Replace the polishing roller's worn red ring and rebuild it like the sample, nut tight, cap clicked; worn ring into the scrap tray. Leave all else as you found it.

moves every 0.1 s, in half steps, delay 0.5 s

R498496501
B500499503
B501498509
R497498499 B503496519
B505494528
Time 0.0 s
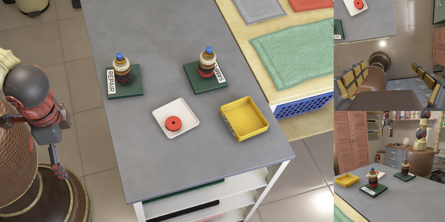C559 R432702345500600500519500402132e343590380

B506493538
B508491546
B509489554
B510488561
B511487567
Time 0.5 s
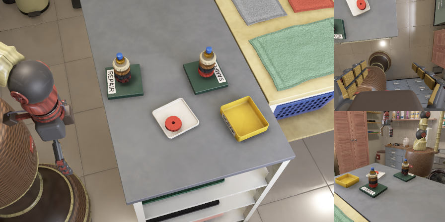C559 R434702349500600500523500403132e344590380

B512486572
B513485577
B514485580
B514484582
B514484582
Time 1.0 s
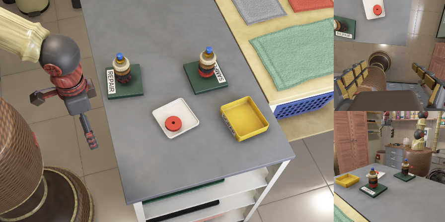C559 R445702367500600500541500409132e350590380

B514484582
B513484580
B513485578
B512486574
B512487569
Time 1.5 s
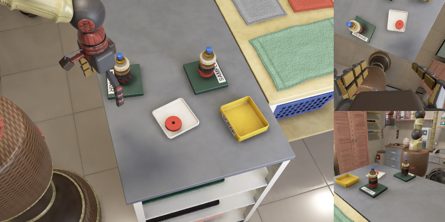C559 R454702397500600500566500425132e359590382

B511488563
B509489556
B507490549
B507491541
B506493532
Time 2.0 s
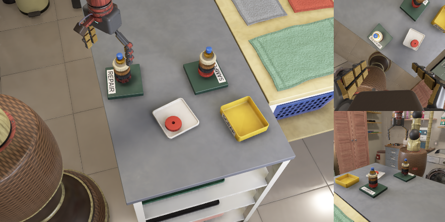C559 R453702428500600500585500447132e367590387

B504496522
B502498512
hold
hold
hold
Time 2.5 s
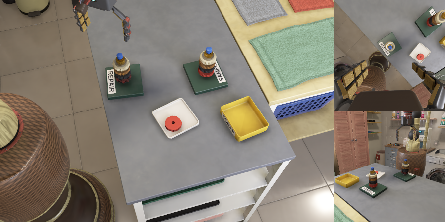C559 R448702448500600500593500464132e371590391

hold
hold
R500502500500516500460
R504510502500532500460
R509522504500538500460
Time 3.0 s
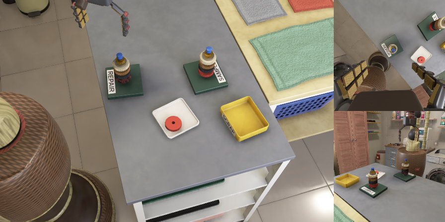C559 R447702451500600500594500467132e372590393

R516534507500538500500
R520546509500538500460
R521552511502538499460
R517552509502538499460
R512544504500538500460
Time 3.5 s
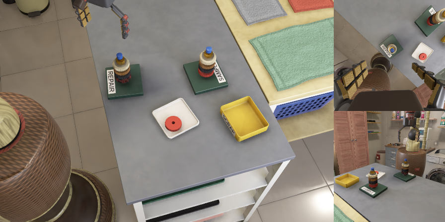C559 R448704452500600500588500453132e373590393

R505534501500538500460
R503526501501538497460
R500516500501538497460
R497508499502536499468
R497502499500522500500
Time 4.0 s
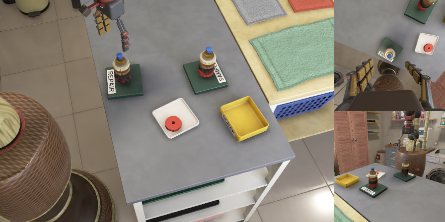C559 R453717455499600500565500424095e382594400

R498498497500508500500
hold
hold
R497498499
hold
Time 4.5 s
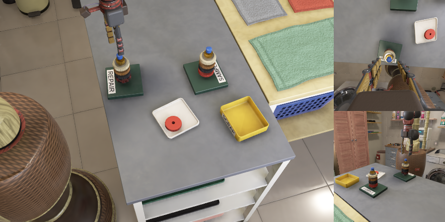C559 R454723456500600500536500407049e386595403

R497496499
R495494499
hold
hold
hold
R499510498500500500492
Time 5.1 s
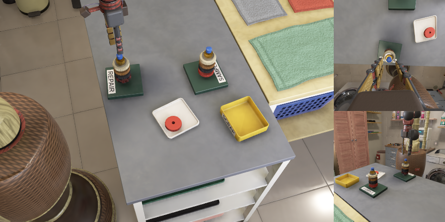C559 R454723456500600500535500406040e386595403

R499526498
R499544498
R498550501
R497542499
R496524498
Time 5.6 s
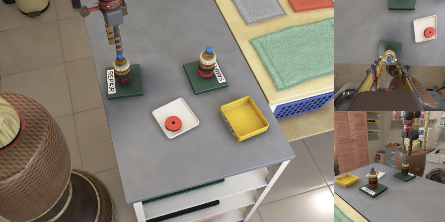C559 R454723456500600500535500406040e386595403

R496508498
hold
hold
R499496498500500500477
hold
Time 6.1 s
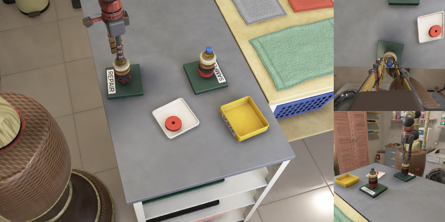C559 R454735456499600500535500406032e391598407

hold
hold
hold
hold
hold
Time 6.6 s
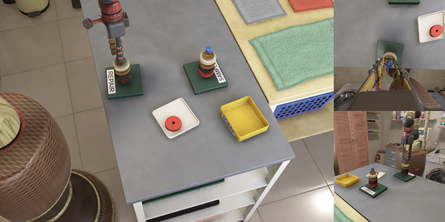C559 R454735456500600500535500406032e391599407

hold
hold
hold
hold
hold
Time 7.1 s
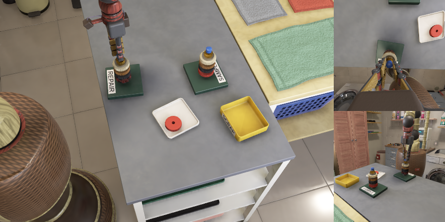C559 R454735456500600500535500406019e391599407

hold
R497490499500516500500
R497484499500530500500
R497472499502538499500
R500458500502540499500
R514458503500538500500
R535470512500536500500
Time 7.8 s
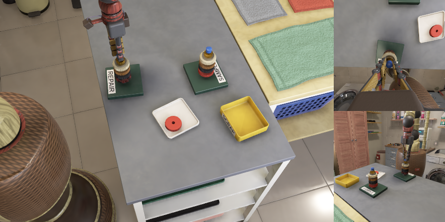C559 R454735456500600500535500406018e391599407

R563484520498536501500
R581496526500538500500
R584516527499538498500
R576532522501536497500
R561554517501536497500
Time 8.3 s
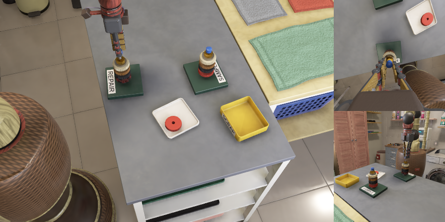C559 R455729456500600500504500400018e389597405

R546570515501536497500
R531582509501536497500
R520588507501536497500
R511592503501538497500
R505590501501538497500
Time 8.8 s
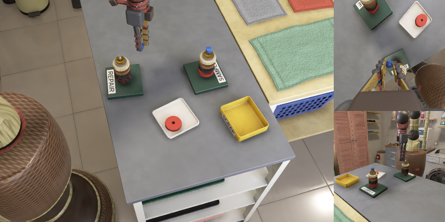C559 R475731463499600499469499405018e404604413

R502580499501536497500
R497568499502534499500
R496552498502522499500
R495538496
R496522498
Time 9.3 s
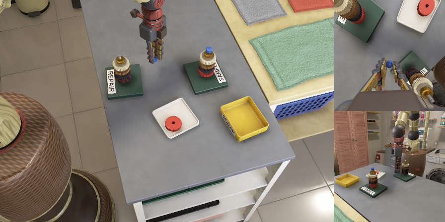C559 R485753466499600499439499421018e419617421

R495512499
hold
R497500499
hold
hold
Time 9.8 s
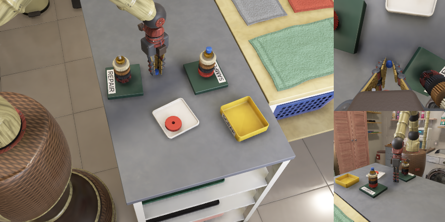C559 R485771466499600500422499437018e426626426

R499500498
R499502498
hold
hold
R497500499
R497498499499500498511
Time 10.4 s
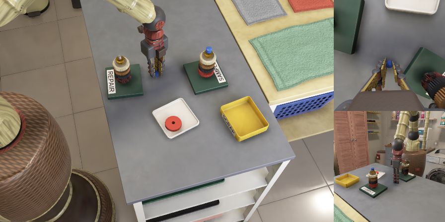C559 R485773466500600500422500437018e426627426

hold
hold
hold
hold
hold
R499494498
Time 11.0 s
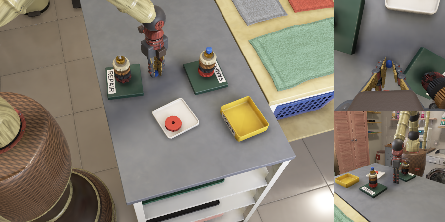C559 R485773466500600500422500437018e426627426

hold
R497494499
R497488499
R497476499500502500514
R499456498500516500500
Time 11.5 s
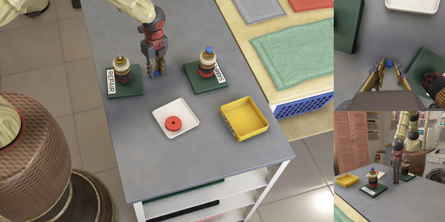C559 R485773466500600500422500437030e426627426

R496438498500530500500
R495422499502536499500
R492416498500536500500
R490414494500536500500
R485416495500538500500
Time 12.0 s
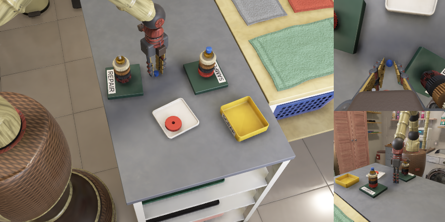C559 R485770466500600500421500439030e425626426

R477416493498538501500
R469418491499536503500
R459426485501536502500
R448436482500536500500
R434454479498536501500
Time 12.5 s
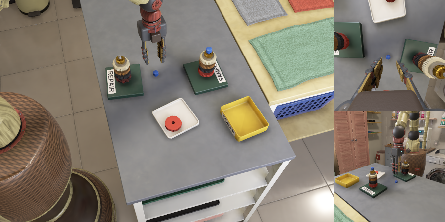C559 R484750465501600500405501468044e417616420

R426470477498536501500
R427486476498538501500
R436494478500538500500
R448502482501536502500
R459504485501536502500
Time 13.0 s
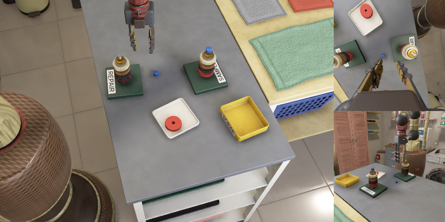C559 R473731462501600500400501502044e403604413

R473508490499536503500
R485506495498534501500
R495504499500522500500
hold
hold
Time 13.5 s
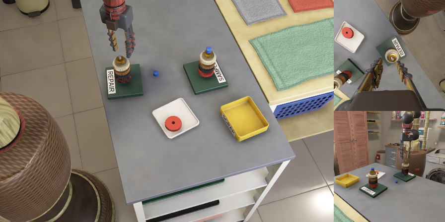C559 R457729457501600500407500536044e390598406

hold
hold
hold
R498496497
hold
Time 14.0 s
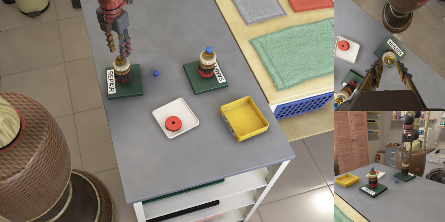C559 R454731456500600500416500554044e389598405

hold
R497496499
hold
R497498499
R497506499
R497518499
R497530499
R497536499
R498528497
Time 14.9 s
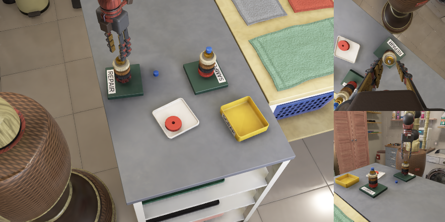C559 R454731456500600500416500554044e389598405

R498516497
hold
hold
R497496499500500500475
R497498499
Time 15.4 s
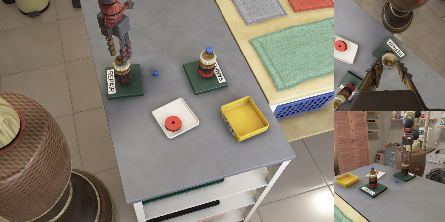C559 R454737456500600500416500554044e392600407

hold
hold
hold
hold
hold
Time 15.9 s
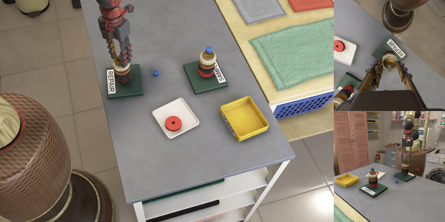C559 R454740456500600500416500554044e393600408

hold
hold
hold
hold
hold
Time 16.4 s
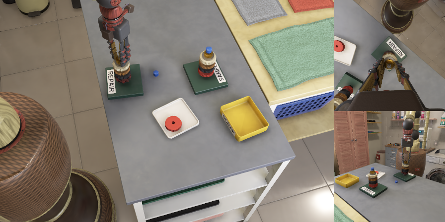C559 R454740456500600500416500554032e393601408

R499496498500454500500
R499496498500408500500
R499496498500390500500
R499496498500390500500
R499496498500390500500
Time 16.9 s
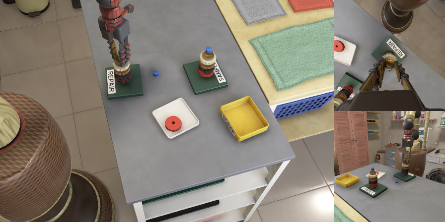C559 R454740456500600500416500554031e393601408

R499496498502390499500
R499496498502392499500
R499496498500392500500
R499496498500390500500
R499496498500390500500
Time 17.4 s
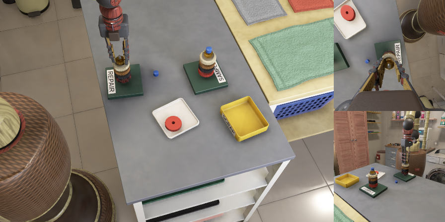C559 R454740456500600500401500484031e393601408

R497496499500390500500
R497496499500390500500
R497496499500390500500
R497496499500390500500
R497496499501390502500
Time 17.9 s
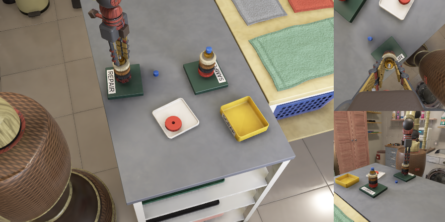C559 R454740456500600500462500408031e393601408

R496496498501390502500
R496496498500390500500
R496496498500390500500
R496496498501390502500
R496496498501390502500
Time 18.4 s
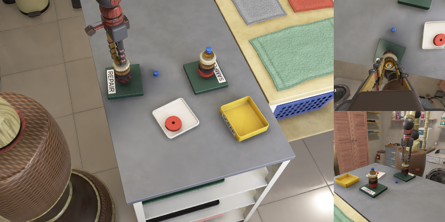C559 R454740456500600500559500419031e393601408

R496496498500390500500
R496496498500390500500
R498496497500390500500
R498496497500390500500
R498496497500390500500
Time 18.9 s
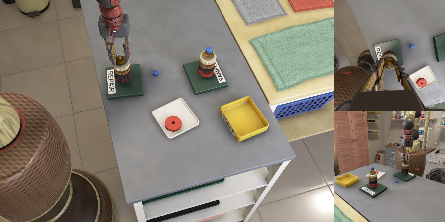C559 R454740456500600500600500508031e393601408

R498496497500398500500
R498496497500436500500
R498496497500476500500
hold
hold
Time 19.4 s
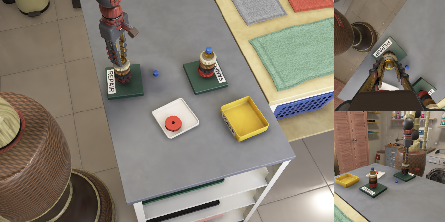C559 R454740456500600500545500589031e393601408

R498496497500502500510
R498496497500502500509
hold
hold
hold
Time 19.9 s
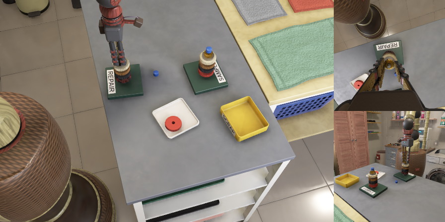C559 R454740456500600500497500600031e393601408

hold
R500498500500508500500
R499498498500544500500
R497496499500586500500
R496496498500606500500
R497496499499610498500
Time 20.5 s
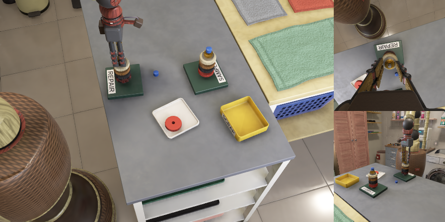C559 R454740456500600500498500600040e393601408

R499496498499610498500
R497496499500610500500
R497498499500610500500
R499498498500610500500
R499496498500608500500
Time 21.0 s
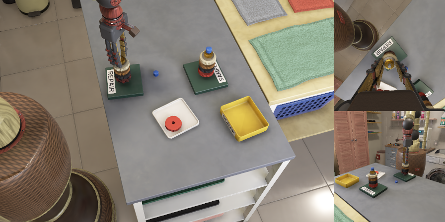C559 R454740456500600500557500582040e393601408

R496496498500610500500
R497496499500610500500
R497496499500610500500
R499496498500610500500
R499496498500610500500
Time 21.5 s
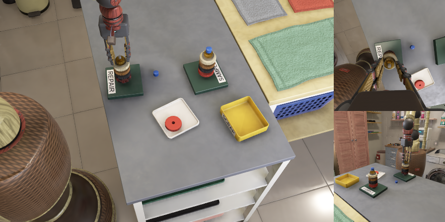C559 R454740456500600500600500494040e393601408

R497498499500608500500
R496498498500608500500
R496496498500610500500
R497496499500610500500
R497496499500610500500
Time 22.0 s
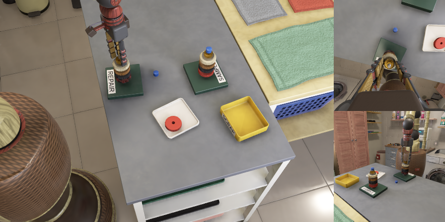C559 R454740456500600500547500412040e393601408

R499496498499610498500
R499496498499610498500
R497498499500610500500
R497498499500610500500
R496496498500608500500
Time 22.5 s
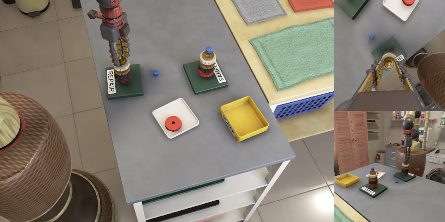C559 R454740456500600500450500414040e393601408

R496496498500608500500
R497496499500602500500
R497496499500566500500e506498506
hold
R499498498
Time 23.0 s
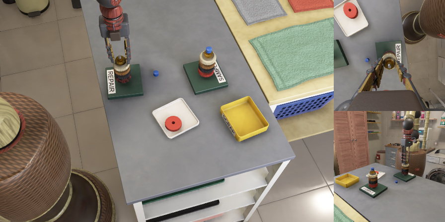C559 R454740456500600500400500498040e393601408

R499500498499500498480
hold
hold
R496496498
hold
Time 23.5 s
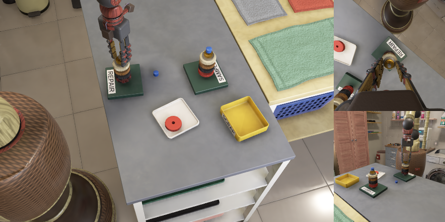C559 R454739456499600500416499554040e393600408

hold
R499496498
hold
hold
hold
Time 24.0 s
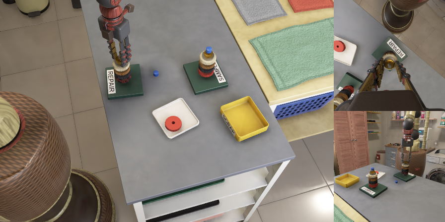C559 R454740456500600500416500554034e393600408

R500496500502492499500
R500496500502452499500
R500496500500410500500
R500496500500392500500
R500496500500388500500
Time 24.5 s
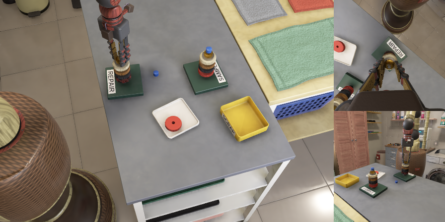C559 R454740456500600499416500554031e393600408

R500496500503386501500
R497496499501386502500
R497496499500386500500
R497496499500386500500
R497496499501388502500
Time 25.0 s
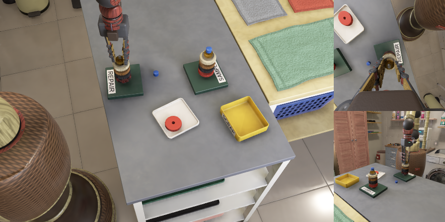C559 R454740456500600499400500493030e393600408

R497496499501388502500
R497496499500388500500
R495496499500386500500
R495496499500386500500
R496496498500388500500
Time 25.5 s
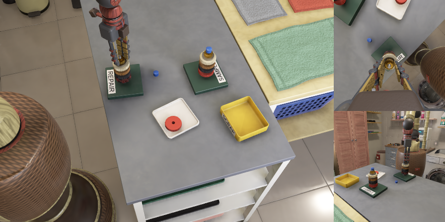C559 R454740456500600500457500410030e393600408

R496496498500388500500
R495496496500388500500
R495496496500386500500
R495496496500386500500
R497496495500388500500
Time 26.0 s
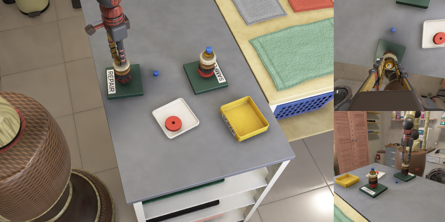C559 R455740456500600500556500417030e393600408

R497496495498388501500
R497496495498388501500
R497496495500386500500
R499496494500386500500
R500496496500388500500
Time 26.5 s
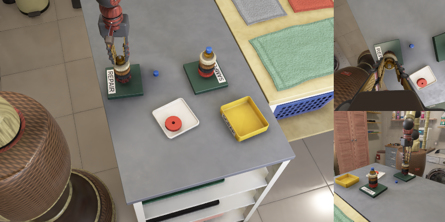C559 R454739456500600500600500508030e393600408

R500496496499388498500
R500496496499394498500
R501496497500434500500
R501496497500476500500
hold
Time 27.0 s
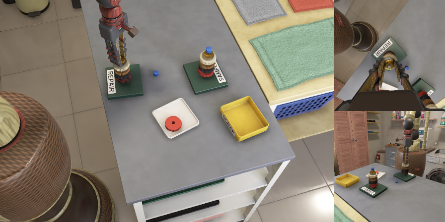C559 R454739456500600501543500590030e393600408

hold
R501496497499500498510
hold
hold
hold
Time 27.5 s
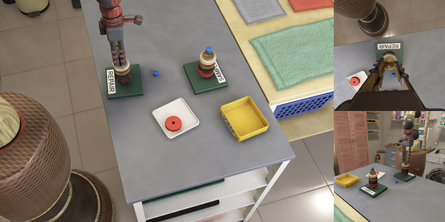C559 R454739456499600500484500599030e393600408

hold
hold
R497498499500508500500
R496496498500548500500
R496496498500588500500
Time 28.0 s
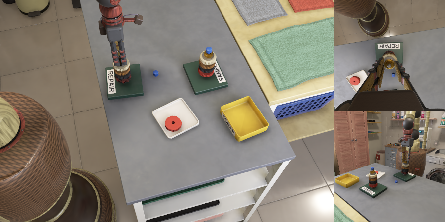C559 R454739456500600500484500599036e393600408

R497496499500608500500
R499498498500612500500
R499498498499614498500
R497498499499614498500
R497496499500612500500
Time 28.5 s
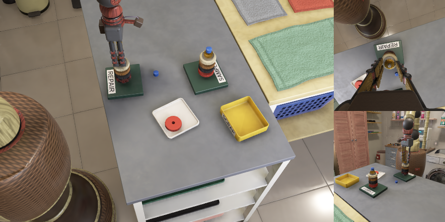C559 R454739456500600500507500600040e393600408

R496496498500612500500
R498496497500612500500
R497496499500612500500
R497496499500612500500
R497498499500612500500
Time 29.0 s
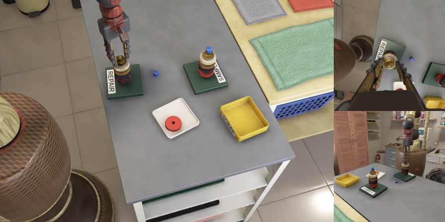C559 R454739456500600500590500544040e393600408

R499498498500612500500
R499496498500614500500
R498496497500614500500
R496496498500612500500
R497496499500612500500
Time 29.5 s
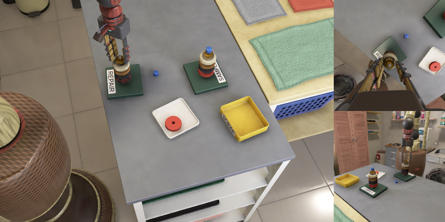C559 R454739456500600500583500444040e393600408

R497496499499612498500
R497498499499612498500
R497498499500612500500
R497496499500612500500
R499496498500612500500
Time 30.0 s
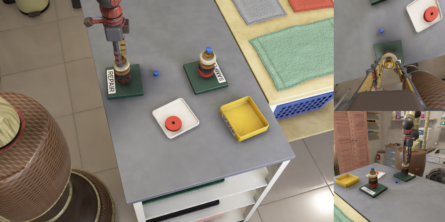C559 R454739456500600500493500400040e393600408

R496496498500612500500
R496496498500614500500
R497496499500614500500
R499498498500604500500
R499498498499566498500
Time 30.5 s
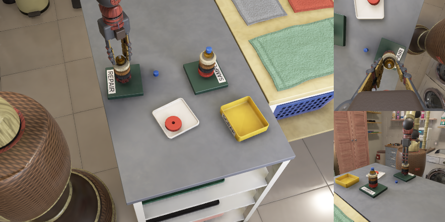C559 R454739456500600500410500456040e393600408

hold
hold
R497496499502500499480
hold
hold
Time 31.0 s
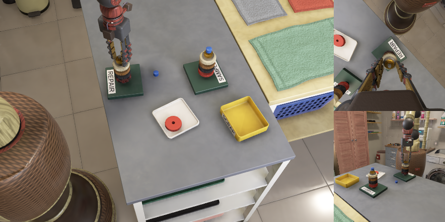C559 R454739456499600500414500550040e393601408

hold
hold
hold
hold
hold
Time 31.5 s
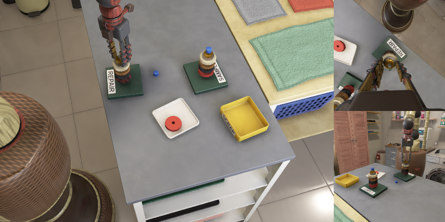C559 R454739456500600500416500554037e393600408

R498498497500492500500
R498498497500452500500
R498496497500410500500
R498496497500392500500
R498496497500388500500
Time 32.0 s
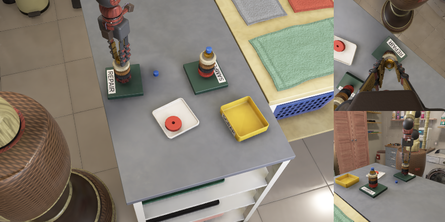C559 R454739456500600500416500554030e393600408

R498496497500386500500
R498496497500386500500
R498496497500386500500
R498496497500386500500
R498496497500386500500
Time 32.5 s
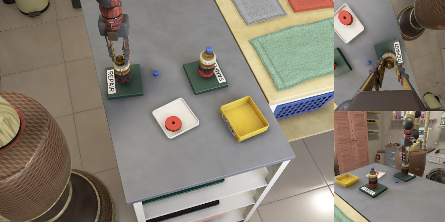C559 R454739456500600500400500493030e393600408

R498496497500386500500
R498496497500386500500
R498496497500386500500
R498496497500386500500
R498496497500386500500
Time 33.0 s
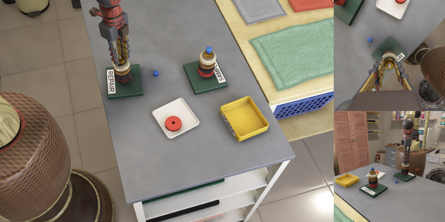C559 R454739456500600500456500410030e392600408

R499496498500386500500
R499496498500386500500
R499496498500386500500
R499496498500386500500
R499496498500386500500
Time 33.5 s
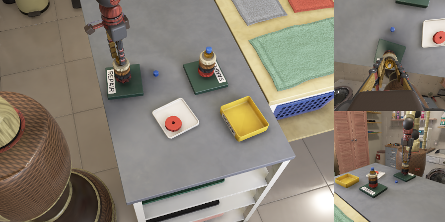C559 R454739456500600500555500417030e392600408

R499496498500388500500
R499496498500388500500
R499496498500388500500
R498496497500386500500
R498496497500386500500
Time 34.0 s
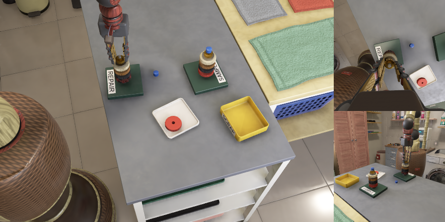C559 R454739456500600500600500507030e392600408

R498498497500388500500
R498498497500396500500
R498498497500434500500
R498498497500476500500
R498498497500496500500
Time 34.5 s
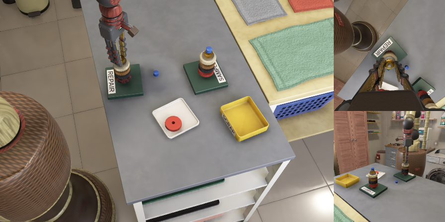C559 R454739456500600500543500590030e392600408

hold
R498498497500500500510
hold
hold
hold
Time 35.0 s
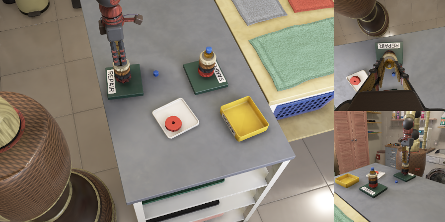C559 R454739456500600500484500599030e392600408

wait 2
R497496499
hold
R497496499500508500500
R497498499500548500500
R497498499500588500500
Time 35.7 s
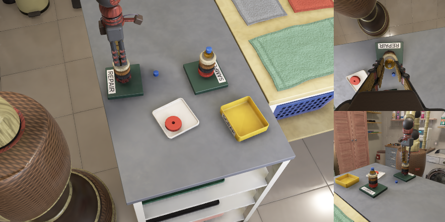C559 R454739456500600500484500599037e392600408

R497496499500608500500
R499496498500612500500
R499496498500614500500
R497498499500614500500
R497496499500612500500
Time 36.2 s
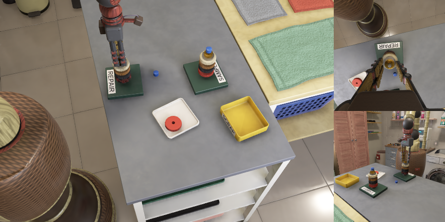C559 R454739456500600500498500600040e392600408

R496496498500612500500
R498496497500612500500
R499498498500612500500
R497498499498612501500
R497496499498612501500
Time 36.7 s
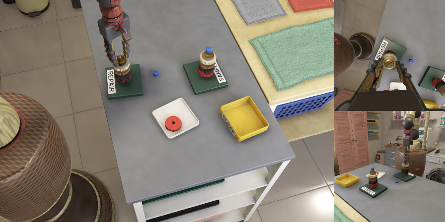C559 R454739456500600500585500553040e393601408

R497496499499612498500
R499496498499612498500
R496496498500612500500
R497496499500614500500
R497498499500614500500
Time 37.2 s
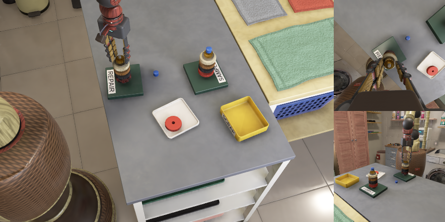C559 R454739456500600500588500453040e393601408

R499498498500612500500
R498496497502612499500
R496496498500612500500
R497496499500612500500
R497498499499612498500
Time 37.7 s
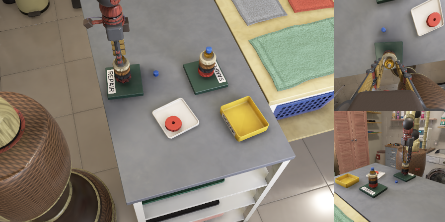C559 R454739456500600500504500400040e393601408

R497496499499612498500
R497496499500612500500
R499496498500614500500
R499498498500606500500
R497496499500566500500
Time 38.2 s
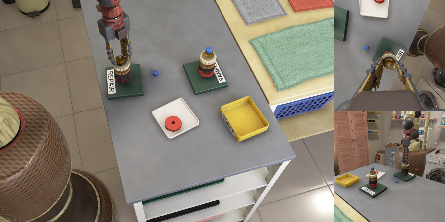C559 R454739456499600500415500447040e393601408

hold
hold
R496498498499500498480
hold
hold
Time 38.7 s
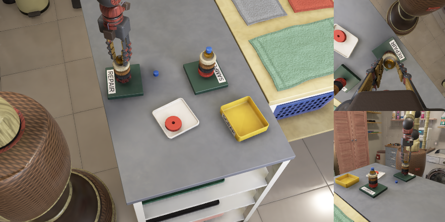C559 R454739456500600500411500545040e393601408

R499496498
hold
hold
hold
hold
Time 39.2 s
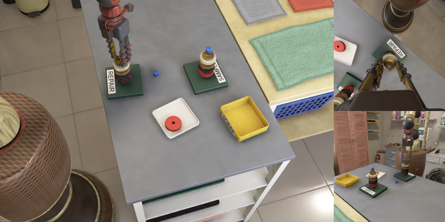C559 R454739456500600499416500554040e392601408

hold
hold
R499496498502492499500
R499496498502454499500
R499496498500412500500
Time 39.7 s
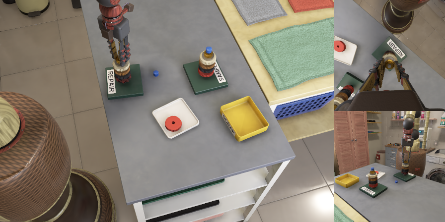C559 R454739456500600499416500554031e392601408

R499496498500392500500
R497496499501388502500
R497496499501388502500
R497496499501386502500
R497496499501386502500
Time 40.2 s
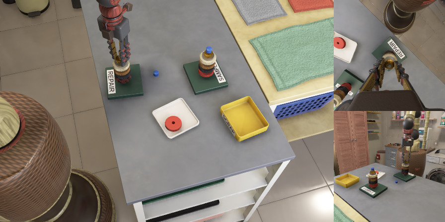C559 R454739456500600500409500542030e392601408

R497496499500388500500
R497496499500388500500
R496496498501388502500
R496496498500388500500
R496496498500386500500
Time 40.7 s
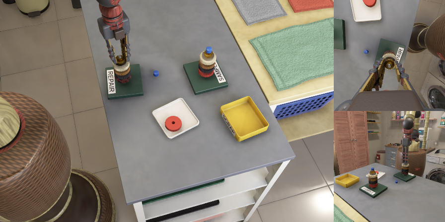C559 R454739456500600500417500444030e392601408

R496496498500386500500
R496496498500388500500
R496496498500388500500
R496496498500388500500
R498496497500386500500
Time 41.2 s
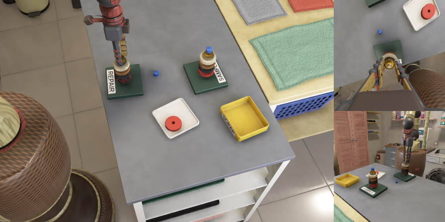C559 R454739456500600500507500400030e392600408

R498496497500386500500
R498496497500388500500
R498496497500388500500
R498496497500388500500
R498496497500386500500
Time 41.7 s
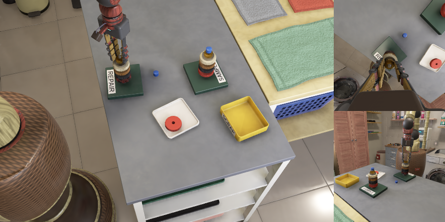C559 R454739456500600500590500456030e392600408

R500496496500386500500
R500496496500388500500
R500496496500388500500
R501496497500394500500
R499496498500434500500
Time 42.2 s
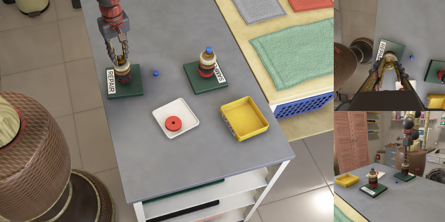C559 R454739456500600500583500556030e392600408

R499496498500476500500
hold
hold
R499496498500500500510
hold
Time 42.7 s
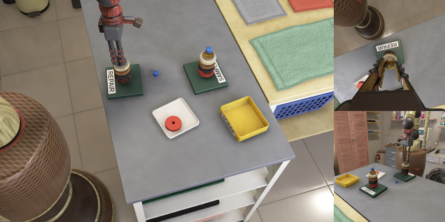C559 R454739456500600500495500600030e392601408

hold
hold
hold
hold
R499498498500508500500
R499498498500546500500
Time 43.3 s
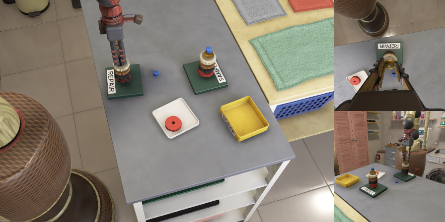C559 R454739456500600500484500599031e392601408

R497496499500588500500
R496496498499608498500
R496496498499612498500
R497498499500612500500
R497498499500612500500
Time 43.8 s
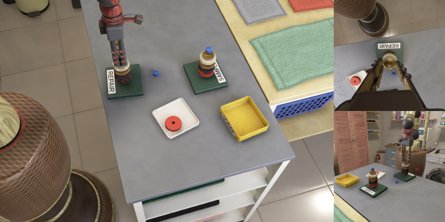C559 R454739456500600500486500599040e392601408

R499496498500614500500
R499496498500614500500
R497496499500612500500
R496498498500612500500
R497496499499612498500
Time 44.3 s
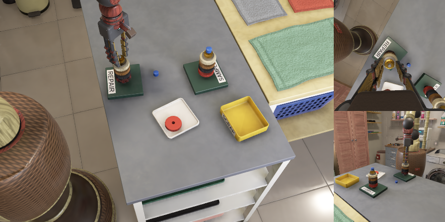C559 R454739456500600500572500570040e392601408

R499496498500612500500
R499496498500612500500
R498498497500612500500
R497498499500612500500
R497496499500614500500
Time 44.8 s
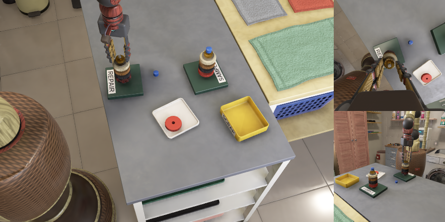C559 R454739456500600500596500473040e392601408

R497496499500614500500
R497496499500612500500
R496496498500612500500
R496496498500612500500
R499498498500612500500
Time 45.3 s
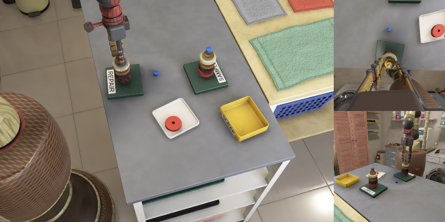C559 R454739456500600500525500403040e392601408

R499498498500612500500
R497496499500612500500
R497496499499612498500
R497496499499612498500
R497498499500606500500
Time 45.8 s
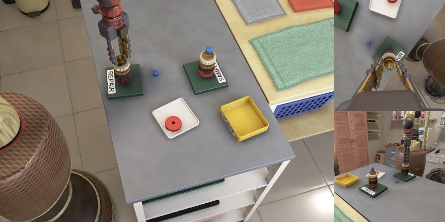C559 R454738456500600500428500430040e392600407

R497496499500566500500
R498496497500524500500
hold
R497498499500500500480
Re507494508
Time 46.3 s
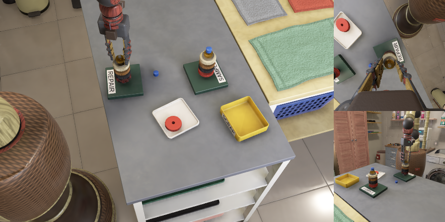C559 R454739456500600500404500527040e392601408

hold
hold
hold
hold
hold
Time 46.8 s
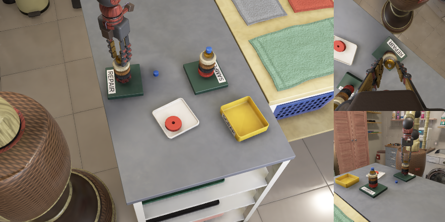C559 R454739456500600500416500554040e392601408

hold
R498496497500492500500
R498496497500454500500
R498496497500412500500
R498496497500390500500
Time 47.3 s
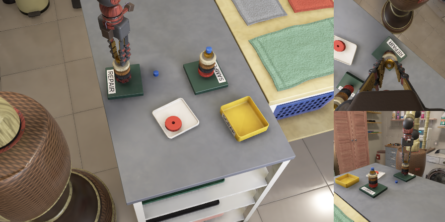C559 R454739456500600500416500554031e393600408

R498496497500386500500
R498496497500386500500
R498496497500386500500
R498496497500386500500
R498496497501386502500
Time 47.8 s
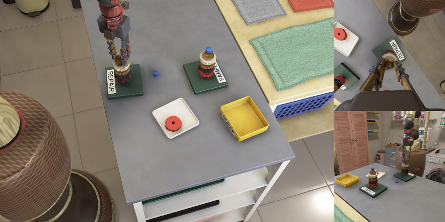C559 R454739456500600500403500524030e393600408

R498496497501386502500
R498496497500386500500
R498496497500386500500
R498496497500386500500
R499496498500386500500
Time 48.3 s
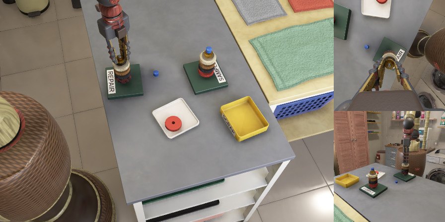C559 R454739456500600500430500428030e392600408

R499496498500386500500
R499496498500386500500
R499496498500386500500
R499496498500388500500
R499496498500388500500
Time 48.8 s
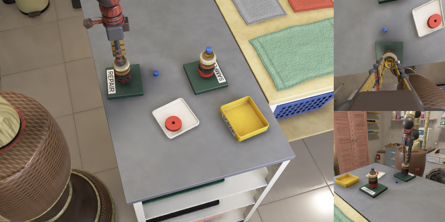C559 R454739456500600500527500404030e392600408

R499496498500388500500
R499496498500386500500
R499496498500386500500
R499496498500388500500
R499496498500388500500
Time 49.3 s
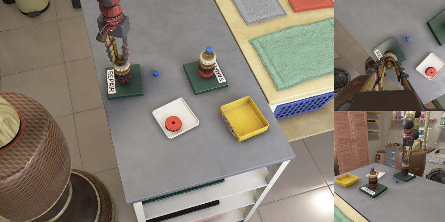C559 R454738456500600500597500476030e392600408

R499496498500394500500
R498492497500434500500
R498488497500476500500
R496486498
hold
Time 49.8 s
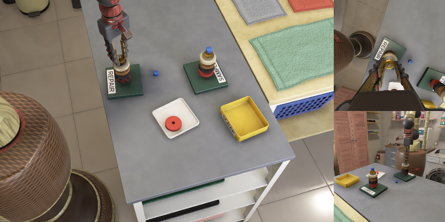C559 R454738456500600500569500572030e392600408

hold
R499486498500500500510
hold
hold
R499486498500502500500
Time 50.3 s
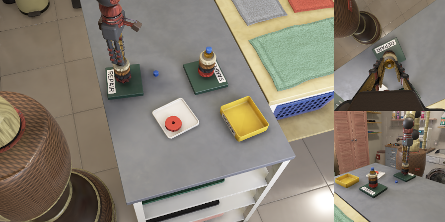C559 R454738456500600500525500597030e392600407

R496494498
hold
R498500501500526500500
R497500499500570500500
R496498498500600500500
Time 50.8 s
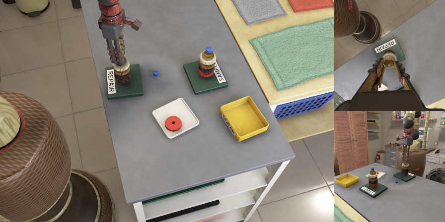C559 R454737456501600500525500597037e391600407

R496498498500610500500
R497498499500612500500
R497498499500614500500
R499498498500614500500
R498498497500612500500
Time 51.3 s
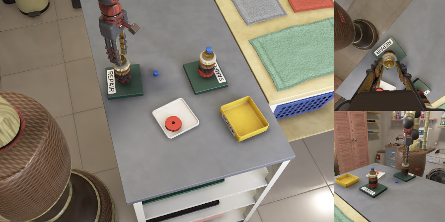C559 R454737456500600500556500583040e392600407

R496498498500612500500
R497498499500612500500
R497498499500612500500
R497498499500612500500
R496496498500612500500
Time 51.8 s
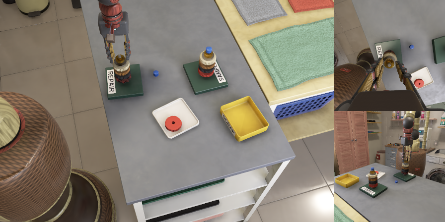C559 R454737456500600500600500493040e392600407

R498496497500612500500
R499498498500614500500
R497498499500614500500
R497498499500612500500
R497498499500612500500
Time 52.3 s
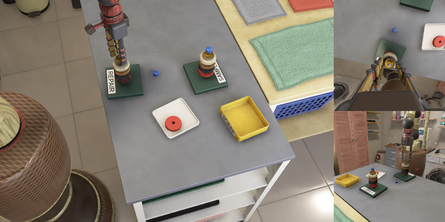C559 R454738456500600500544500410040e392600407

R499498498500612500500
R498498497499612498500
R496498498499612498500
R497498499500612500500
R497498499500612500500
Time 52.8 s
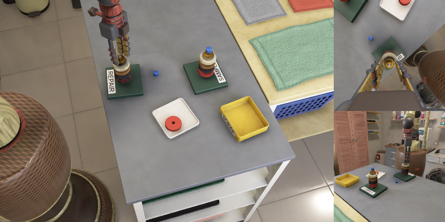C559 R454738456500600500444500417040e392600407

R497498499500612500500
R497498499500588500500
R499496498500544500500
hold
R497496499
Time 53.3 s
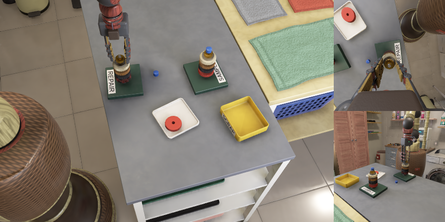C559 R454738456500600500400500506040e392600408

R497496499499500498480
hold
hold
R496498498
hold
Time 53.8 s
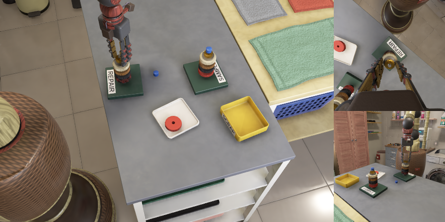C559 R454738456499600500416500554040e393600408

hold
hold
hold
hold
hold
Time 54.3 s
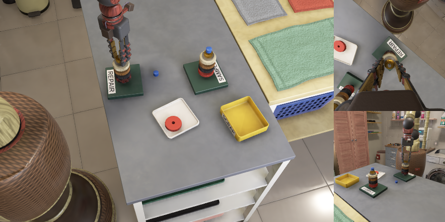C559 R454738456500600499416500554033e392600408

R499496498500474500500
R499496498500430500500
R499496498502398499500
R499496498503388501500
R499496498500388500500
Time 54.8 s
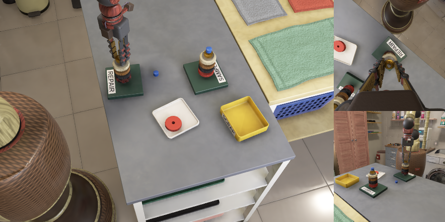C559 R454738456500600500416500554031e392600408

R499496498500388500500
R499496498500388500500
R499496498500388500500
R499496498500386500500
R497496499500386500500
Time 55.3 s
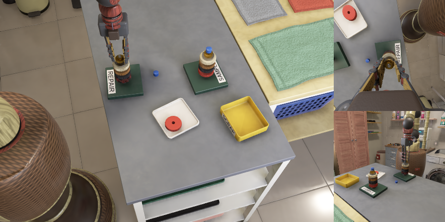C559 R454738456500600500402500482031e392600408

R497496499500388500500
R497496499500388500500
R497496499500388500500
R497496499500388500500
R497496499500388500500
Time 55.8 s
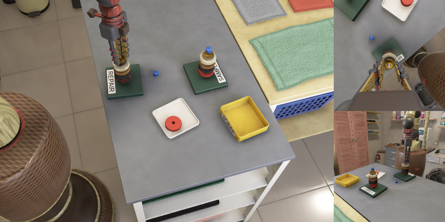C559 R454738456500600500467500406031e392600407

R496496498500386500500
R496496498500386500500
R496496498500388500500
R496496498500388500500
R496496498500388500500
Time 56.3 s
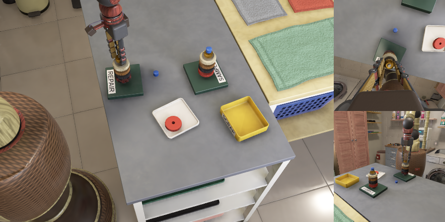C559 R454738456500600500564500424031e392600408

R496496498500388500500
R498496497500388500500
R498496497500388500500
R498496497500388500500
R498494497499412498500
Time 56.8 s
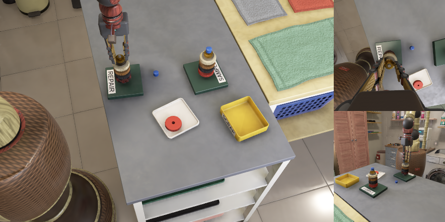C559 R454738456500600500598500518031e392600407

R498490497499456498500
R498488497
hold
hold
hold
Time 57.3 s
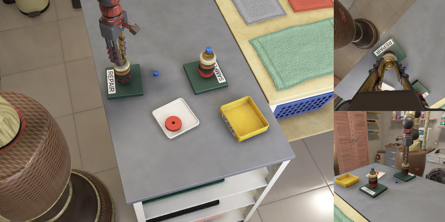C559 R454738456500600500536500593031e392600407

R498482497500512500500
R499468498500524500500
R499456498500528500500
R504454495500528500500
R538462486500528500500
R574478479500528500500
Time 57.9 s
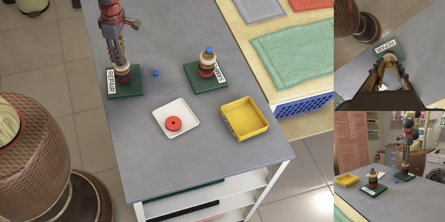C559 R454737456500600500526500597031e391600407

R595498476500528500500
R597516472500526500500
R584540473499526498500
R566562477499528498500
R545580482498528497500
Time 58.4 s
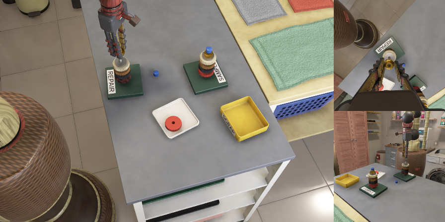C559 R457728454500600500548500588031e389598404

R531592489500528496500
R519598493501528497500
R510598494501528497500
R504590495501526497500
R498580497501524497500
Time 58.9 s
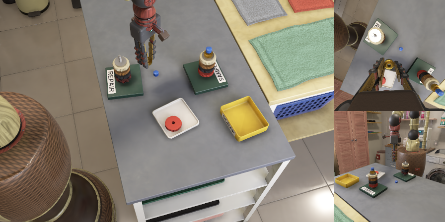C559 R481735449498600500568501573031e407605408

R496560500501516497500
R495544499
R497526499
R497514499500500500500
R497504499
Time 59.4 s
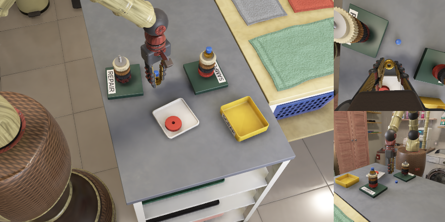C559 R487761447499600500585501553031e422618413

hold
hold
hold
R496498498500500500512
hold
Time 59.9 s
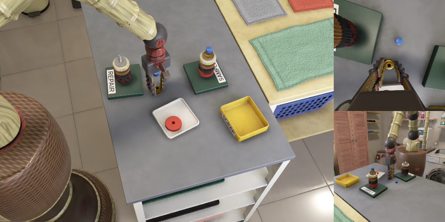C559 R487773447500600500588500547031e426624416

hold
hold
hold
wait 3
R497494499
R497482499
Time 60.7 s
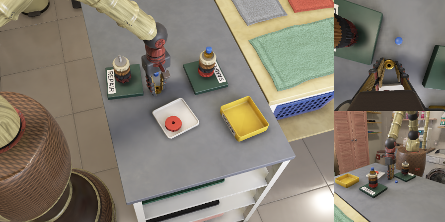C559 R487773447500600500588500547032e426624416

R497462499500502500530
R497432499500512500500
R497408499500524500500
R492392502500532500500
R483390503500532500500
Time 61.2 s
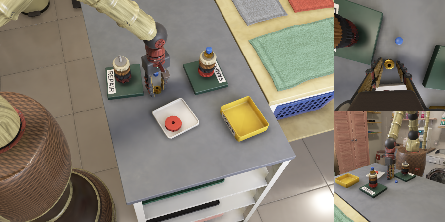C559 R487773447500600500588500547043e426624416

R476390507500532500500
R466396509499532503500
R448412515499532503500
R431432520500532500500
R412460524500532500500
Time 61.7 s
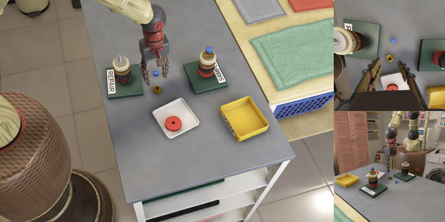C559 R486752447500600500595500530059e418614412

R403482525499532503500
R413496522499530503500
R431502518501530502500
R453508512501532502500
R475510505501530502500
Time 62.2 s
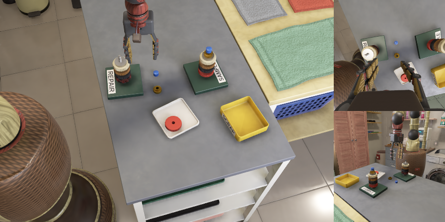C559 R473730451501600500600499500073e400602406

R491506501501518502500
hold
hold
R497496499500500500500
hold
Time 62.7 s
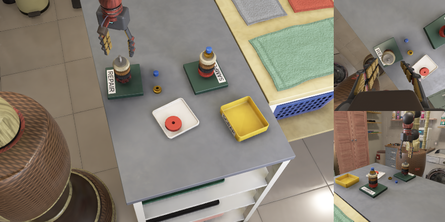C559 R455730456501600500596499471073e389598405

hold
R496510498
R496524498
R497546499
R499562498
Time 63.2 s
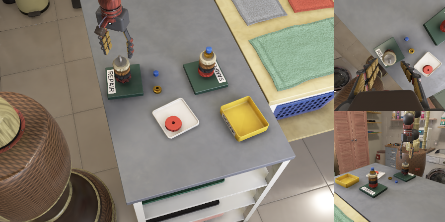C559 R454731456500600500594500466073e389598405

R498572497
R498572497
R496564498
R497550499
R497534499
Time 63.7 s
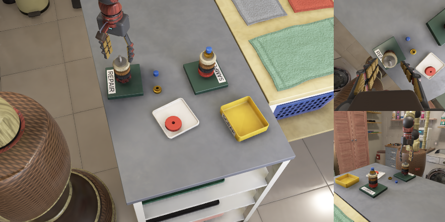C559 R454739456500600500594500466073e391600407

R497518499
R496506498
R496500498
hold
R497496499500500500475
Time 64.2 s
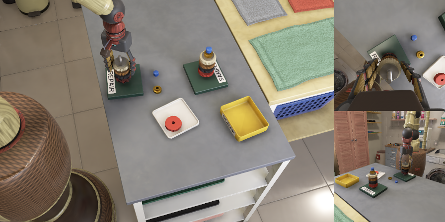C559 R454756456499600500594500466073e400607414

hold
hold
hold
hold
hold
hold
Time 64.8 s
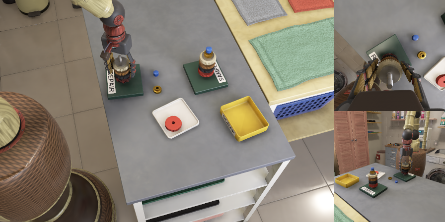C559 R454758456500600500594500466073e402608415

hold
hold
hold
hold
hold
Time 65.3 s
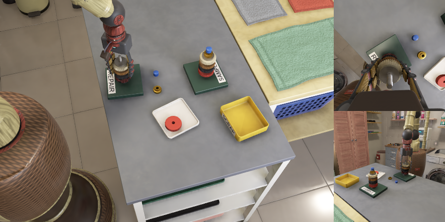C559 R454758456500600500594500466057e402608415

R499482498
R499466498
R497442499
R497424499
R497414499
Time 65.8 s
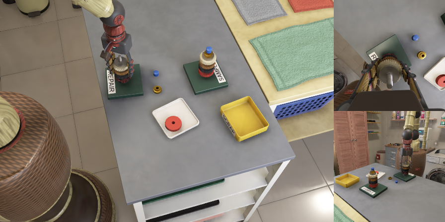C559 R454758456500600500594500466057e402608415

R497418499
R500424500
R500432496
R503446475
R507462449
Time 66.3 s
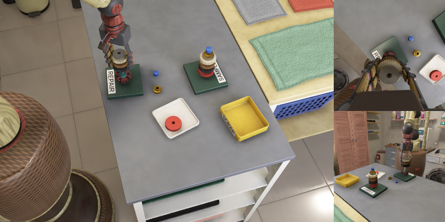C559 R454745456500600500594500466057e396604411

R510482419
R514500403
R514526403
R512552414
R508578432
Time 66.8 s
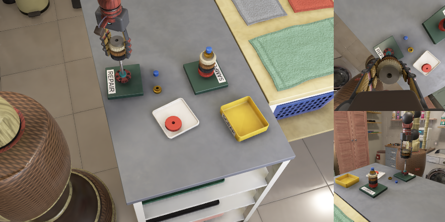C559 R455728452500600500594500467057e388597403

R505592450
R502602468
R499604479
R497598488
R496588493
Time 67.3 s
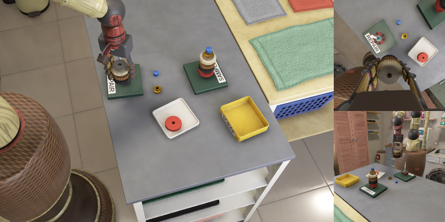C559 R459735429499600501594501466057e387597396

R495570496
R495552499
R496532500
R497518499
R497506499
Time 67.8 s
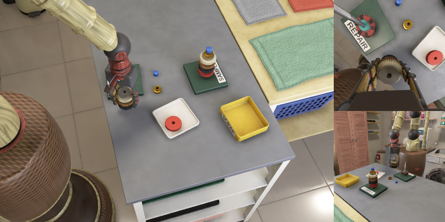C559 R460762423499600500594501466057e404606400

hold
hold
hold
R497498499500500500514
hold
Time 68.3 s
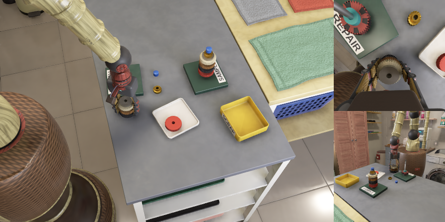C559 R460773422500600500594500466057e412613403

hold
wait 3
R499494498
R499482498
R497464499
R497434499
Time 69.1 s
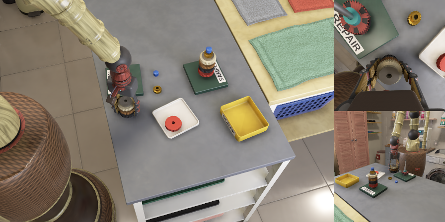C559 R460773422500600500594500466066e412614403

R497410499500500500468
R499396498
R498392501
R496392516
R494398536
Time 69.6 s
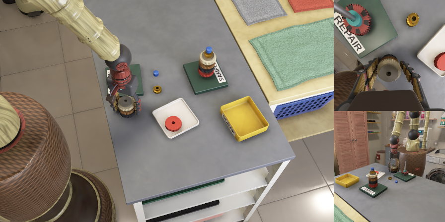C559 R460770422500600500594500466071e410611402

R490414562
R487432580
R483458592
R483480596
R484496586
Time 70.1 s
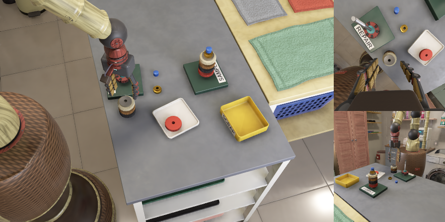C559 R459744424500600500594500466071e392599396

R486502571
R489508544
R493510523
hold
hold
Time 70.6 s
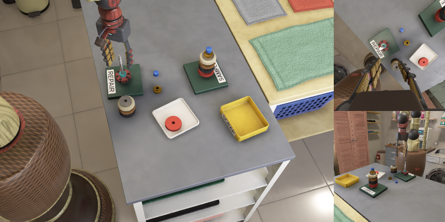C559 R456729445500600499594500466052e386597400

hold
R497510499
R497528499
R497552499
R499568498
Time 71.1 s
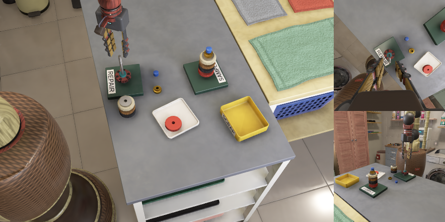C559 R454731456500600499594500466039e389598405

R498578497
R498576497
R496570498
R497558499
R497538499
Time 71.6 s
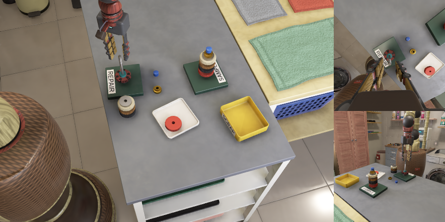C559 R454737456500600500594500466039e392600407

R496522498
hold
R496500498
hold
R497496499500500500475
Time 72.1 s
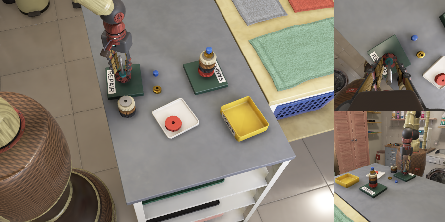C559 R454757456499600500594501466039e402608415

hold
hold
hold
hold
hold
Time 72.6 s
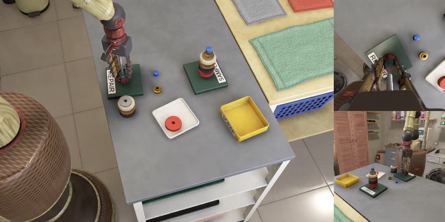C559 R454761456500600500594500466039e403610416

hold
hold
hold
hold
hold
hold
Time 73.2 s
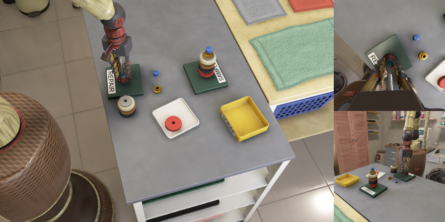C559 R454761456500600500594500466025e403610416

R499484498
R499468498
R497446499
R496432498
R497424499
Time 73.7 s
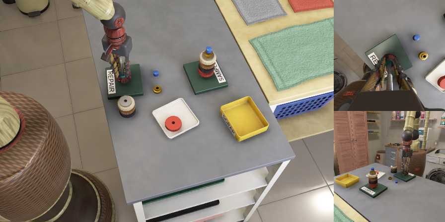C559 R454761456500600500594500466024e403610416

R500424500
R500424500
R500426500
R497436499
R494450506
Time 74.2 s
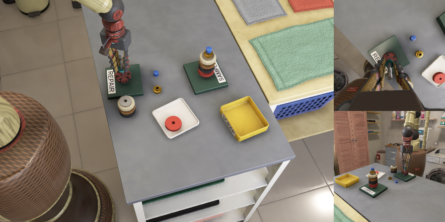C559 R454751456500600500594500466024e398605412

R480466537
R466480572
R457500588
R456518587
R462542574
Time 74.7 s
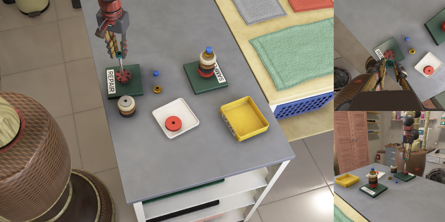C559 R454732456500600500594500466024e389598405

R469564558
R477584539
R484594528
R488598519
R491598512
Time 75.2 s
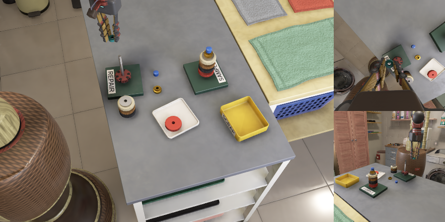C559 R446729473500600499594500466024e388599412

R494592501
R498580497
R500562496
R500544496
R498528497
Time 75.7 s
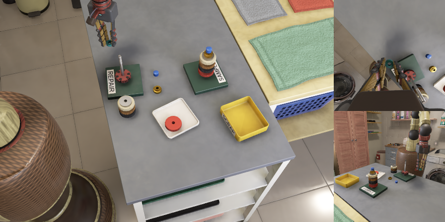C559 R440752485499600499594500466024e395609427

R499516498
hold
R498502497
hold
hold
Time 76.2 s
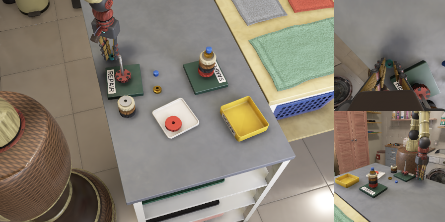C559 R440772486499600500594501466024e402619435

R498500497
R498498497500500500513
hold
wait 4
R499494498
R499482498
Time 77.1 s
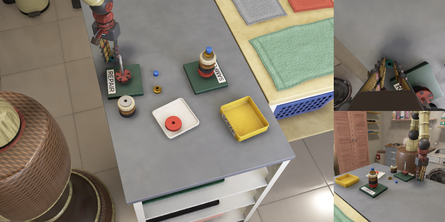C559 R440773486500600500594500466024e402620436

R499468498500500500536
R499442498
R500418500
R501402497
R502398492
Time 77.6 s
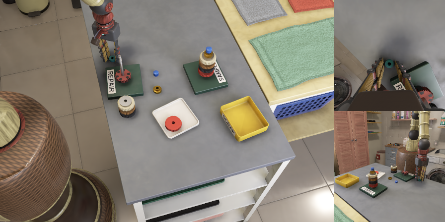C559 R440773485500600500594500466037e402620436

R504398488
R509398483
R513406471
R517418462
R523446449
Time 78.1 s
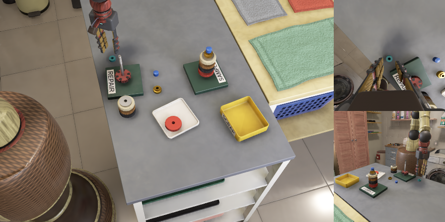C559 R440757485500600500594500466042e396611429

R529472439
R532490425
R536496420
R530500426
R525502441499500498500
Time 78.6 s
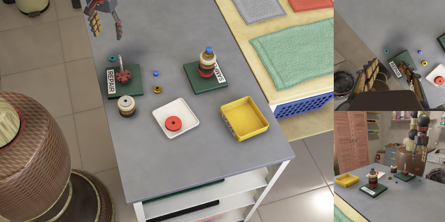C559 R443732479500600500594500467073e388601415

R513506464
R506510483
hold
R499500498
hold
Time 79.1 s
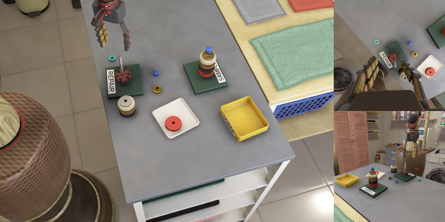C559 R452729461499600501594501466073e388598406

hold
R496512498
R496532498
R497558499
R497574499
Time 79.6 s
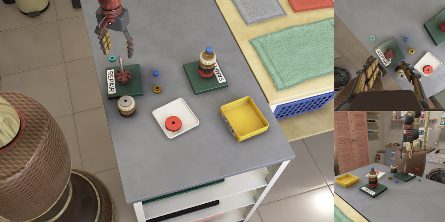C559 R454731456500600500594500467073e389598405

R497584499
R498584497
R498578497
R496566498
R496546498
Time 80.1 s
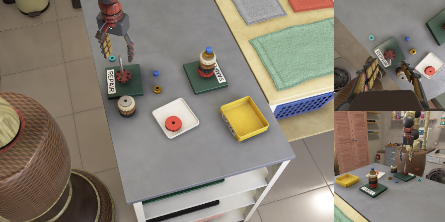C559 R454738456500600500594500467073e392600408

R496526498
R497508499
R497500499
hold
R496498498500500500475
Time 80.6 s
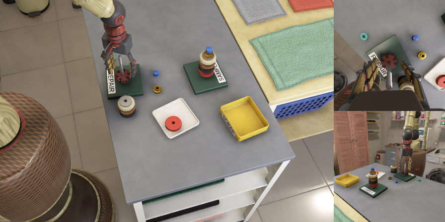C559 R454760456499600500594500466073e403610416

hold
hold
hold
hold
hold
R497496499
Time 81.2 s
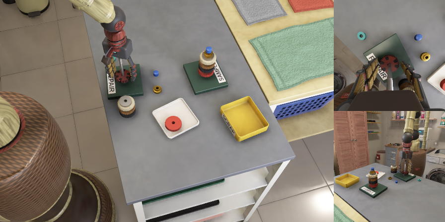C559 R454764456500600500594500467073e405611417

hold
hold
hold
hold
hold
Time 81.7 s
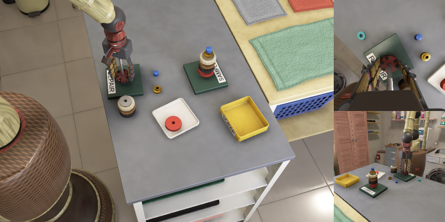C559 R454764456500600500594500466057e405612417

R497482499500502500500
R497464499500504500490
R497440499500506500500
R497424499500506500500
R500418500500506500500
R500418500500506500500
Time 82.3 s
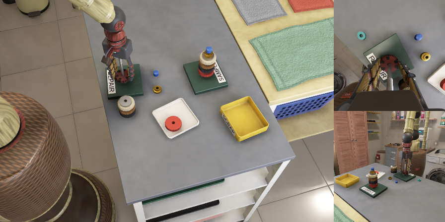C559 R454764456500600500594500467055e405611417

R500418500500504500500
R497420499500504500500
R497428499500506500500
R505442497500506500500
R536458486500506500500
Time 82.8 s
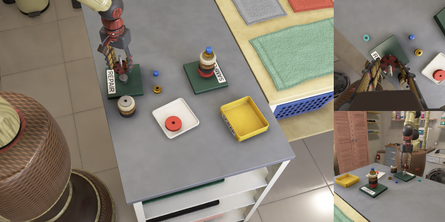C559 R454749456500600500592500462055e397604411

R569474471500506500500
R591488462500506500500
R600496457
R602498456499504498500
R599498455499506498500
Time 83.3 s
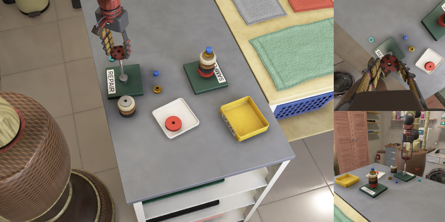C559 R454730455500600500591500458055e388598405

R597496456499506498500
R598496458499506498500
R598496458498506497500
R598498458498506497500
R598498458501504497500
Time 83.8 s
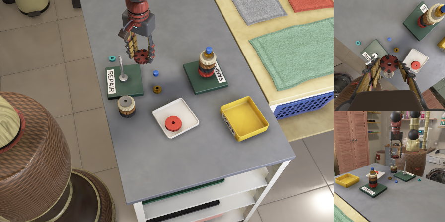C559 R478727446499600500588501453055e401601404

R598498458501504497500
R598498458501506497500
R598498458499506498500
R596500459499506498500
R596506459
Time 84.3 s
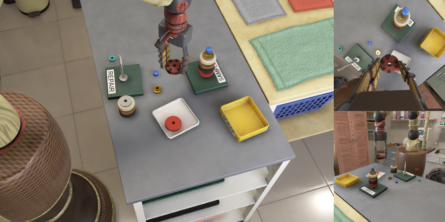C559 R505727435499600500586501448055e418609404

R595516457500504496500
R592526459500506496500
R587542462501506497500
R578556467499506498500
R564574474499506498500
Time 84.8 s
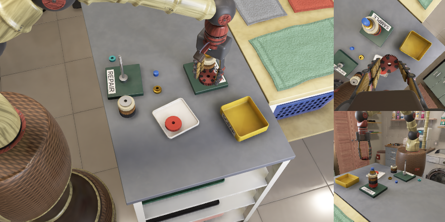C559 R533727424498600500583501444055e437622401

R544582481501506497500
R525578487501504497500
R510564494500504496500
R499544498501506497500
R496526500499506498500
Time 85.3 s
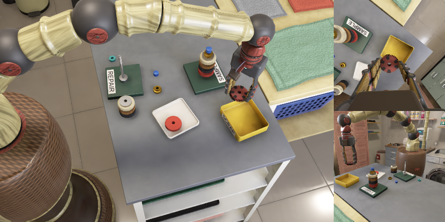C559 R558737414499600500580501440055e457645397

R496510500
hold
hold
hold
R496496498
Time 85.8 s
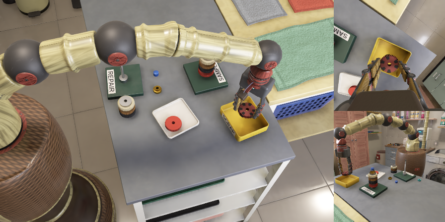C559 R565756411500600500577500436055e464661396

hold
hold
R495494499
hold
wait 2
R498508504
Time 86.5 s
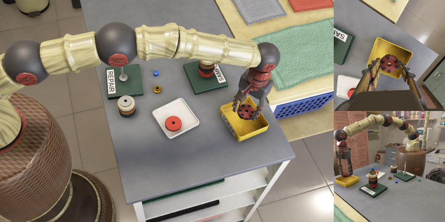C559 R565758411500600499576500435055e464662397

R497520511
R496538509
R498548504
R495548499
R496536498
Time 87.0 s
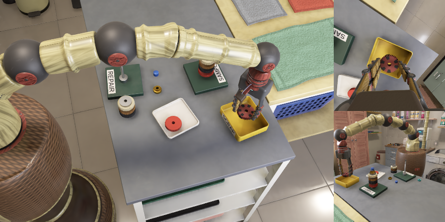C559 R565758411500600499576500435055e464662397

R496522498
R495514499
R496506500
hold
hold
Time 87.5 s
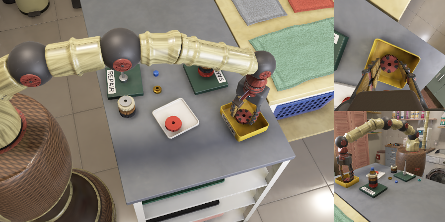C559 R565770413500600499576500435055e466668398

R495502499
R495498499502500499516
R495496499
hold
R496496500500500500500
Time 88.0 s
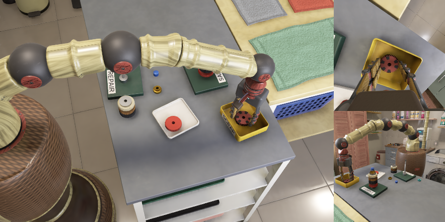C559 R565772413500600499576500435055e466670398

hold
hold
R496494498
hold
R496494498
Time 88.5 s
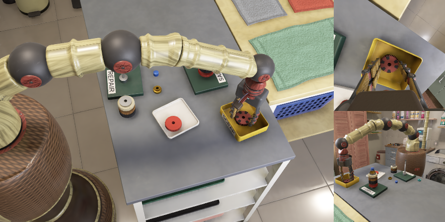C559 R565772413500600500576500435058e466670398

R496482498
R496466498
R497446499
R496436500
R497440499
R492456498
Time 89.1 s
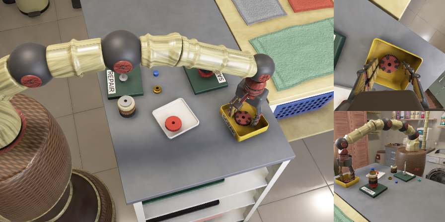C559 R565772413500600500576500435071e466670398

R472476496
R448486494
R433490493
R429490494
R416494492
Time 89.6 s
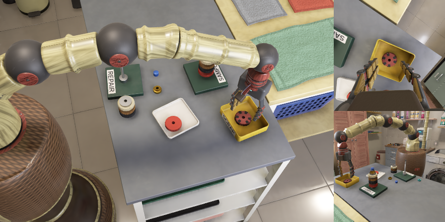C559 R565759413500600500576500435071e464663397

R402496491
R394494491
R392494490
R392494490
R393496489
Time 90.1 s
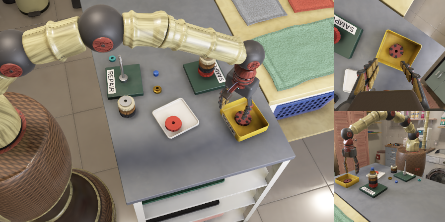C559 R553756412501600500576500435071e456647397

R396500490
R402506491
R420516494
R443526494
R470526497
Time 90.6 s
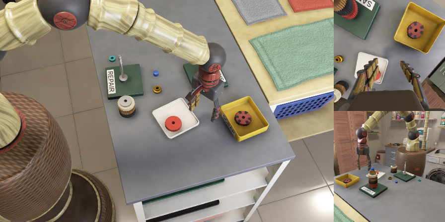C559 R525756409501600500576499435071e439627395

R487520498
R495508499
hold
hold
hold
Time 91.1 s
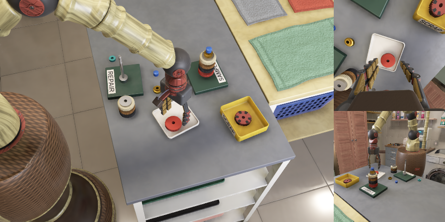C559 R503760407501600500576499435071e428619394

hold
hold
R500496500
R500496500
hold
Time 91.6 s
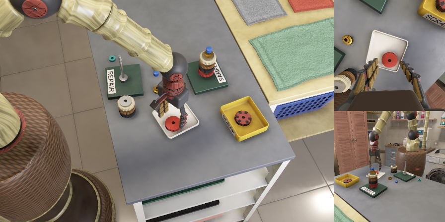C559 R501763407500600500576500435071e429620394

hold
R500504500
R501514502
R500524500
R500528500
R497524499
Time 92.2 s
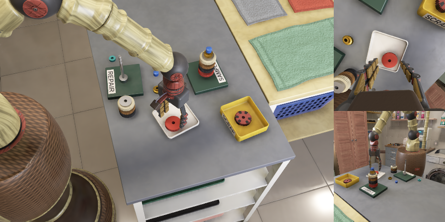C559 R502763407500600500576500435071e429620394

R496514500
hold
hold
hold
R499498498500500500477
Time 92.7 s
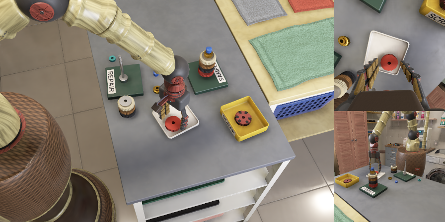C559 R503768408500600500576500435071e432623395

Re513496502
hold
R496496498
hold
hold
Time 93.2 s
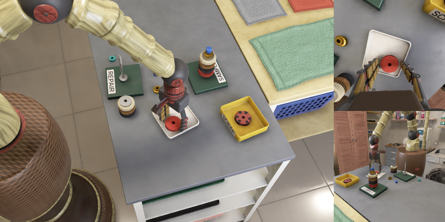C559 R502771408500600500576500435071e433624395

R497496499
hold
hold
hold
hold
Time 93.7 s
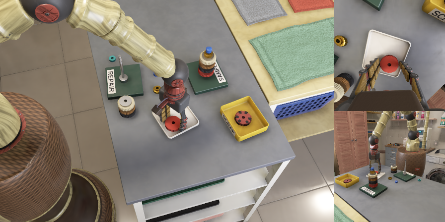C559 R502771408500600500576500435061e433624395

hold
R497484499
R497466499
R499438498500496500500
R496416500500492500500
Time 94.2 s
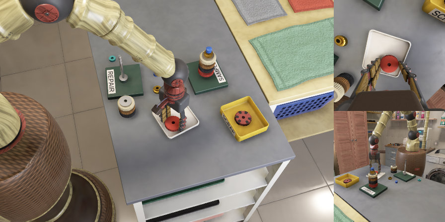C559 R502771408500600500576500435058e433624395

R489402509500490500500
R479400520500490500500
R471404529500490500500
R461410537501490502500
R452422548499490503500
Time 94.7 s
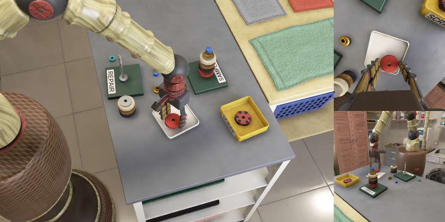C559 R502764408500600500577500436058e430620395

R442436555499490503500
R437450563501492502500
R431462567501492502500
R428474571501490502500
R426484572501490502500
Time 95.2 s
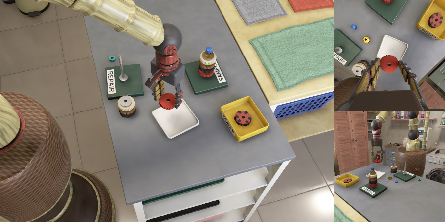C559 R496739414501600500583499444058e414607395

R426492572501490502500
R426496572501490502500
R428498571503490501500
R431500567503490501500
R441506556501490502500
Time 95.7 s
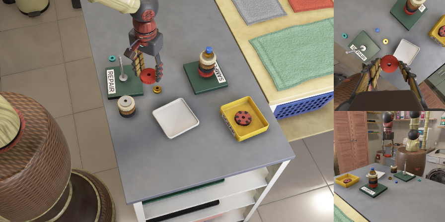C559 R480727431500600499587499451058e399600399

R454512544501490502500
R473516525501492502500
R487514510503492501500
R496508500
hold
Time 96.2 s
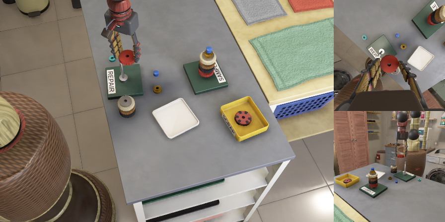C559 R461727450501600499591499459058e389597402

hold
hold
R497500499
R497502499
R498504497
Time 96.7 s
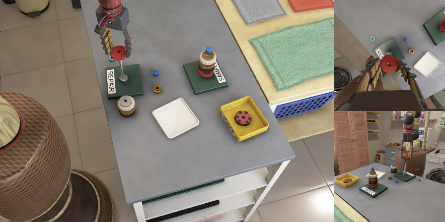C559 R454730456500600500594500466058e389598405

R498504497
R499504498
R497504499
hold
hold
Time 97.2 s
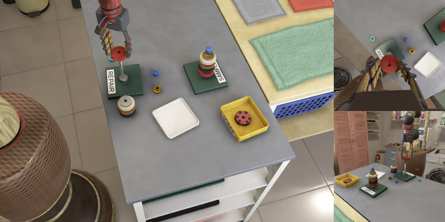C559 R454731456500600500594500466058e389598405

hold
hold
R499510498
R499528498
R497546499
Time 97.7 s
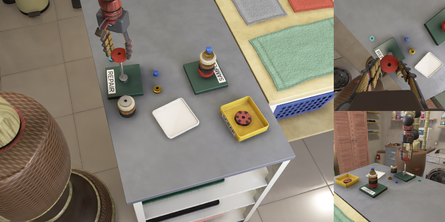C559 R454733456500600500594500466058e390599406

R497554499
R496558498
R498558497
R496560498
R497558499
R496552498
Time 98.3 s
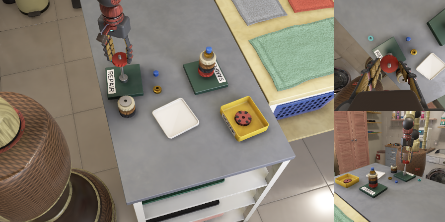C559 R454741456499600500594501466058e393601408

R498542497
R496528498
R496516498
R497506499
hold
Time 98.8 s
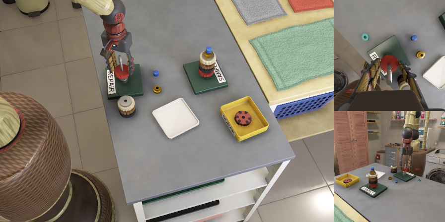C559 R454757456499600500594501466058e401607414

hold
R497500499
R497498499500500500513
hold
hold
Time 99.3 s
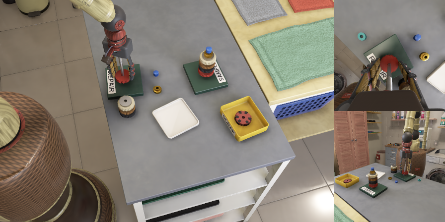C559 R454763456500600500594500466058e405611417

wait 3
R498492497
R498482497
R497468499
R497442499
R497418499
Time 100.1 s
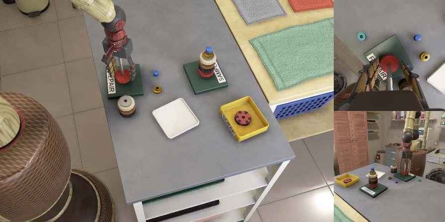C559 R454763456500600500594500466070e405611417

R500402500
R500400500498500501468
R497410499
R497426502
R490446515500500500500
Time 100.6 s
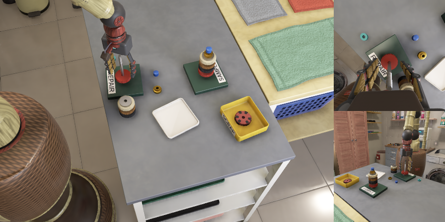C559 R454757456500600500594500466071e401608414

R484464533
R472480559
R463492578
R460500582
R462506574
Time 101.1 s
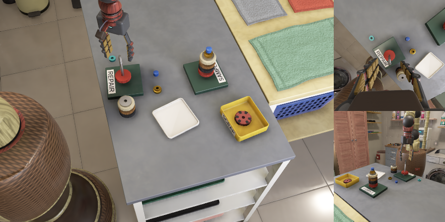C559 R454733456500600500594500466071e390599406

R469526561
R473552549
R481578535
R487592524
R492594514
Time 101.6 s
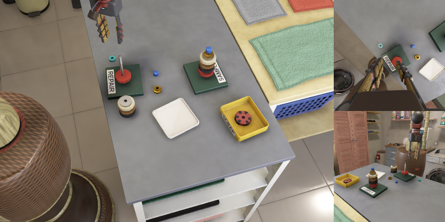C559 R447729472500600499594500466039e388599411

R494590506
R497578499
R498562497
R498540497
R498524497
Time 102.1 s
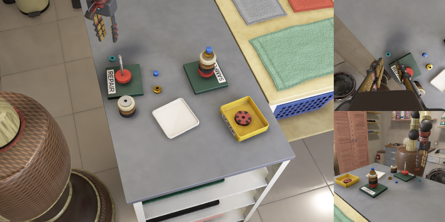C559 R441745485500600499594500466039e393606424

R499508498
hold
hold
hold
R499506498
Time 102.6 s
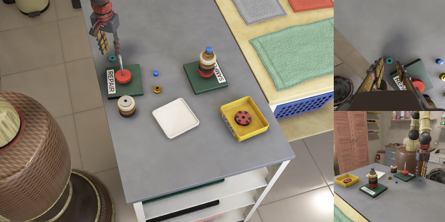C559 R440764486500600500594500466039e399615433

R498516497
R498524497
R498528497
R498524497
R499514498
hold
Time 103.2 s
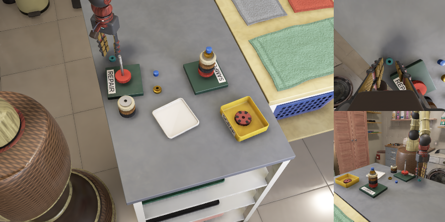C559 R440766486500600500594500466039e400616433

hold
R496496498500500500475
hold
R499498498
hold
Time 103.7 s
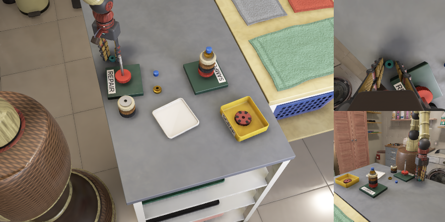C559 R440773486500600500594500466039e402620436

hold
hold
hold
hold
hold
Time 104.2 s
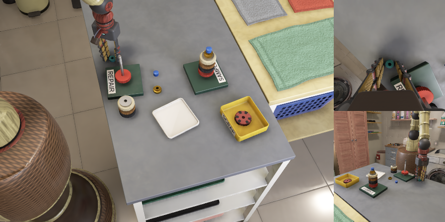C559 R440773486500600500594500466039e402620436

hold
hold
hold
R499482498
R499464498
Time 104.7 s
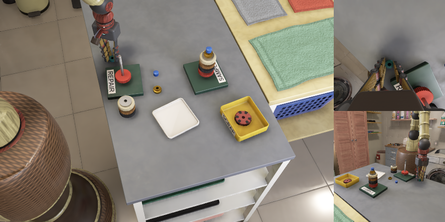C559 R440773486500600500594500466025e402620436

R499434498
R499410498
R502394492
R505392485
R509394476
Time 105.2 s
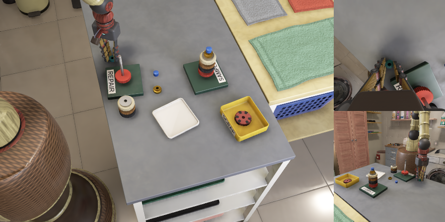C559 R440772486500600500594500466024e402619436

R516398467
R523410449
R532424432
R538452419
R540478411
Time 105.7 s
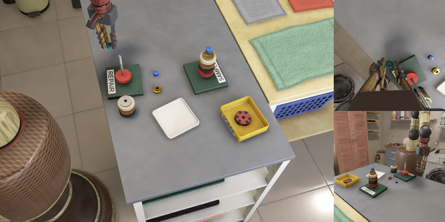C559 R441750484500600501594500466024e394608425

R536500420
R528510437
R514516461
R506514483
R500508493
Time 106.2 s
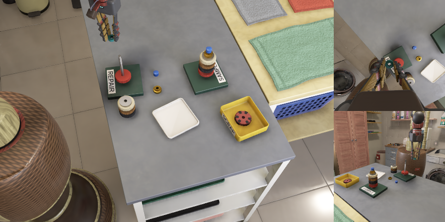C559 R448729470500600501594501466024e387598410

hold
hold
hold
hold
R497500499
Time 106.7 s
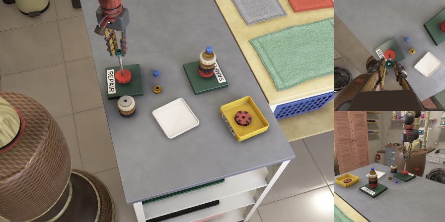C559 R454731456499600500594501466024e389598405

R497502499
R497504499
R497504499
R497504499
R497504499
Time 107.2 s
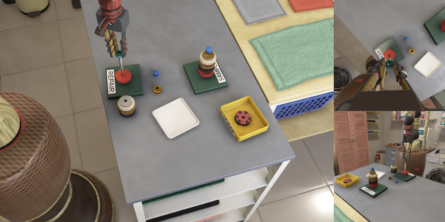C559 R454732456500600500594500466024e389598405

hold
hold
hold
R498498497
hold
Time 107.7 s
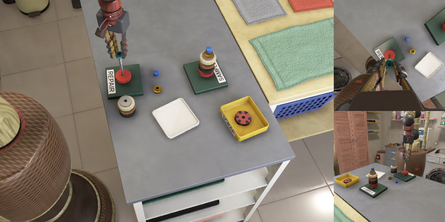C559 R454734456500600500594500466024e390599406

R497498495
hold
hold
R496508498
R496522498
R496540498
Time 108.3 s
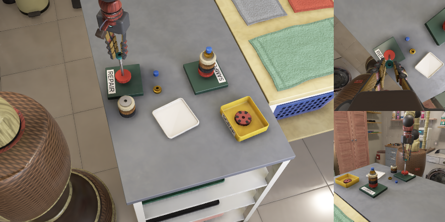C559 R454734456500600500594500466024e390599406

R496550498
R498556497
R498556497
R496556498
R496552498
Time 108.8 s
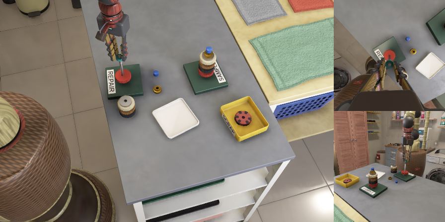C559 R454738456500600500594500466024e391600407

R496546498
R496536498
R496524498
R496514498
R496506498
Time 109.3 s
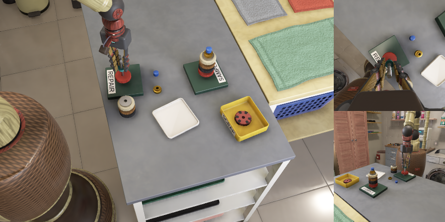C559 R454753456500600500594500466024e399605412

hold
hold
R496500498
R496498498500500500513
hold
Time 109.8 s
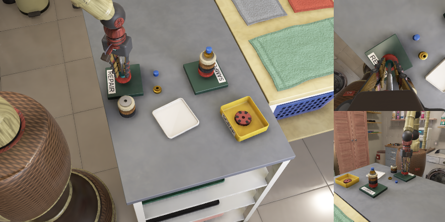C559 R454761456500600500594500466024e403610416

hold
hold
hold
hold
R499494498
R499484498
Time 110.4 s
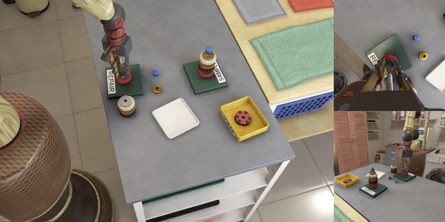C559 R454761456500600500594500466024e403610416

R499468498
R498440501
R498416501
R497404499
R499406498500500500536
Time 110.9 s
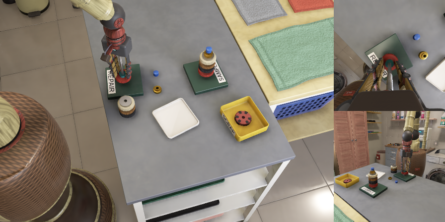C559 R454761455500600500594500466037e403610416

R499422498
R500438496
R503456477
R506470452
R509484425
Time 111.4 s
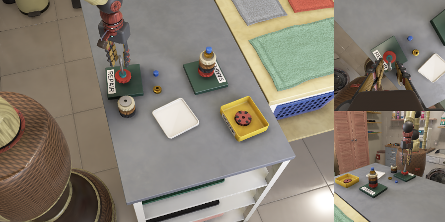C559 R454742455500600500594500466037e395602409

R512494407
R512514400
R514530406
R509554425
R507570445
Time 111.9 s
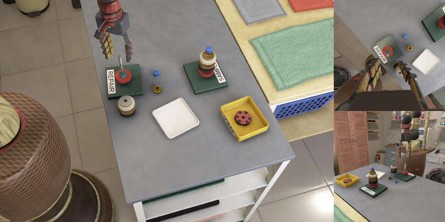C559 R455730449500600500594500466064e387597402

R503572466
R499560482
R497540495
R496524498
Re519502508
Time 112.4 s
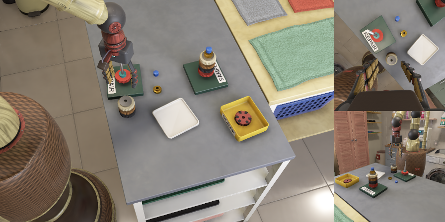C559 R459738426500600501594501466073e388597395

hold
hold
hold
R497498499
R497506499
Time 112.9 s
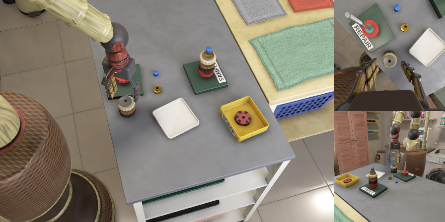C559 R460751423500600500594500466073e397602397

R496520498
R496540498
R497564499
R497576499
R497570499
R496554498
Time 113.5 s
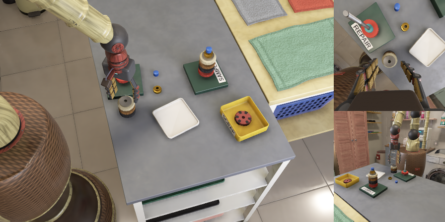C559 R459752423500600500594500466073e398602398

R496534498
R496516498
R497502499
hold
R497496499500500500475
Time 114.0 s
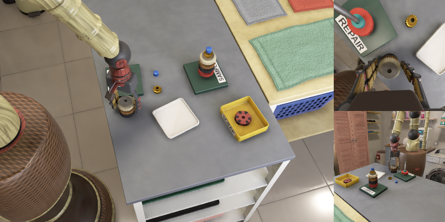C559 R460770423499600500594501466073e409610402

hold
hold
hold
hold
hold
hold
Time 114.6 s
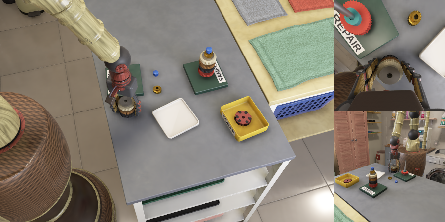C559 R459773422500600500594500466073e412613403

hold
hold
hold
hold
hold
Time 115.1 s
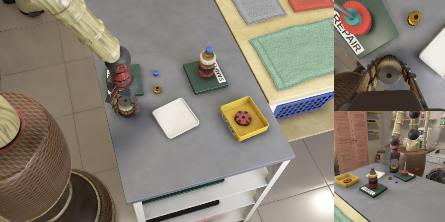C559 R459773423500600500594500466057e412613403

hold
R497498499500500500492
R497496499
hold
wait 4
R498482501
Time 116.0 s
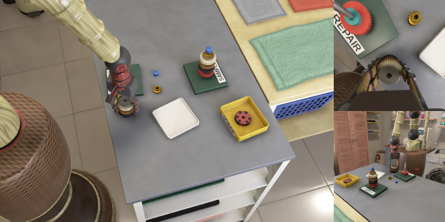C559 R459773423500600500594500466055e412613403

R498464501
R499434498
R497410499
R497394507
R497390514
R498392527
R495396538
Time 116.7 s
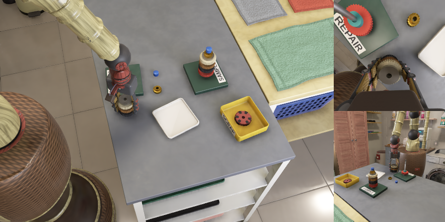C559 R459770423500600500594500466055e410611403

R491408555
R489424572
R487452587
R485478595
R486498585
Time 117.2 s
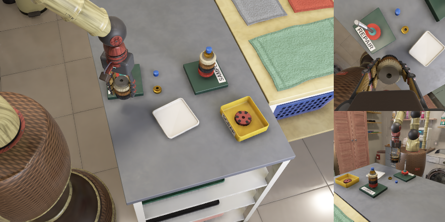C559 R459744426500600500594500466055e393599397

R489508567
R491514540
R494514517
hold
R496500498
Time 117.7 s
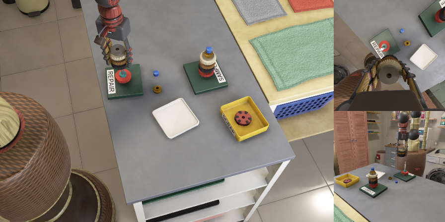C559 R456728446500600499594500466055e386596400

hold
hold
R498500501
R499502498
R499502498
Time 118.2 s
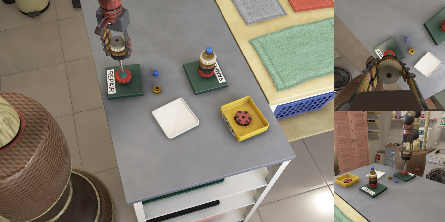C559 R454732456500600500594500466055e389598405

R497502499
R497504499
R496506498
hold
hold
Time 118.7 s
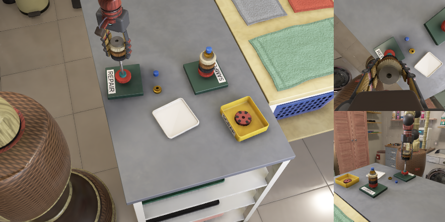C559 R454732456500600500594500466055e390598406

hold
hold
hold
R499510498
R499528498
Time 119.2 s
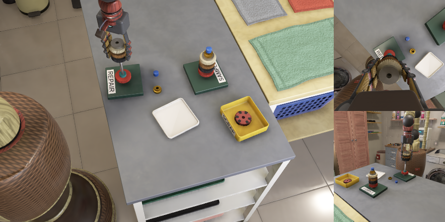C559 R454734456500600500594500466055e391599406

R497546499
R497554499
R496560498
R498558497
R498552497
R496544498
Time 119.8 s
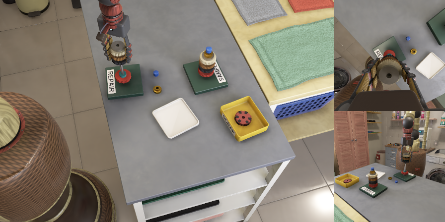C559 R454739456499600500594500466055e392600408

R497530499
R497518499
R497504499
hold
hold
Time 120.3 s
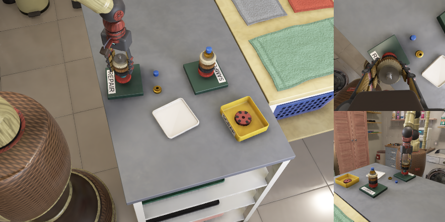C559 R454755456499600500594501466055e400606413

R497500499
R497498499500500500516
hold
hold
hold
hold
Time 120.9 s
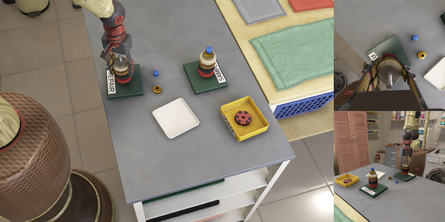C559 R454758456500600500594500466055e402608415

hold
hold
hold
R496492498
R497482499
R499466498
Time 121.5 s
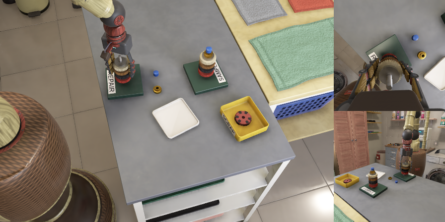C559 R454759456500600500594500466070e402608415

R499440498
R496420498
R497408499
R497412499500498500474
R500426500500488500500
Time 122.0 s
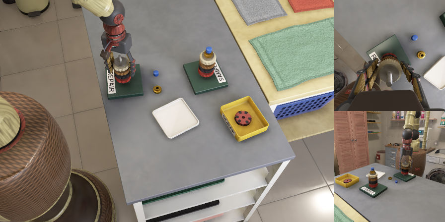C559 R454756456500600500594500466071e402608415

R503444498498478501500
R532464490498474501500
R564480483500472500500
R588492476500472500500
R595502471500472500500
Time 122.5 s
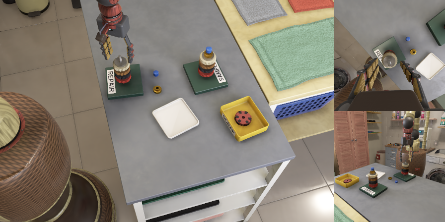C559 R454735456500600501595500468071e392600407

R586522472500472500500
R573544475499472498500
R554568482499474498500
R537584487501474497500
R521592492501472497500
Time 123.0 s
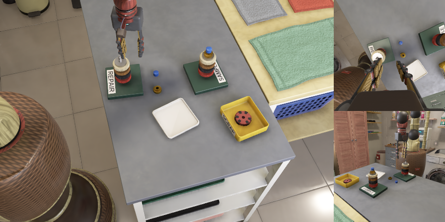C559 R469729452500600500600500492045e395599406

R510590494501472497500
R504578495501472497500
R501562497501472497500
R497540499501472497500
R495524499499476498500
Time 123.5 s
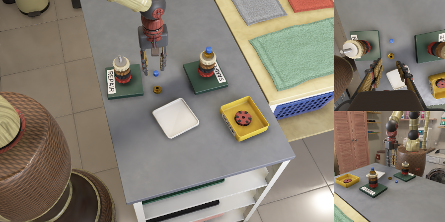C559 R486746447499600500598501518045e413609410

R497508499501484497500
hold
R496496498500500500500
hold
hold
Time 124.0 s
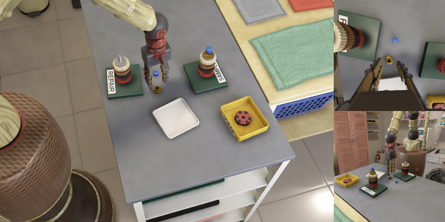C559 R487763447499600500590501543045e422618414

R497506499
R496518498
R496530498
R496534498
R496528498
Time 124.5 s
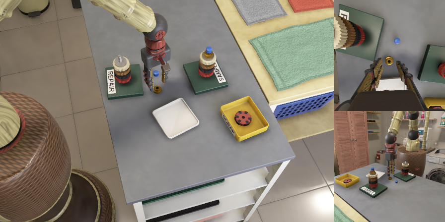C559 R487764447500600500588500547045e423619414

R497514499
R497504499
hold
hold
R499496498500500500475
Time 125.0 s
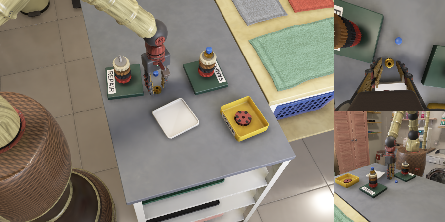C559 R487771446500600500588501547045e426622415

hold
hold
hold
hold
hold
hold
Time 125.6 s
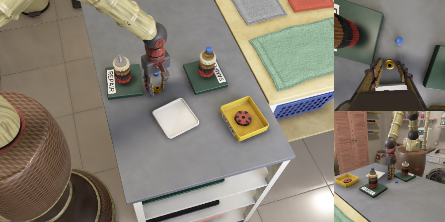C559 R487773447500600500588500547045e427624416

R497496499
hold
hold
hold
hold
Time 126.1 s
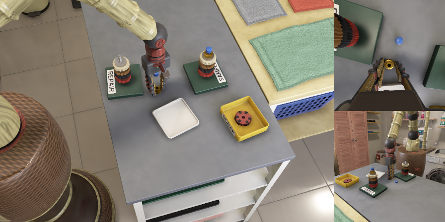C559 R487773446500600500588500547032e427624416

R497482499
R497462499502498499500
R499432498502490499500
R497408499500482500500
R491394501498478501500
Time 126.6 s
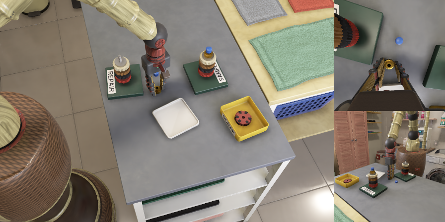C559 R487773447500600500589500547031e427624416

R481390504498476501500
R472392507500476500500
R462396511501476502500
R445410517499476503500
R427426522498476501500
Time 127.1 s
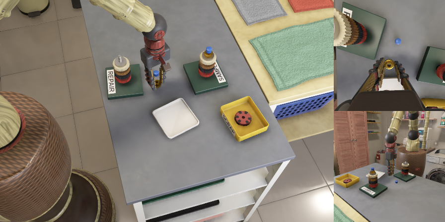C559 R487760447500600500585499553031e421617413

R411454527500476500500
R403478528501476502500
R414498523499476503500
R434508518499476503500
R461514512501476502500
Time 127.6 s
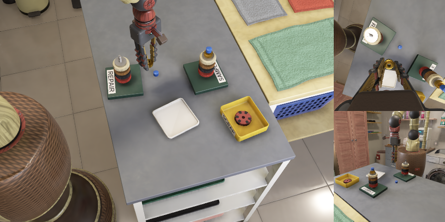C559 R478734449500600500572500570031e404603407

R480516505501478502500
R493508500501486502500
hold
hold
hold
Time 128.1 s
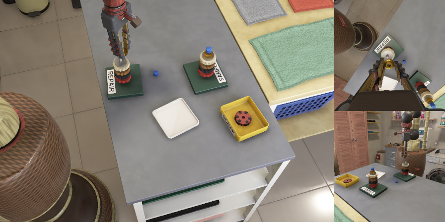C559 R457729456501600499554500584031e390598405

R496500498
R496502498
R496504498
R499504498
R499504498
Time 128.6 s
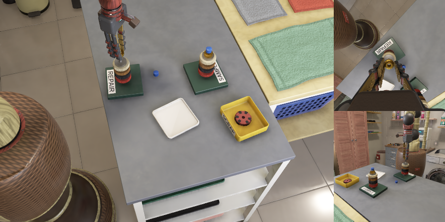C559 R454731456500600500545500589031e389598406

R497504499
hold
hold
hold
R498508497
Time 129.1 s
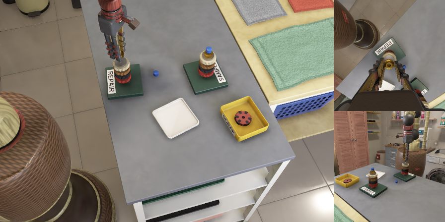C559 R454733456500600500545500589031e390599406

R498520497
R497524499
R497516499
R496506498
hold
hold
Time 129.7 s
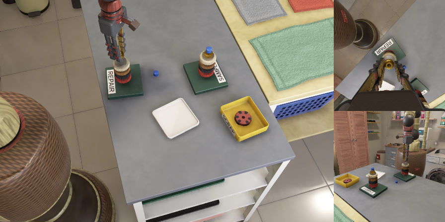C559 R454735456500600500545500589031e391599407

R497502499500544500500
R497502499500590500500
R497502499500608500500
R497502499499610498500
R497502499499610498500
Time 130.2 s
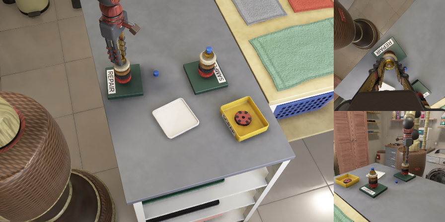C559 R454738456500600500545500589031e393600408

R497502499500608500500
R496502500502608499500
R496502500502610499500
R496502500502610499500
R496502500500610500500
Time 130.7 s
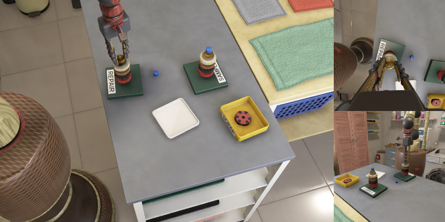C559 R454738456500600500593500538031e393600408

R496502500500610500500
R496502500500610500500
R497502502502610499500
R497502502500608500500
R497502502500608500500
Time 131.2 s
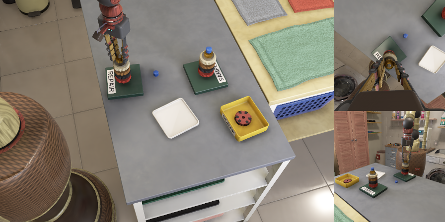C559 R454738456500600500582500442031e393600408

R497502502500610500500
R497502502499610498500
R497502502499610498500
R498502501502610499500
R498502501502610499500
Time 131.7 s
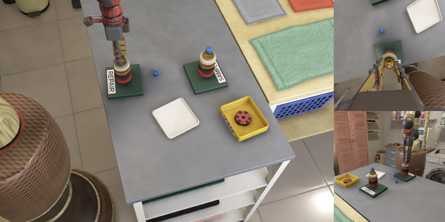C559 R454739456500600500495500400031e393601408

R498502501502608499500
R498502501502608499500
R498502501502610499500
R498502501500602500500
R498502501500566500500
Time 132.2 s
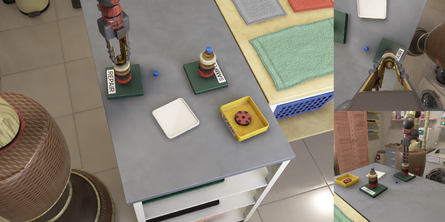C559 R454739456500600499413500450031e393601408

hold
hold
hold
R498502501501500497510
R500502500501500497509
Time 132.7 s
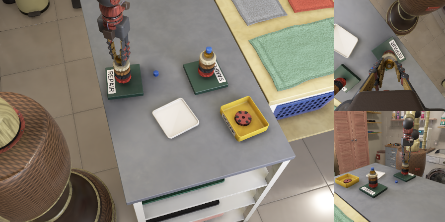C559 R454739456499600500410500544031e393601408

hold
R500502500500500500500
hold
hold
R495494496502476499500
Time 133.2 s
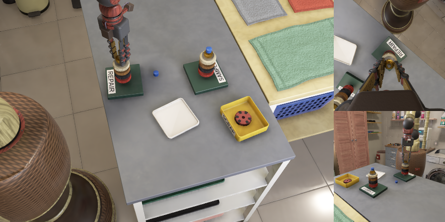C559 R454739456500600500416500554031e393601408

R496494498502432499500
R497496499500400500500
R497496499500388500500
R497496499500386500500
R499496498500388500500
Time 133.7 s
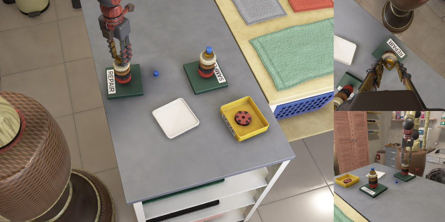C559 R454740456500600500415500552040e393601408

R498496497500388500500
R496496498500388500500
R497496499500388500500
R497496499500388500500
R499496498500388500500
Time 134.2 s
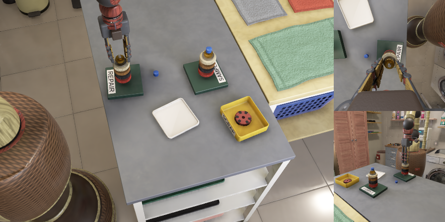C559 R454739456500600500408500462040e392601408

R499496498500388500500
R499498498500386500500
R497498499500386500500
R497496499500388500500
R497496499500388500500
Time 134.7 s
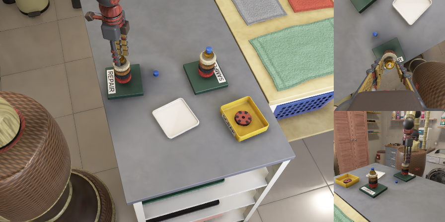C559 R454739456500600500486500401040e392601408

R497496499500388500500
R498496497500388500500
R498496497500388500500
R497496499500388500500
R497496499500388500500
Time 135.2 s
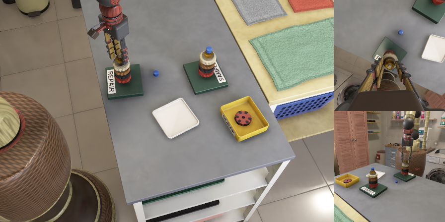C559 R454739456500600500579500439040e392601408

R497496499500388500500
R497496499500386500500
R497496499500386500500
R499498498500388500500
R499498498500388500500
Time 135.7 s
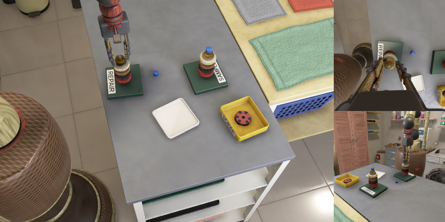C559 R454739456500600500593500537040e392600408

R496496498500412500500
R496496498500458500500
hold
hold
R497496499502500499480
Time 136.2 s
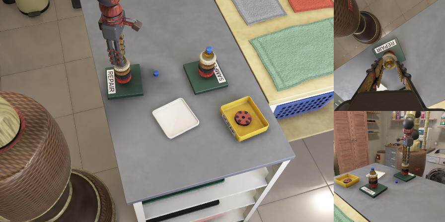C559 R454739456500600499514501599040e392601408

hold
hold
hold
hold
hold
hold
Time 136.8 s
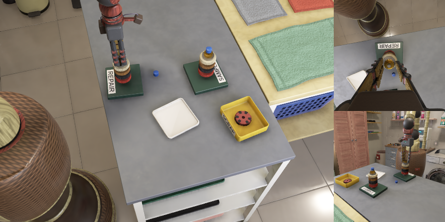C559 R454739456500600500485500599040e392600408

hold
hold
hold
R499498498500524500500
R499498498500570500500
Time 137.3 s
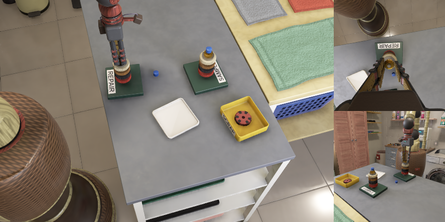C559 R454739456500600500485500599031e392600408

R499498498500602500500
R499498498500610500500
R497498499500612500500
R497498499500614500500
R497498499500614500500
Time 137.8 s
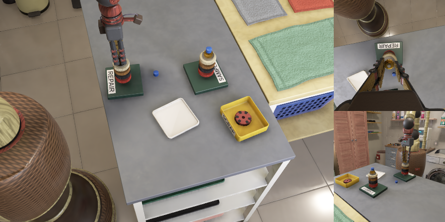C559 R454739456500600500491500600031e392600408

R497498499500612500500
R497498499500612500500
R497498499500612500500
R497498499500612500500
R496498500500612500500
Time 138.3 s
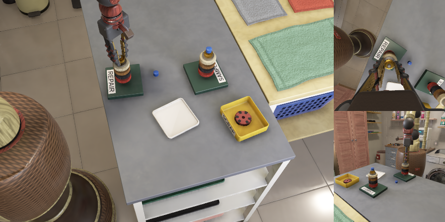C559 R454739456500600500579500561031e392600408

R496498500500614500500
R496498500500614500500
R496498500500612500500
R496498500500612500500
R497498502500614500500
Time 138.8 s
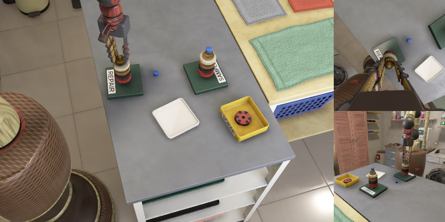C559 R454739456500600500593500463031e392601408

R497498502500614500500
R497498502499612498500
R497498502499612498500
R497498502500612500500
R498498501502612499500
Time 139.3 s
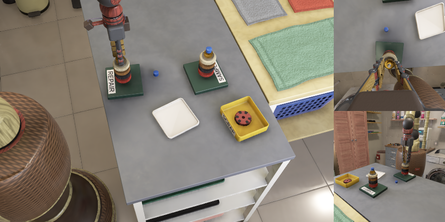C559 R454739456500600500514500401031e393601408

R498498501502614499500
R498498501502614499500
R498498501502612499500
R498498501500612500500
R498498501500588500500
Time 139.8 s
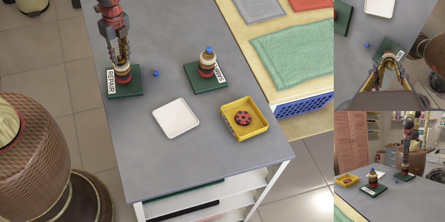C559 R454739456500600499421499438031e393601408

R498498501499544498500
hold
hold
hold
R500496500502498499510
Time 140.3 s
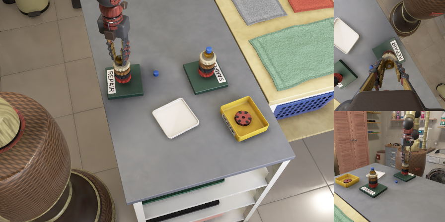C559 R454739456499600500407500537031e393601408

R500496500502498499509
hold
hold
hold
hold
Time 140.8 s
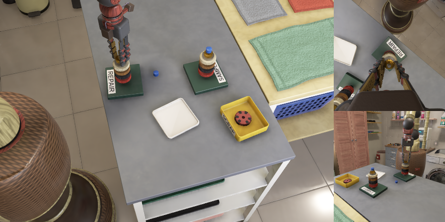C559 R454739456499600499416500555031e393601408

R496496498
hold
R497498499500476500500
R497498499500432500500
R499498498500398500500
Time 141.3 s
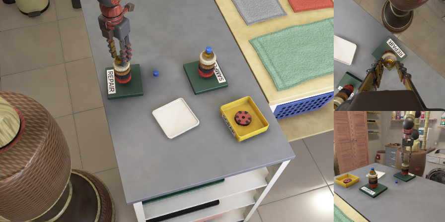C559 R454739456500600500416500554040e393601408

R499496498500388500500
R496496498500388500500
R496496498502388499500
R497496499502388499500
R499496498500388500500
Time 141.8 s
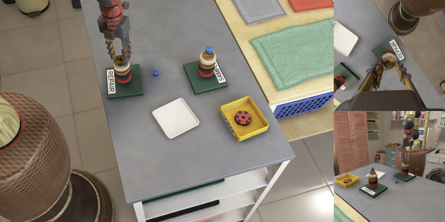C559 R454739456500600500403500524040e393601408

R499498498500386500500
R497498499500386500500
R497496499500388500500
R497496499500388500500
R499498498500388500500
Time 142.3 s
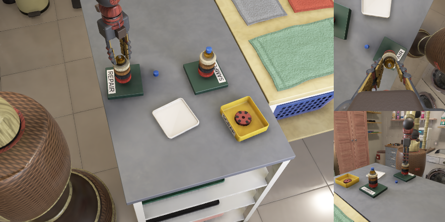C559 R454739456500600500431500428040e392601408

R498498497500388500500
R498496497500388500500
R497496499500388500500
R497496499500388500500
R497498499500388500500
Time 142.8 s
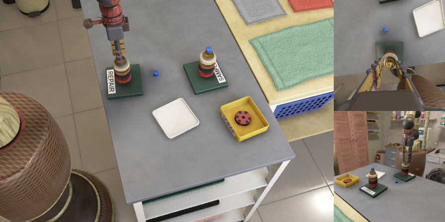C559 R454739456500600500528500404040e392601408

R497496499500386500500
R497496499500386500500
R499496498502388499500
R499498498502388499500
R496498498500388500500
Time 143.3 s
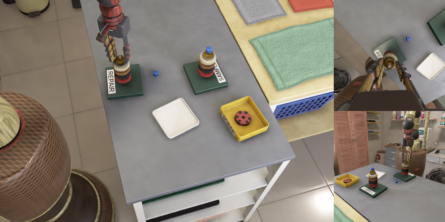C559 R454739456500600500597500476040e392601408

R497496499500388500500
R497496499500388500500
R499496498500388500500
R496498498500412500500
R497496499500456500500
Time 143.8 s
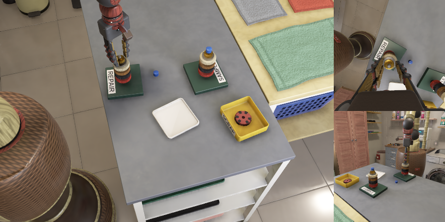C559 R454739456500600500569500572040e392601408

hold
R499496498
R498498497502502499480
hold
R497496499500500500500
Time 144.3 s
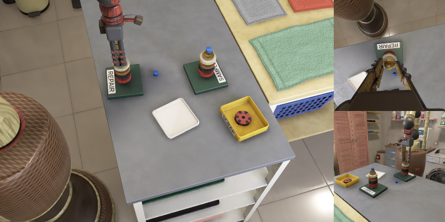C559 R454739456500600500486500599040e393601408

hold
hold
hold
hold
hold
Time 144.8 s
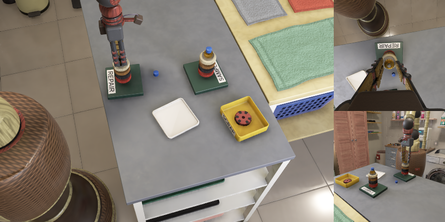C559 R454739456500600500485500599040e392601408

hold
hold
R497496499500526500500
R497496499500570500500
R497496499500600500500
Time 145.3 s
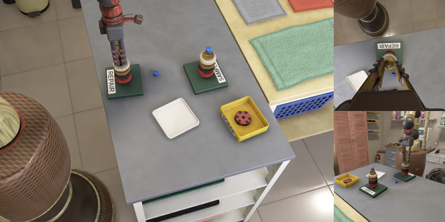C559 R454739456500600500484500599031e392601408

R497496499500610500500
R497496499500612500500
R497496499500614500500
R496496500500614500500
R496496500500612500500
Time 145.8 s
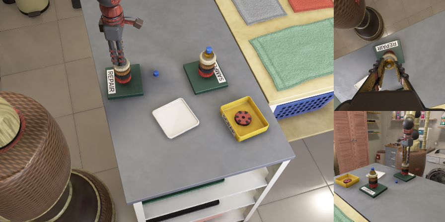C559 R454739456500600500518500598031e393601408

R496496500500612500500
R496496500500612500500
R496496500500612500500
R496496500500614500500
R497496502500614500500
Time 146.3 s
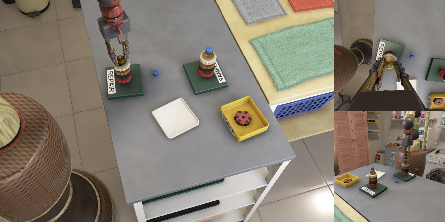C559 R454739456500600500594500534031e392601408

R497496502500612500500
R497496502500612500500
R497496502500614500500
R497496502500614500500
R497496502499612498500
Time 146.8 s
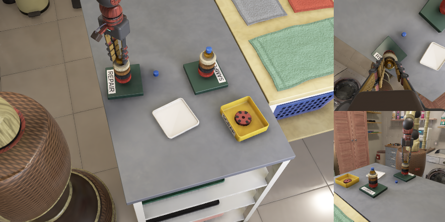C559 R454739456500600500577500436031e392601408

R498496501499612498500
R498496501500612500500
R498496501500612500500
R498496501500612500500
R498496501500614500500
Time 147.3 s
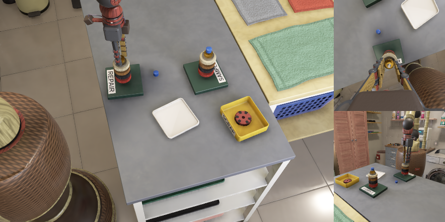C559 R454739456500600500482500402031e393601408

R498496501500614500500
R498496501500612500500
R498496501500612500500
R500496500500588500500
R499496498500544500500
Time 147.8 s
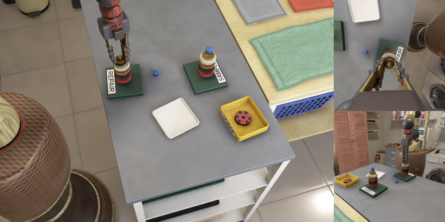C559 R454739456500600500406500465031e392601408

hold
hold
R497496499500500500510
R497496499500500500509
hold
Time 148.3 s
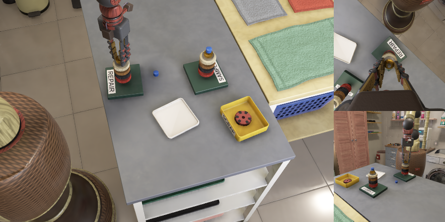C559 R454739456500600500415500553031e393601408

hold
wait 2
R499498498500492500500
R499498498500454500500
R497496499500412500500
R496496498502390499500
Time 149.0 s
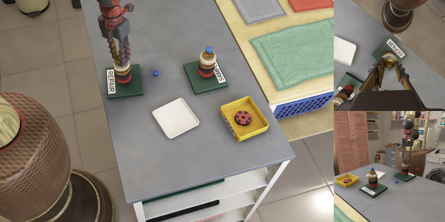C559 R454739456500600500416500554035e393601408

R496496498502388499500
R498498497500388500500
R499498498500388500500
R498498501500388500500
R497496499500386500500
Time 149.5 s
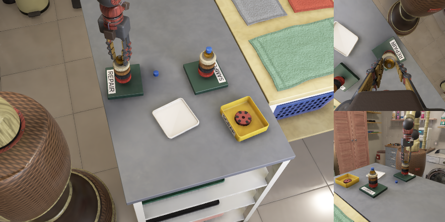C559 R454739456500600500403500524040e393601408

R496496498500386500500
R498496497500388500500
R499496498500388500500
R497496499500388500500
R497498499500388500500
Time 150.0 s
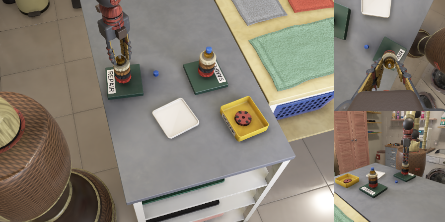C559 R454739456500600500430500428040e393601408

R497498499500388500500
R499498498500388500500
R499496498500388500500
R497496499500388500500
R497496499500386500500
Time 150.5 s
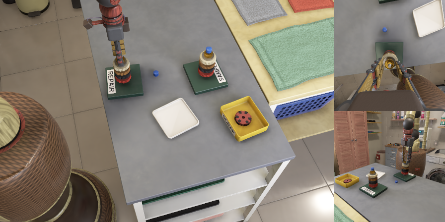C559 R454739456500600500528500404040e392601408

R497496499500386500500
R499496498500388500500
R499498498500388500500
R496498498500388500500
R496496498500388500500
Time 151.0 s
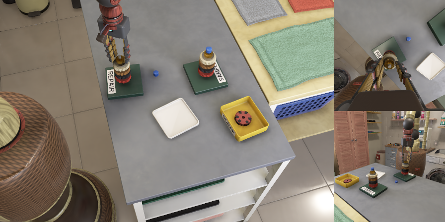C559 R454739456500600500597500476040e392601408

R497496499500388500500
R497496499501388502500
R497498499501394502500
R499496498502434499500
R499496498502476499500
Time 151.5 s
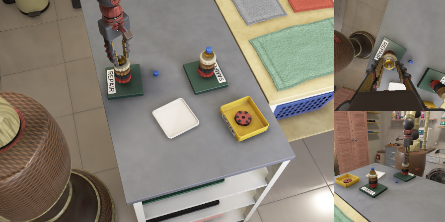C559 R454739456500600500569500572040e393601408

hold
R496498498500500500480
hold
hold
hold
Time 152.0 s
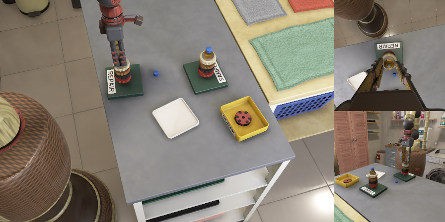C559 R454739456500600500486500599040e393601408

hold
hold
hold
hold
R497496499
hold
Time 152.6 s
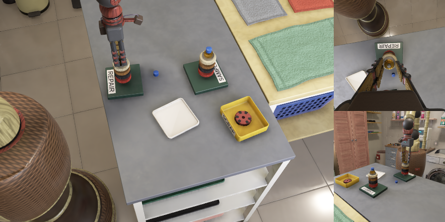C559 R454739456500600500484500599037e393601408

R497496499500508500500
R497496499500548500500
R497496499500588500500
R497496499500608500500
R497496499500612500500
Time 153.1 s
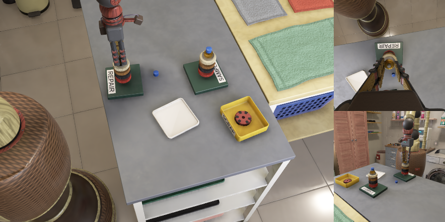C559 R454739456500600500484500599031e393601408

R497496499500614500500
R497496499498612501500
R497496499498612501500
R496496500500612500500
R496496500500614500500
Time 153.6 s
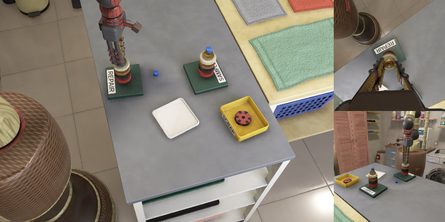C559 R454739456500600500537500593031e393601408

R496496500500614500500
R496496500500612500500
R496496500500612500500
R496496500500612500500
R497496502500614500500
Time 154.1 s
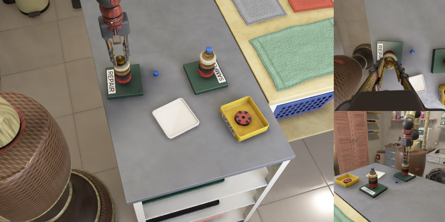C559 R454739456500600500599500514031e392601408

R497496502500614500500
R497496502500612500500
R497496502500612500500
R497496502499612498500
R498496501499614498500
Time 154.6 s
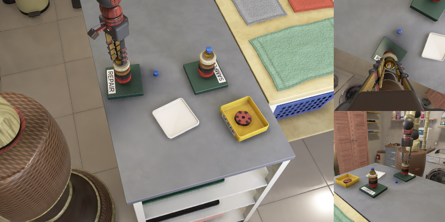C559 R454740456500600500562500421031e393601408

R498496501500614500500
R498496501500612500500
R498496501500612500500
R498496501500612500500
R498496501500612500500
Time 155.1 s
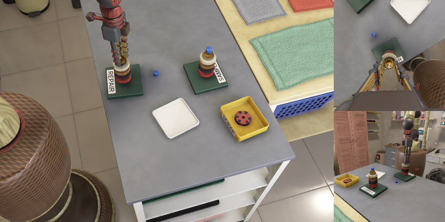C559 R454740456500600500463500407031e393601408

R498496501500614500500
R498496501500606500500
R498496501499566498500
R497496499499524498500
hold
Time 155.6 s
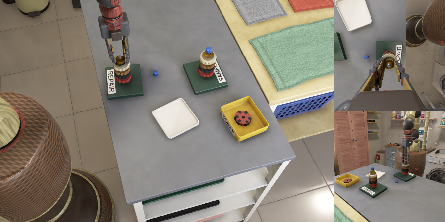C559 R454740456500600500401500486031e393601408

R499496498502500499500
hold
hold
R497496499500500500510
R497496499500500500509
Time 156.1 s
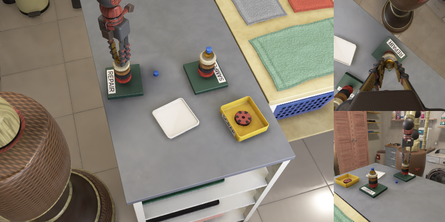C559 R454740456500600499416500554031e393601408

hold
hold
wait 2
R499496498500492500500
R499496498500454500500
R499498498500412500500
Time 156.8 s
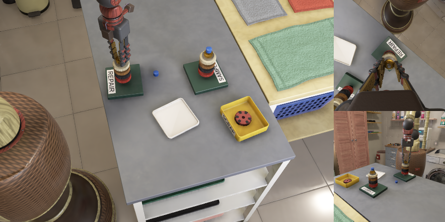C559 R454740456500600500416500554031e393601408

R497498499502392499500
R497496499502388499500
R496496498500386500500
R496496498500386500500
R497498499500388500500
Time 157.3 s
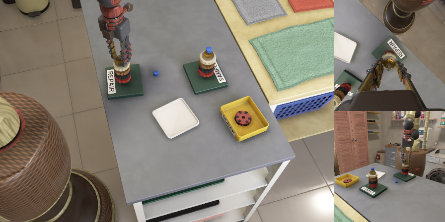C559 R454739456500600500409500542040e393601408

R499498498500388500500
R499498498500388500500
R499496498500388500500
R496496498500388500500
R497496499500388500500
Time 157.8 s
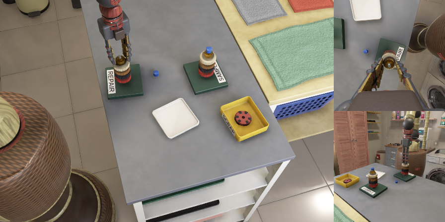C559 R454740456500600500417500444040e393601408

R497496499500388500500
R497496499500386500500
R497498499500386500500
R499498498500388500500
R499496498500388500500
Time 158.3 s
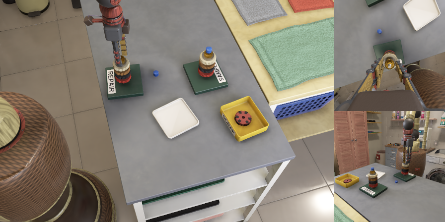C559 R454740456500600500507500400040e393601408

R499496498500388500500
R496496498500388500500
R496498498500388500500
R497496499500388500500
R497496499500388500500
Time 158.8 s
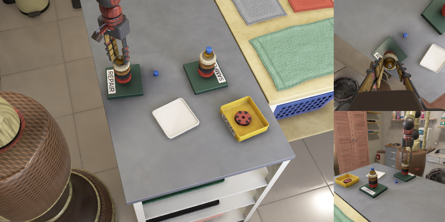C559 R454740456500600500590500456040e393601408

R497496499500388500500
R499498498500386500500
R499498498501386502500
R497496499501396502500
R497496499502434499500
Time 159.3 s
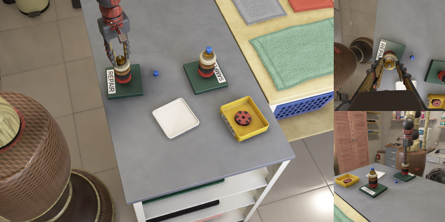C559 R454740456500600500583500556040e393601408

hold
hold
R498496497500500500480
hold
hold
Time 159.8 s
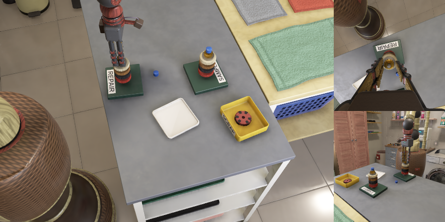C559 R454740456499600500495500600040e393601408

R497498499
hold
hold
hold
hold
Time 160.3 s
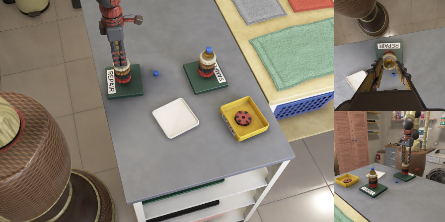C559 R454740456500600500484500599040e393601408

R497498499500508500500
R497498499500548500500
R497498499500588500500
R497498499500608500500
R497498499500612500500
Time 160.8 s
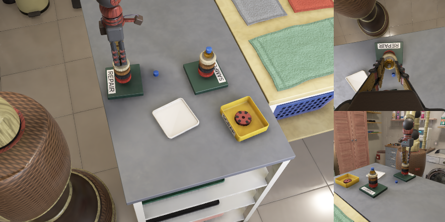C559 R454740456500600500484500599031e393601408

R497498499500614500500
R497498499500614500500
R496498500500612500500
R496498500500612500500
R496498500500612500500
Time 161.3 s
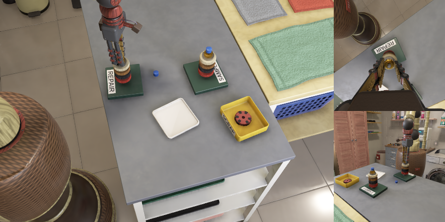C559 R454740456500600500537500593031e393601408

R496498500500612500500
R496498500500612500500
R497498502500614500500
R497498502500614500500
R497498502500612500500
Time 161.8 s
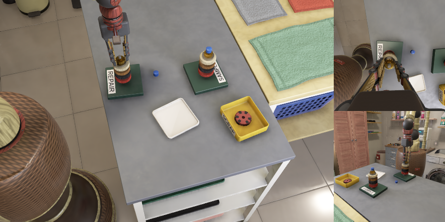C559 R454740456500600500599500514031e393601408

R497498502502612499500
R497498502502612499500
R498498501500612500500
R498498501500614500500
R498498501499614498500
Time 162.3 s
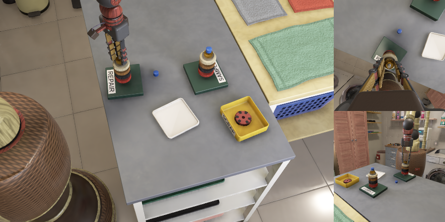C559 R454740456500600499561500421031e393601408

R498498501499612498500
R498498501500612500500
R498496501502612499500
R498496501500614500500
R498496501500614500500
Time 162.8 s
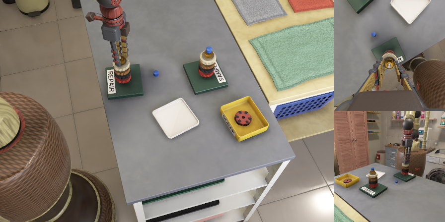C559 R454740456499600500463500407031e393601408

R498496501499612498500
R497496499499604498500
R499496498502566499500
R497496499502524499500
hold
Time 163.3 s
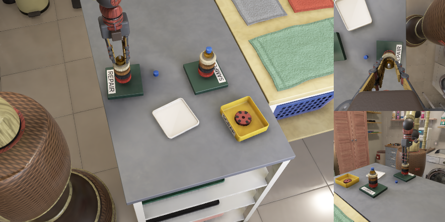C559 R454740456500600500401499486031e393601408

hold
R497496499500500500510
R497496499500500500509
hold
hold
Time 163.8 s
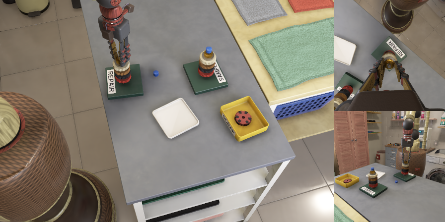C559 R454740456500600500416500554031e393601408

hold
hold
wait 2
R499498498500494500500
R499498498500456500500
R499498498500416500500
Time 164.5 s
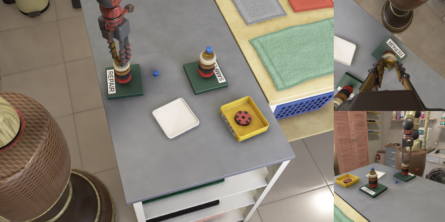C559 R454740456500600500416500554037e393601408

R497496499500398500500
R496496498502396499500
R496496498502396499500
R496496498500394500500
R497496499500394500500
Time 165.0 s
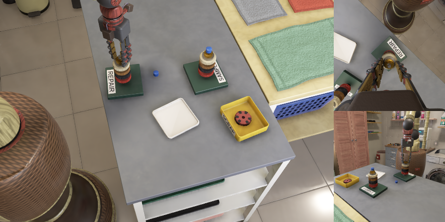C559 R454740456499600500409500542040e393601408

R500498500500394500500
R499498498500394500500
R496496498500394500500
R496496498500396500500
R497496499500396500500
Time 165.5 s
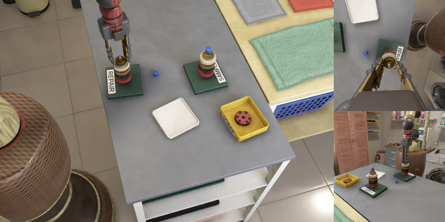C559 R454740456500600500413500450040e393601408

R497498499500394500500
R499498498500394500500
R499498498500394500500
R499496498500402500500
R497496499500438500500
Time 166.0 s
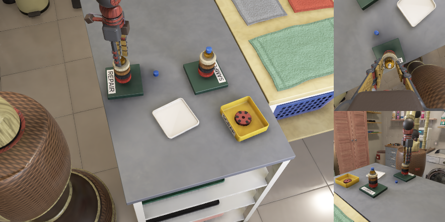C559 R454740456500600500494500400040e393601408

hold
hold
R499496498500500500480
hold
hold
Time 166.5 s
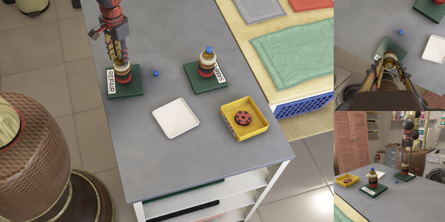C559 R454740456500600500578500438040e393601408

hold
hold
hold
hold
hold
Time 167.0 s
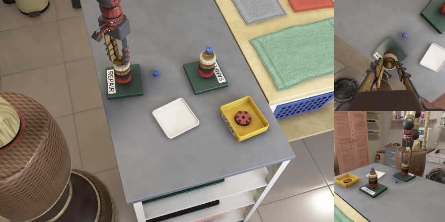C559 R454740456500600499584500446040e393601408

R496498500502508499500
R496498500502544499500
R496498500500584500500
R496498500500602500500
R496498500500606500500
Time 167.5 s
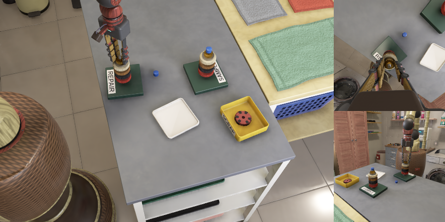C559 R454740456500600499584500446031e393601408

R497498502500608500500
R497498502500608500500
R497498502502606499500
R497498502502606499500
R498498501500608500500
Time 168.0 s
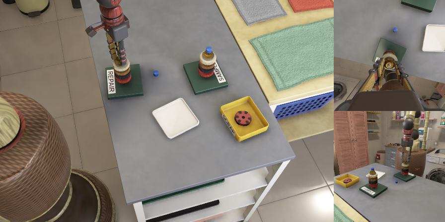C559 R454740456500600499548500412031e393601408

R498498501500608500500
R498498501500608500500
R498498501500608500500
R498498501499608498500
R499498498499608498500
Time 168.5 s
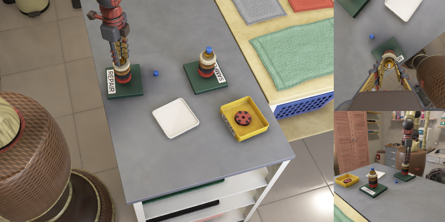C559 R454740456500600500454500411031e393601408

R497498495502608499500
R497496495502602499500
R495496496500568500500
Re511498510
hold
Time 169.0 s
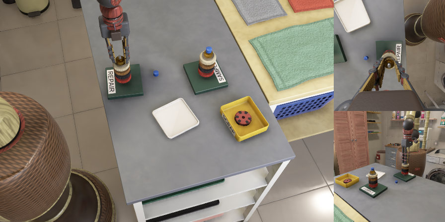C559 R454740457500600500401499490031e393601409

hold
R499496498500502500512
hold
hold
hold
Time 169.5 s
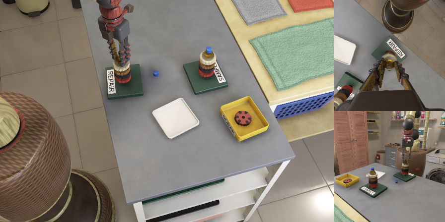C559 R454740456500600500415500553031e393601408

hold
R497498499
R497496499
R497484499
R497470499500498500489
R496458498500492500500
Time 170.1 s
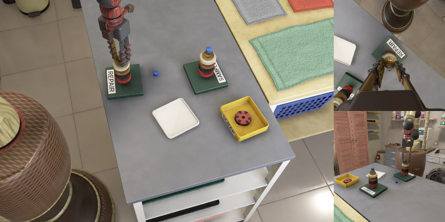C559 R454740456500600500416500554037e393601408

R502452499500484500500
R523460507500480500500
R549472515500480500500
R574490523500480500500
R591504527500480500500
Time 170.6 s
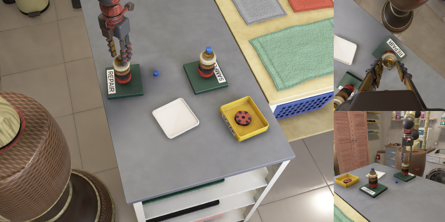C559 R454737456500600500416500554043e392600408

R587526525500480500500
R575548520502480499500
R556568516501480497500
R539582511501478497500
R523588507501478497500
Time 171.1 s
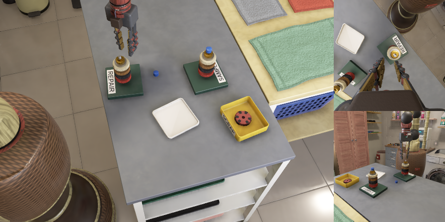C559 R464729459500600500408500539032e395600409

R514588503501480497500
R504576500501480497500
R500560500502480499500
R497538499502480499500
R496522498501482497500
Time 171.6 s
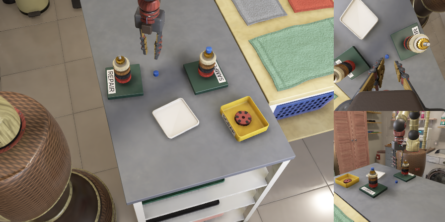C559 R483744465499600499402499520032e414612418

R496508498501488497500
hold
hold
R499506498
R497518499
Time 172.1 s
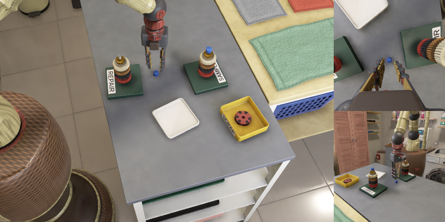C559 R485763466499600499400499501032e422622424

R496530498
R497534499
R497526499
R497516499
hold
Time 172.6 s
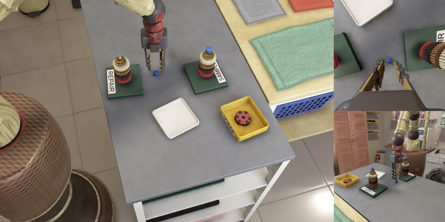C559 R485765466500600500400500496032e423623424

hold
hold
R497496499500500500477
hold
hold
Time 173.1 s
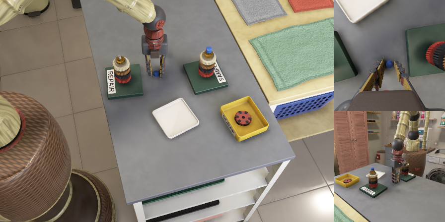C559 R485773466500600500400500496032e426628426

hold
hold
hold
hold
hold
hold
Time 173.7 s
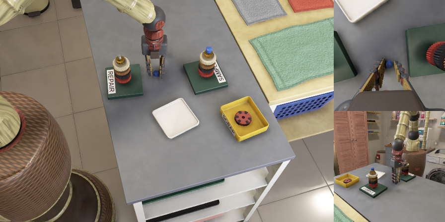C559 R485773466500600500400500496027e426628426

hold
hold
hold
R499482498
R499464498
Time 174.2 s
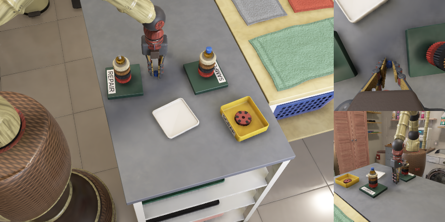C559 R485773466500600500400500496019e426628426

R497434499
R495412499
R491394496
R484392493
R474392492
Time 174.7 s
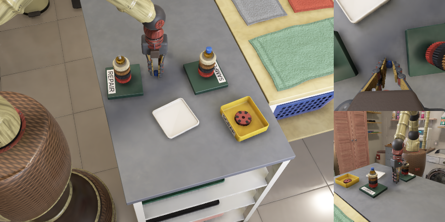C559 R485771466500600500400500496019e425627426

R463398489
R447408485
R429424479
R414452472
R408476471
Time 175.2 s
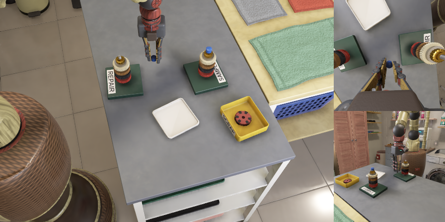C559 R483747465501600500400501496019e416615420

R416498473
R434510479
R460516487
R483516494
R493508497
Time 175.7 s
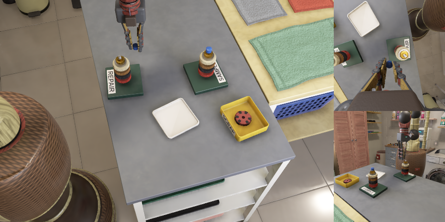C559 R466728460501600500400501496019e397601410

hold
hold
hold
hold
R497500499
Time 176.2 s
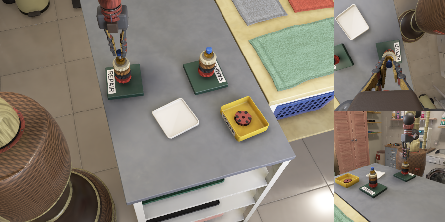C559 R454732456500600499400500496019e389598406

R497504499
R497504499
R499504498
R498504497
R496504498
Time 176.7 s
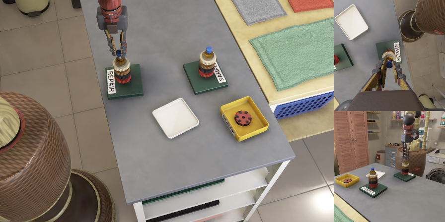C559 R454732456500600500400500496019e389598406

R497504499
hold
hold
hold
R497502499
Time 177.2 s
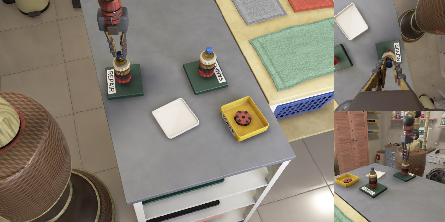C559 R454734456500600500400500496019e390599406

R497508499
R497514499
R497516499
R497522499
R497526499
R497526499
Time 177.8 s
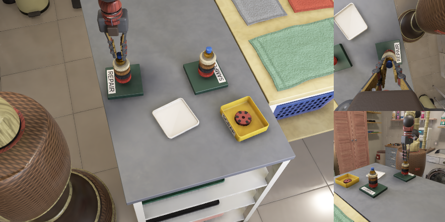C559 R454735456500600500400500496019e391599407

hold
hold
hold
R497510499
R497498499
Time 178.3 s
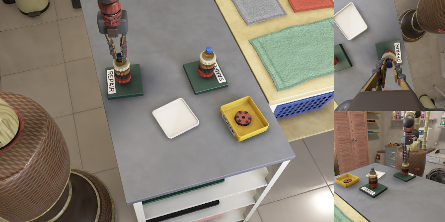C559 R454736456501600500400501496019e392600407

R497494499
R497492499
R497490499
hold
hold
R497494499
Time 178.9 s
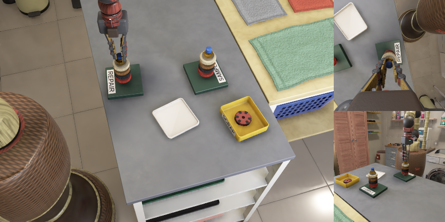C559 R454736456500600499400500496018e391600407

R497496499501500502511
R497498499
hold
R497498499500500500500
R497498499
hold
R496494498500500500540
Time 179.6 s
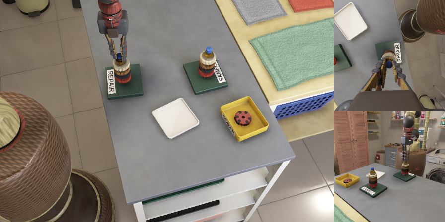C559 R454736456500600500400500496018e391600407

R498484497500500500540
R499470498500500500540
R496446498500500500540
R492426495500500500540
R480418486500500500533
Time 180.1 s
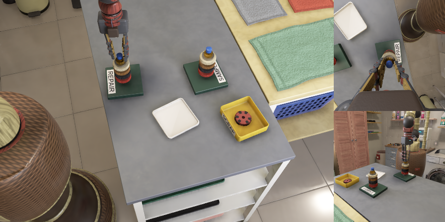C559 R454736456500600500400500496030e391600407

R467424476
R462438471
R464456475
R474474483
R485484490
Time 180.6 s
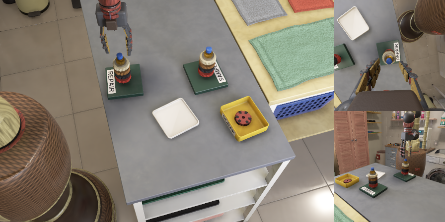C559 R454726456500600500400500496066e386596403

R494492494
hold
R498498497
hold
hold
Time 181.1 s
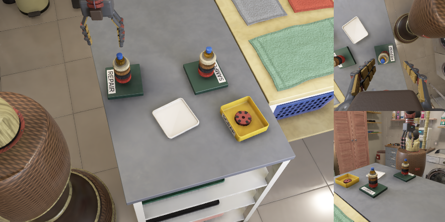C559 R445712450500600500400500496090e374592394

hold
hold
hold
hold
hold
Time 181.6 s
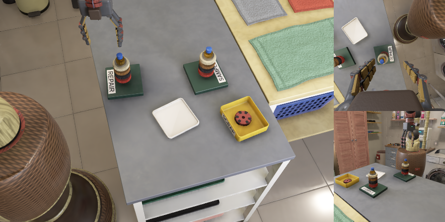C559 R445711449500600500400500496090e373592393

hold
hold
hold
hold
hold
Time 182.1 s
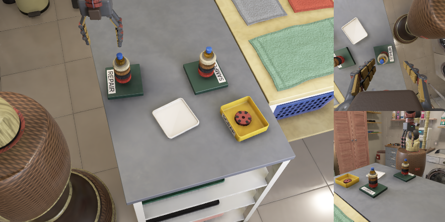C559 R445711449500600500400500496090e373592393

done
